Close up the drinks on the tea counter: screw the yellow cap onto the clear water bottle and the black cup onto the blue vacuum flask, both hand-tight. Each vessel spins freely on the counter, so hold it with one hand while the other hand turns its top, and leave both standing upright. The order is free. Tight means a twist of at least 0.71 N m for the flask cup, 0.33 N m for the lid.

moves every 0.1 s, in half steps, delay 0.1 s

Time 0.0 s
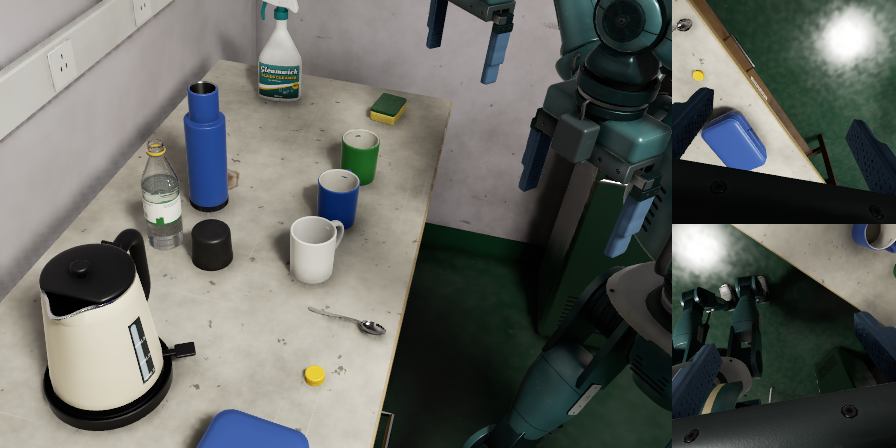C539 R551603470500600501448499586110e590568529 L566606387500600501552501415110e620563336

hold
R498500500
R489498505497502503500
R470496511489508507500
R450496522482512510500
R429496532476518514500e492544528
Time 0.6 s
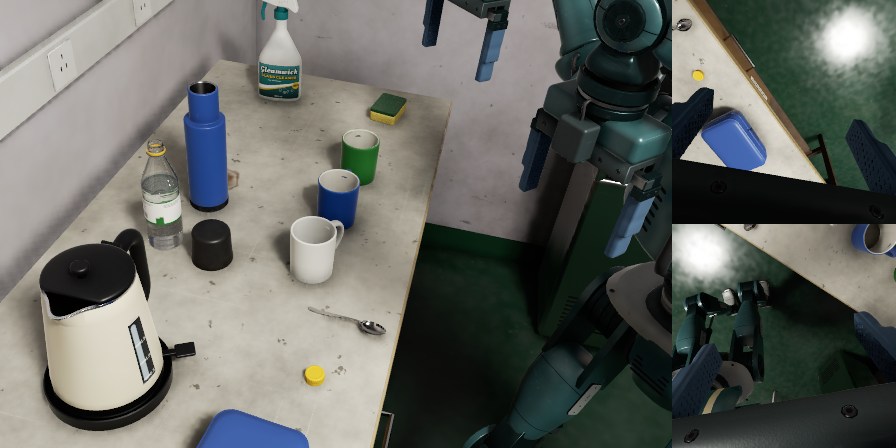C539 R545602472495600494452503588110e589573532 L566606387499600501552501415110e620563336

R411500543473522516500
R397506552471524519500
R383516562471528519500
R372532568473532516500e462582523
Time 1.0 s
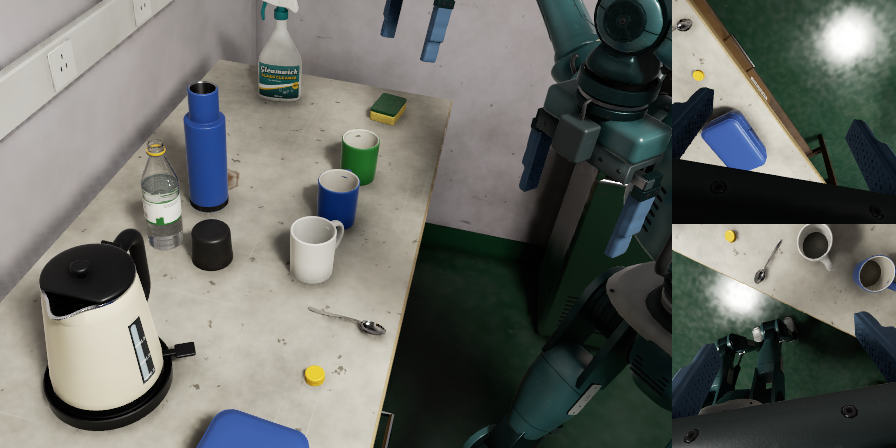C539 R527603481482596477465516592110e585586539 L566606387499600501552501415110e620563336

R364548568477532516500e452586515
R358564563483530514500e441586503
R361578554489528513500e437578492
R364588541496526511500e434572482
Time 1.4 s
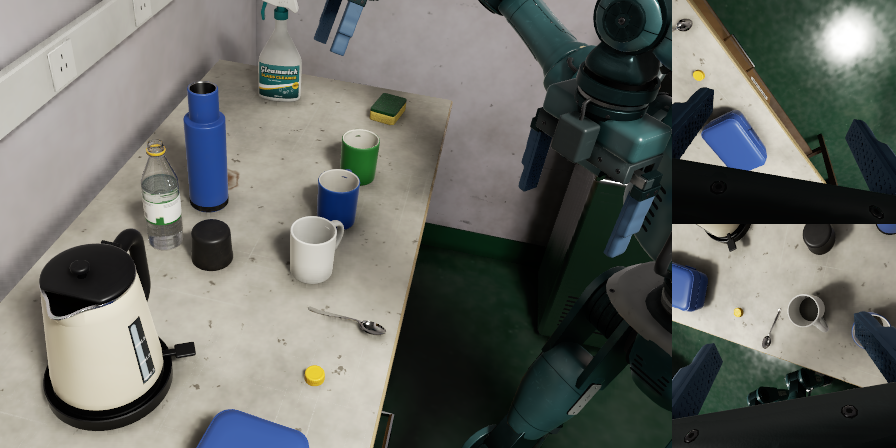C539 R494616495465587467485530594110e573604540 L566606387499600501552501415110e620563336

R370590525504522509500e430562471
R377586510510518510500e427552459
R388576497515514511500e430538454 Le498500500
R399562490521510510500e434526452
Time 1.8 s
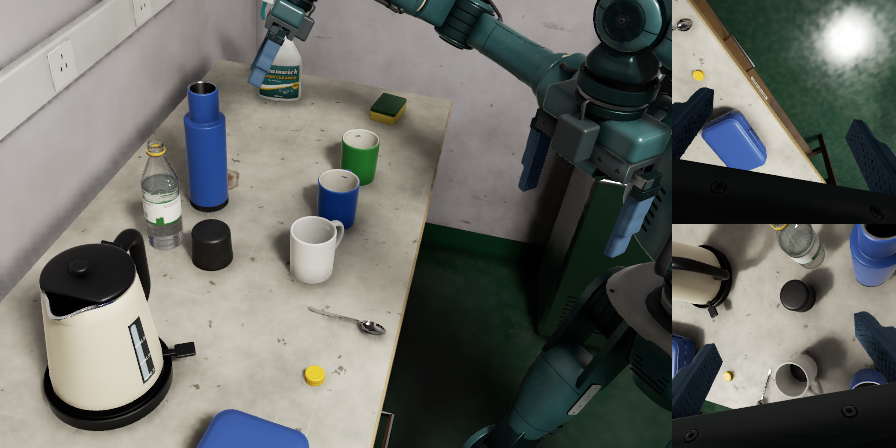C539 R467634498455586476496524597110e558616532 L566606387499600501552501415110e620563336

R411540486523508511500e442512452
R424530482523504511500e451506454
R437516484523502511500e460500460
R450506487521502510500e470496466
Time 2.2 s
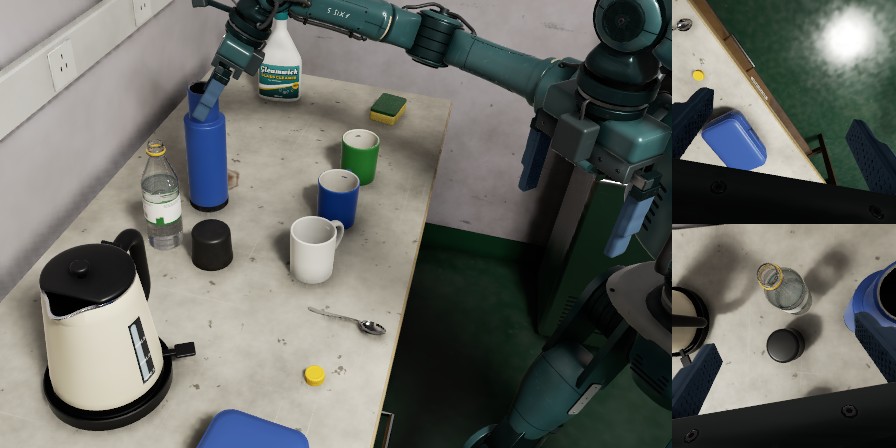C539 R450640494448585492498508600110e547617521 L566606387500600501552501415110e620563335

R465498490514502509500e478494476
R478498495510500506500
R491498498505500503500
R498500498
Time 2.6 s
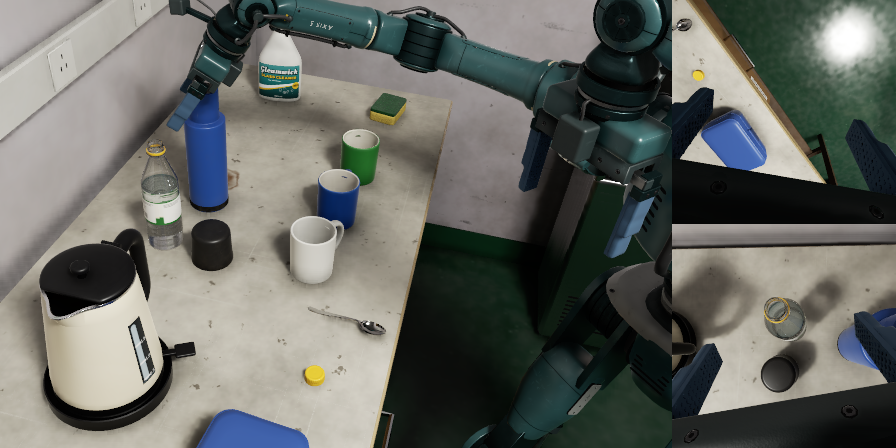C539 R445640493444583499498500600110e543617517 L566606387499600501552501415110e620563336

hold
hold
R488528491500500500460
R476556483500500500460
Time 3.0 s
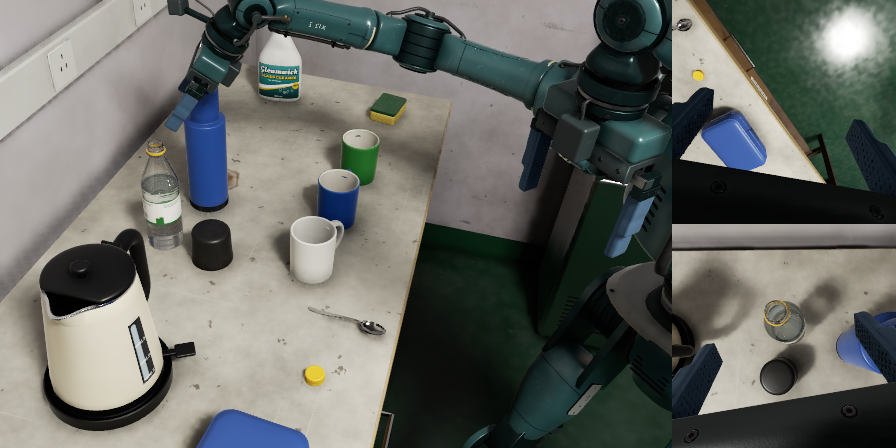C539 R445640493444583499498500600109e543617516 L566606387499600501552501415110e620563336

R462574484500500500460
R457574493500500502461
R463560498
R473542500
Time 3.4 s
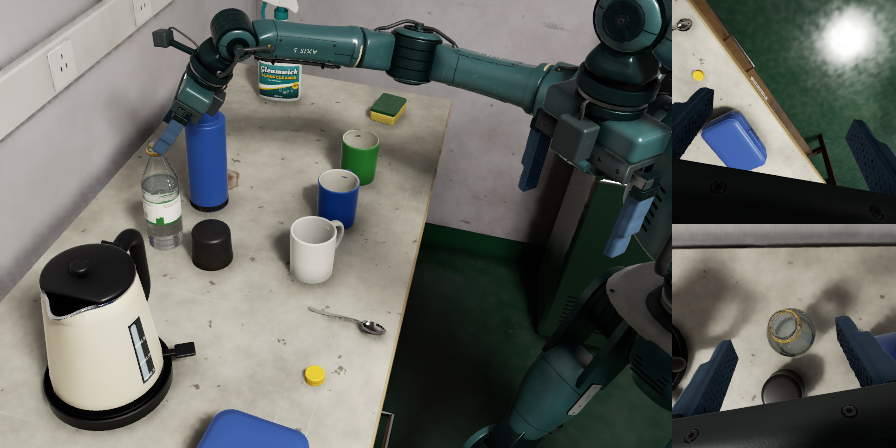C539 R436655490444583499498500600073e538621510 L566606387499600501552501414110e620563336

R485522499
hold
hold
R500500500500500500460
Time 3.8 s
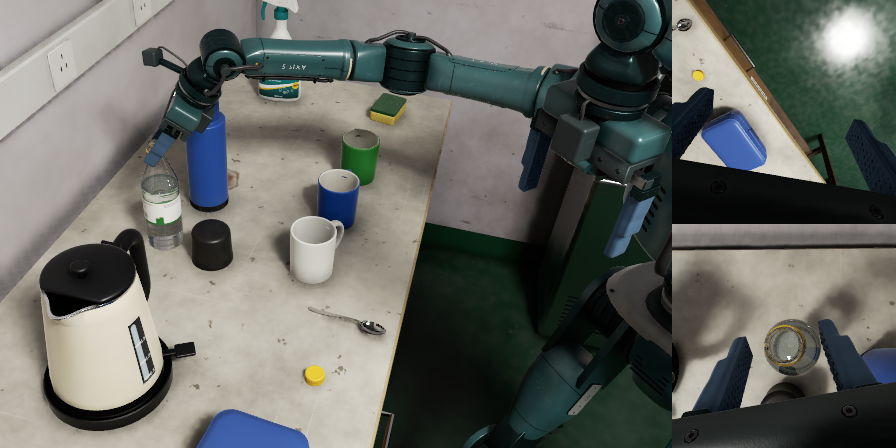C539 R434659490444583499498500600056e537622508 L566606387499600501552501415110e620563336

R500500500500500500460
R500500500500500500460
R500500502500500500460
hold
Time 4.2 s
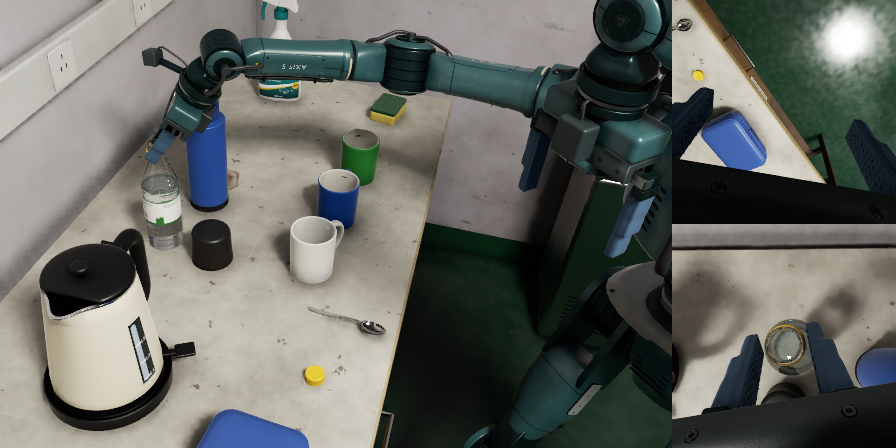C539 R433659490444583499498500600028e537622508 L566606387499600501552501415110e620563336

R500500500
R500498500
R500490500
R500478500
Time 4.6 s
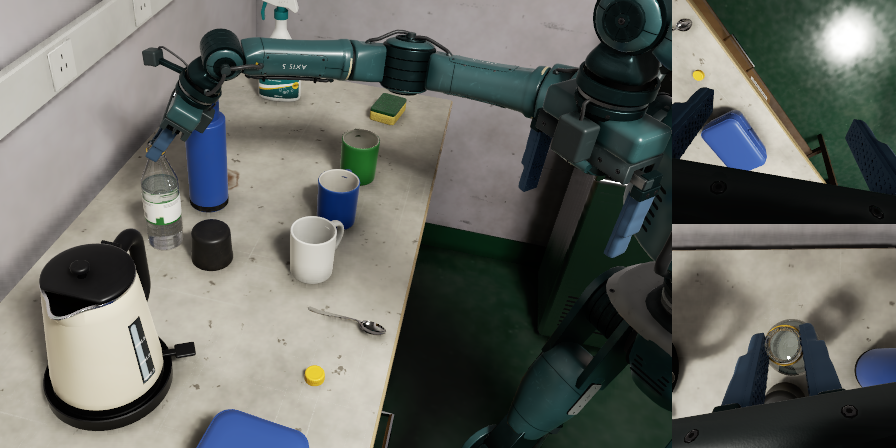C539 R433659490444583499498500600027e537622507 L566606387500600501552501415110e620563336

R500462498
R502456498
R502466498
hold
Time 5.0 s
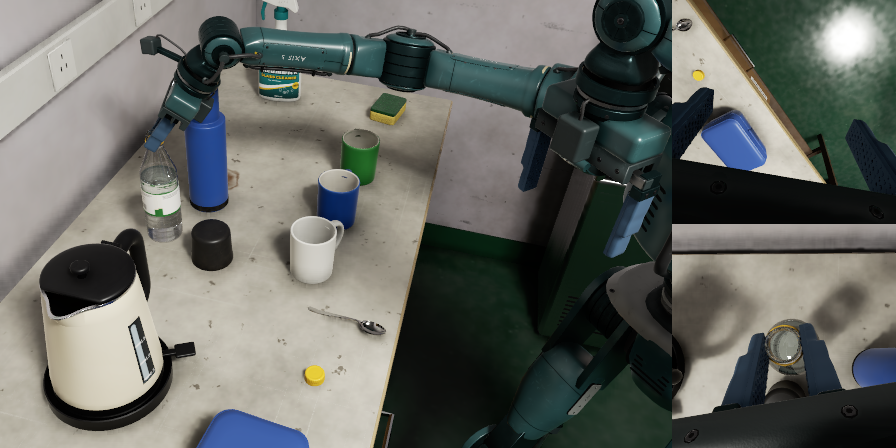C539 R434653490444583499498500600027e537620507 L566606387500600501552501415110e620563336

hold
hold
R503470495500504500500 L496526526521496501488
R506440488500508500500 L490554554544490502500
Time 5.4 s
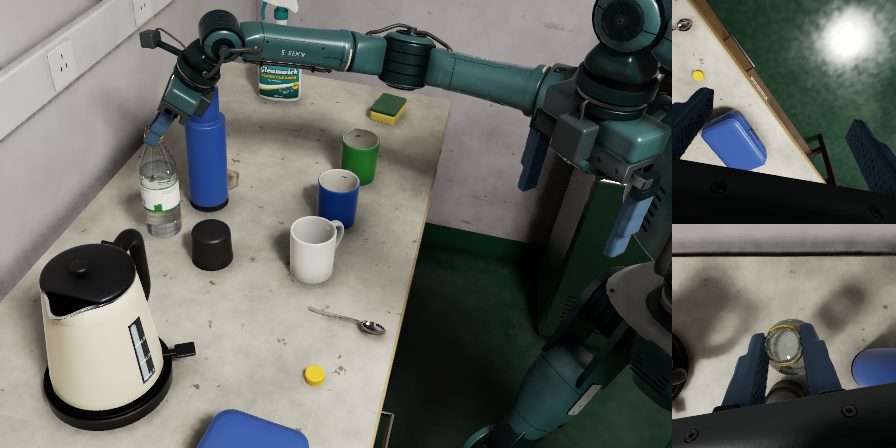C539 R434650490444583500499500600027e537619506 L565608389499600506553506415110e619565334

R517416474498512500500 L485570569559482499500
R531412464500516500500 L482574576567476497500e481576445
R553428455500518500500 L482576582570470494500e484584446
R574450446500518500500 L481576580568464491500e483590453
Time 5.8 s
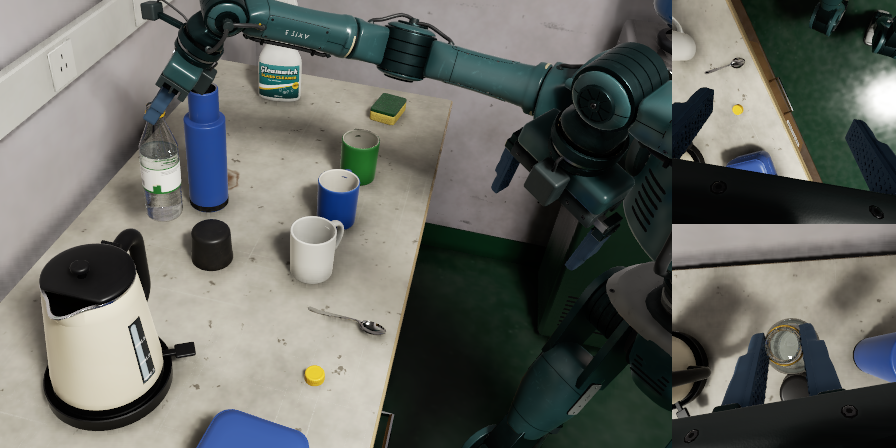C539 R439635484444583505509500600027e536614506 L562621403497590544564536432110e615580323

R586468444500518500500 L479574577565460487500e483592463
R590478443500518500500 L478572573562456486500e486588473
R591484442500516500500 L477572569560452482500e484582483
R591484442500516500500 L478572566555450481500e479564499
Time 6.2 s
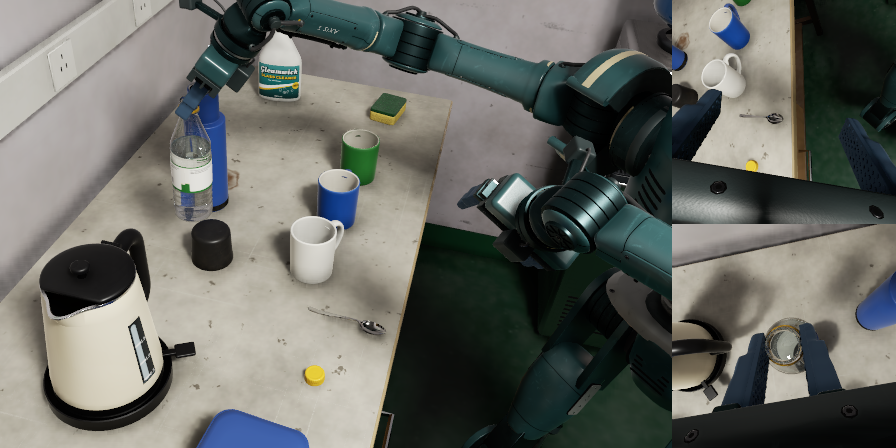C539 R459628470445582514523500597027e539614511 L557639421482557580584551482098e612599317

R595486439498516498500 L476574567552446478500e468532524
R595488439498516498500 L476574565550444476500
R596490443500516498500 L475576561546440475500e439502575
R596492445500518500500e490478482 L474578557539438475500e433522591
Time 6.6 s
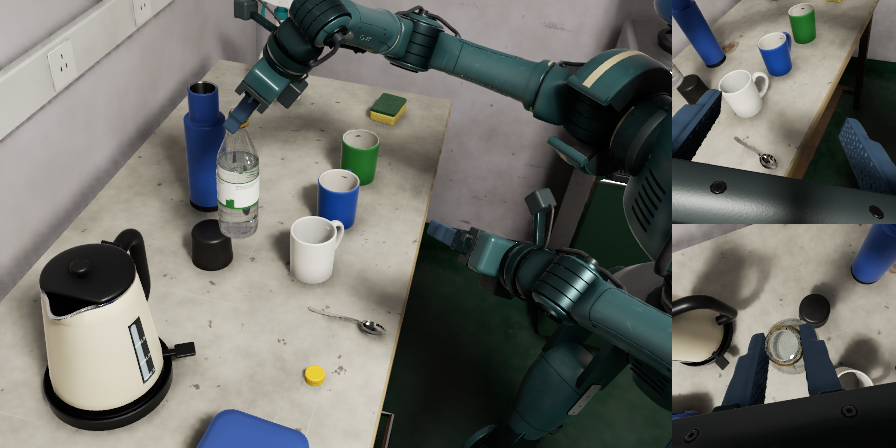C539 R477626460447582519534500594027e538613509 L552653433460534585589536528098e602604327

R599498449500518500500e494460483 L472582556533434476500
R603504456500518500500e502442491 L474584555530434477500
R603518476500520498500e510442500 L476578549524438478500e462600595
R602532497500522498500e514454509 L481564541516448482500e482608574
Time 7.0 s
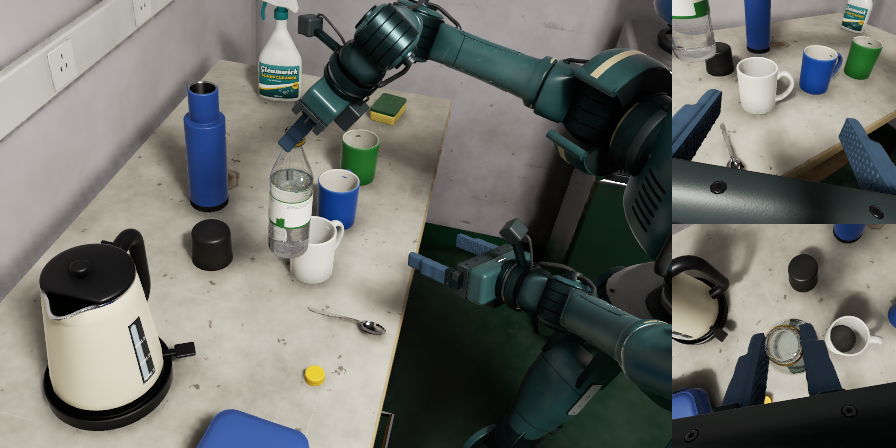C539 R499627450449582526546501589027e538603507 L547670445429524566569509572098e591620347

R595550519500520498500e519472522 L491540525510470490500e496576544
R584562536502520498500e524486533 L498516509503488495500e502530518
R572572545502518498500e524496535
R560578546502516498500e522508534
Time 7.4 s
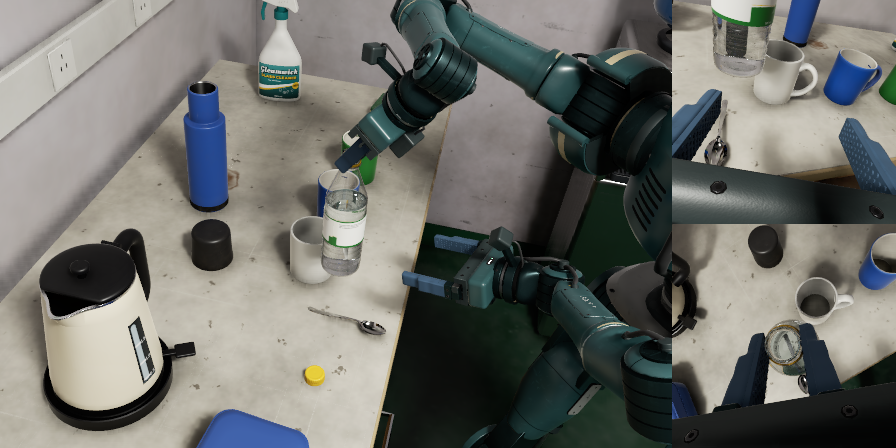C539 R518639456454582533559501581027e543599514 L545677450419526552554500584098e590630353

R543576535500514500500e512520524
R525570521500510500500e502522510
R512554509
R505538503502502498500
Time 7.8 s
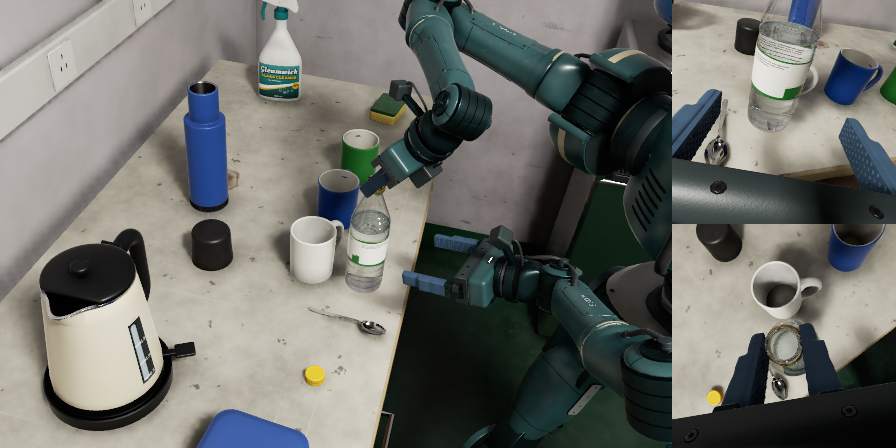C539 R525655462457583536565501576027e545603517 L545677450419526552554500584098e590630353

R502520500
R500512500
R500504500
hold
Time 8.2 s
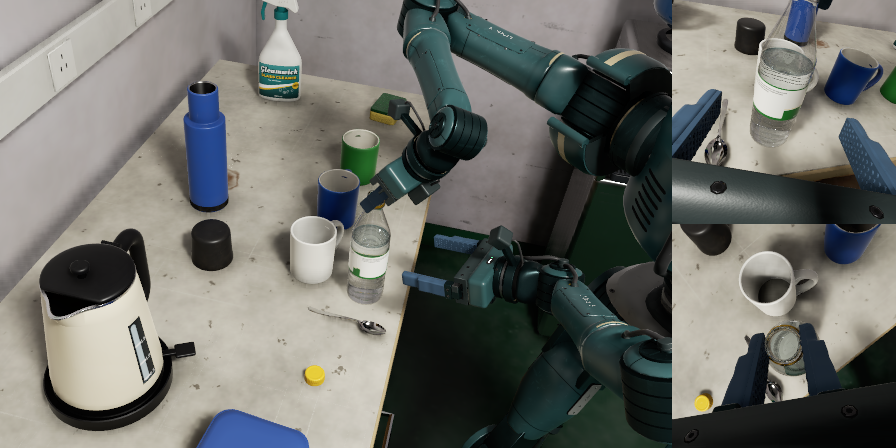C539 R526660462458583537566500575027e544604517 L545677449419526552554500584098e590630353

hold
R502500500
R502502500
hold
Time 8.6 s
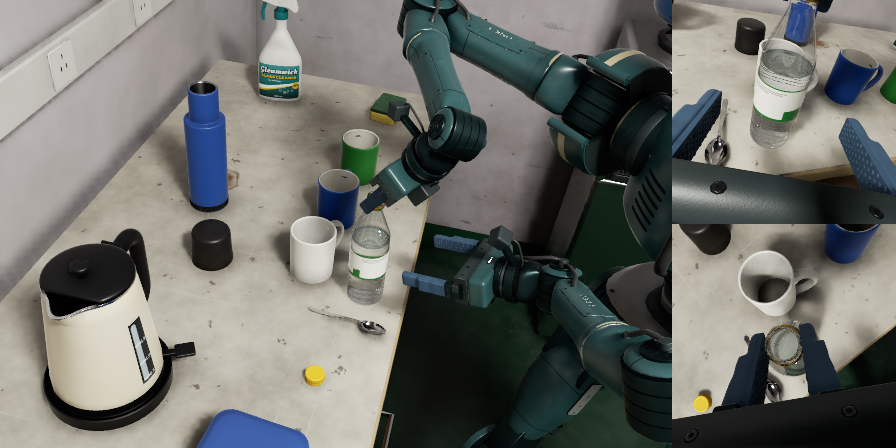C539 R526660463458583537566500575027e544605517 L545677449419526552554500584098e590630353

hold
hold
R500500498
R500502498
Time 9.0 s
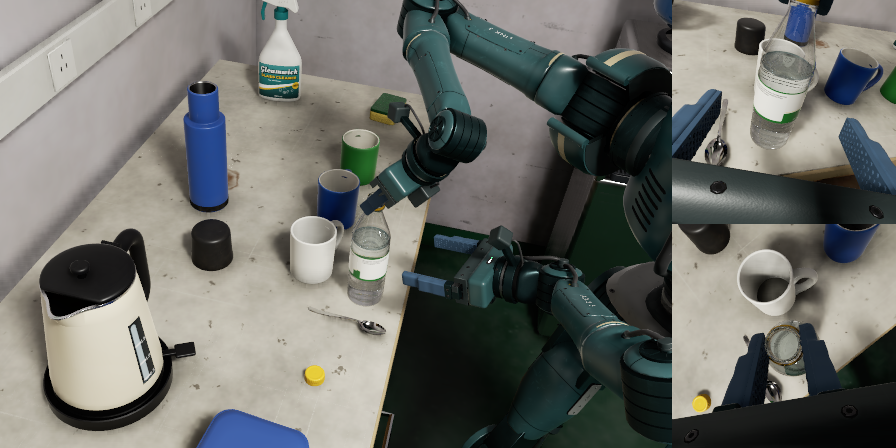C539 R526661463458583537566500575027e544605516 L545677449419526552554500584098e590629353

hold
L500500500
hold
hold
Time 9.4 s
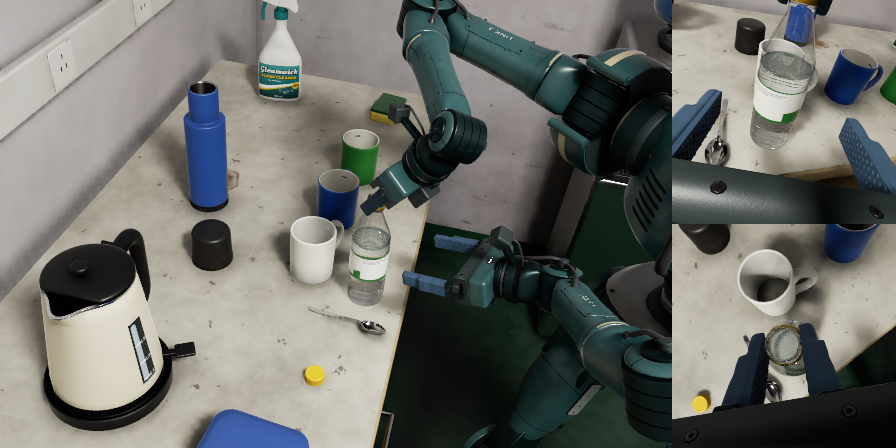C539 R526661462458583537566500575027e544604516 L545677449419526552554500584098e590630353

R500498500500500500500
hold
hold
hold
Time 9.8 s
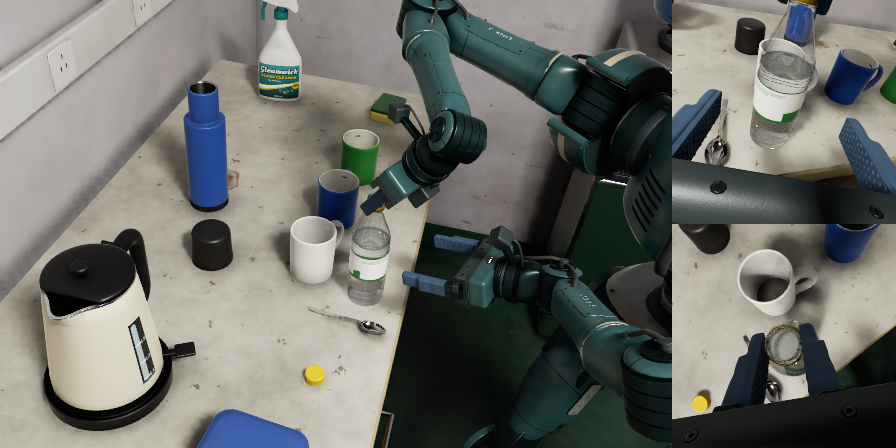C539 R526661462458583537566500575027e544605516 L545677449419526552554500584098e590629353

R500500500500500500522
hold
hold
hold
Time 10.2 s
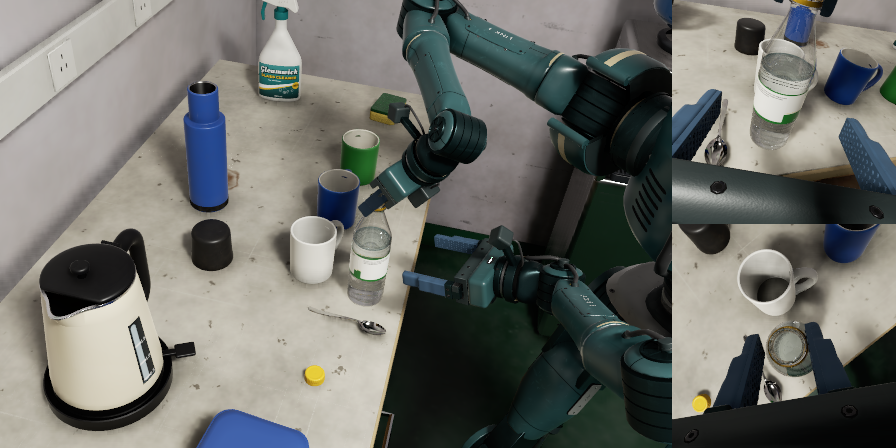C539 R526661462458583537566500575049e544605516 L545676449419526552554500584098e590629353

hold
hold
R501490494500498498506
R503466479501492494500
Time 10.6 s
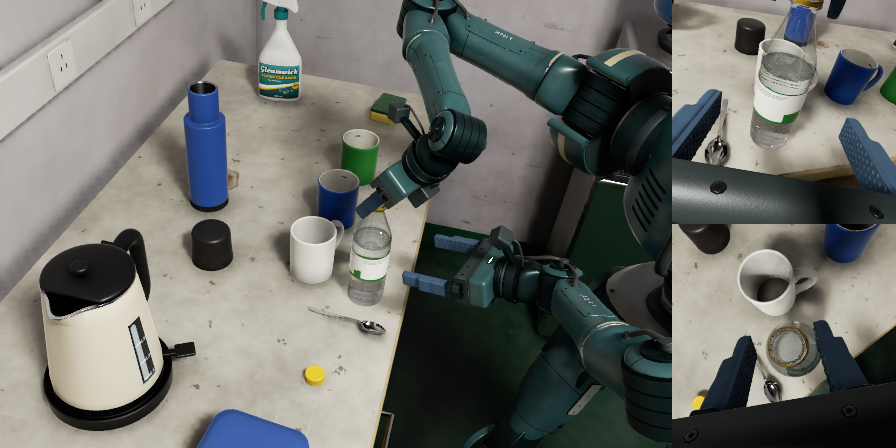C539 R526660462458583537566500576049e544604516 L545677449419526552554500584098e590629353

R500452457501482485500
R486466427502464473500
R468494407502452463500
R458526405499446461500
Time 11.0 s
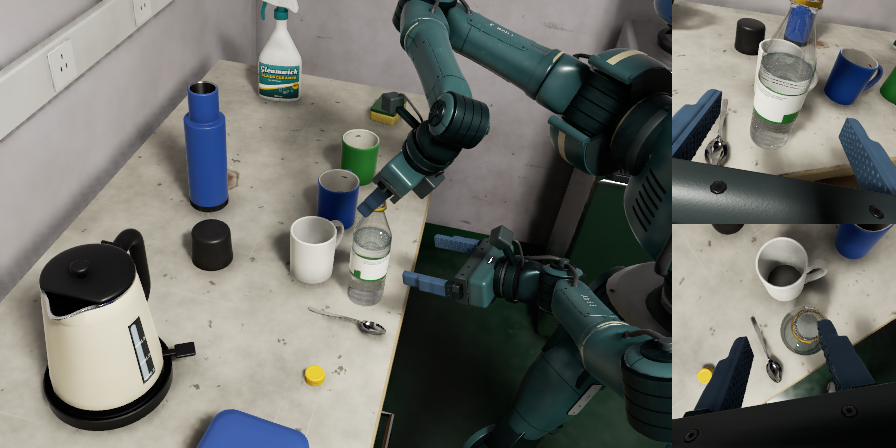C539 R524653451464588531549490587055e539599507 L545676450419526552554500584098e590629353

R453548412498444464500
R455562420496444466500e473512447
R458572425493444469500e476520450
R462580431489444472500e480530455
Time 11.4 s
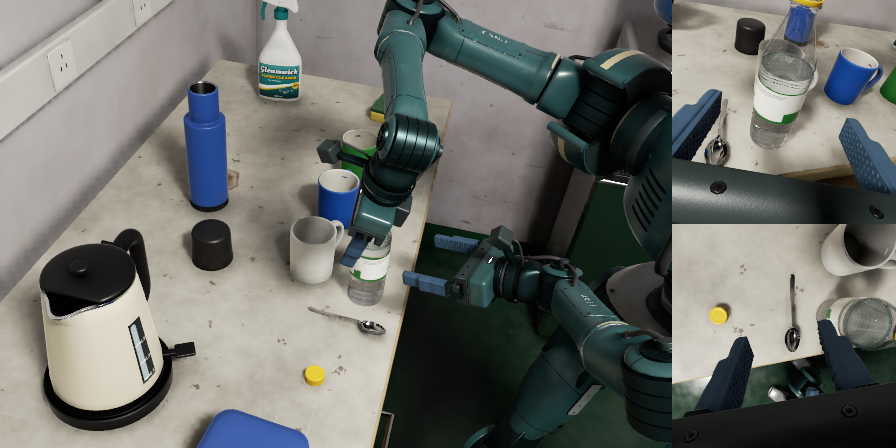C539 R513665430481597517501483599055e533601494 L545676449419526552554500584098e590629353

R465588436488444474500
R468590442486444476500
R474590449487448480500
R481588463489458486500
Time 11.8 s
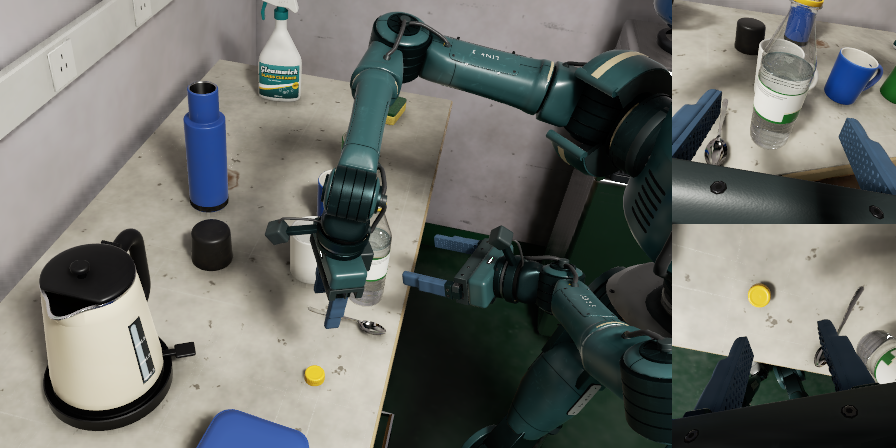C539 R507684417496600504460495591055e529610485 L545677449419526552554500584098e590630353

R489572480492472492500
R495540495
hold
R500500502500500500500
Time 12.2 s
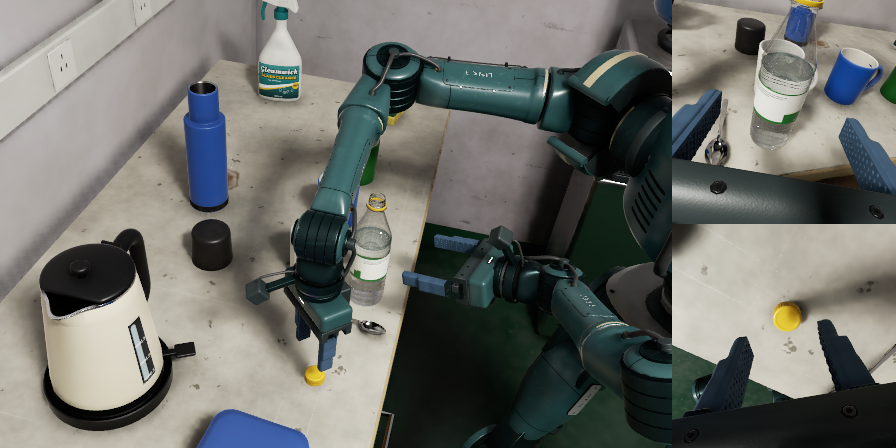C539 R505693414500600500448500586055e528616482 L545677449419526552554500584098e590630353

hold
hold
R505526505 L482512512500500500494e505530505
R510552508 L463524525e513562511
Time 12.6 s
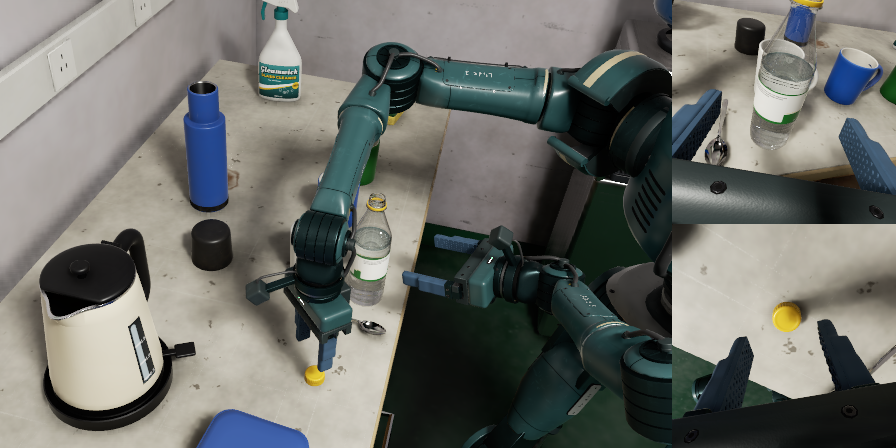C539 R506695414500600500448500586055e528616482 L543677450419526552554500584096e590632353

R508560506 L447532537500502500494e517578523
R500552502 L438532541e515568538
R500540502 L434522544e511554549
R500526502 L436508543e506532552
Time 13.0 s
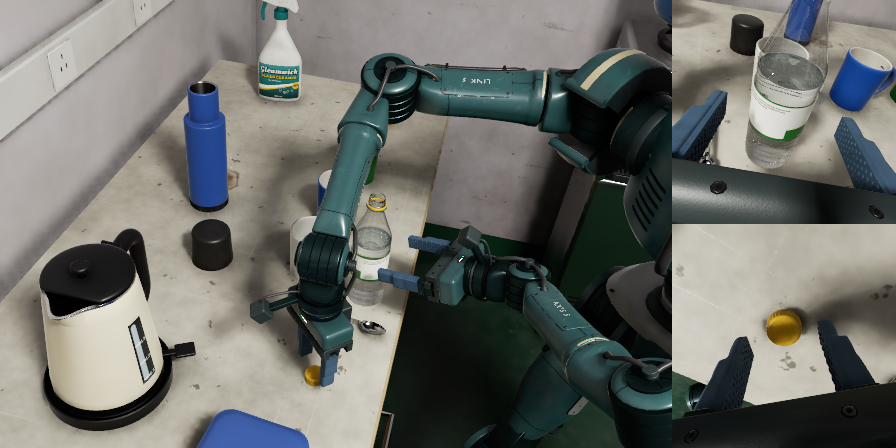C539 R507705415500600500448500586055e528621480 L532683458419526553555500584090e593646360

R500514500 L446500535e502520547
L463498525e504518536
L480498513
hold
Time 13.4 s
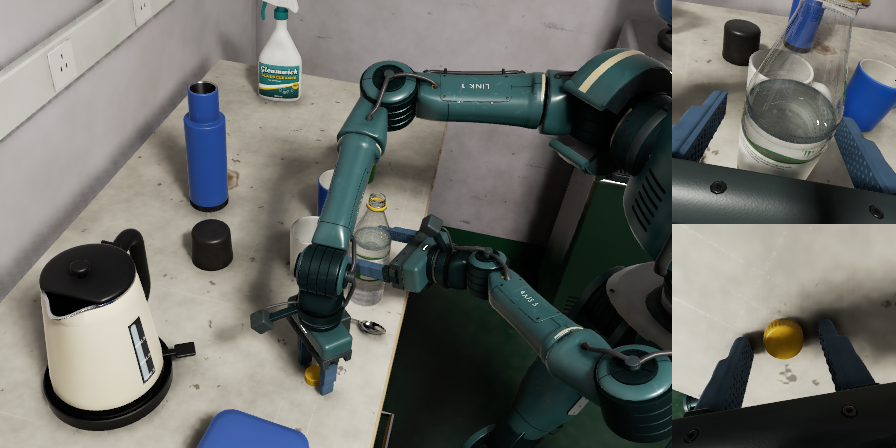C539 R507708415500600500448500586055e528622480 L522684464419526553555500584090e594650368

L500500502
R500500500500500500494 L500500502500500502494
hold
R500500500500500500494 L500500500500500500494
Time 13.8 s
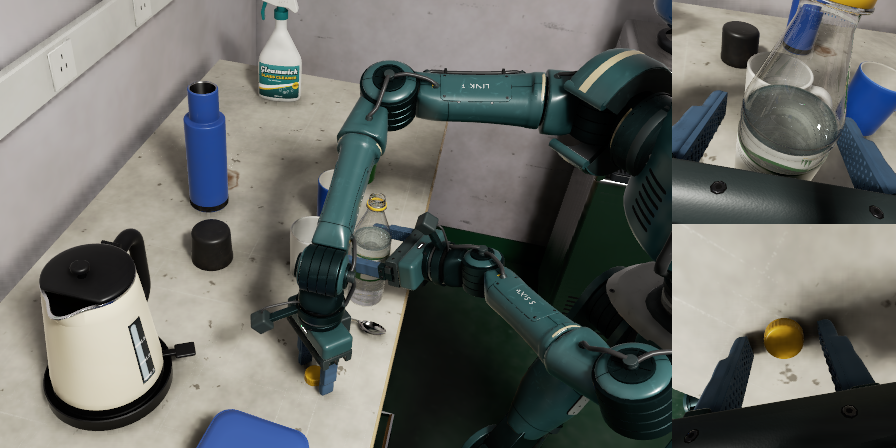C539 R507708415500600500448500586049e528622480 L522684465419526553555501584084e594650368

hold
R500500500500500500494 L500500500500500500494
hold
R500500500500500500494 L500500500500500500494
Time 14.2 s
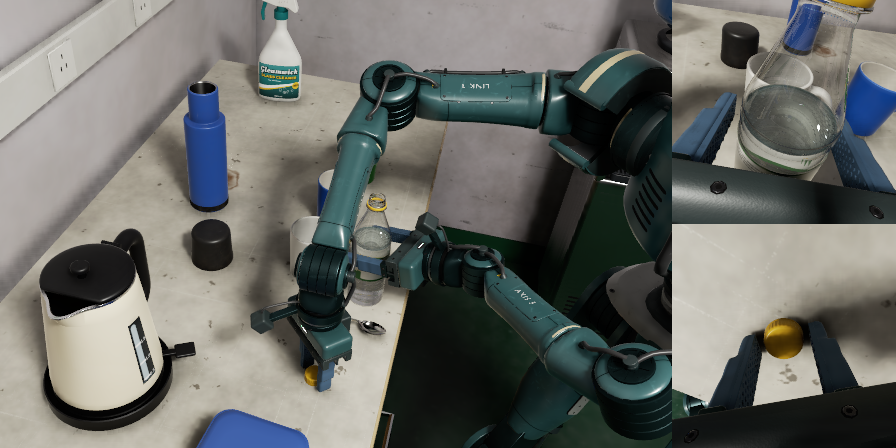C539 R507708415500600500448500586039e528622480 L522684465419526553555501584074e594650368

hold
R500500500500500500494 L500500500500500500494
hold
L500500498500500500494
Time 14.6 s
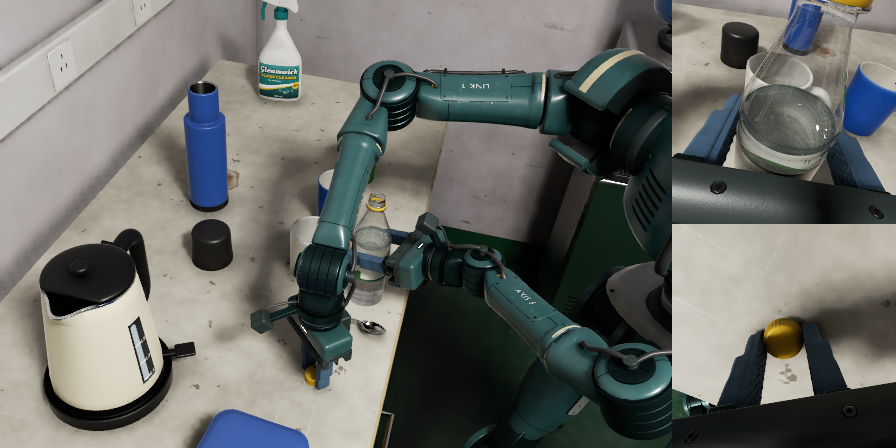C539 R507708415500600500448500586031e528622480 L522684465419526553555500584063e594650368

hold
R500498500500500500494 L500500498500498500494
R500490500
R500478500 L500500500500500500500
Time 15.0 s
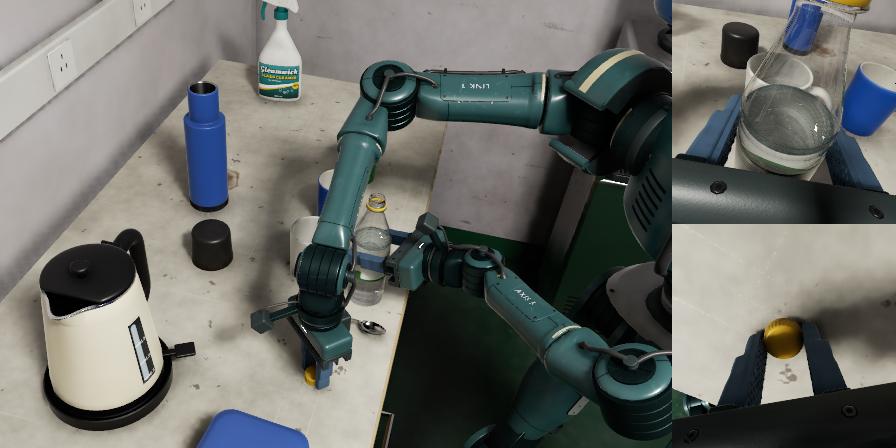C539 R507707415500600500448500586031e528622480 L522684464419526552554500584062e594650368

R500466500
R500462500
R500474500
hold
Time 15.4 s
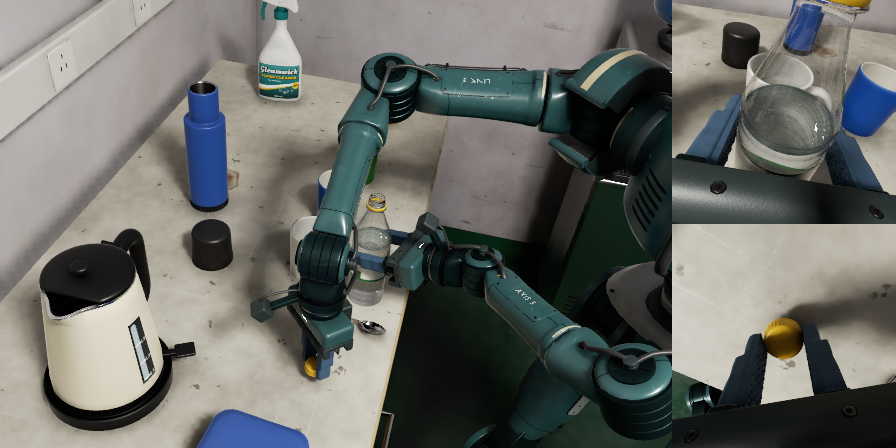C539 R507701415500600500448500586031e528619482 L522684464419526552554501584062e594650368

hold
hold
R505472511500496500490
R512444526500492500500
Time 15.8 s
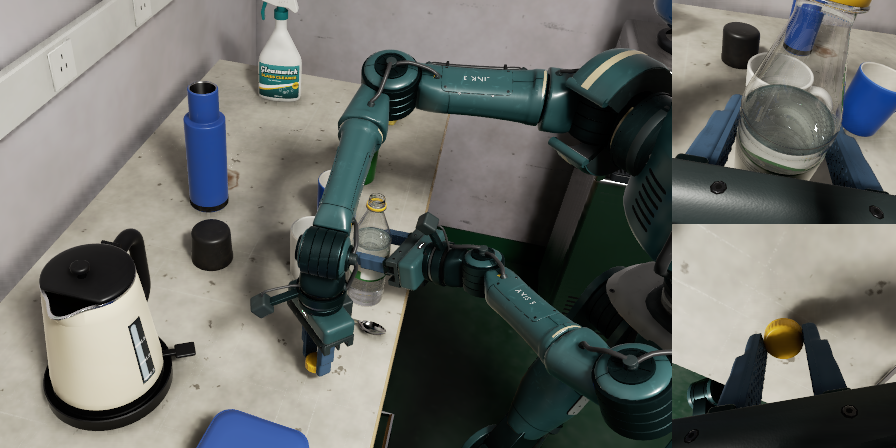C539 R507700415500600500448500585031e528618483 L522684464419526553554500584062e594650368

R520424543500488500500
R525422554500484500500
R525420556500482498500e523466566
R525418558500484498500e530464567
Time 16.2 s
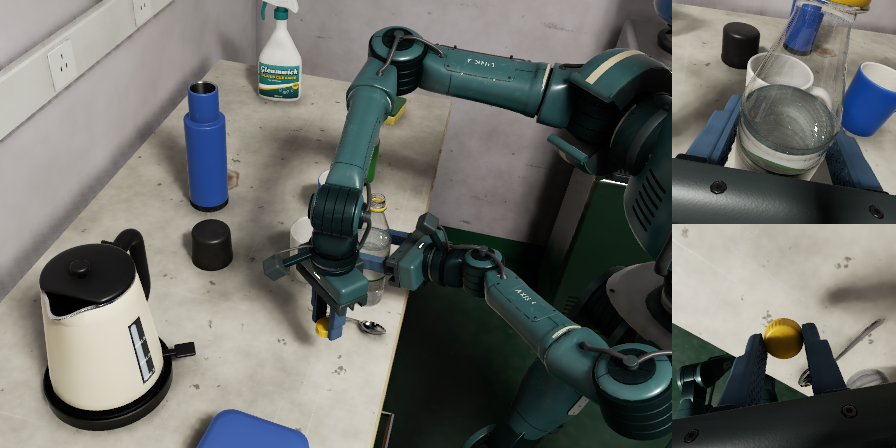C539 R511684425499600499440500580031e533611497 L522684464419526553554500584062e594650368

R526418560502484498500e531476565
R525420564502482500500e535486566
R523422566500482500500e539488565
R528430568500484498500
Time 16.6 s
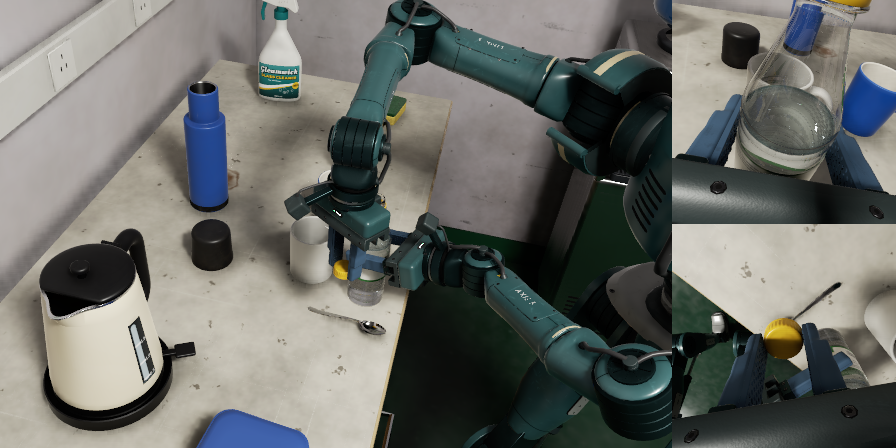C539 R517664440499600499429500570031e540607512 L522684464419526553554501584062e594650368

R531434573502484498500
R535442574502482498500
R534454568502484500500
R530468559502486500500
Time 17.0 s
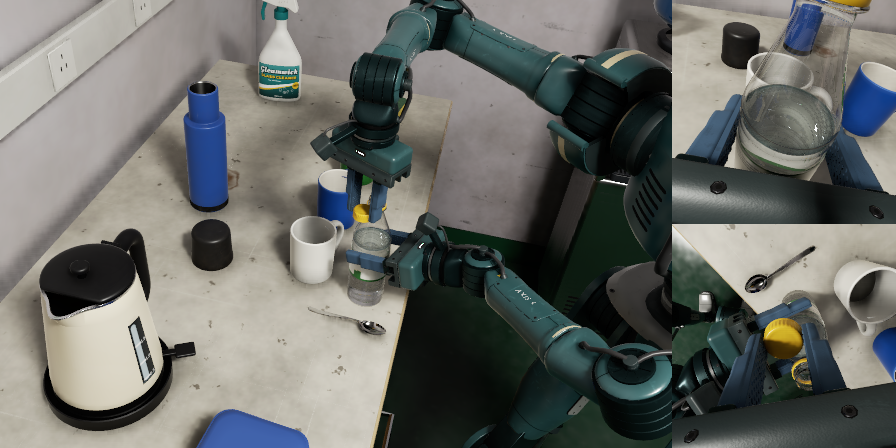C539 R524653454500600499422500562031e551609525 L522684464419526553555501584062e594650368

R520492541
R511510522500496498500
R504512509
R500506502500498500500
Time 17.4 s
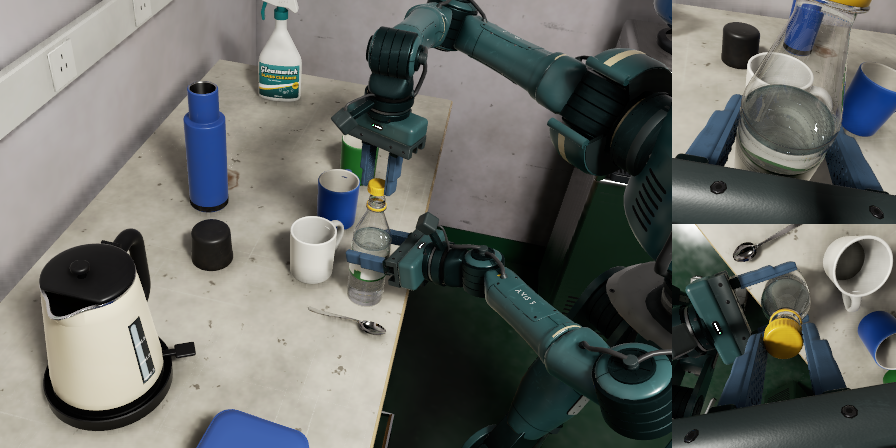C539 R527652461500600499418500558031e556612530 L522684464419526553554501584062e594650368

hold
hold
R500500500
R502504502
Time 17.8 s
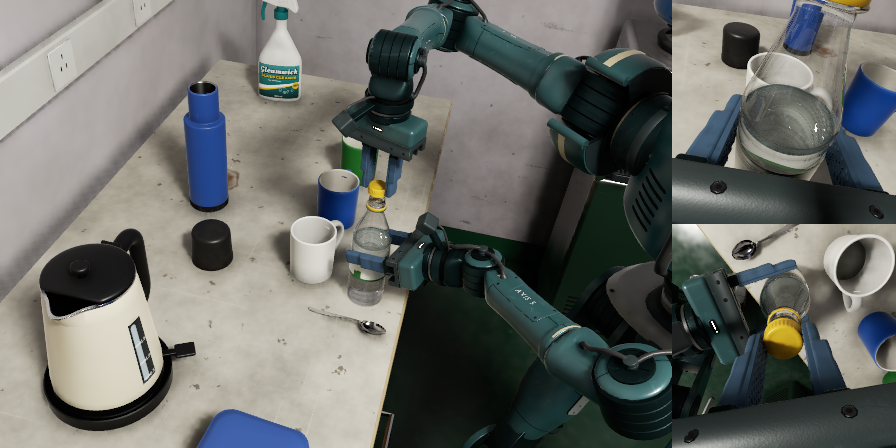C539 R527652461500600500418500557031e556612530 L522684464419526553554501584062e594650368

R503508503
R502510502
R500510500
R500512500
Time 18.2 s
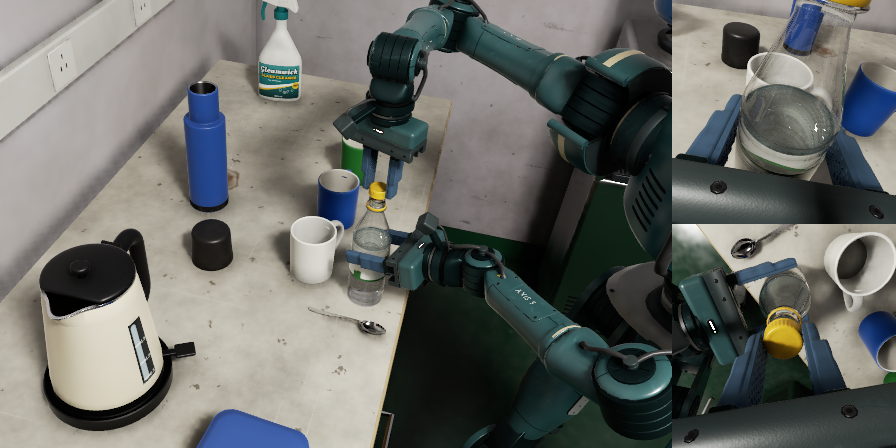C539 R528654462500600500418500557031e556612530 L522684464419526553554501584062e594650368

R500512500
R500510500
R500500500
hold
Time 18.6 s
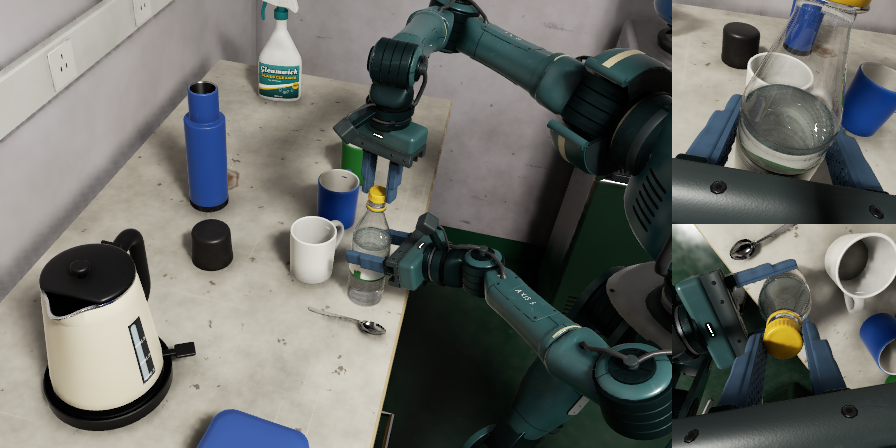C539 R528655462500600499418500557031e556613530 L522684464419526553554501584062e594650368

hold
hold
hold
hold
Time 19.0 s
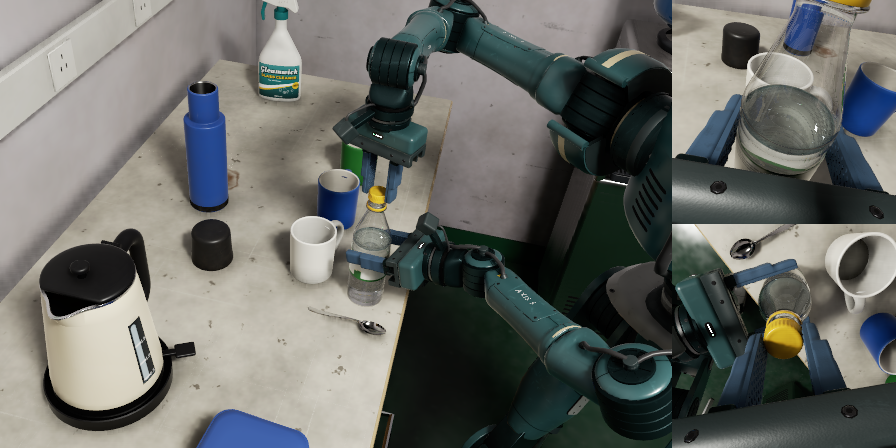C539 R528655462500600499418500557031e556613530 L522684464419526553554501584062e594650368

R500500500500502500500
R500500500500528500500
R500502500502564500500
R500504500502586500500
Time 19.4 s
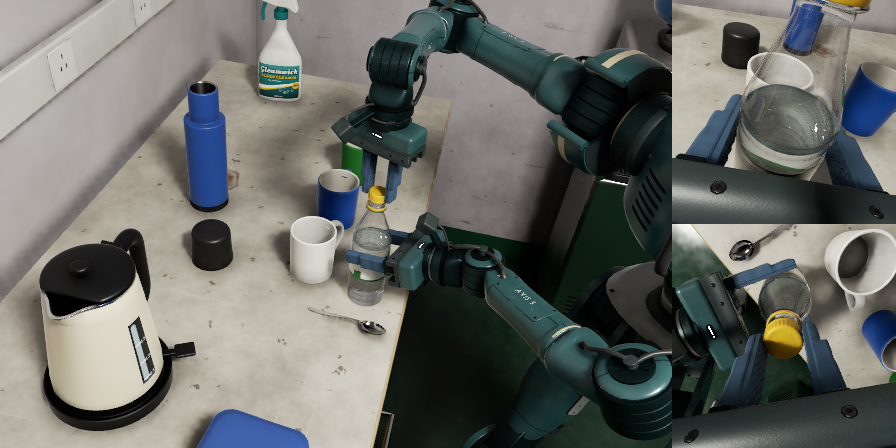C539 R528655462500600499427500569031e556613530 L522684464419526553554501584062e594650368

R500504500500590500500
R500504500500592500500
R500504500502594500500
R500502500502592500500
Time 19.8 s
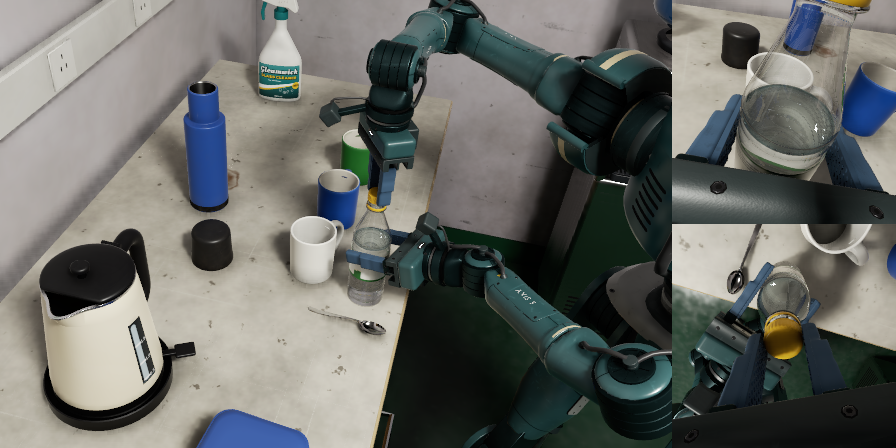C539 R528656462500600500487500599031e556613530 L522684465419526552554501584062e594650368

R500502500500592500500
R500504502500592500500
R500504502500594500500
R500502502502594498500
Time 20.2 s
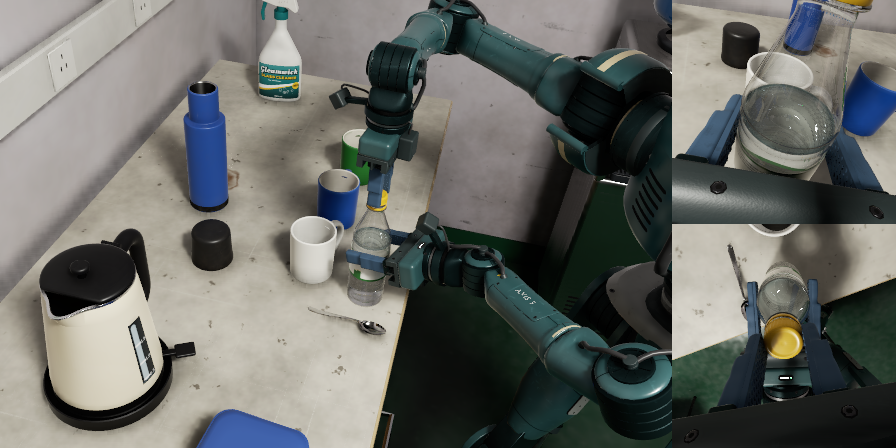C539 R528657461500600499552501585031e557613531 L522684465419526553555501584062e594650368

R500504500502594498500
R500504500502592498500
R502504502502592498500
R502504502502592498500
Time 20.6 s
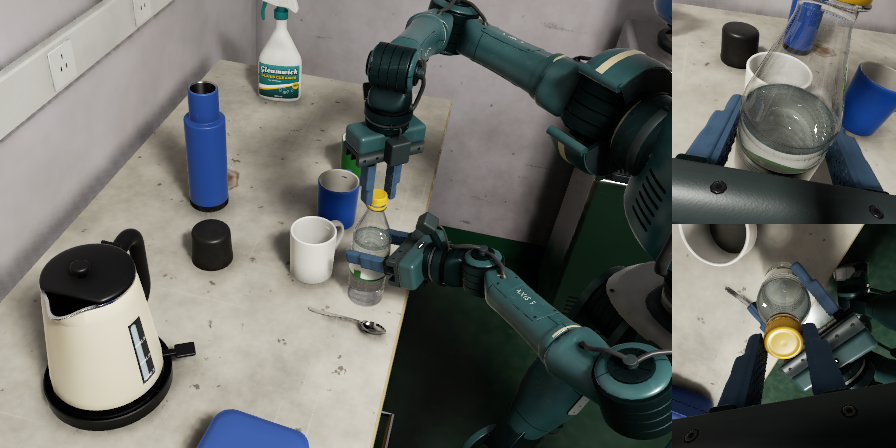C539 R527657461500600499595501532031e557614531 L522684465419526553555501584062e594650368

R502504502502592498500
R502504502502594498500
R502504502502592498500
R502502502502592498500
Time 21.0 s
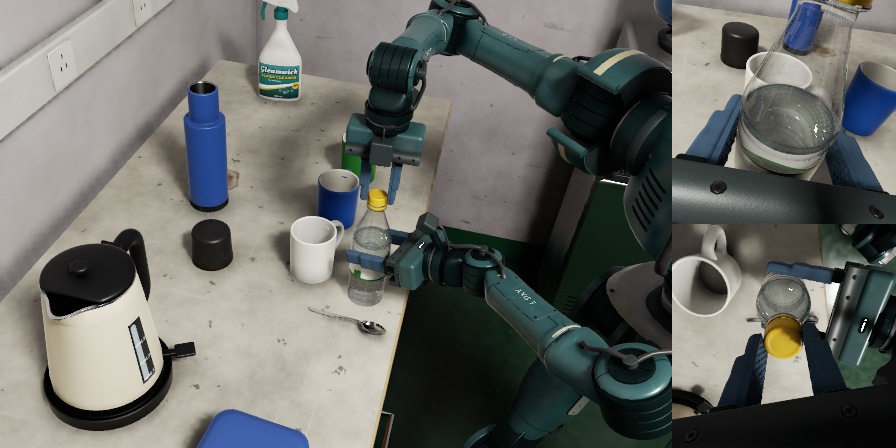C539 R527657461499600499590500456031e557614531 L522684465419526553555501584062e594650368

R502502502501592496500
R502504502501592496500
R504504501502594498500
R504504501502594498500
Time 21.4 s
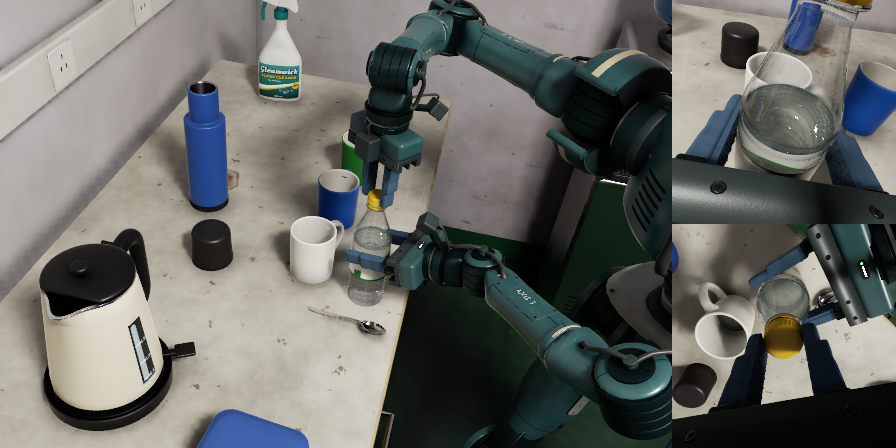C539 R527657461498600499541500409031e557614531 L522684465419526553555501584062e594650368

R502502502501592496500
R502504502501592496500
R504504499502588498500
R504504499502580498500
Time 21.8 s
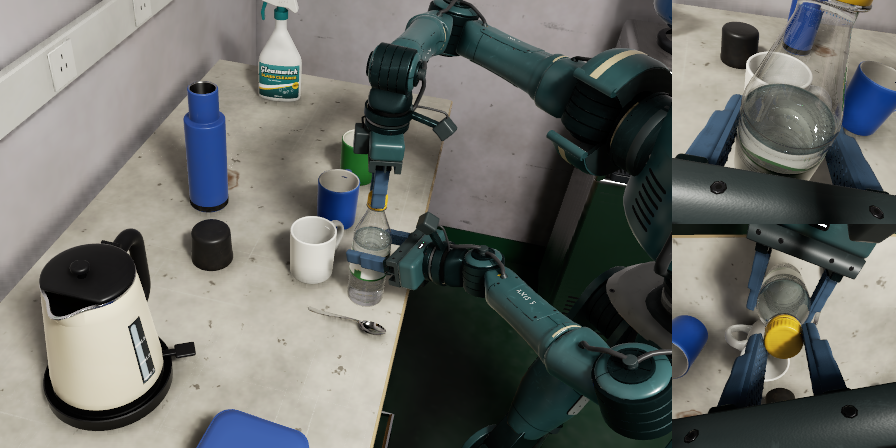C539 R527657462499600499483499402031e556614530 L522684465419526553555501584062e594650368

R502502500500566498500
R502504502500550498500
R502504502500534498500
R502504500500516498500
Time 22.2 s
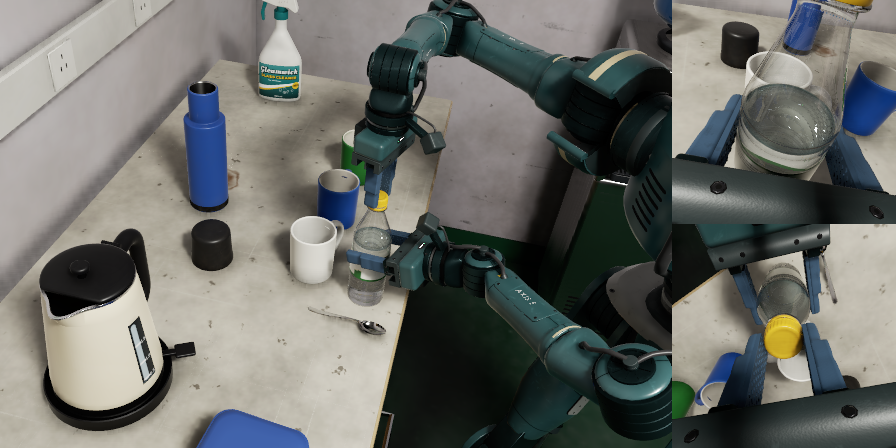C539 R527657462499600499441499419031e556614531 L522684465419526553555501584062e594650368

hold
hold
R502504500500512498500
R502504502500524498500
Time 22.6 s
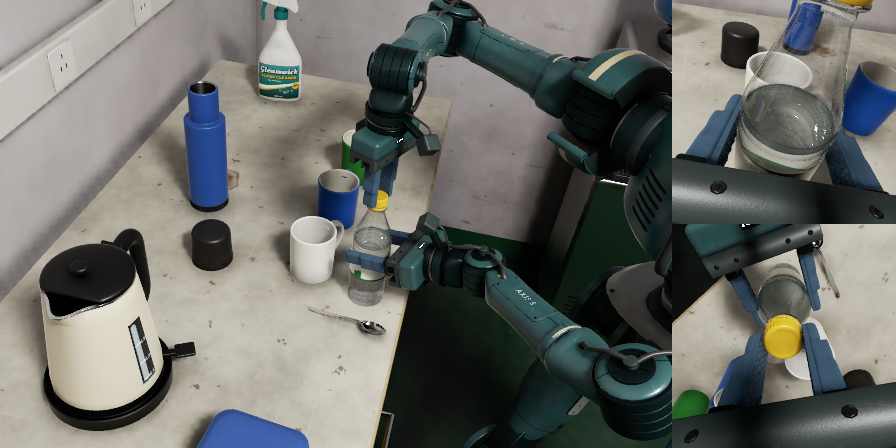C539 R527657462499600499437499422031e556614530 L522684465419526553555500584062e594650368

R502504502500518498500
hold
hold
R502502500500512498500
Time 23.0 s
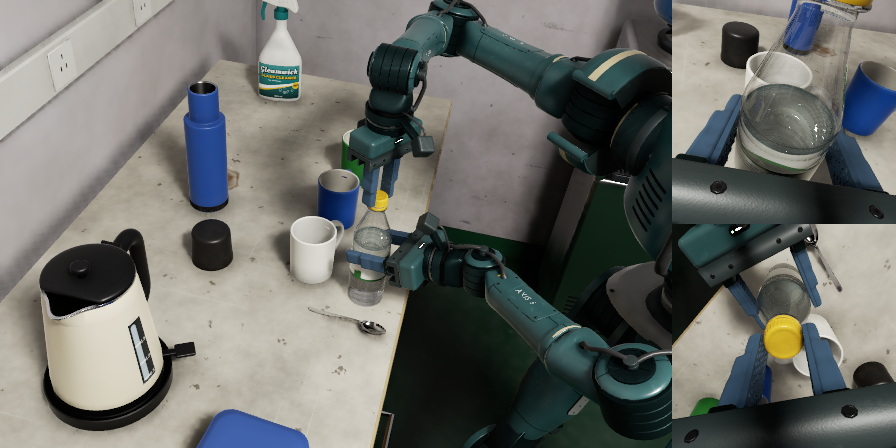C539 R527657462499600499429498430031e557614531 L522684465419526553555501584062e594650368

R502502500500524498500
R502502500500518498500
hold
hold
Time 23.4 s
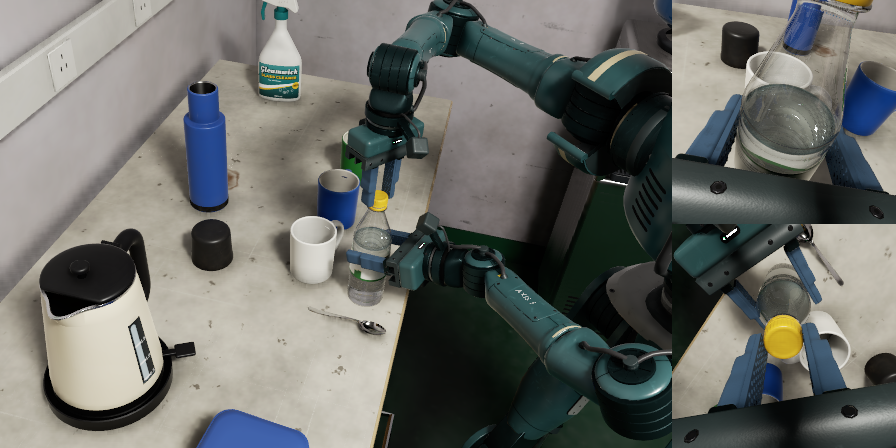C539 R527657462499600499421499439031e557614531 L522684465419526553555501584062e594650368

R502502500500502498500
R502504500500518498500
R502504500500534498500
R502504500500542498500
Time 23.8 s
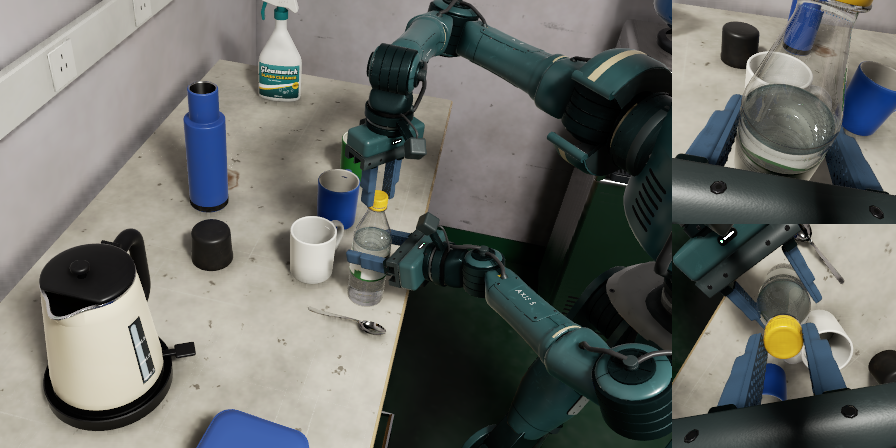C539 R527657462499600499416499446031e556615531 L522684465419526553555500584062e594650368

R502504500500542498500
R502502500500542498500
R502502500500544498500
R502504500500544498500
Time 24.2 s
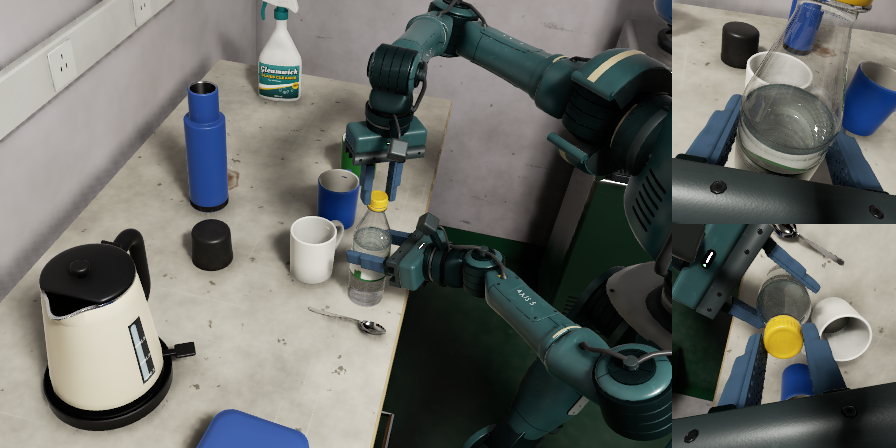C539 R528658462499600499402499480031e556615530 L522684465419526553555500584062e594650368

R502504500498542498500
R502502500498542498500
R500502500500542498500
R500502500500528498500
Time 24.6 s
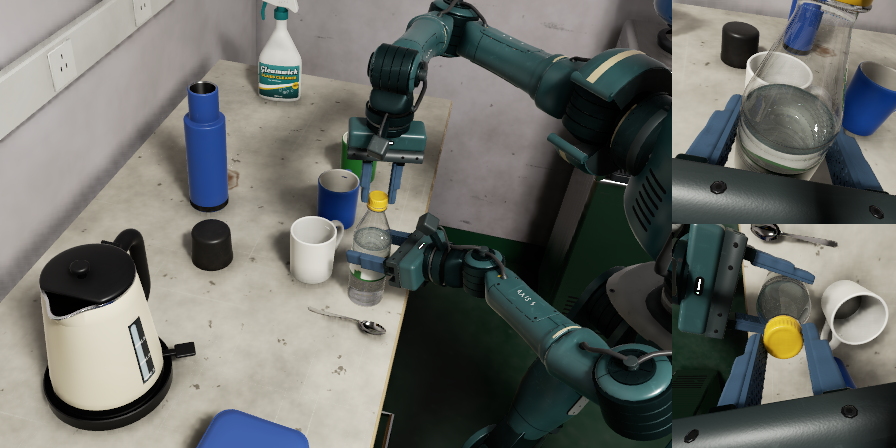C539 R528658462499600499401499511031e557615531 L522684465419526553555500583062e594650368

R500500500500496500500 L500500500500500500500
hold
hold
R500500500500498500500
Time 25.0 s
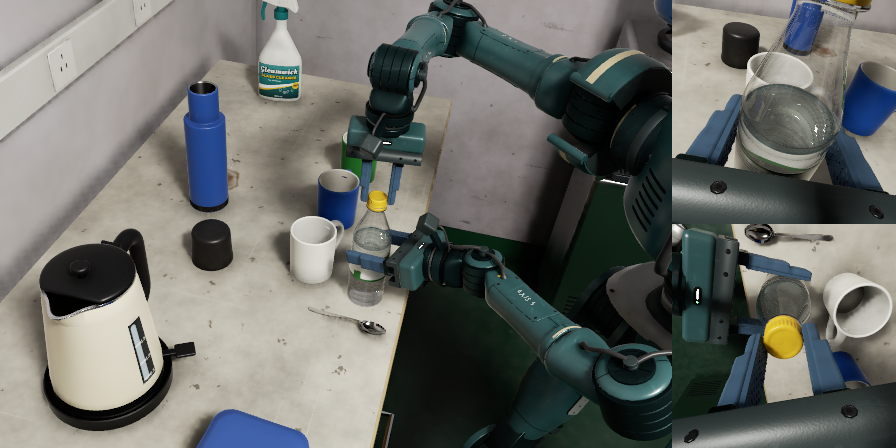C539 R528658462499600499401499510031e557615531 L522684464419526552554501584062e594650368

hold
hold
Le510520498
Le524546499
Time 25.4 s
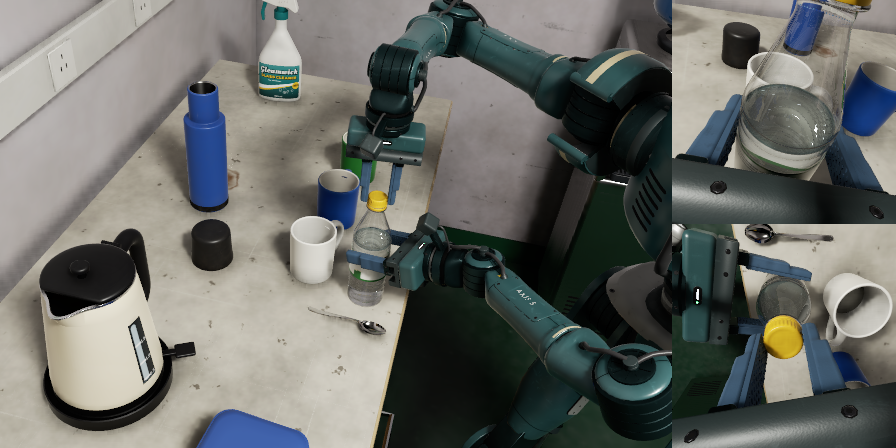C539 R528658462499600499401499510031e557615531 L522684464419526552554501584062e595652368

L500498502e533558503
Le537556508
L500498500e538552512
L500498500502502502500e538550516
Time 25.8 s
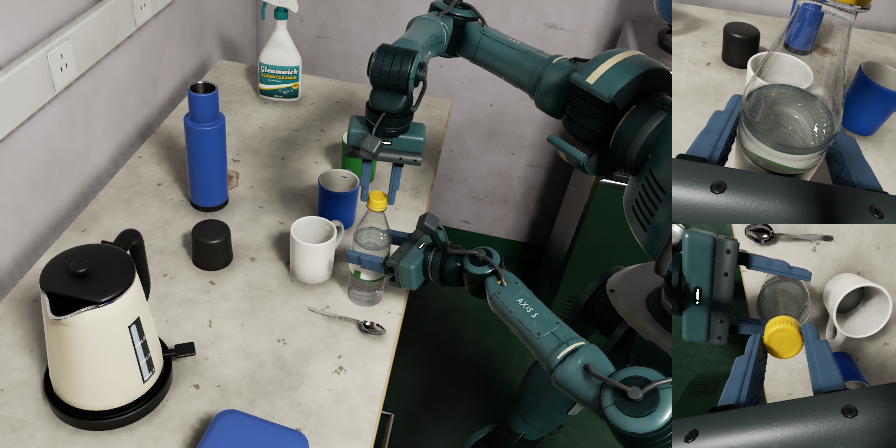C539 R527658462499600499401499510031e557615531 L522684465419526552555501584062e603664370

L500496500e539546520
L500498500502500502500e536538523
L500498498502494500500e521522520
L500498498500490500500e512510516
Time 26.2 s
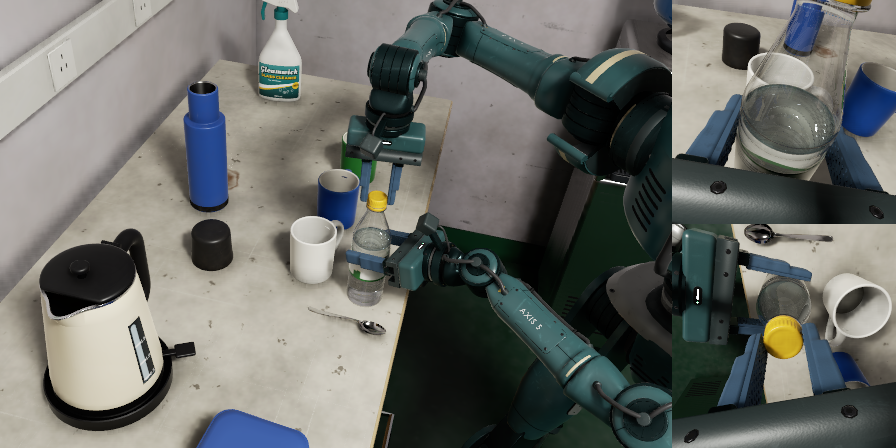C539 R527658461498600499400498510031e557615531 L522684465419526552554501584062e610672374

L497498497500486500500e510508516
L497498497502486500500
hold
hold
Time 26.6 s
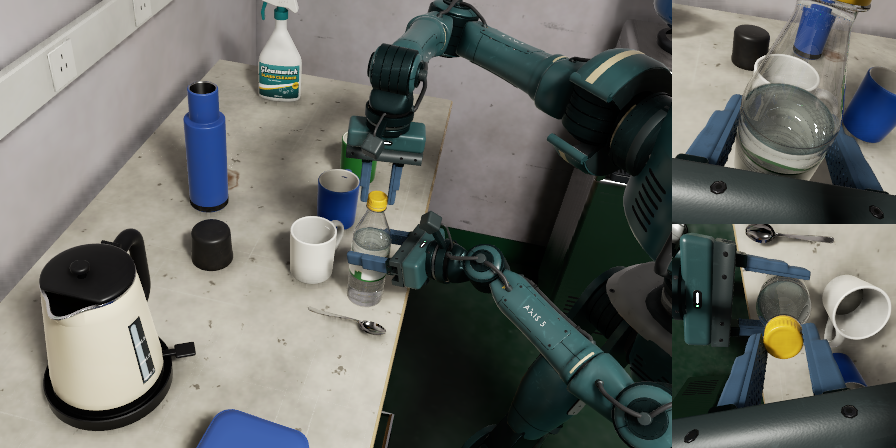C539 R527658461498600499400498508031e557615531 L522684464415526546548501588062e611673377

R502500500500502500514
L500498498
hold
hold
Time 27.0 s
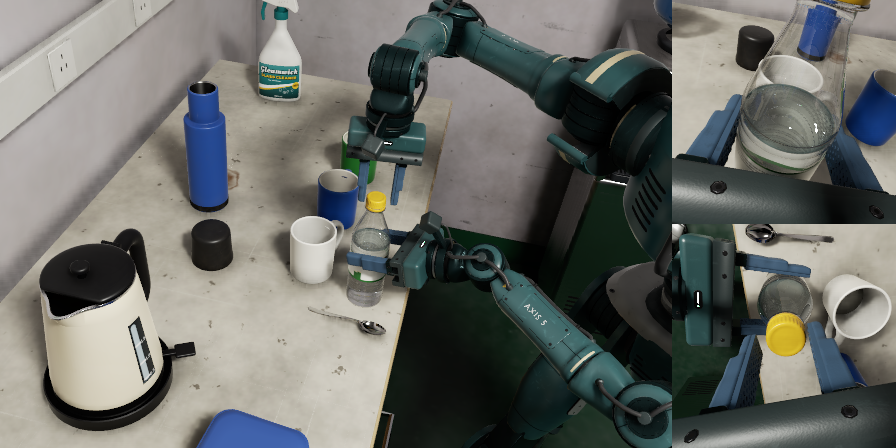C539 R528658461498600499400498509045e557615531 L522684464414526545546500589062e611673377

R500500500500500500500
R500500500500476500500
R500500500500444500500
R500500500500426500500
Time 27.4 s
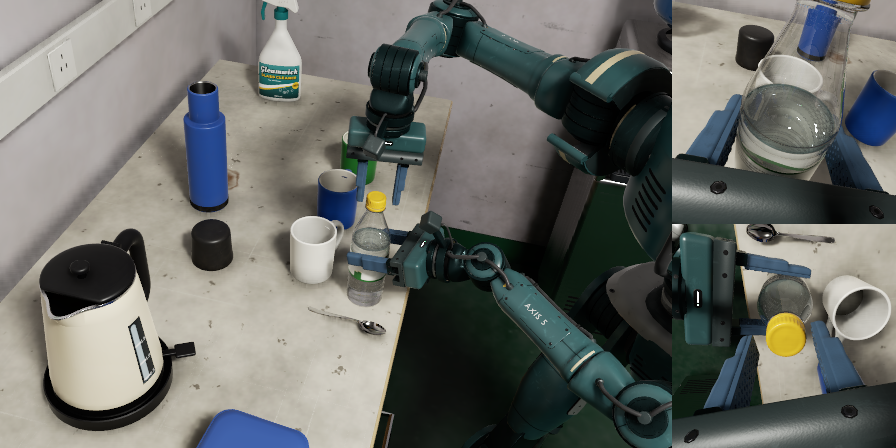C539 R528658462499600499400499496045e557615531 L522684464415526545547500589062e611673377

R500500500500424502500
R500500500500448502500
hold
hold
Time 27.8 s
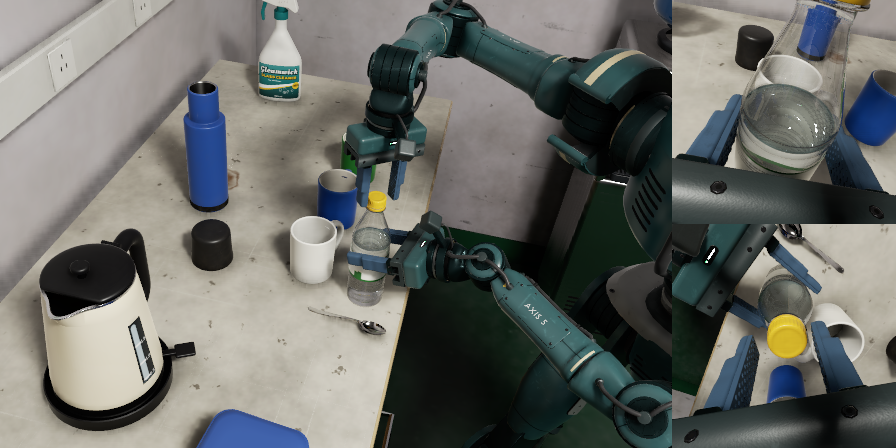C539 R527658462498600499412498453045e557615531 L522684464415526545547500588062e611673377

R500498500500500500460
R502498500500500500460
R502500500500500500460
R502500500502500500466
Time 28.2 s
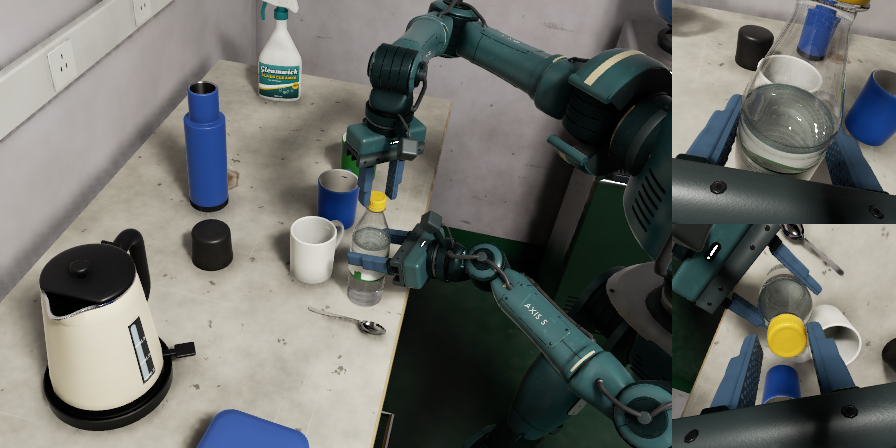C539 R527657461498600499412498453032e557615531 L522684464415526545547501588062e611673377

hold
hold
hold
hold
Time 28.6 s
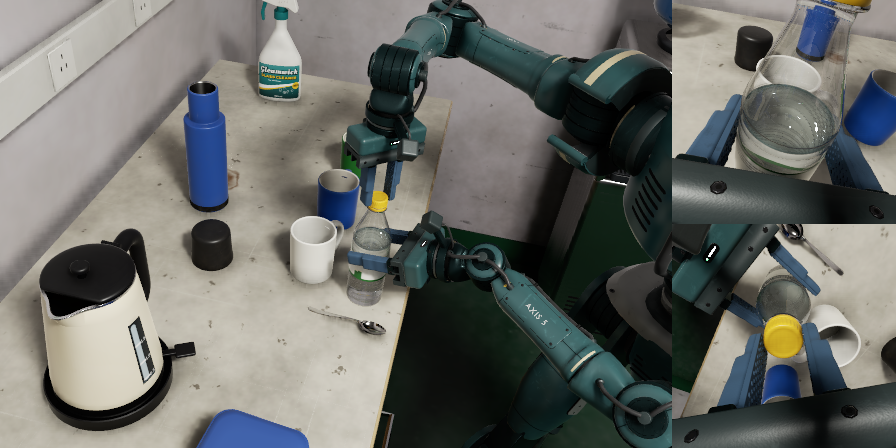C539 R527657461498600499412498453031e556615530 L522684464415526545547500588062e612673377

hold
R502500502500514498500
R502500502500528498500
R502500502500534498500 L498498498500498500500
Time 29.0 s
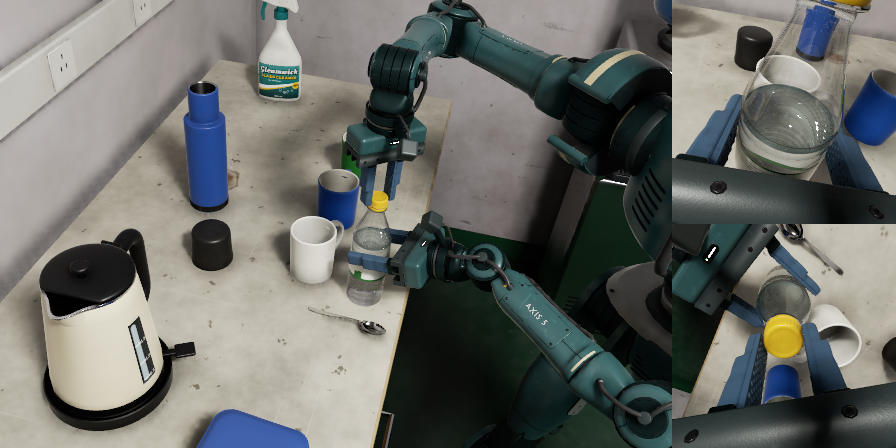C539 R527657461498600499409498458031e557615531 L522684464415526546548500588062e611673377

R502500502500532498500 L498500498500498500504
R500500502502522500500
L499500496500496500504
R500500500
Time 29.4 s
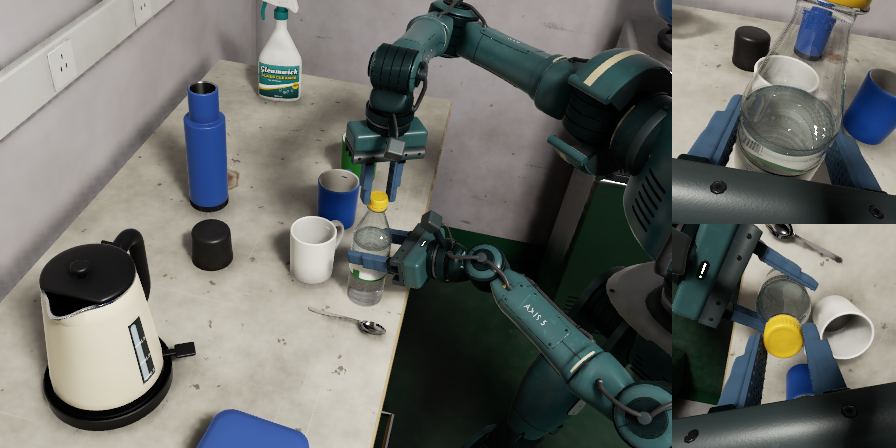C539 R527658461498600499403498474031e557615531 L522684464415525546548501588061e611673377

hold
hold
hold
R500500502500504498515
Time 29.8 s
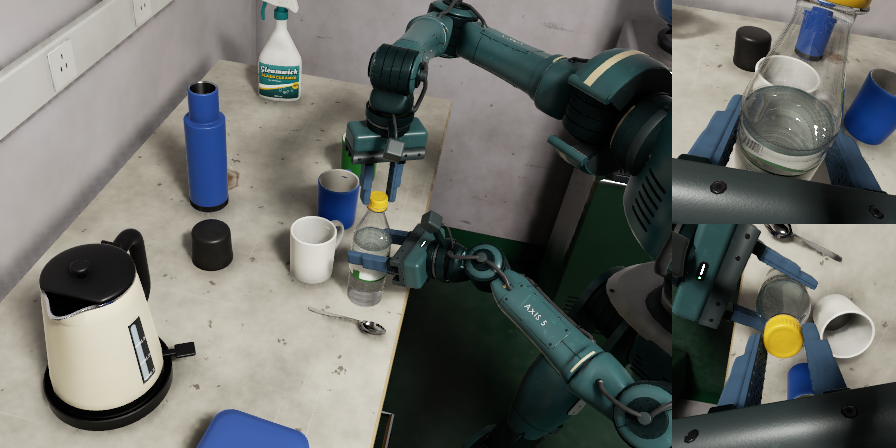C539 R527658461498600499403498474031e556615531 L522684464415525546548501588061e611673377

hold
hold
L500500502500500500500
hold
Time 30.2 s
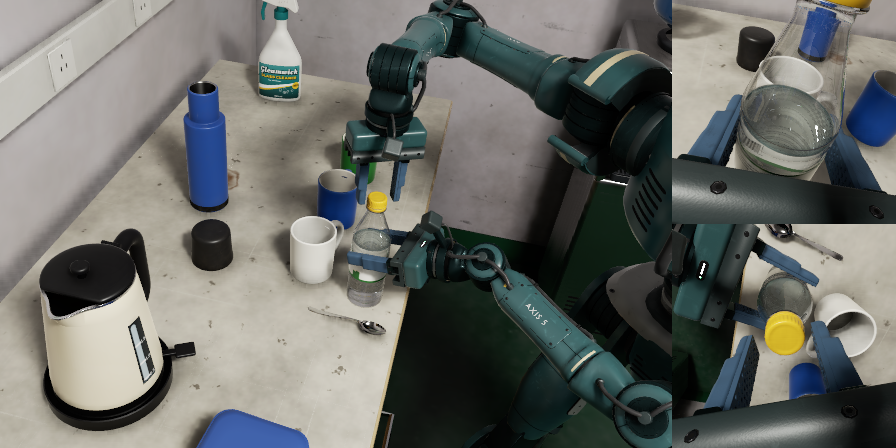C539 R527658462499600499403499476046e557615531 L522684464414526544546501589061e611673377

hold
R500502500518492506500
R500506502547476516500
R498506502558470522500e433490433 Le500500500
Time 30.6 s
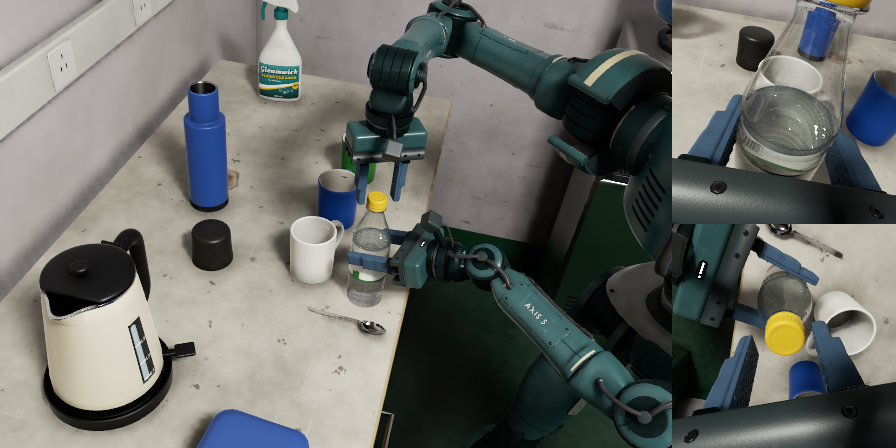C539 R527658462495600508404498471046e551615526 L522684464414526545546501589061e611673377

R498504502552474521500
R498504502541480519500e459480446
R500506502537480518460e467464452
R498500500525486513460e479462462
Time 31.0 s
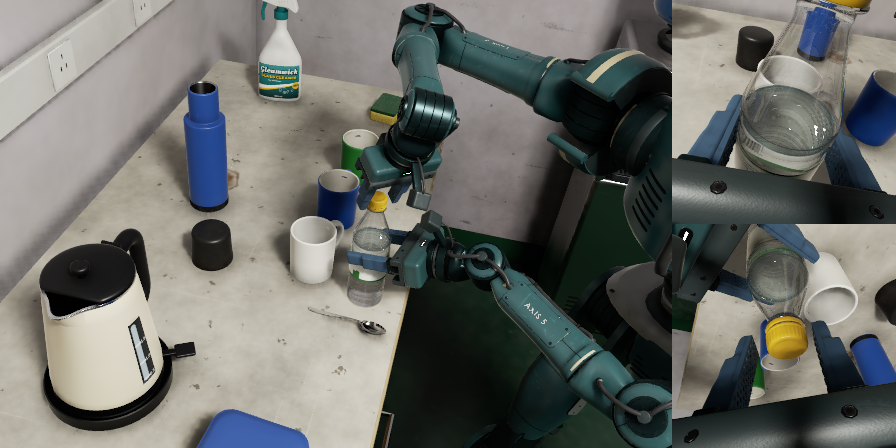C539 R527659462473586543413497451044e541610514 L522684464414526545546501589061e611673377

R498498502512494506460
R500500502502500500465
hold
L500500498
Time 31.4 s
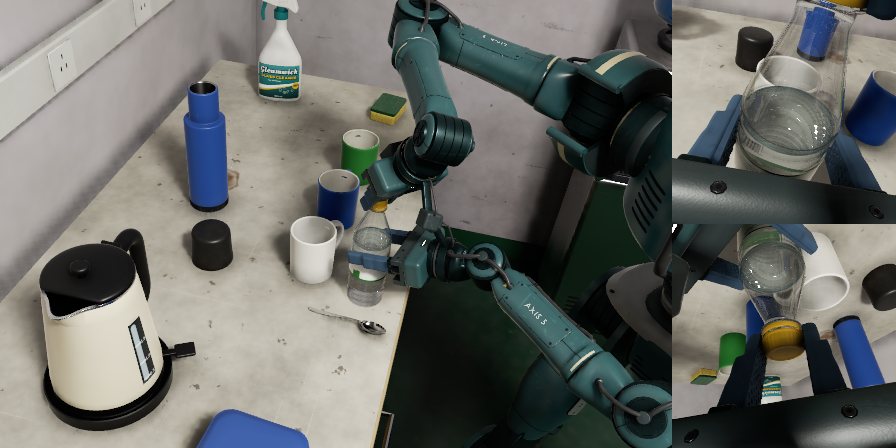C539 R527659463470583547414498449031e540608512 L522684464414526545547501588061e611673377

R502500502500500500500
hold
hold
L500500498502500498528
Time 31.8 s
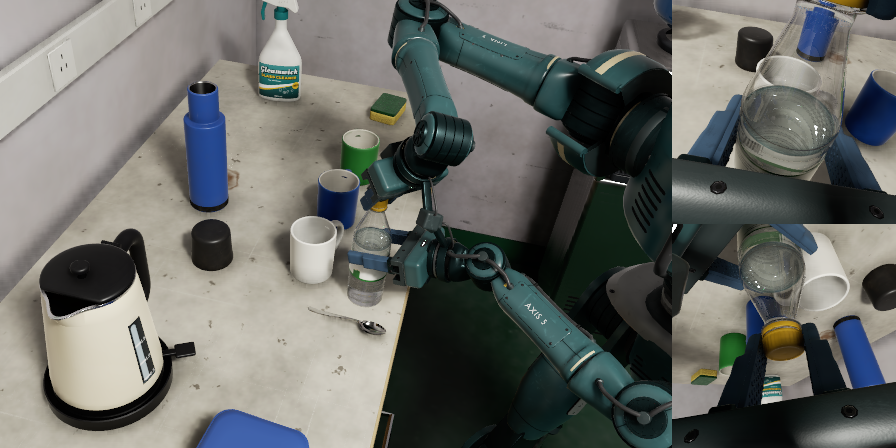C539 R527659463470583547414497449031e540608512 L522684464414525545547501588061e611673377

hold
hold
hold
hold
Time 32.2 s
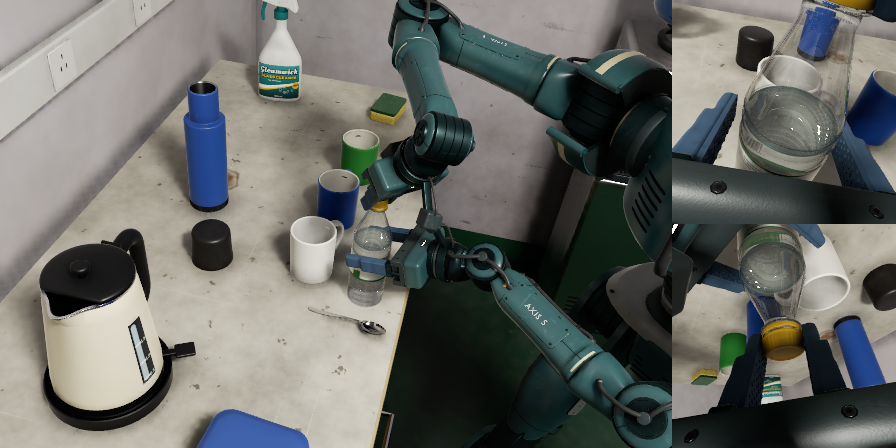C539 R527659463470583547414497449031e540608512 L522684464414526545547500588084e611673377

hold
hold
R500494500
R500484500e502484498
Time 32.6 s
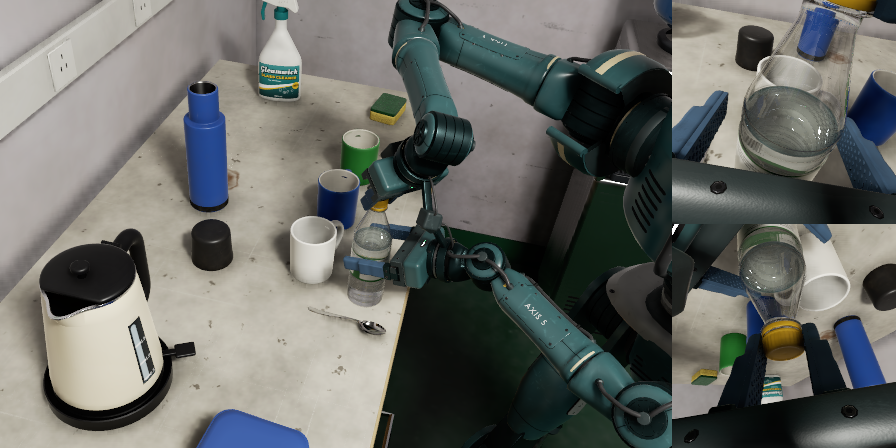C539 R527659463470583547414498449031e540608512 L522684464415526545547500588089e611673377

R500468498e503468497
R500456498e506464499
R502462498e504474499 L500500500
Re502486498
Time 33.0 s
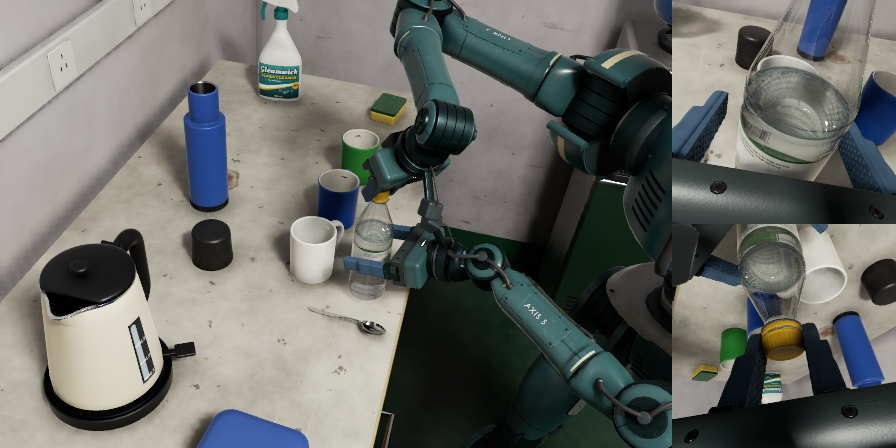C539 R527653463470583547414498449031e541602512 L522684464415526545547500588089e611673377

hold
R500498500
L502498500500500500522
L520500489
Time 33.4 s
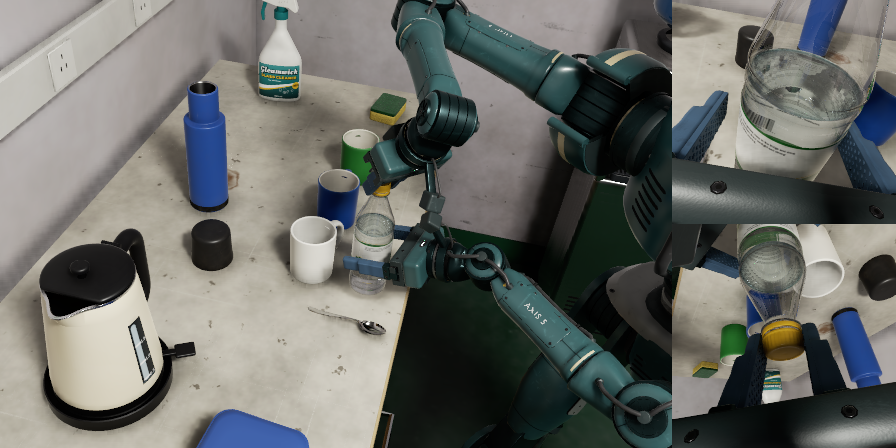C539 R527652463470583547414498449031e541601512 L522684464415526545547500588089e611673377

L548500475
R491482490500496500500 L562498455500498502500
R481458478500492500500e496474484 L559494435500496502500
R463436465500486500500e499450476 L529488420500494500500
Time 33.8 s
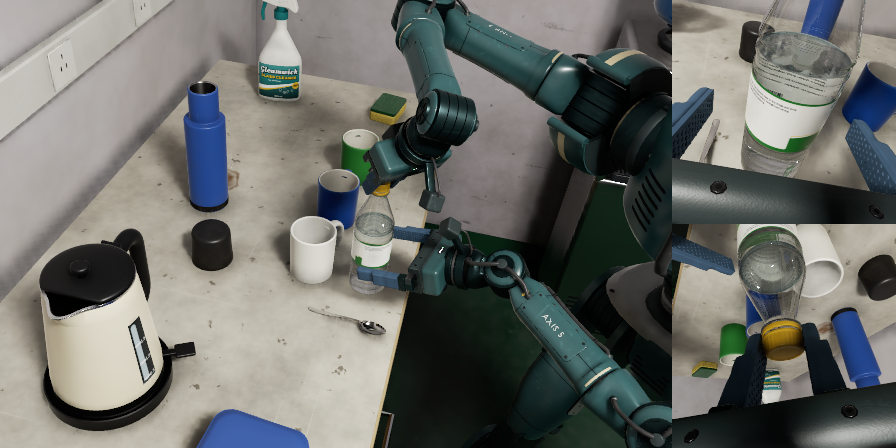C539 R526649462470583546415498448031e541599510 L532684457414525544546500589110e618678366

R449422458500480502500e504436470 L486480411500492500500
R430422465498478502500e505450478 L458476407500490500500
R416434480498476502500e504476491 L450476409500490500500
R404450503500476502500e505494503 L453478418500490500500
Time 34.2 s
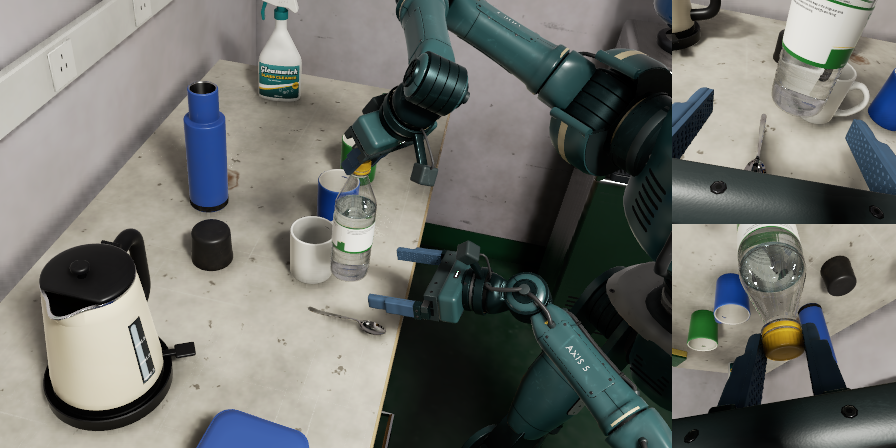C539 R513634454464583541423498436031e542589506 L528680437411526539540500592110e617675352

R398464519500476502500e505504511 L457482428500490500500
R394476530500478502500e506508515 L473488453
R393484537500478502500 L489494480
R396488540500478502500
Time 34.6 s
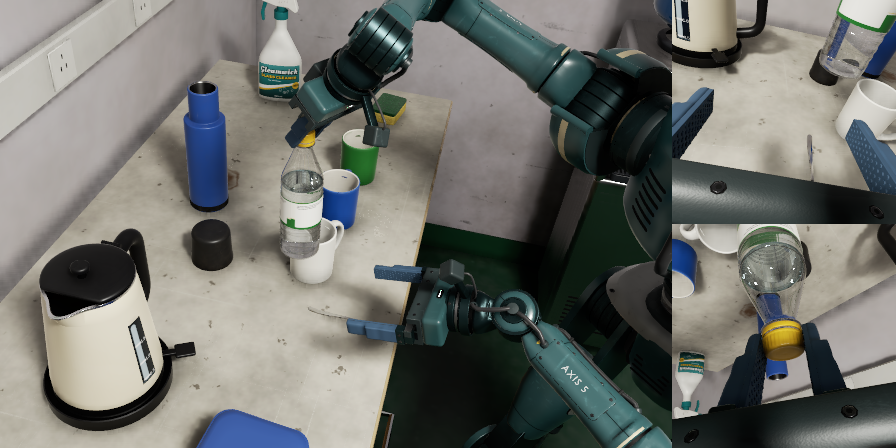C539 R491627458457583535435498424031e543590508 L521677425410526534535500594110e616672347

R397488542500480502500
R397490542500480502500
R396490540498478502500
R396492540498478502500
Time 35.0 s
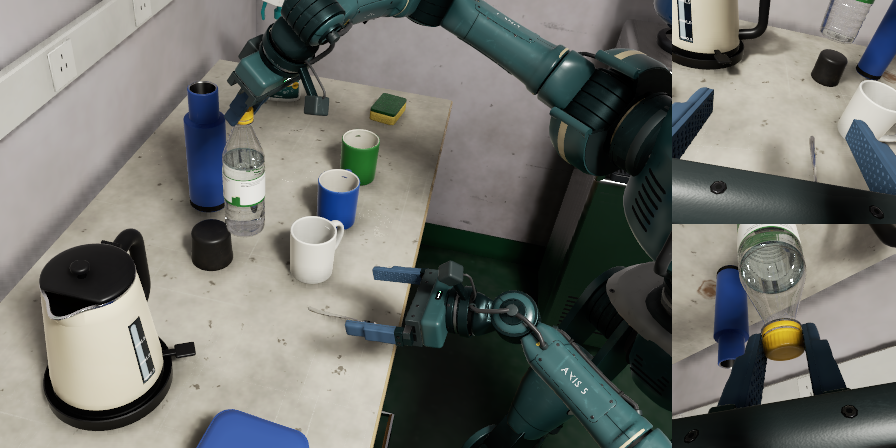C539 R466624468452584526449498414031e541593508 L521676425410526534535500594110e616672347

R397496542500478502500
R399506543500476502500e483504471
R404516547501476504500e481508470
R419538549501474504500
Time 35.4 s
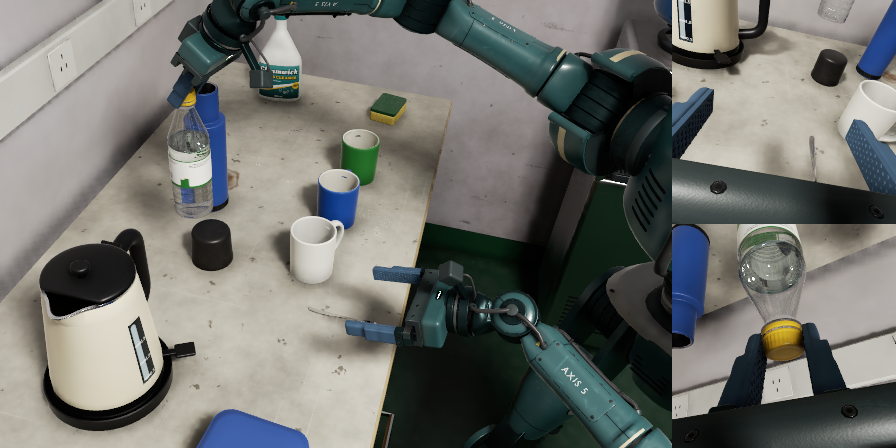C539 R444626477448584518465498406031e538594501 L521676425410526534535500594110e616672347

R438564551500474502500
R462586548500474502500
R481596541500476502500
R495594532500482500500
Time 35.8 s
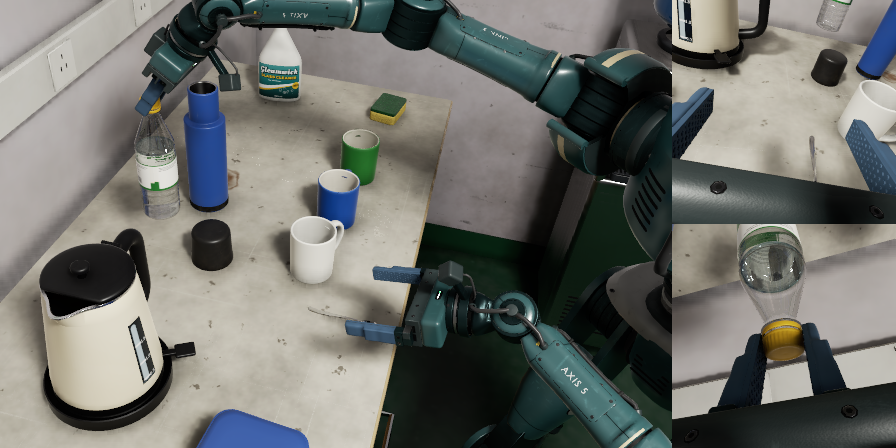C539 R434640485445583509481498402031e536602504 L521677425410526534535500594110e616672347

R501584522500486500500
R503562512
R501540506500496500500
R502524502
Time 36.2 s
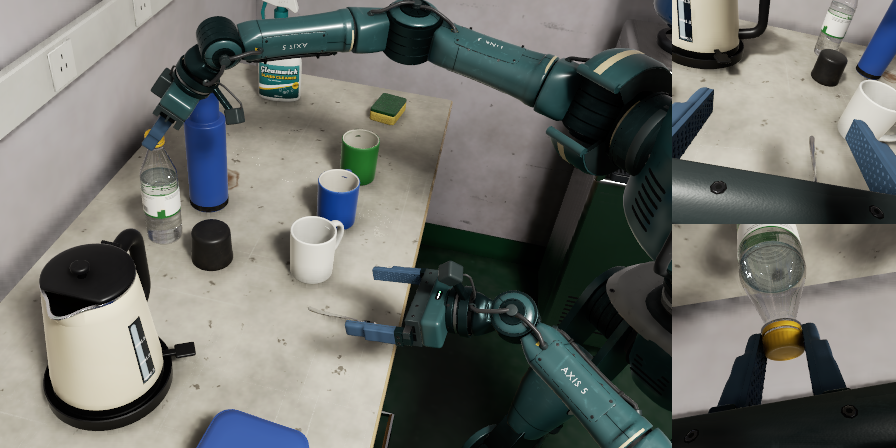C539 R434656490445583504490498401031e537608507 L521677425410526534535500594110e616672347

R502514500
R502506500
hold
hold
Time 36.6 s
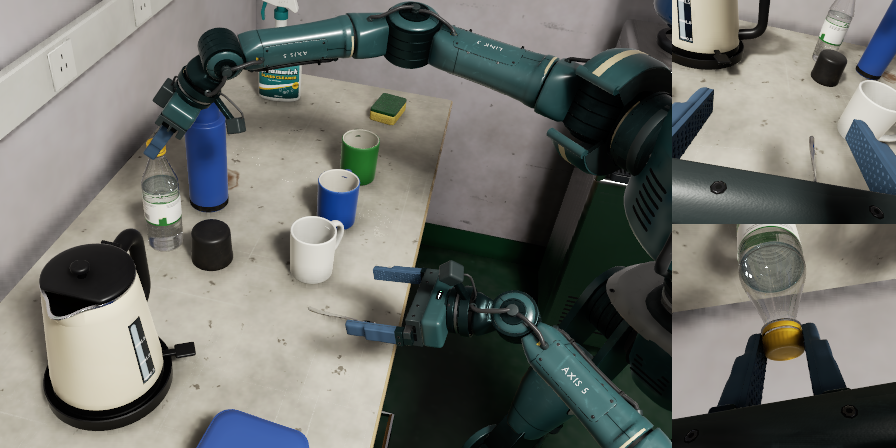C539 R434659489444583504490498400031e537609507 L521676425410526534535500594110e616672347

R500498500500500500500
hold
hold
hold
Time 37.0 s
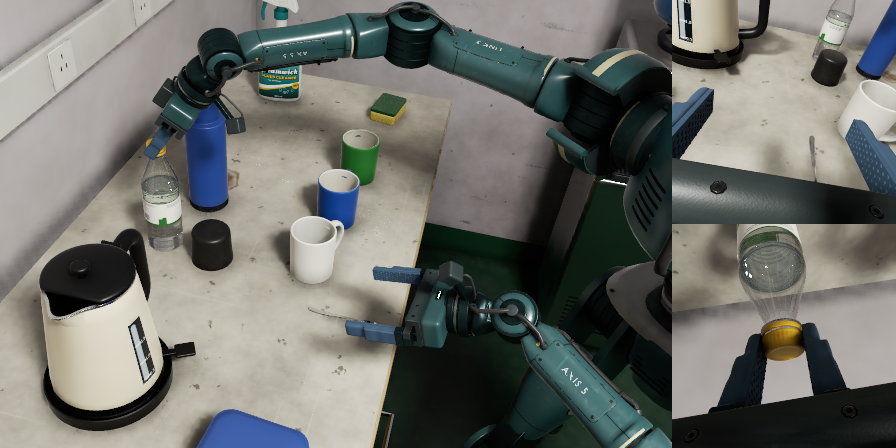C539 R434659489444583504490498400031e537609507 L521677425410526534535500594110e616672347

R500500500500500500522
hold
hold
R500502500
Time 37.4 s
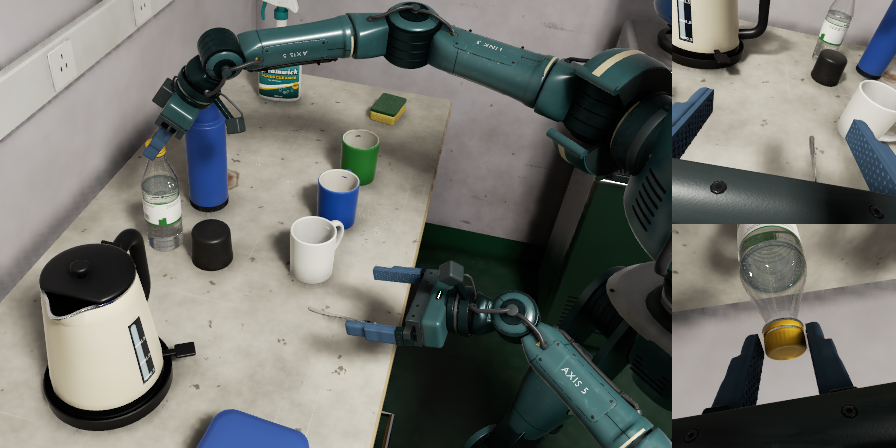C539 R434658489444583504490498400045e537609507 L521676425410526534535500594110e616672347

hold
hold
R502496502500500500533
R513472505500500498500
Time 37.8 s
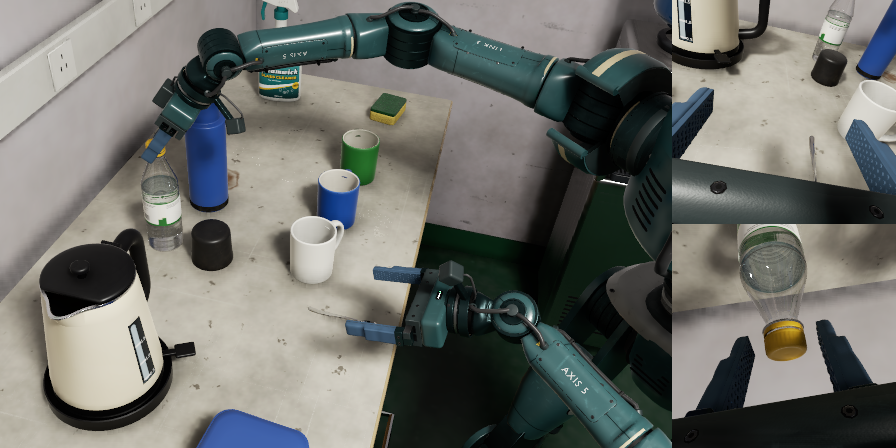C539 R434659489444583504490498400053e537609507 L521676425410526534535500594110e616672347

R525444511499502496500
R539426526498506492500
R551422544497508488500
R555430563498510484500
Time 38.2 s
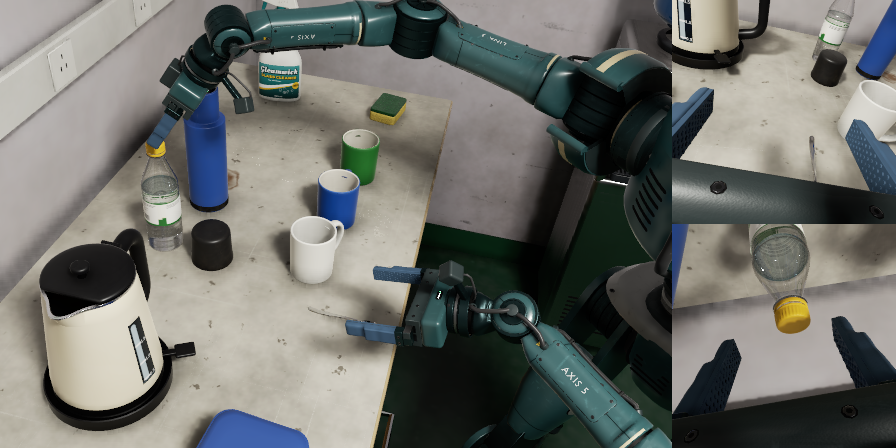C539 R440646494448585505487498401085e542605514 L521676425410526534535500594110e616672347

R556444575498512482500
R556456584498512484500
R554466584499512486500
R542492575499510488500
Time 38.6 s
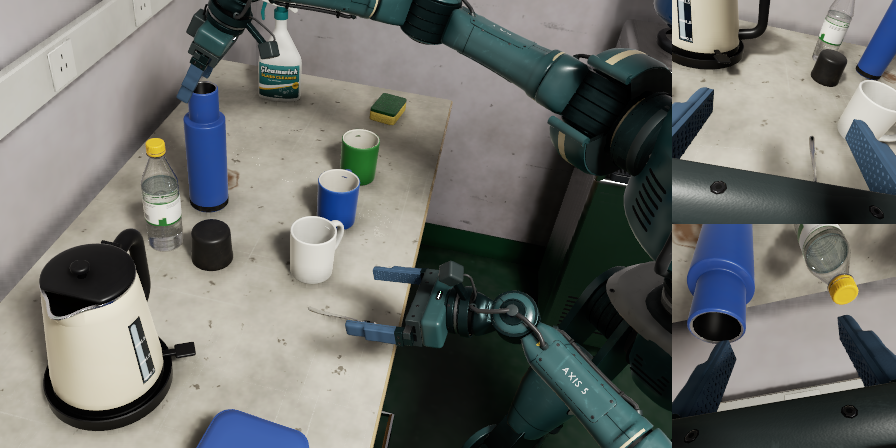C539 R452635510458590508479499402086e548604521 L521676425410526534535500594110e616672347

R521514555500506490500
R507516531
hold
hold
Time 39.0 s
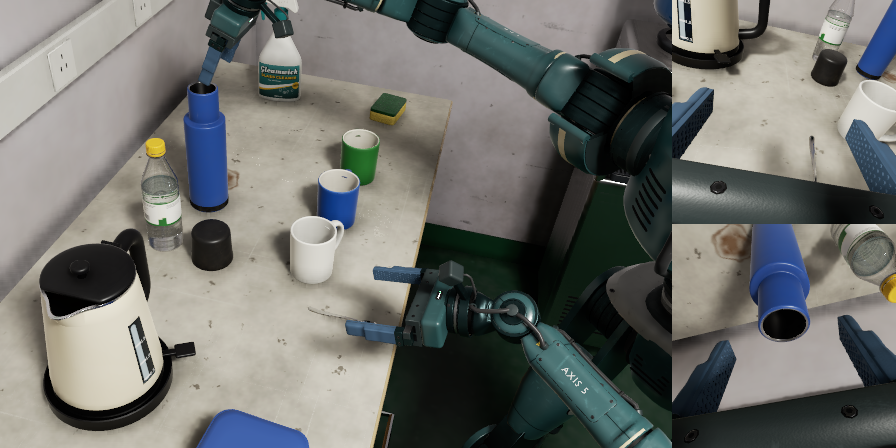C539 R457636520464593509475500403086e549605522 L521677425410526534535500594110e616672347

hold
hold
hold
R486524503
R475550506
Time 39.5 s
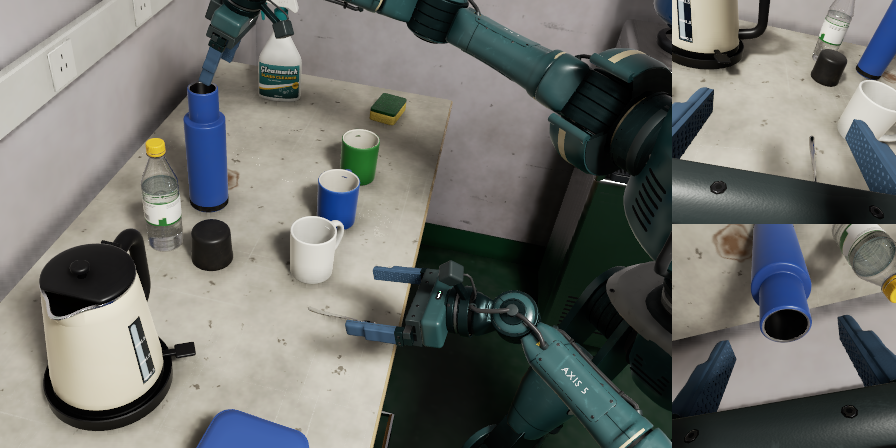C539 R456636520464593509475500403086e548605522 L521676425410526534535500594110e616672347

R469568509500502500500
R469568509
R475556508
R483542506
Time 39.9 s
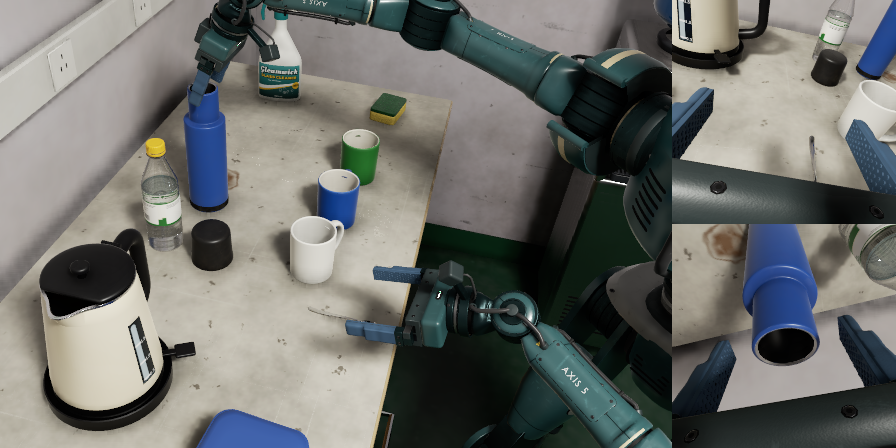C539 R449652522464593509475500403086e544608517 L521676425410526534535500594110e616672347

R492522502
hold
hold
R500498500502500500460
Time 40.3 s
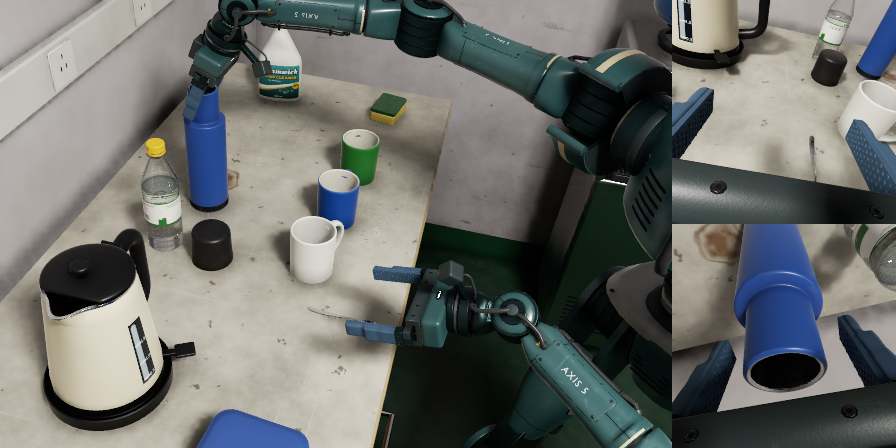C539 R448655522464593509475499403086e543609516 L521676425410526534535500594110e616672347

R500500500502500500460
R500500500500500500460
R500500500500500500460
R500500500500500500460
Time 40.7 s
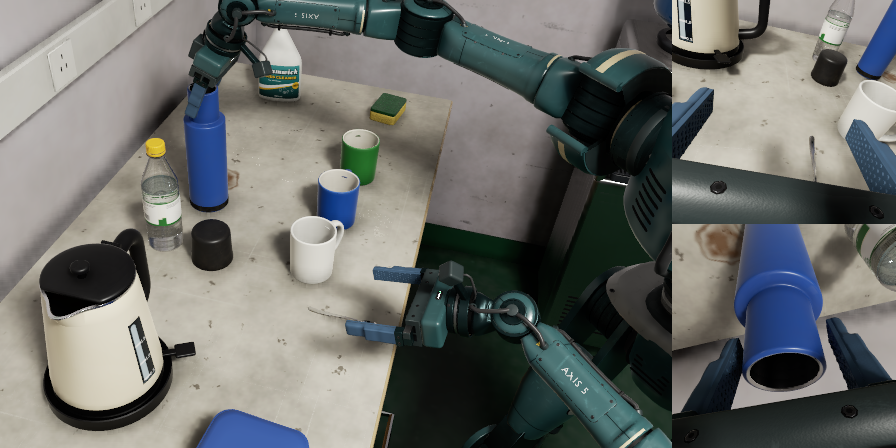C539 R448654522464593510475500403055e543609516 L521676425410526534535500594110e616672347

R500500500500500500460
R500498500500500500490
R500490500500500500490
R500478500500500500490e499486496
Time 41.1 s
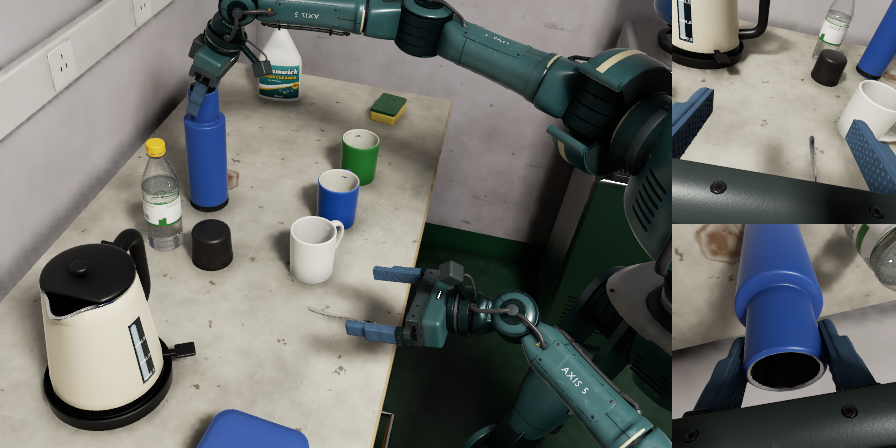C539 R448654522464593510475500403055e543608516 L521677425410526534535500594110e616672347

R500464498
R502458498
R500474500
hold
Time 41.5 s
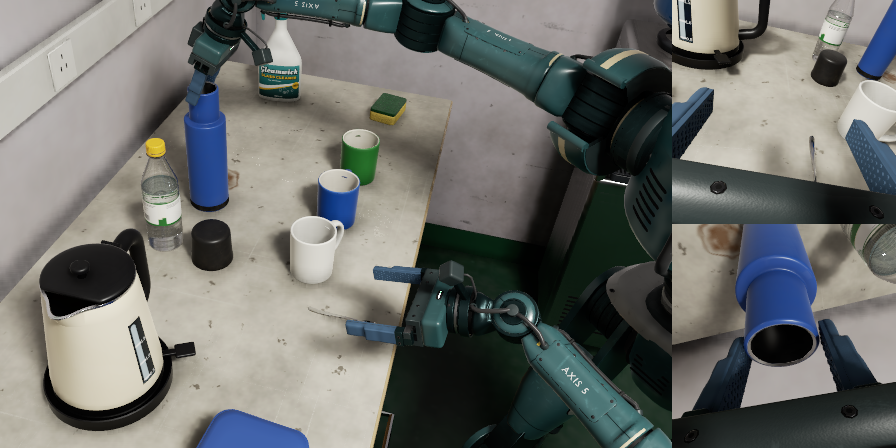C539 R448647522464593510475500403057e543605515 L521676425410526534535500594110e616672347

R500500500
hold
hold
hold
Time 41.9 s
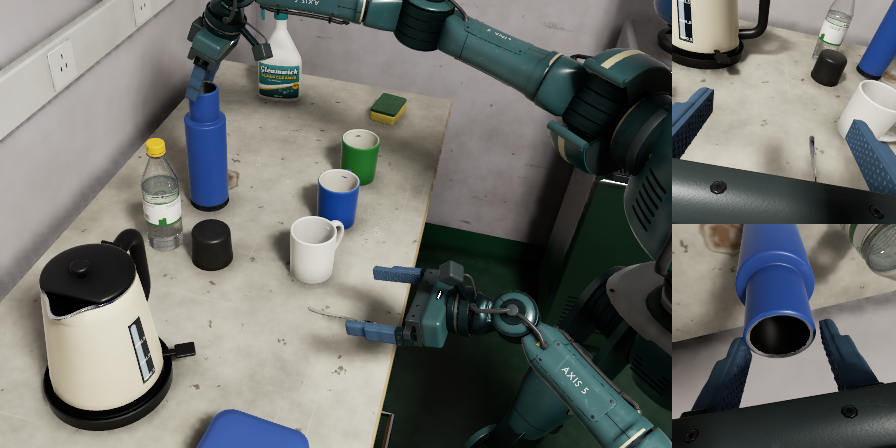C539 R448647522464593510475500403058e543605515 L521676425410526534535500594110e616672347

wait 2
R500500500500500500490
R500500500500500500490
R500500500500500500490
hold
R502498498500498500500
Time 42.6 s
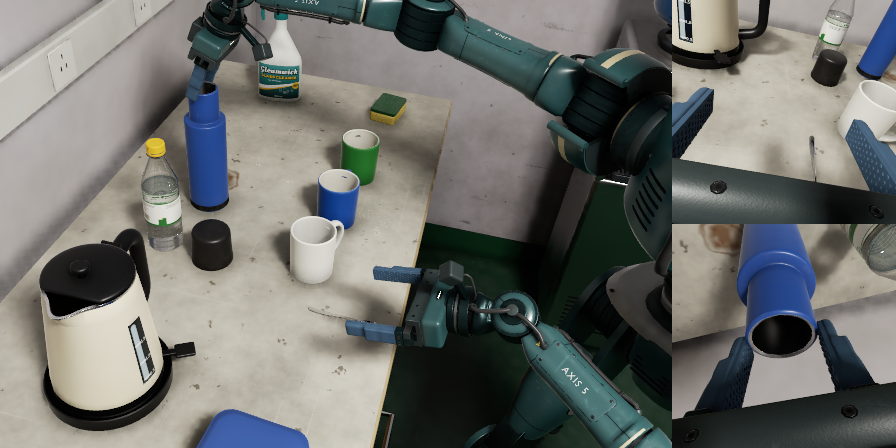C539 R448647522464593510475500403054e543605515 L521676425410526534535500594110e616672347

R508484482500492500500
R518466461498484500500
R527448437498476500500
R535438420500470500500
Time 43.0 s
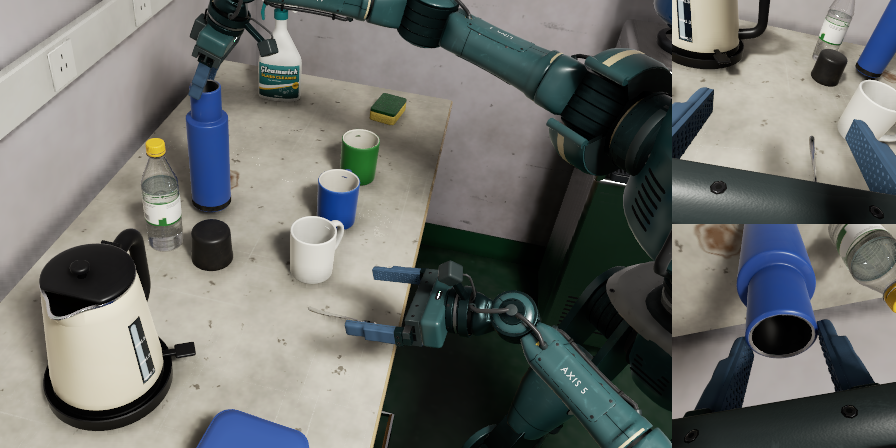C539 R452641514463593505485500401054e546604519 L521676425410526534535500594110e616672347

R539440409500466500500
R538446405498464500500
R535460400498464500500
R531472394498464500500e497488495
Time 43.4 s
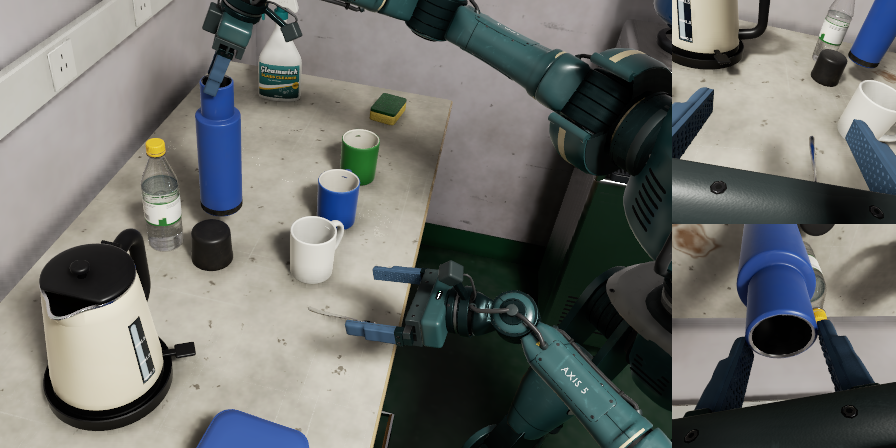C539 R461630492463593495515500401054e548603521 L521676425410526534535500594110e616672347

R530486391500462500500e496486491
R532498390500462500500
R538512395500464500500
R542520398500464500500
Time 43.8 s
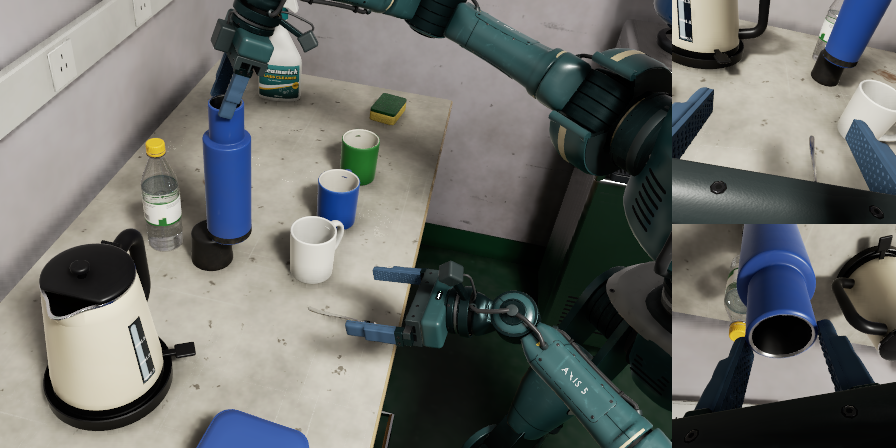C539 R467630471465593486538500408054e546601519 L521677425410526534535500594110e616672347

R552526404500464500500
R562534410498464498500
R565534417498466498500
R570536420500466498500e500500500
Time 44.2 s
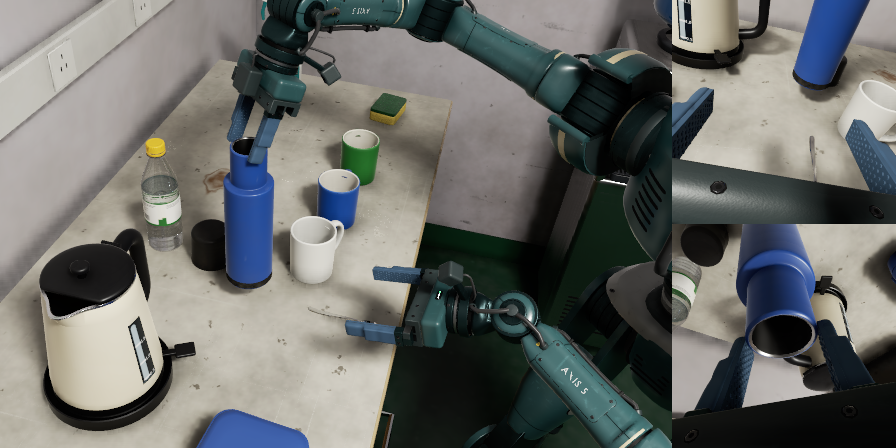C539 R482638449471593476564500423054e546603518 L521676425410526534535500594110e616672347

R572538422500466500500
R573538424500466500500
R563542436500468500500
R554544447500472500500
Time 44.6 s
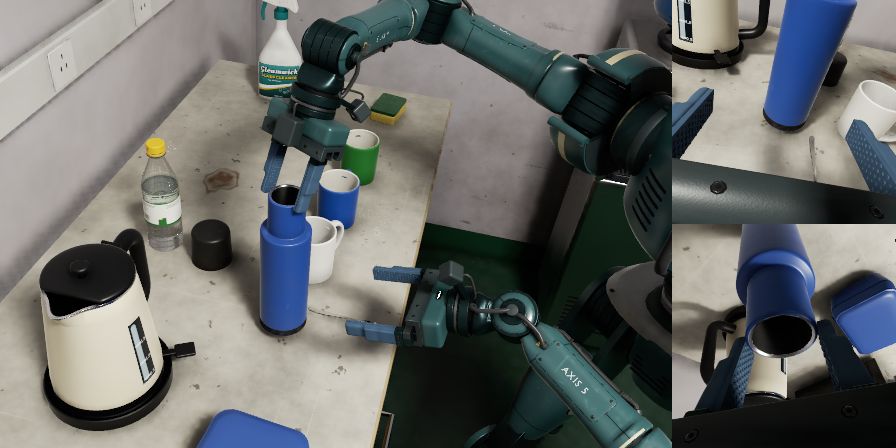C539 R495646436477593470579500439054e544604517 L521676425410526534535500594110e616672347

R534540468500482500500
R519544485501490496500
R506550499
R502548502
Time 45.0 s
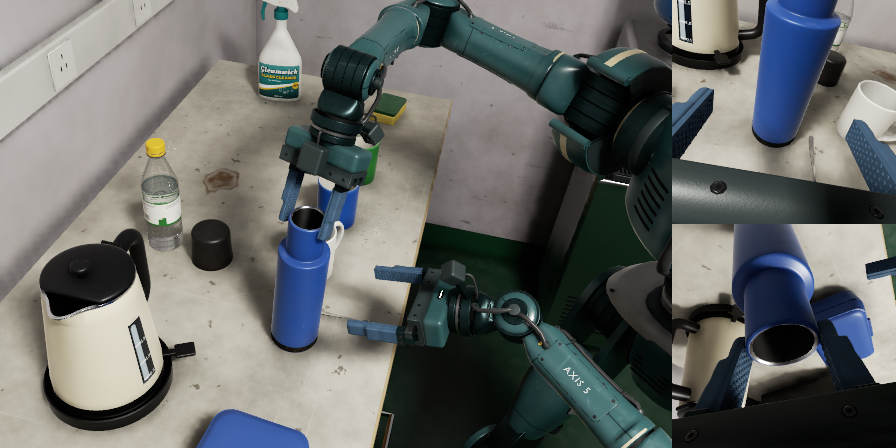C539 R500651431477592468584502446055e544605516 L521676425410526534535500594110e616672347

R504536501
hold
hold
R503526503500500492500
hold
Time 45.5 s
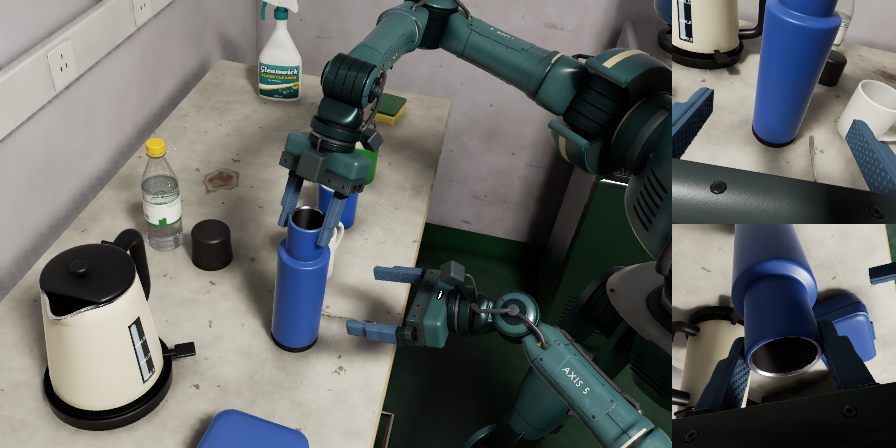C539 R500652431476592468584503446055e544605516 L521676425410526534535500594110e616672347

hold
R501522504
R497516507498502490500
R492510512493502489500
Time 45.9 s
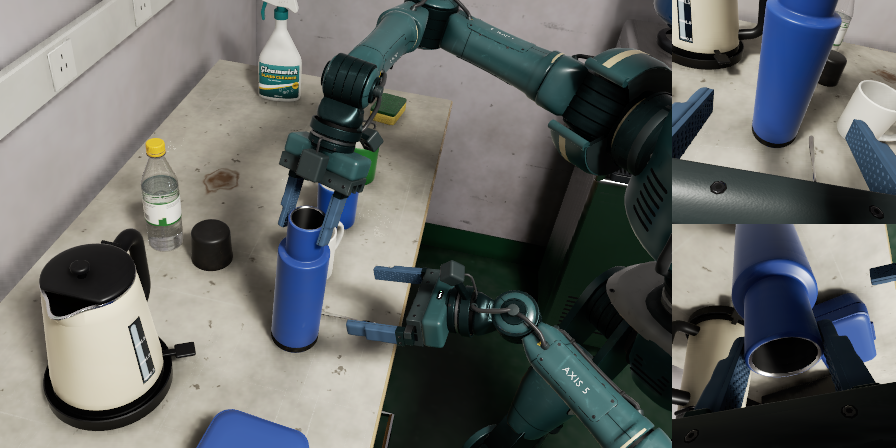C539 R499652431477592468584503447055e544606517 L521676425410526534535500594110e616672347

R491504512494502491500
R489502513494502493500
R490500510495502497500
hold
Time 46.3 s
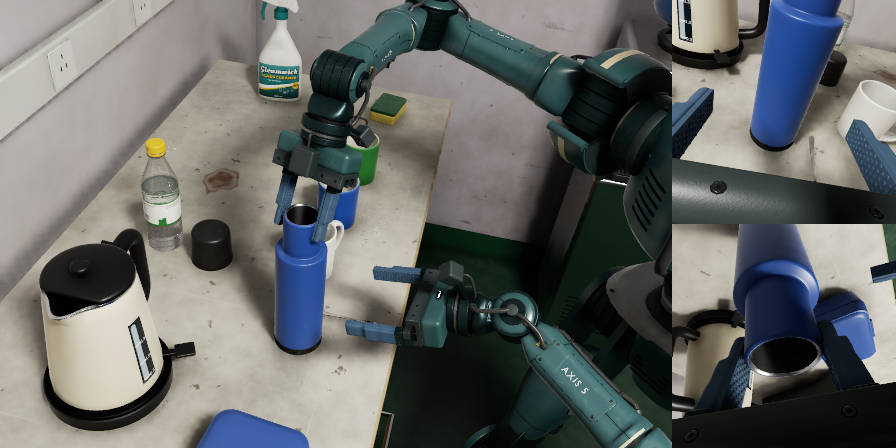C539 R497652433481591464584497446054e545607518 L521676425410526534535500594110e616672347

hold
hold
hold
R500498500
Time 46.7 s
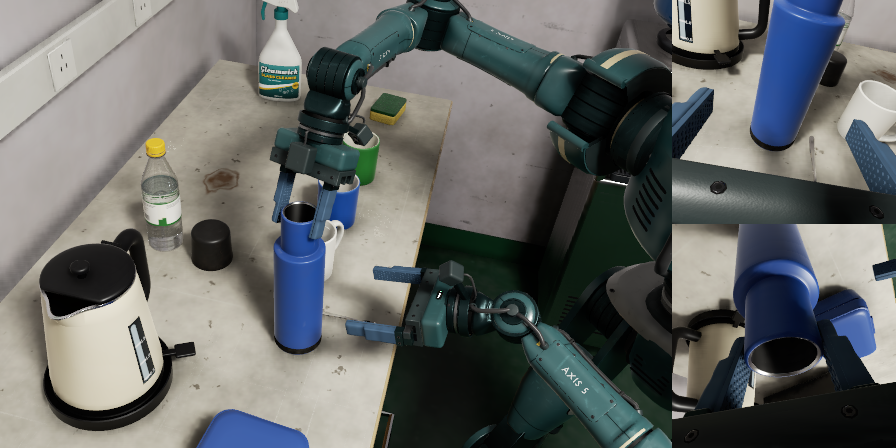C539 R497652434481591464584496445054e545607519 L521676425410526534535500594110e616672347

hold
hold
hold
R500500500500500500523
hold
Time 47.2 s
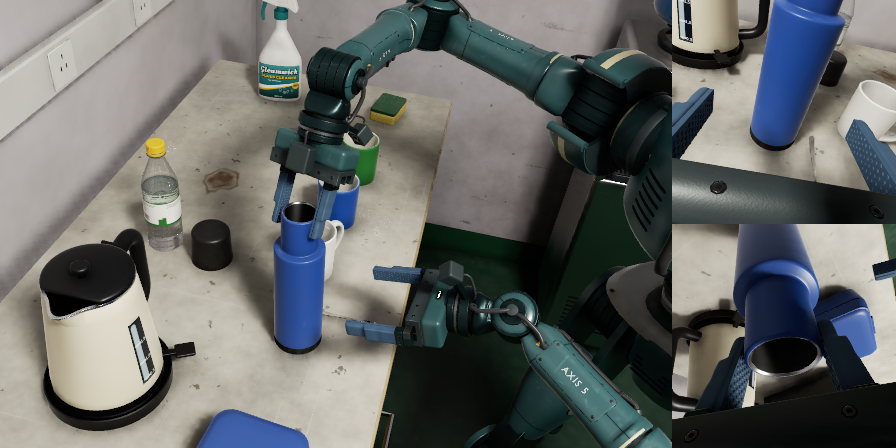C539 R497652434481591464584496445054e545607519 L521676425410526534535500594110e616672347

hold
hold
hold
hold
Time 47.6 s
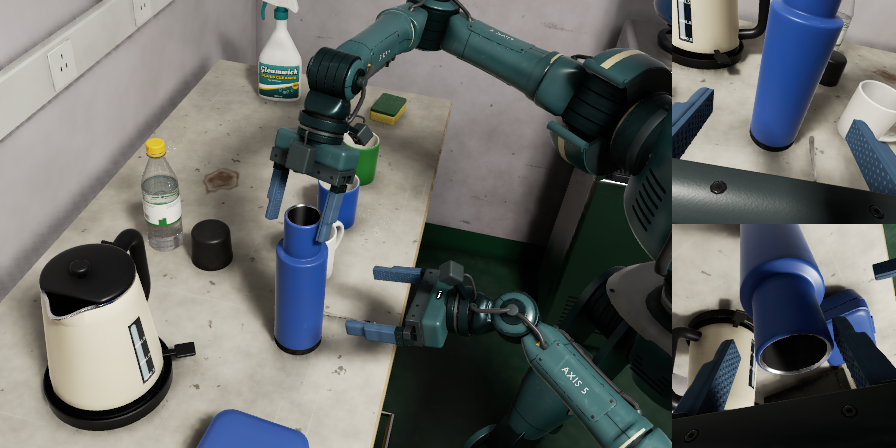C539 R497652434481591464584496445077e545607519 L521676425410526534535500594110e616672347

R500492502500500500524
R504468509500498500500
R506452525505490503500
R505468556519472510500
R495500579530454516500
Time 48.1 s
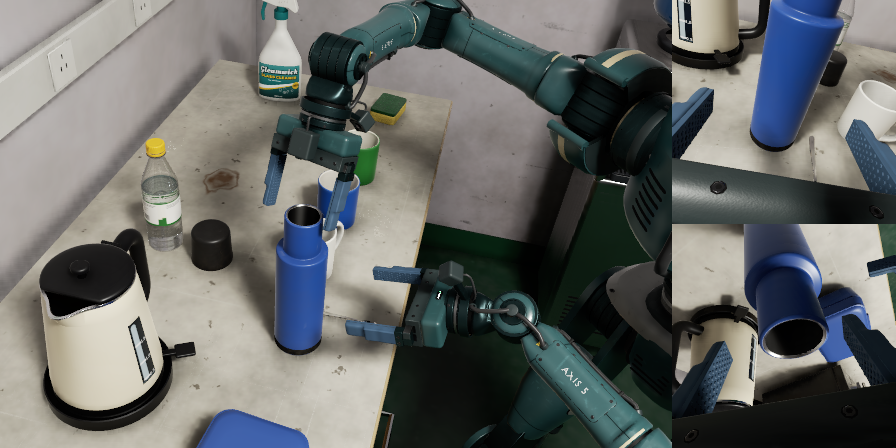C539 R498645440481593467589502454101e547606521 L521676425410526534535500594110e616672347

R479528587537446516500
R461546581538446514500
R449556571537446510500
R440558561535446508500
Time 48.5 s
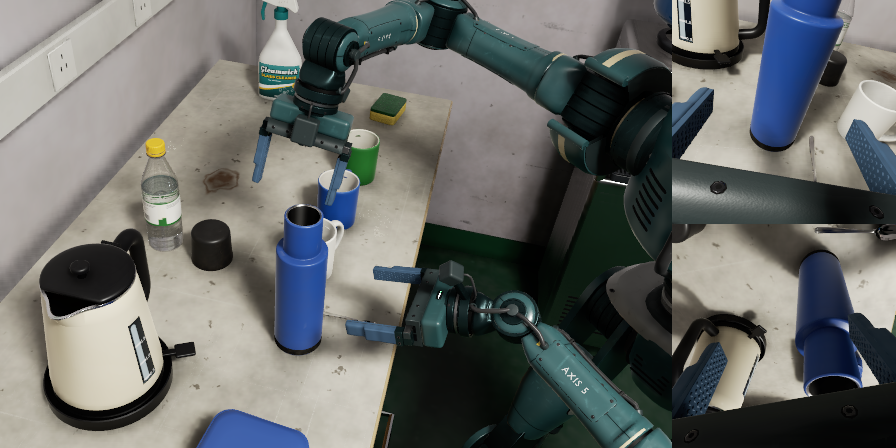C539 R490653457480597485598519495101e549609523 L521676425410526534535500594110e616672347

R434560552534448507500e478496474
R433560546534448505500e472492465
R432560544533448501500
R432560544534448498500
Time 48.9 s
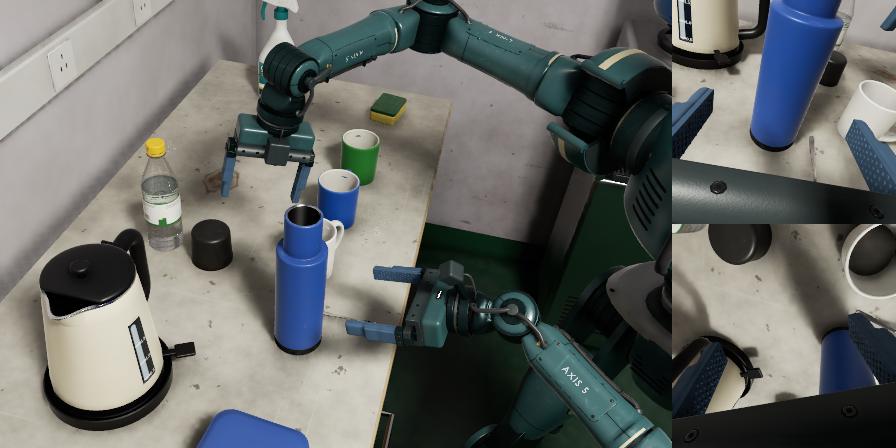C539 R478664466480598500593519533101e543608516 L521676425410526534535500594110e616672347

R432560542534448496500
R437562539530452495500
R452562531522462497500
R470554521514476499500
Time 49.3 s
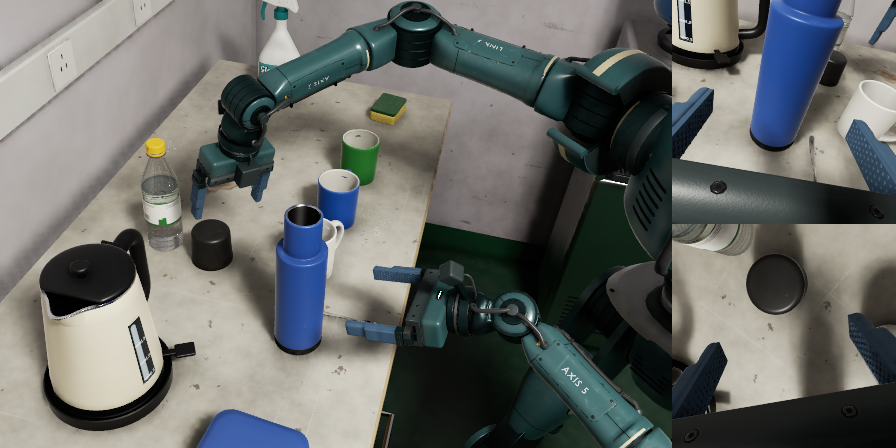C539 R464678475481597516575504566101e536611505 L521676425410526534535500594110e616672347

R486530509508490500500
hold
R500500500
hold
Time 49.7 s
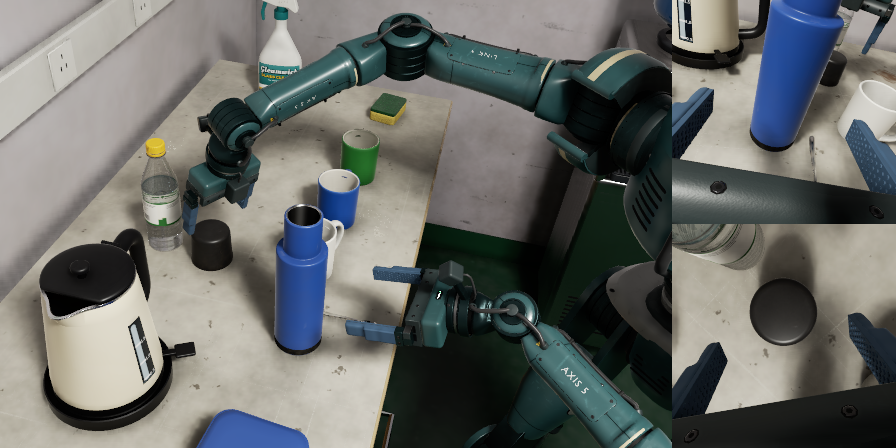C539 R461683477480596519570500571101e535613503 L521676425410526534535500594110e616672347

hold
Le485482487
L500500502e474466477
Le470458476
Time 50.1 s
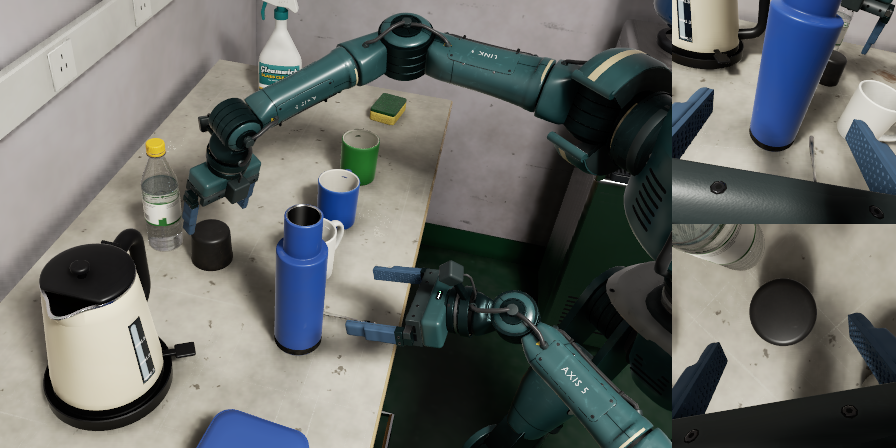C539 R461683477480596519570501571101e535613503 L521676425410526534535500594110e613668344

R498502500 L498502500500500500492e471458482
R497524503 L479512509e472472504
R493550504 L456524522e473490535
R488568509 L436532533e473498560
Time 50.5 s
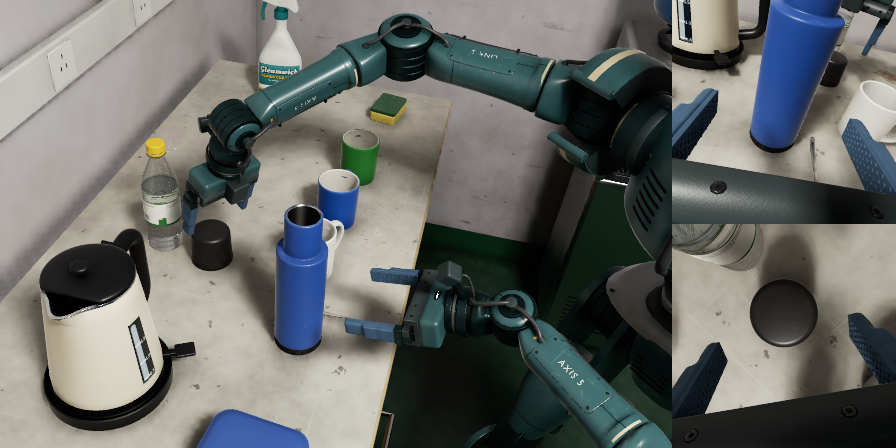C539 R460687478480596519570501571101e534615502 L518678426409525534535500594102e608663346

R486572511 L424532538e470496575
R488562511 L418522537e467488579
R492546508 L417512533
R495524505 L432504526
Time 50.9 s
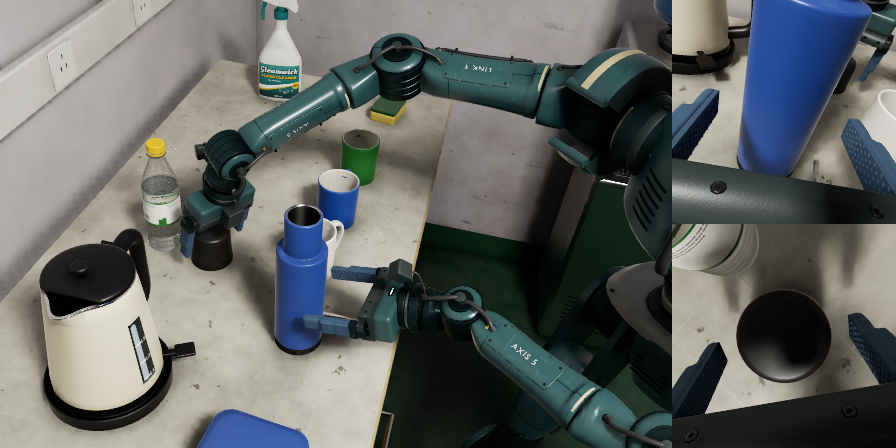C539 R457702480480596519570500571101e532621497 L499684435409525534535500594102e601660362

L449500520e473466553
L472500511e482472529
Le492488510
hold
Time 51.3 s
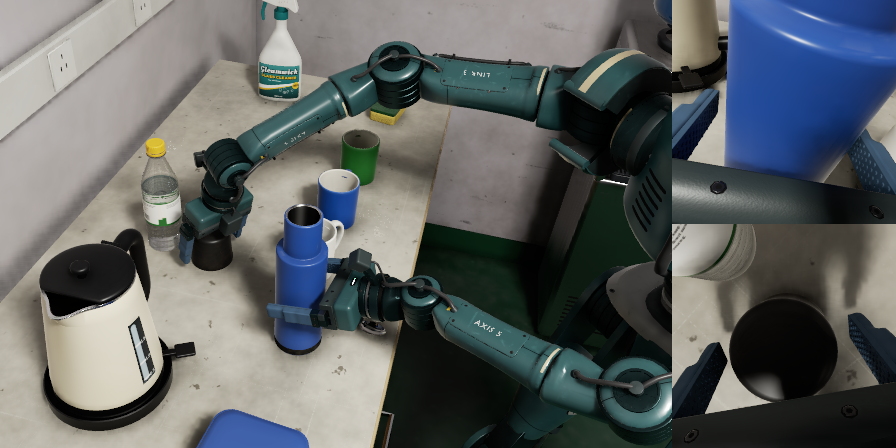C539 R457703480480596519570501571101e532622497 L492684437409525534535500594102e597655370

R500498500500500500460 L502500500500500500460
R500500500500500500460 L500500500500500500460
R500500500500500500460 L500500500500500500460
R500500500500500500460 L500500500500500500460
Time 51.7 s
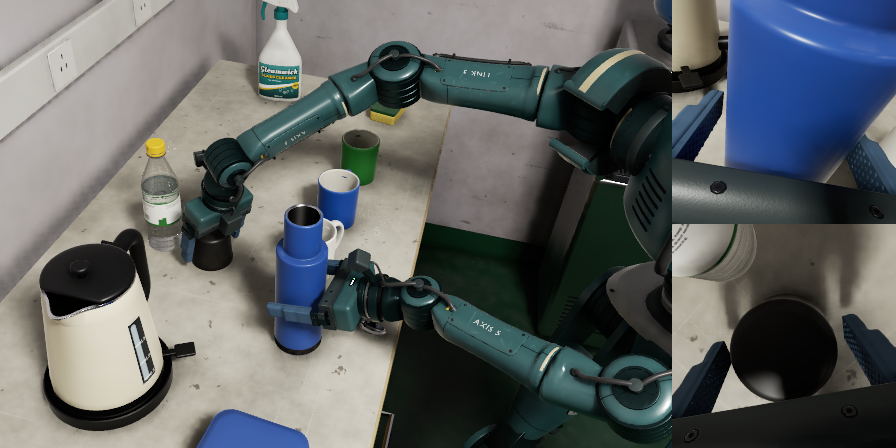C539 R457703480480596519570501571084e532622497 L492684437409525534535500594087e597655369

R500500500500500500460 L500500500500500500460
R500500500500500500490 L500500500500500500460
R500498500500500500490 L500500500500500500490
R500490500500500500490 L500500500500500500490
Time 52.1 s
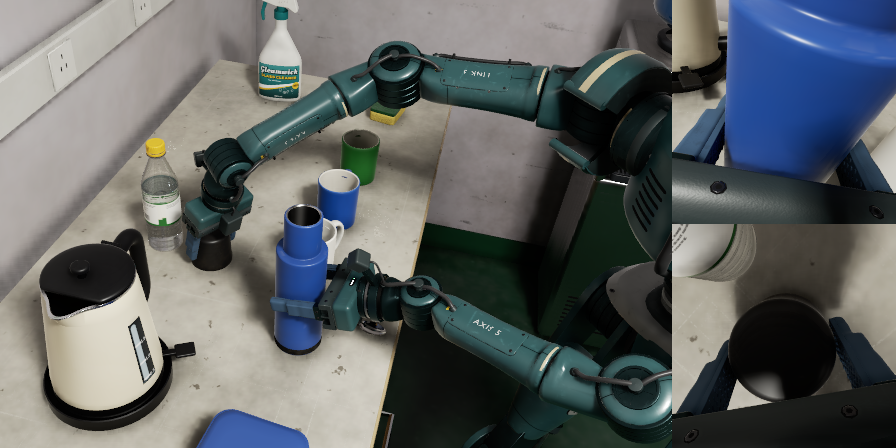C539 R457702480480596519570501571073e532622497 L492684437409525534535500594073e597655369

R500480500 L500500500500500500490
R500468500
R500462500
R500472498
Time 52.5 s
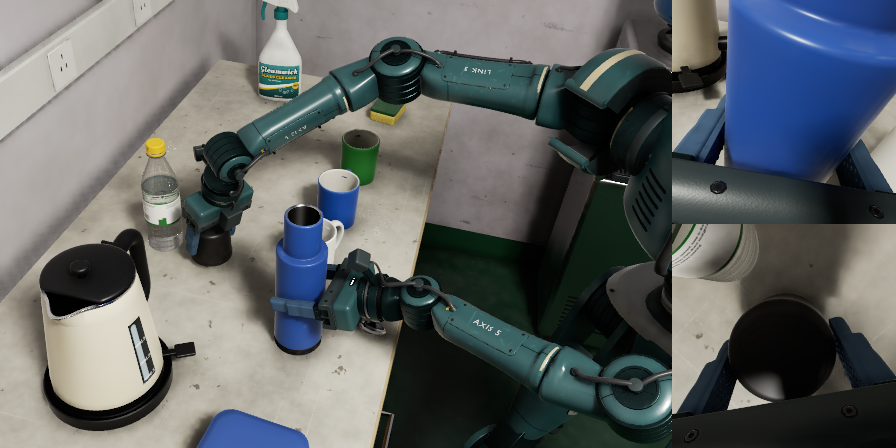C539 R457697480480596519570501571073e533619499 L492684437409525534535500594073e597655369

hold
hold
hold
R506470490500494500500
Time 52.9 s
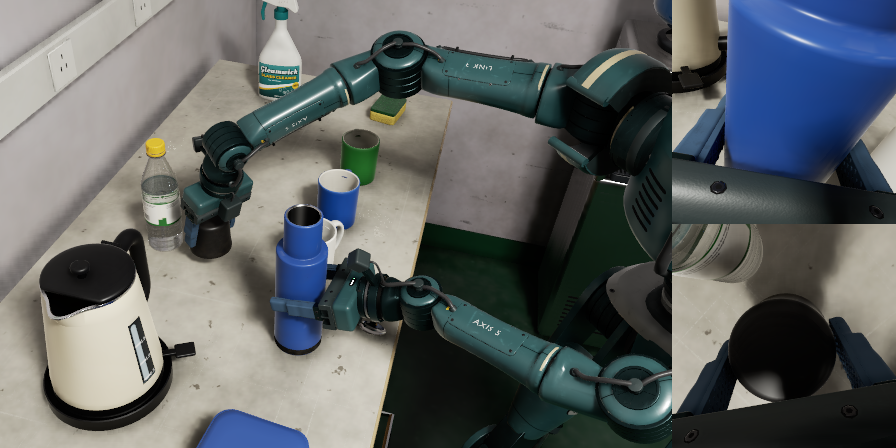C539 R457695480480596519570501571073e533618499 L492684437409525534535500594073e597655369

R514436480500488500500
R526416469500484500500e515458531
R532414462500480498500e517458529
R537412457500476498500
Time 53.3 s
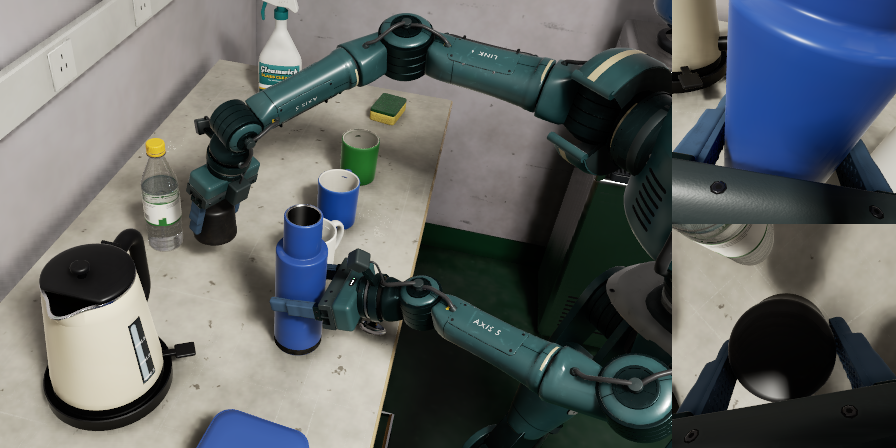C539 R463677473477596516559501580073e536610505 L492684437409525534535500594073e597655370

R539414456500476498500
R539412456500476498500
R541412456500476498500
R541414456500478500500
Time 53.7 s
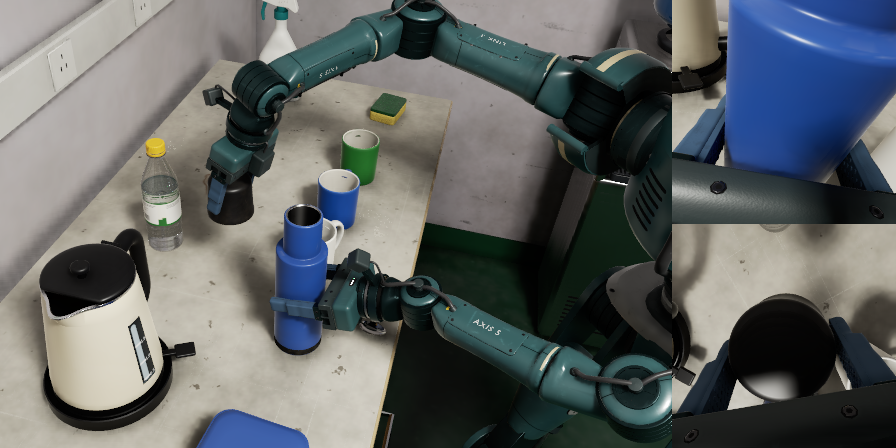C539 R471660465475596512546501589073e539605510 L492684437409525534535500594073e597655370

R541414454500478500500
R542416451500476498500
R544418449500474498500e505466493
R550426441500474500500
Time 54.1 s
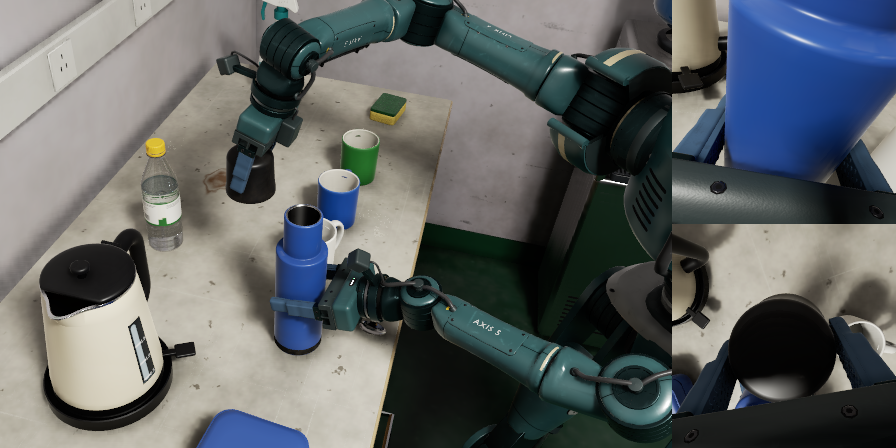C539 R481641455473596508529501596073e540599510 L492684437409525534535500594073e597655370

R555440436500476500500
R561462427500476498500
R562482422498476498500
R551508437500480500500
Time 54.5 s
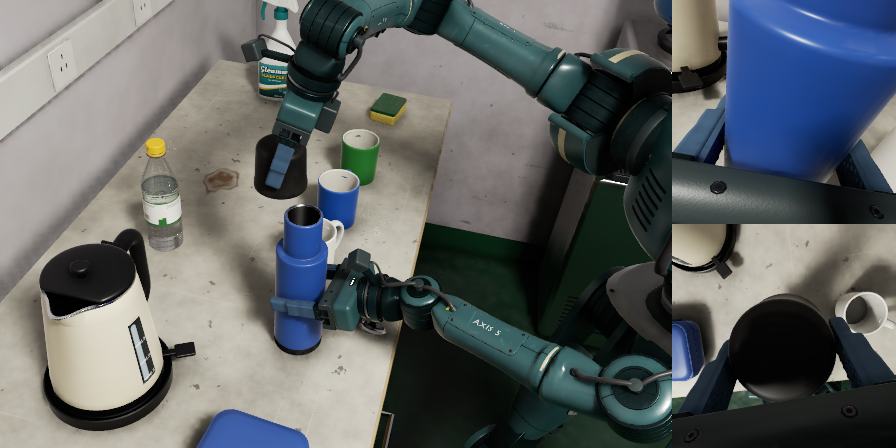C539 R494632440472596503511500599073e539594505 L492684437409525534535500594073e597655370

R534528459500486500500
R516534480
R503530493498498498500
R500522500
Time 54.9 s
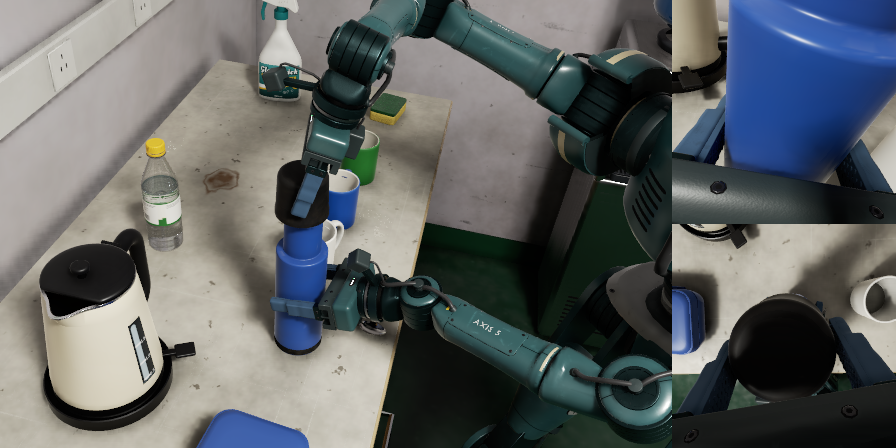C539 R498639434473596500504501600073e538596504 L492684437409525534535500594073e597655369

R500514502500500500500
hold
hold
R498508502
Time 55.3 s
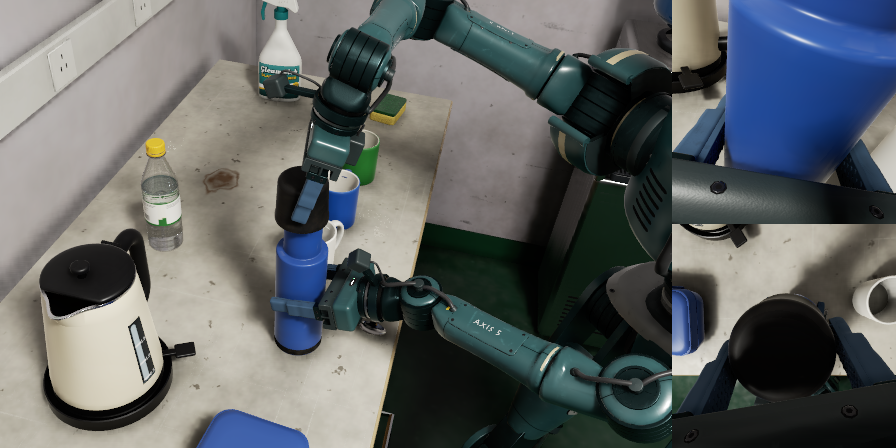C539 R498639434472596501504500600073e538596504 L492684437409525534535500594073e597655370

R499506504
hold
R499506506
hold
hold
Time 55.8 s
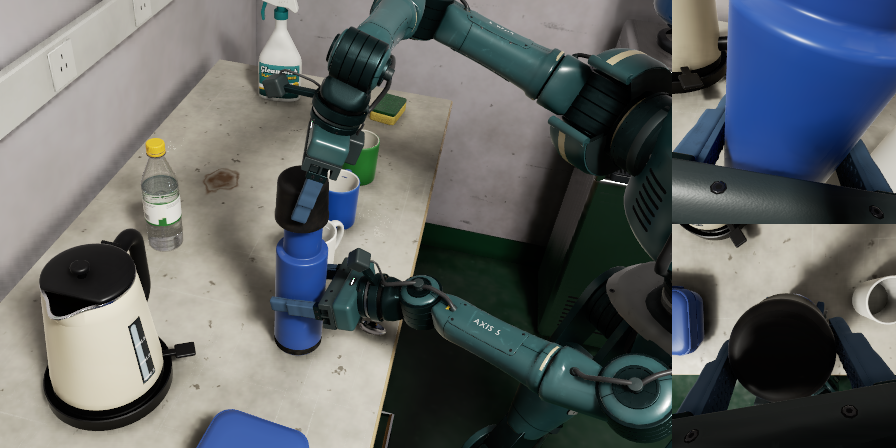C539 R498639435472596501504501600073e538596505 L492684437409525534535501594073e597655370

R498506502
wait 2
R499506504
hold
R501506506
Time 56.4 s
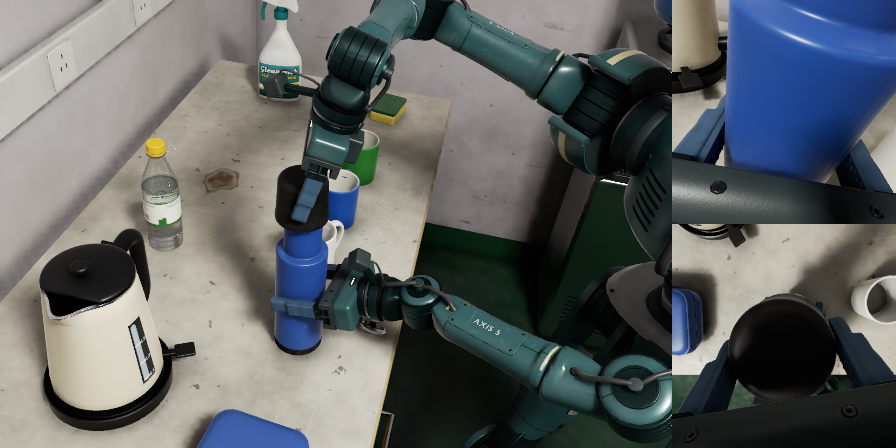C539 R498639435472596501504501600073e538596505 L492684437409525534535501594073e597655370

Re503496505
hold
L500500500500500498500
hold
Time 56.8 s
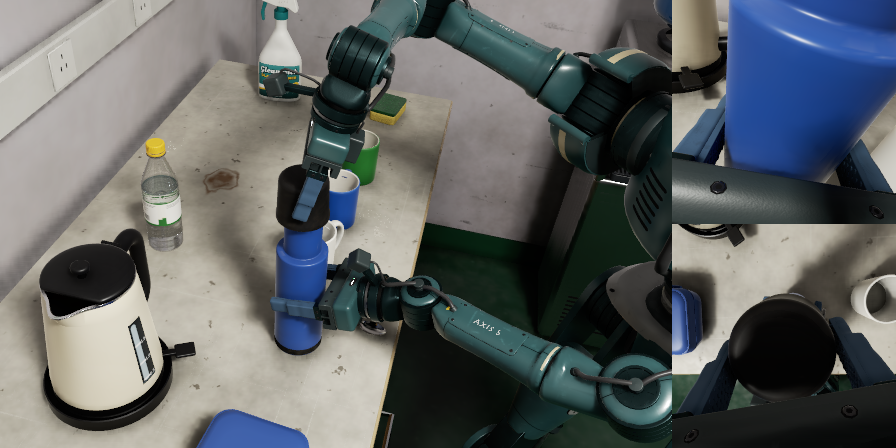C539 R498640435472596500504501600073e539596505 L492684437409525534535500594073e597655370

hold
R500504502
R502504502
R504504501
R504504501
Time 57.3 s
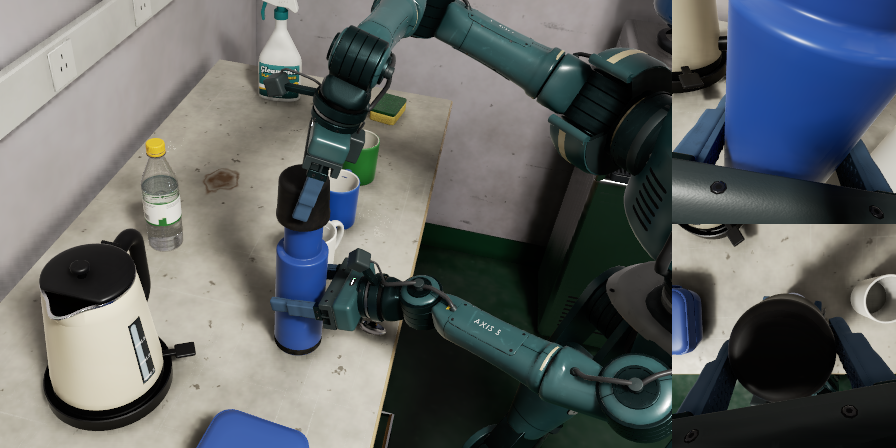C539 R499640435472596500505501600073e539596505 L492684437409525534535500594073e597655370

hold
hold
hold
hold
R500516502
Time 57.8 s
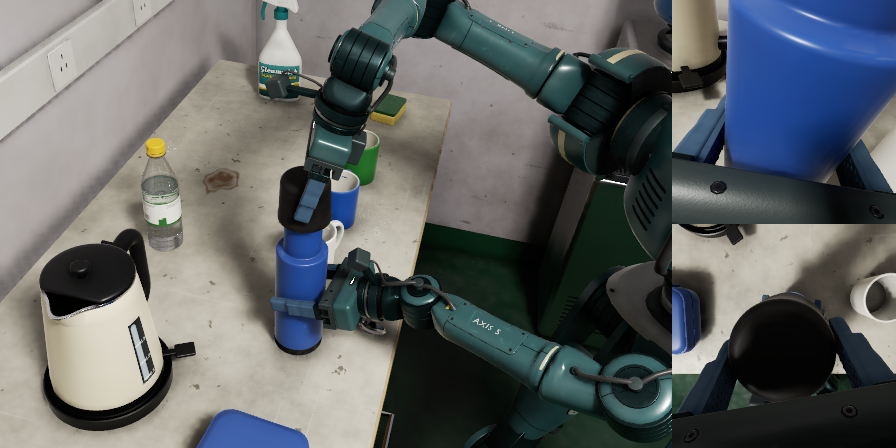C539 R499640435472596500504501600073e539596506 L492684437409526534535501594073e597655369

R500536502
R500546502
R500544502
R500536502
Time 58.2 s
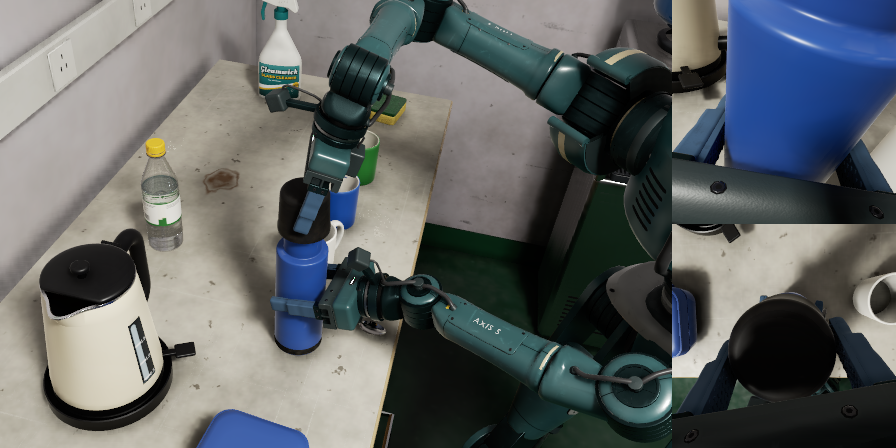C539 R499647435472596500504501600073e538599506 L492684437410526534535501594073e597655370

R500526502502502500500
R500514502502516500500
R501504504502532500500
R502502502502540500500
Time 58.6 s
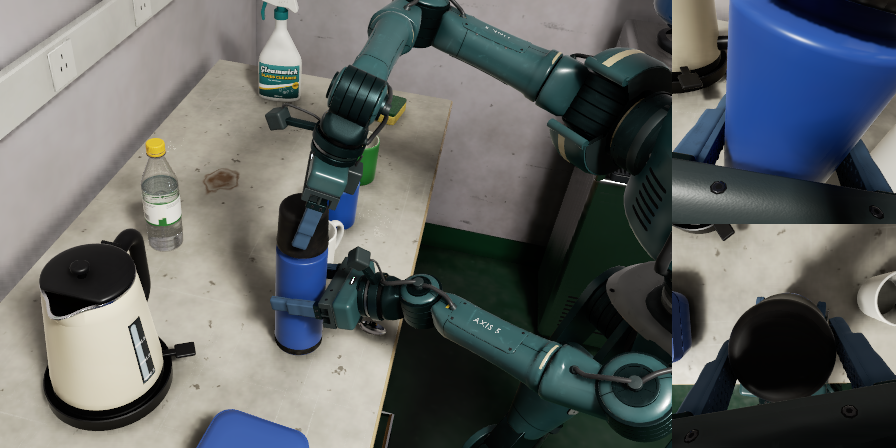C539 R499652435472596503515501599073e538600505 L492684438410526534536501593073e597655370

R503502503502544498500e493488479
R501500504502542498500
R503502503502538500516
R503502503502524500500
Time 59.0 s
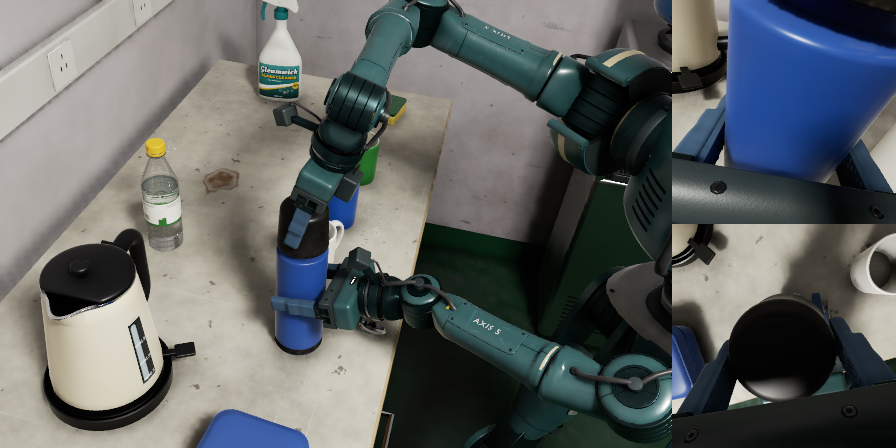C539 R499652436474596510541501591073e536598501 L492684438410526534536501593073e597655369

hold
hold
R500498498500496498500
R500498498496472493500
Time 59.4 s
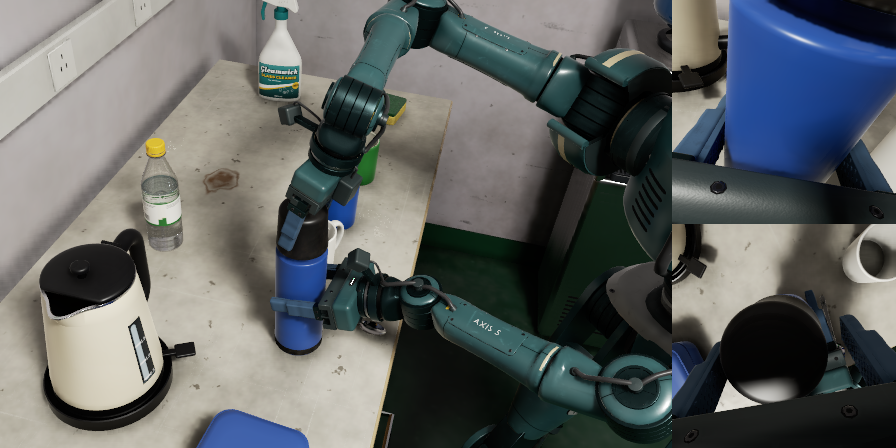C539 R499652436475596512547501588089e536598501 L492684437410526534535500594073e597655369

R502500498495444487500
R502502498496426484500
R502500498498422482500
R502500498500422482500e501504504
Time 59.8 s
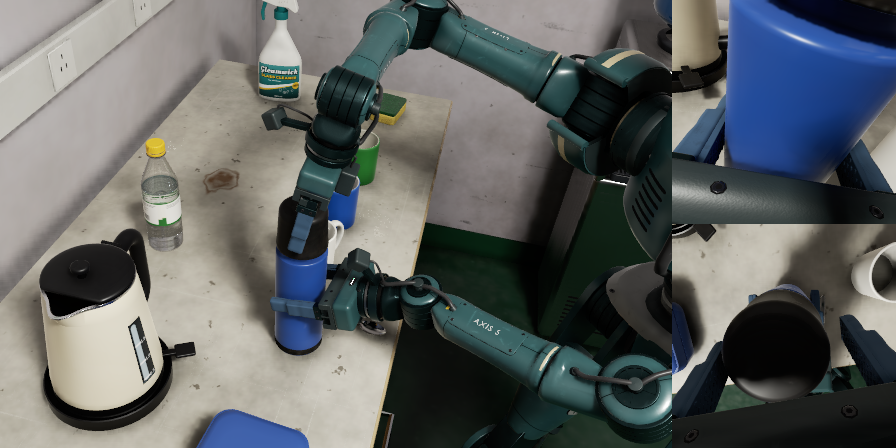C539 R500652435482598501506500600089e537601505 L492684437410526534535500594073e597655369

R504500499502420481500
R504500499504420483500
R502500502507420486500
R502500500506422490500e495496487
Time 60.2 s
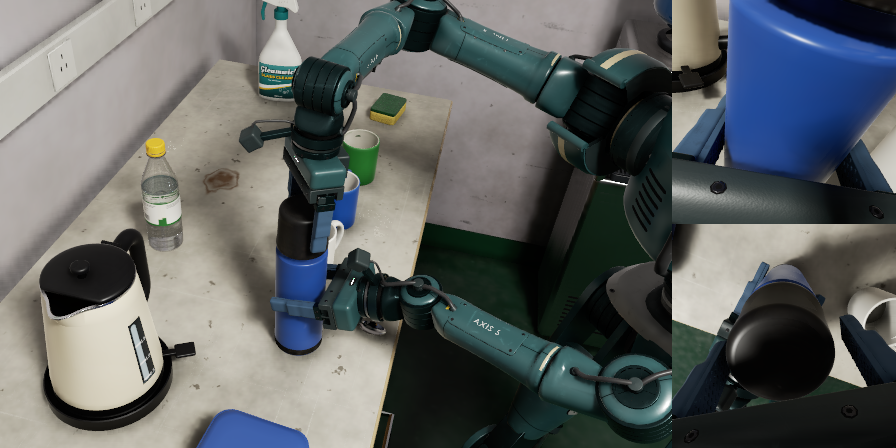C539 R500652435497600498449500586089e536601503 L492684437410526534535500594073e597655369

R502500500503430495460
R500500500502458500460
R500502502500484500460
R500500500500498500460
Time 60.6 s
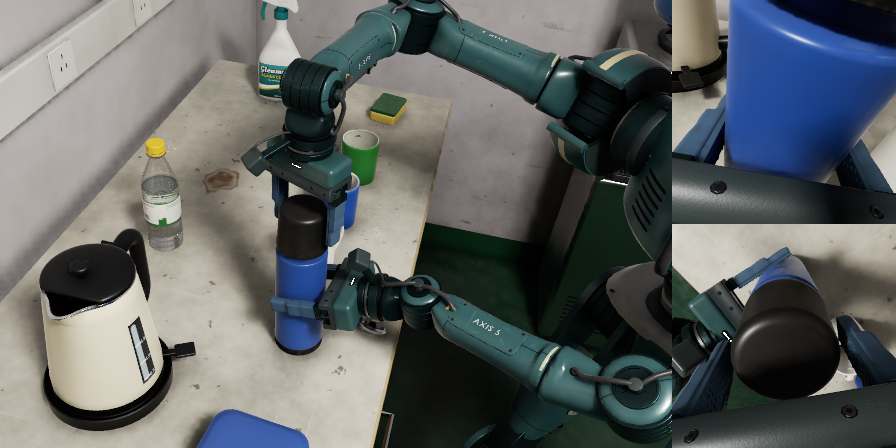C539 R500652436500600500419500559075e536601502 L492684437409526534535500594073e597655369

R502500500500500500490
R500500500500500500490
R500500500500500500490
hold
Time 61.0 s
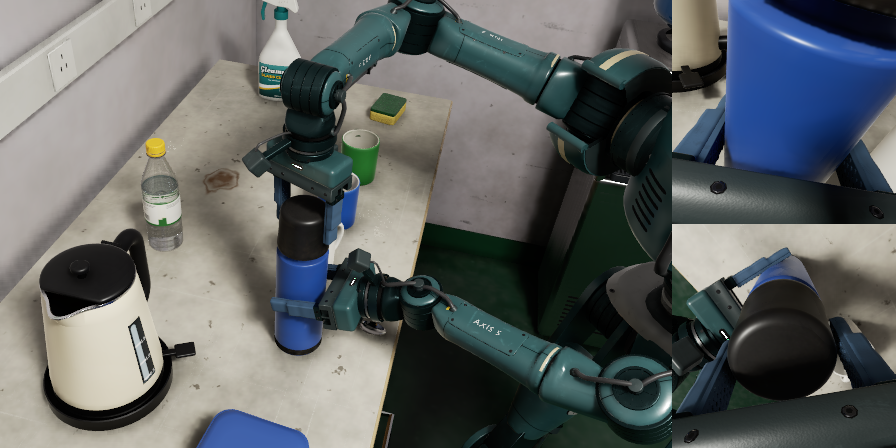C539 R500652436500600500419500559073e536601502 L492684437410526534535500594073e597655369

hold
hold
hold
R500500500500522500500
R500502500500558500500
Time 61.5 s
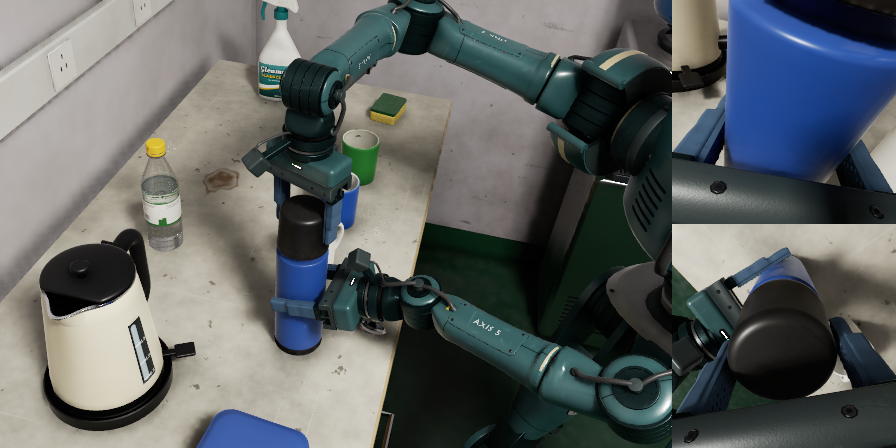C539 R500652436500600500423500564073e536601502 L492684437410526534535500594073e597655369

R500504500500584500500
R500504500502592500500
R498504500502594500500
R498504502502594500500
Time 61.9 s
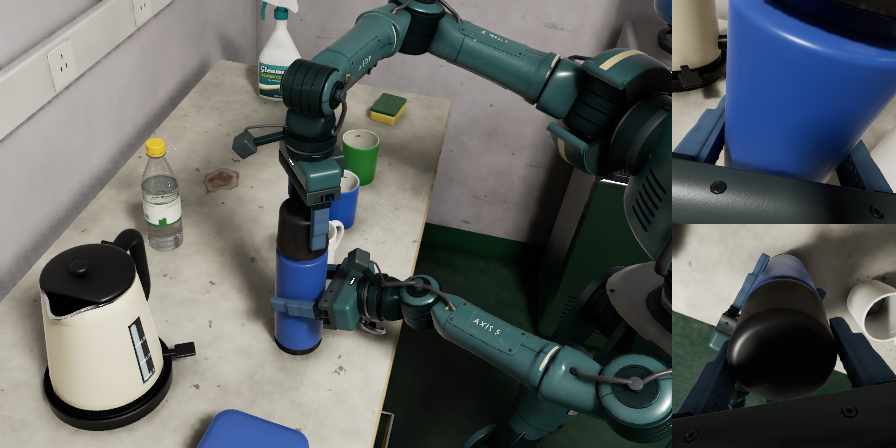C539 R500652435500600499477501597073e536601502 L492684437410526534535500594073e597654369

R499506504502594500500
R499504504504594499500
R499504504504596499500
R499504504504594499500
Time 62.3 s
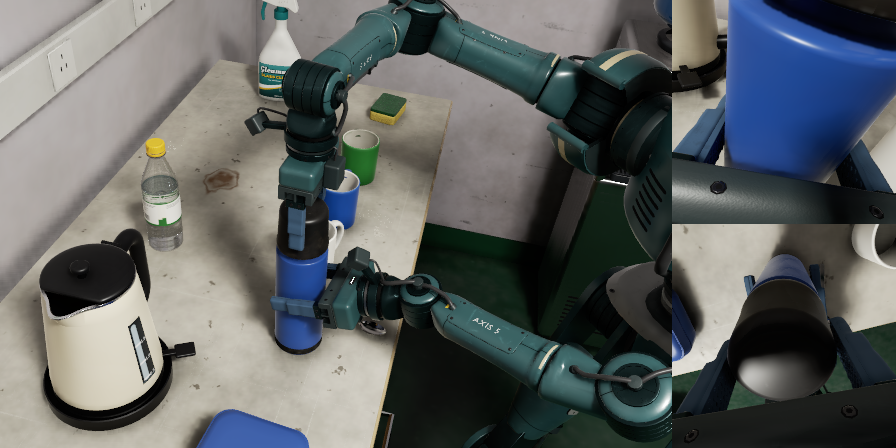C539 R500653435499600498553502585073e536601502 L492684438410526534536501593073e596654370

R499504506503594497500
R499506506503594497500
R501506506503596497500
R501504506505594497500
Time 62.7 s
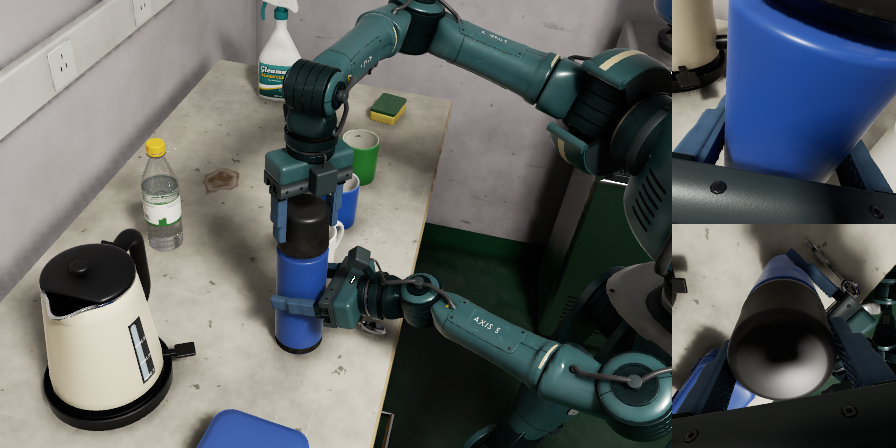C539 R500653435498600498595503531073e536601502 L493684438410526534536501593073e597654370

R501504506505594495500
R503506505503596495500
R505506505503596495500
R505506505503594493500
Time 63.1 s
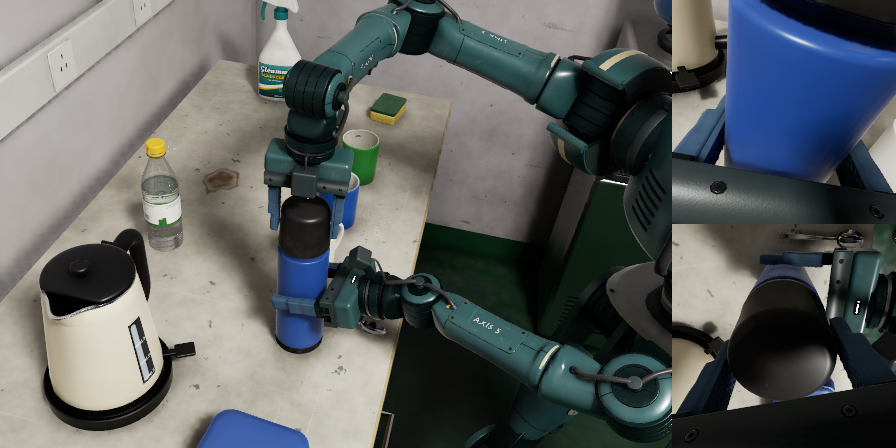C539 R500653435497600499592502462073e536601502 L493684438410525534536502593073e597655370

R505506505503594493500
R507506505501594494500
R507506503501594494500
R507506503501594494500
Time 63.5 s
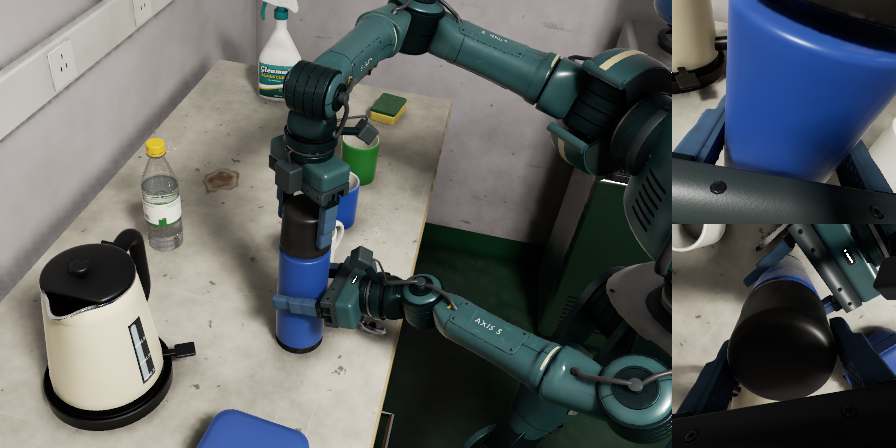C539 R500653435497600500554502416073e536601502 L493684438410525534536502593073e597655369

R506506501499594494500
R506504501499594494500
R506504501499594494500
R506506501499594496500
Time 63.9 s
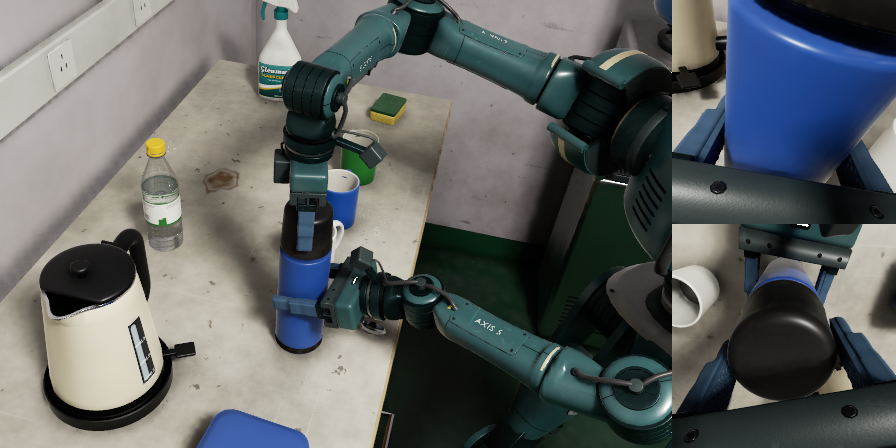C539 R500653436499600501479501402073e536601501 L493684438410525534536501593073e597655369

R506506499499592496500
R504504499499594496500
R504504499499594496500
R504504499500594498500
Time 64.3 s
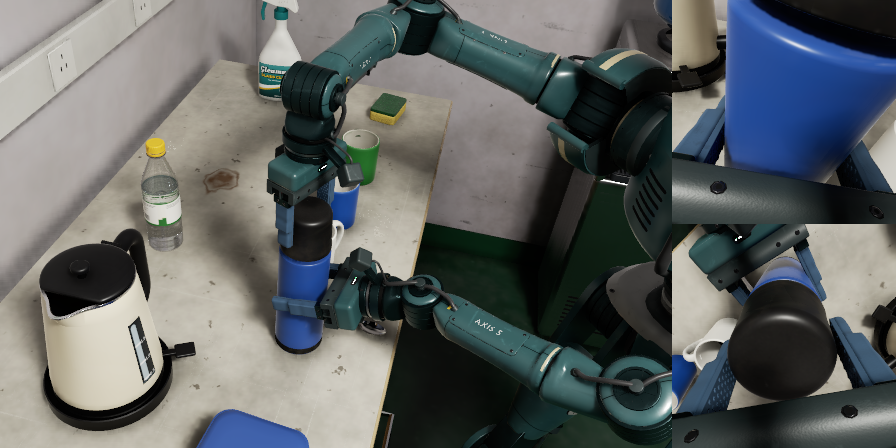C539 R500653436499600501421500439073e536601501 L493684438410526534536500593073e597655369

R504504499500594498500
R504504499500586498500
R504504499500576498500
R502504500500562498500
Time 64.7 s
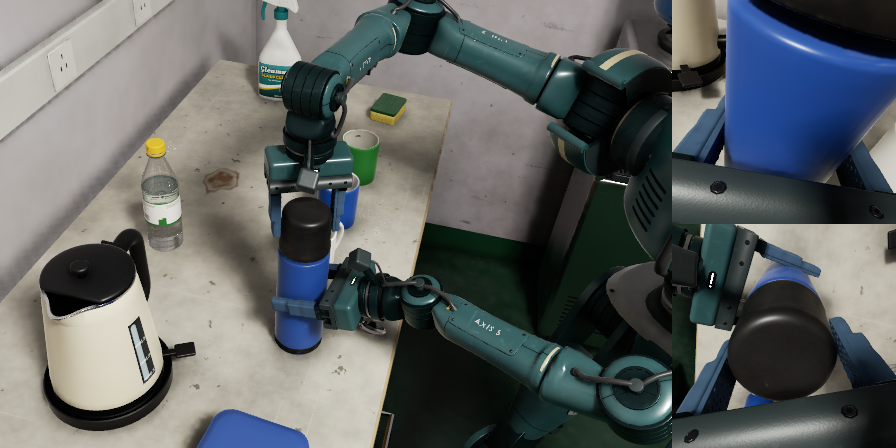C539 R500653436499600500400499493073e536601502 L493684438410526535536500593073e597655369

R502506500499550496500
R502506500500534498500
hold
R500504500502510498500
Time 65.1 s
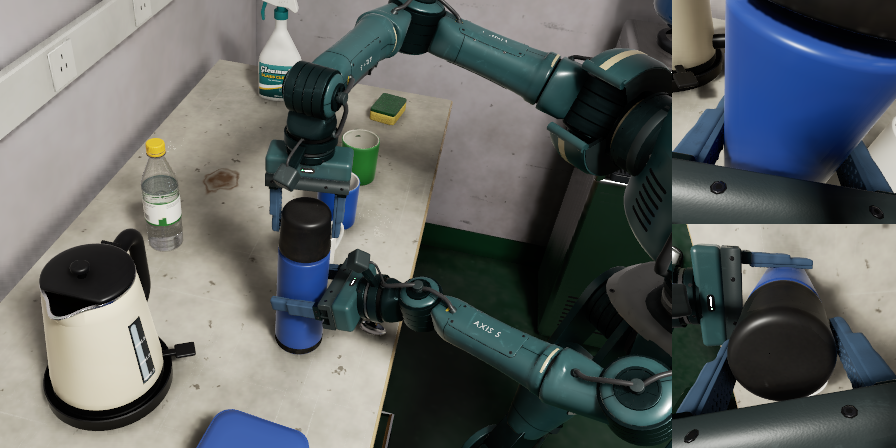C539 R500653435499600500400499509073e536601502 L493684438411526537538500592073e597654368

hold
R500506500502508498515
hold
hold
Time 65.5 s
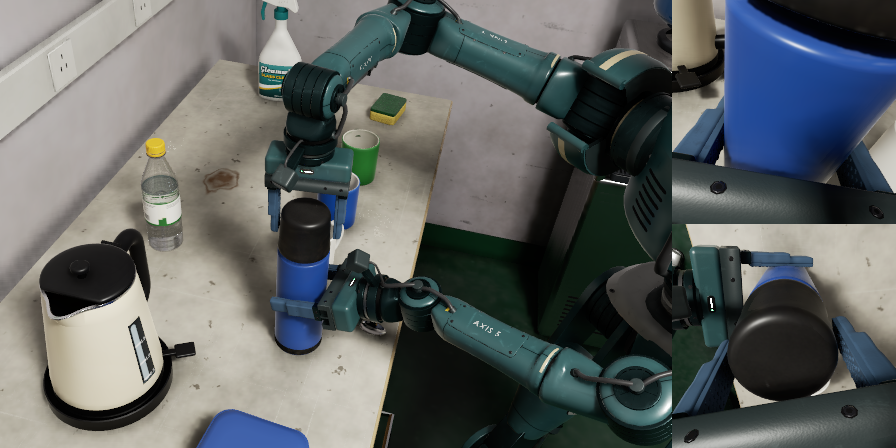C539 R500654435500600500401500512088e536601502 L492684437410526534535501594073e597655369

hold
R500498500500500500500
R500498498484490500500
R499498496464478502500
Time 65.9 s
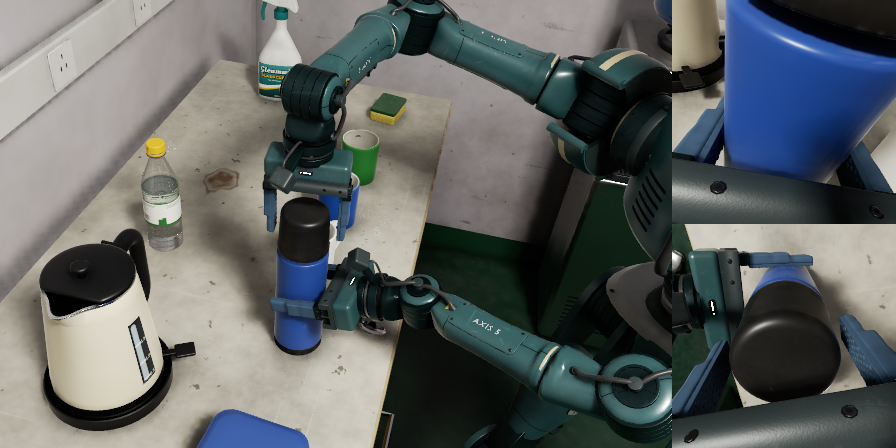C539 R500654435500600496400501510088e536602503 L492684437410526534535501594073e597655369

R499500496451470501500
R502498491444466496500
R502496489443466494500
R503496493449468493460
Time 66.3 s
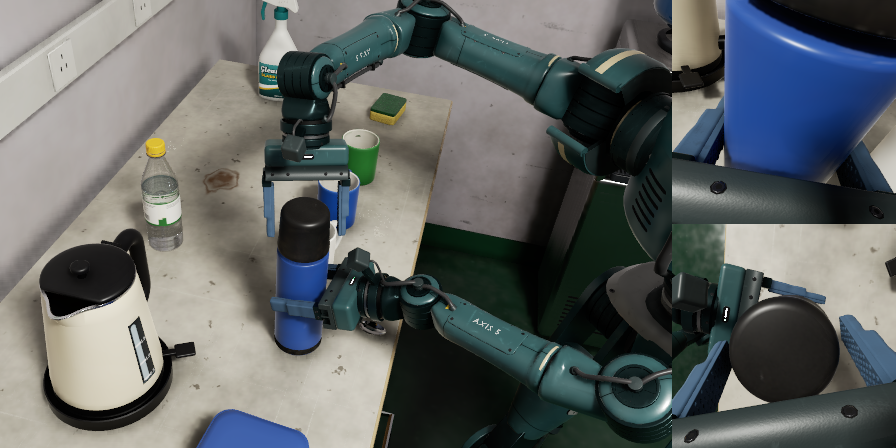C539 R501653433510589455402502482088e542609515 L492684437410526534535501594073e597655369

R501496496466478493460
R500498498485490497460
R502500498496498501460
R502500500500500500490
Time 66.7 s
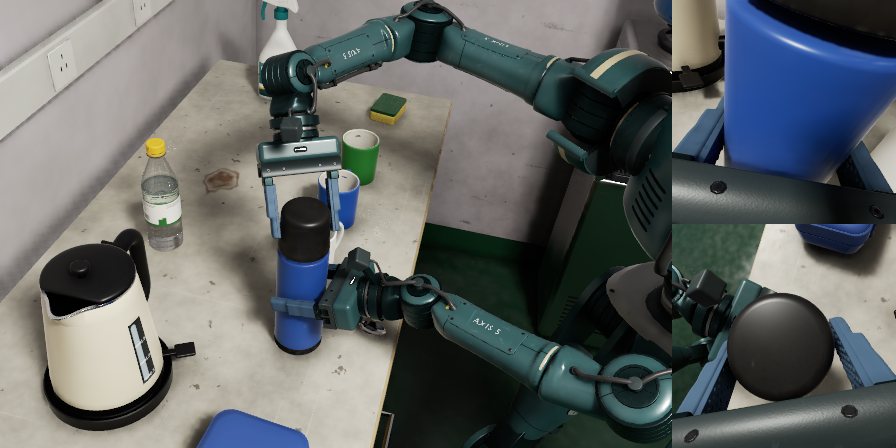C539 R501653433515583446403501475073e544612517 L492684437409526534535501594073e597655369

R502500500500500500490
R500500500500500500490
hold
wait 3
L498500500500500500528
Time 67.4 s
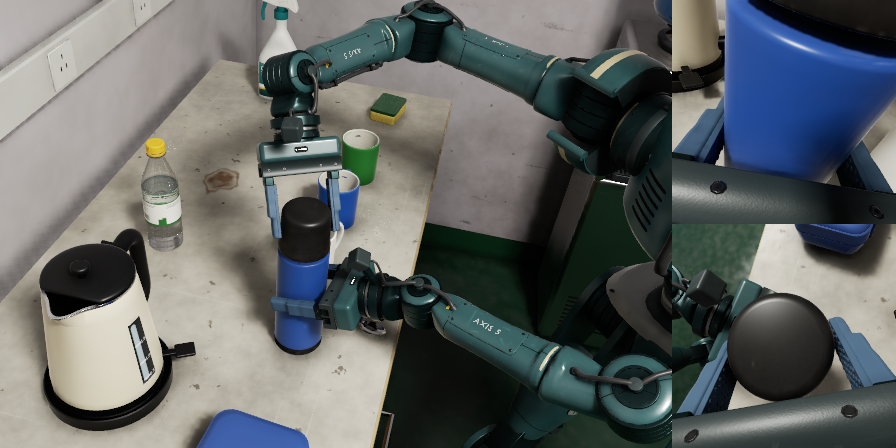C539 R501653433515583446403502475072e544612517 L492684437409526534535501594073e597655369

hold
L500500500
hold
hold
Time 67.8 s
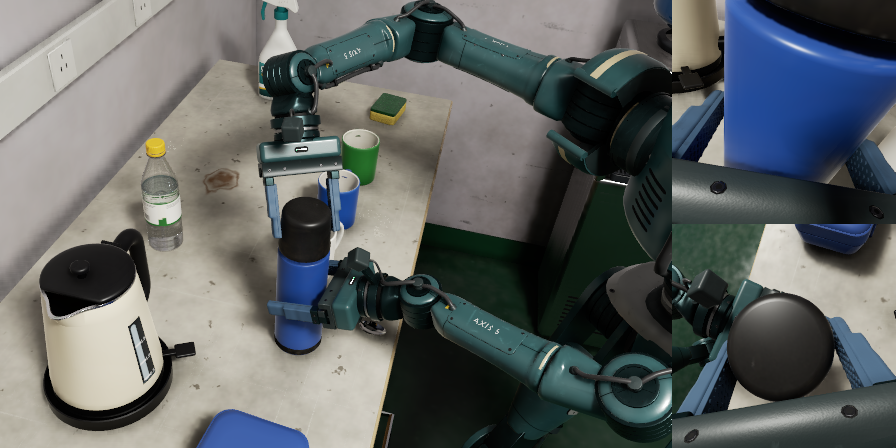C539 R501653433515583446403501475072e544612517 L492684437409526534535501594100e597655369

hold
R502498500
R502488500
R502476500500498498500
R500460498
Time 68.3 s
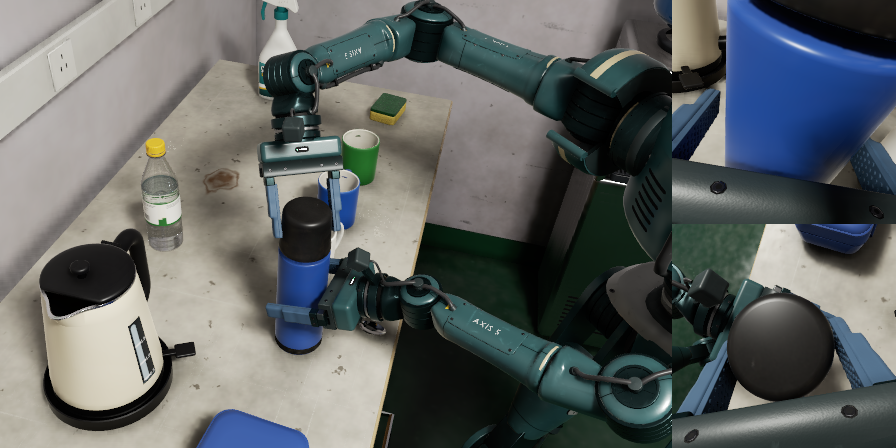C539 R501652433516583447403502475072e543611517 L492684437410526534535501594101e597655369

R500458500
R500472500
R500490500
hold
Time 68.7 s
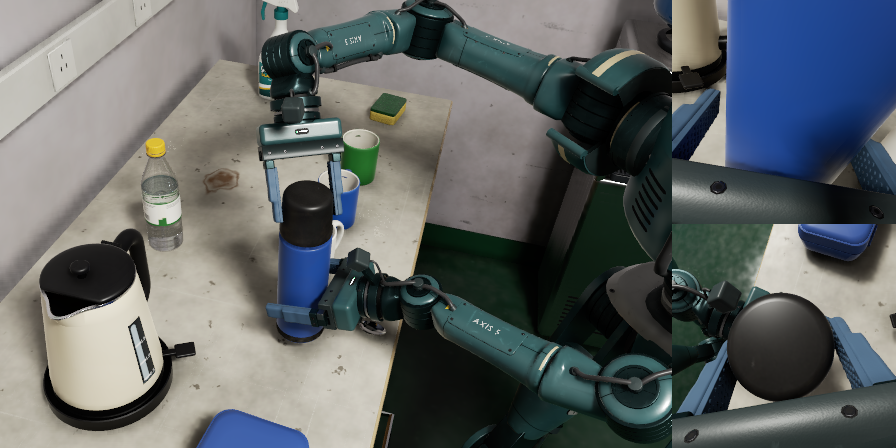C539 R501645433516583446403502474072e543610516 L492684437410526534535501594101e597655369

hold
hold
L532500489
R497498505500502500500 L566498477
R488494517500510500500 L589494465
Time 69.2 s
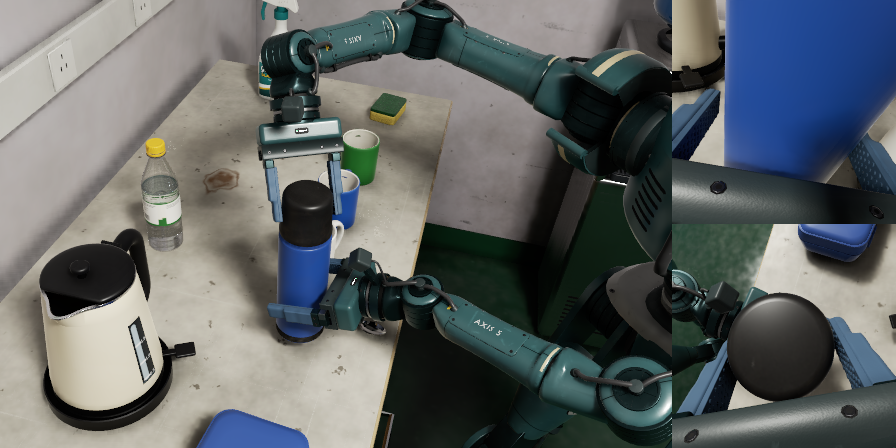C539 R501645433516583446403502474072e543610517 L499684435409526534535501594101e599657361

R474490537500518500500 L594484464
R458490557500528500500e522496526 L586468470
R448492567500534500500 L565458477
R445494572500536502500 L538470487
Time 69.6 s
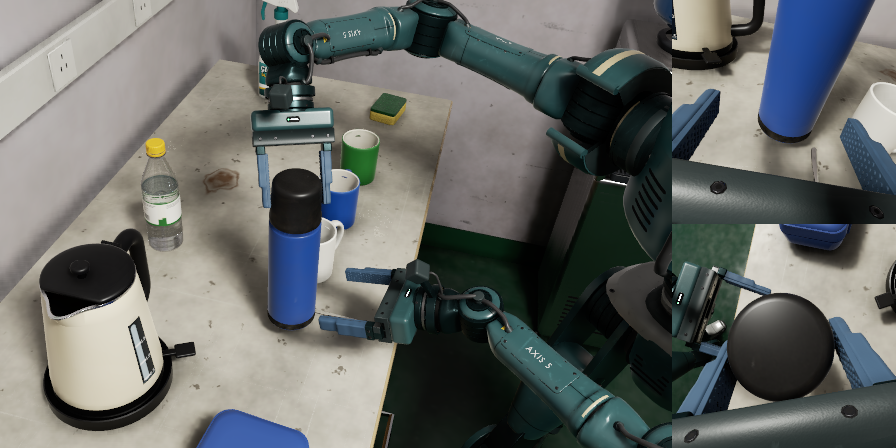C539 R494644441508583444401502490072e547610521 L515679429410526534535501594101e605658345

R445496574500536502500
R447496574500536500500 L500498500
R449496573500536498500
R453498574500536500500
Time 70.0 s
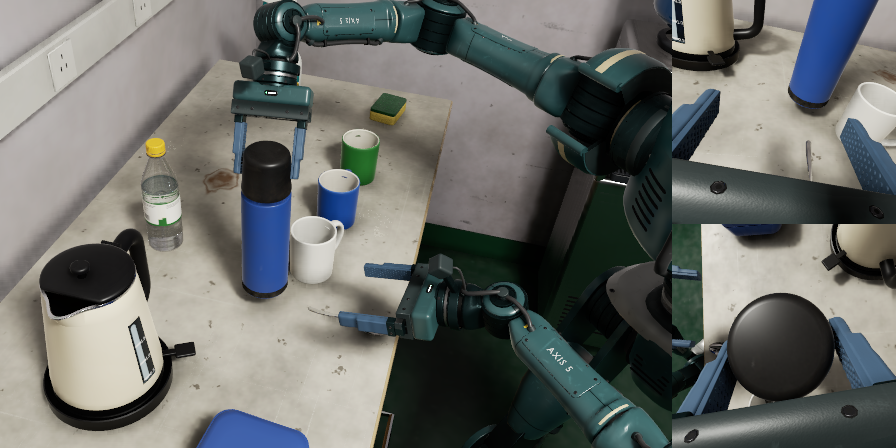C539 R482644457492583445401502517072e551611525 L518677428410526534535501594101e605658344

R455498574500536502500
R458498575500536500500
R458498575500536500500
R459502579500538500500
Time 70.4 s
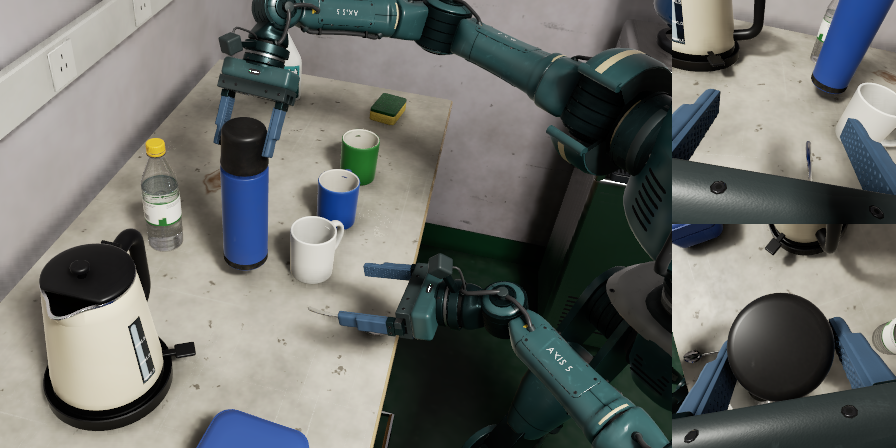C539 R472644473478583449410502543072e554612528 L518677428410526534535501594101e605658344

R459502581500538500500
R457502582500536500500
R457502582500536500500
R457502582500536502500
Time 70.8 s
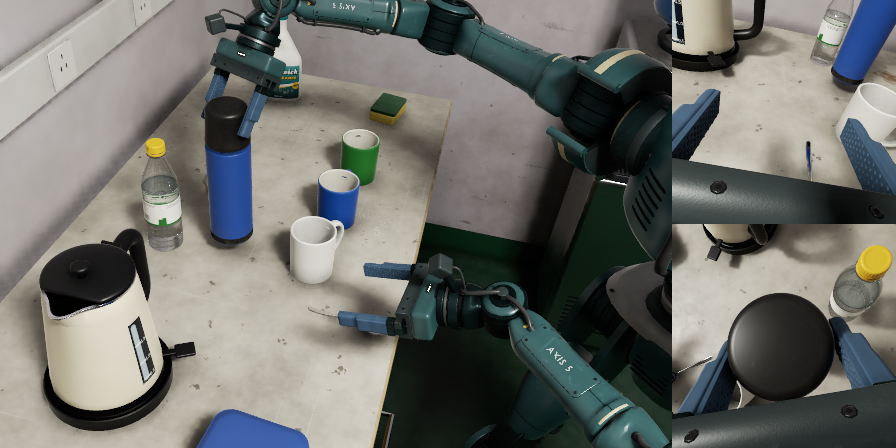C539 R462645491465583457425502566072e554613529 L518677428410526534535501594101e605658344

R457502584502536502500
R457502584502536500500
R459504579500536500500
R462510574500536502500e484488483
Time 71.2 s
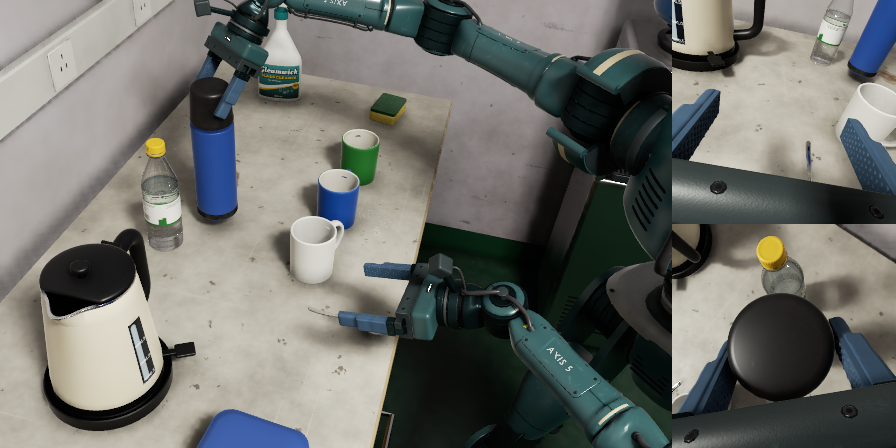C539 R452646511453583470448502585072e552612526 L518677428410526534535501594101e605658344

R468518565500532502500
R481522541500522500500
R492528518500512500500
R497522507
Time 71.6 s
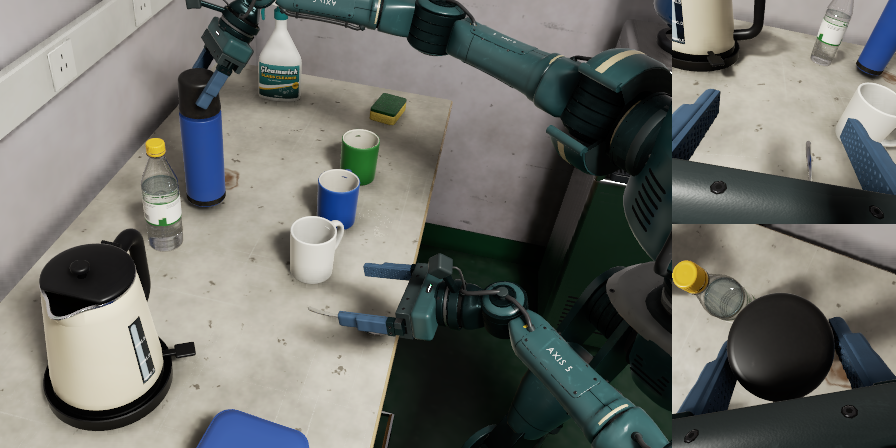C539 R447650520449583478463502593072e549612524 L518677428410526534535501594101e605658344

R500514502
R502504500
hold
hold
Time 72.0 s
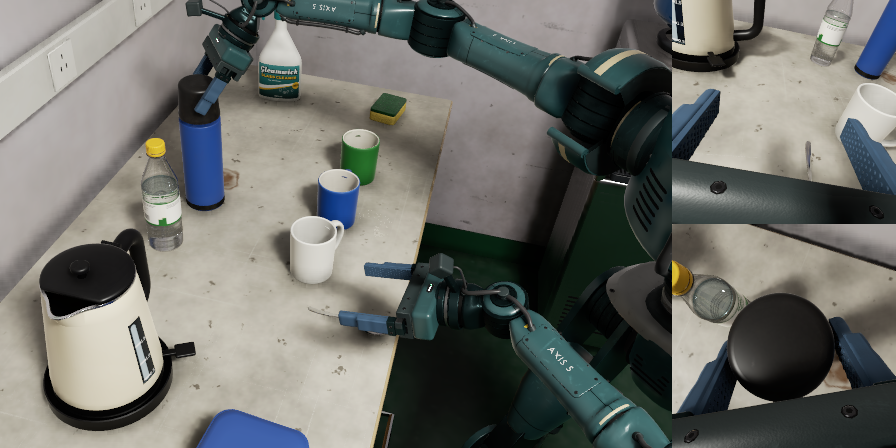C539 R446653521448582478464502593072e550612524 L518677428409526534535501594101e605658344

L500500500
R500498500500500500500
hold
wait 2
R500500500500500500522
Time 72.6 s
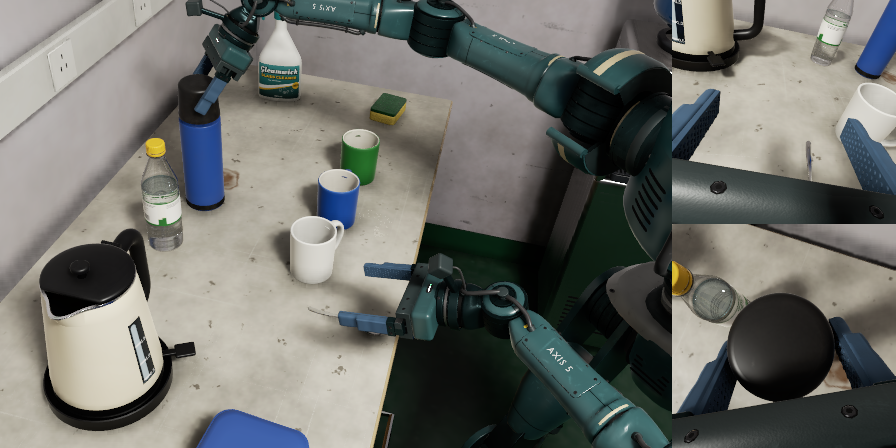C539 R446653521448582478464502593072e550612524 L518677428410526534535501594101e605658344

hold
hold
hold
R500500500
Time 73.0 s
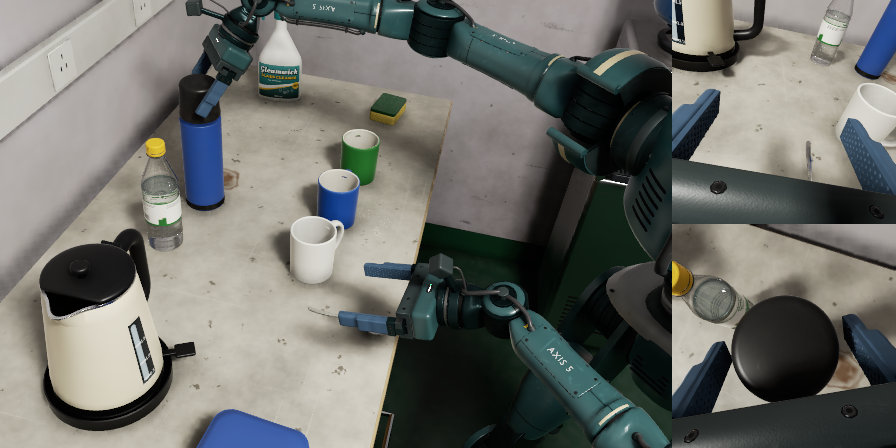C539 R446653521448582478464502593094e550612524 L518677428409526534535501594101e605658344

R509476502502500498500
R519446504
R536424498
R552416492
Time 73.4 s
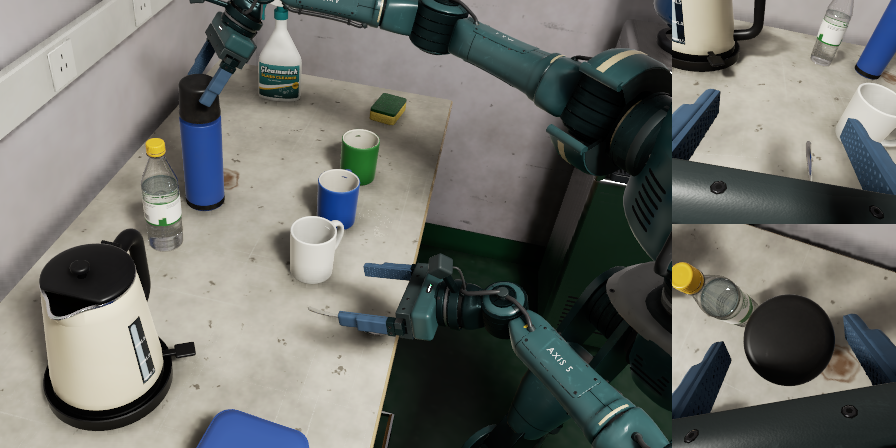C539 R451643521448583479464502593094e553611527 L518677428410526534535501594101e605658344

R559422487
R558438483
R538464485
R515486494
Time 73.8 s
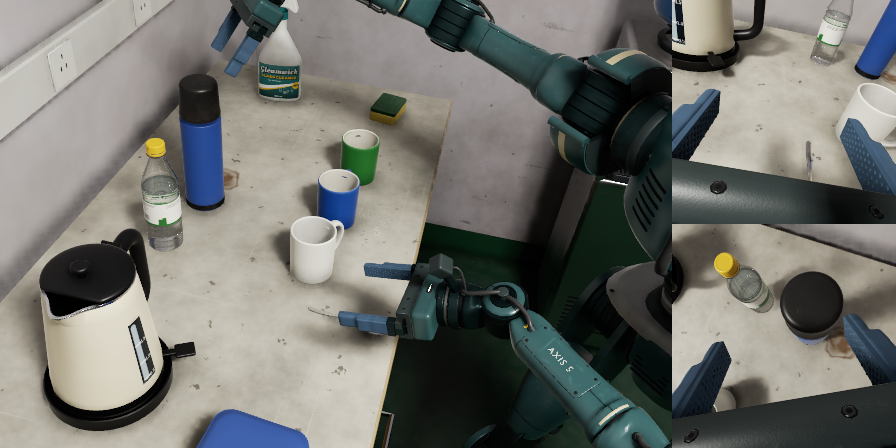C539 R462629518448583479465501594094e560613533 L518677428409526534535501594101e605658344

hold
hold
hold
hold
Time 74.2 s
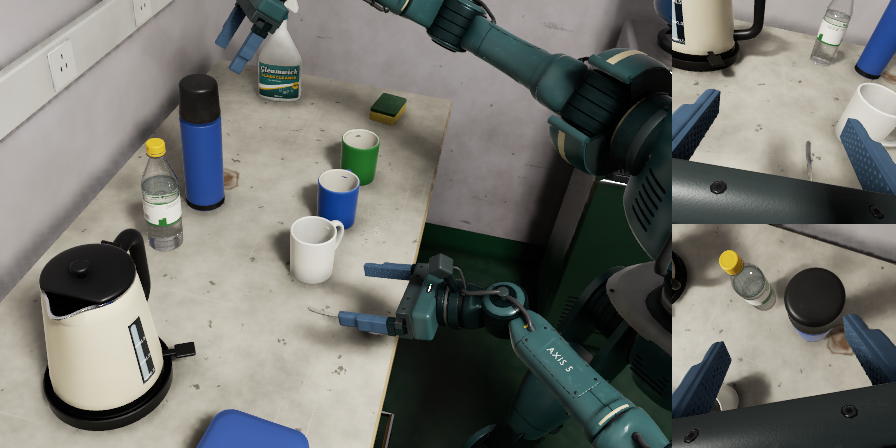C539 R462629518448583479465501594094e560613533 L518677428410526534535501594101e605658344

R500500498
hold
R500500498
hold
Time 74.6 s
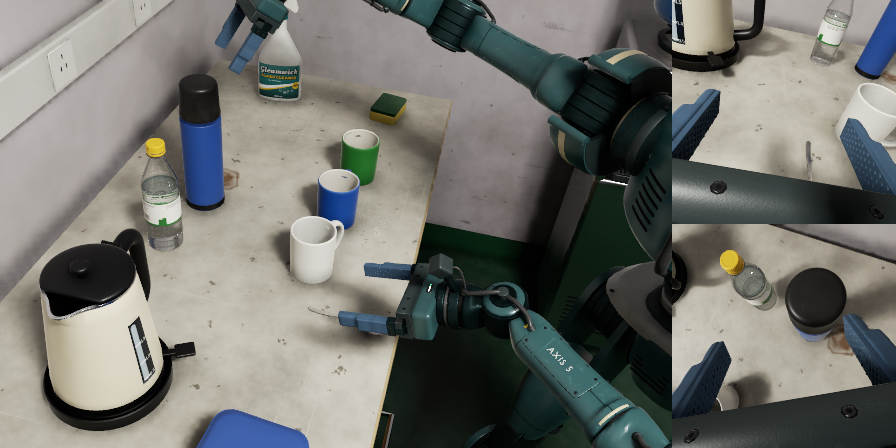C539 R462629518448583479465501594094e560613533 L518677428409526534535501594101e605658344

hold
hold
hold
hold
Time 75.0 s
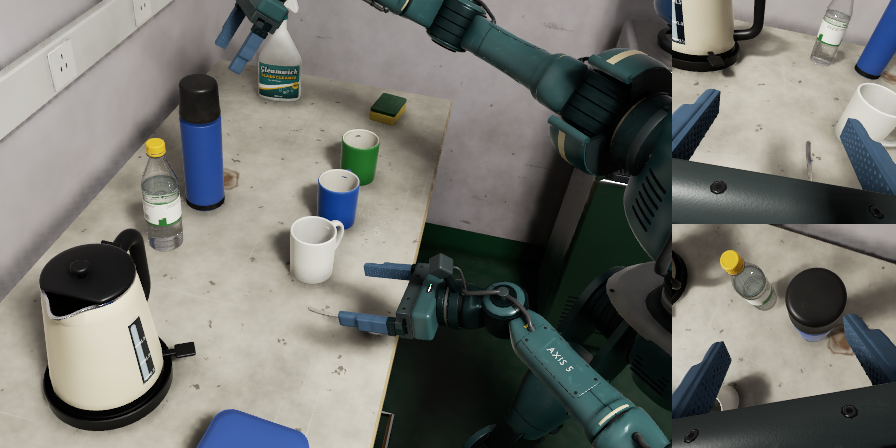C539 R462629518448583479465501594094e560613533 L518677428409526534535501594101e605658344

done
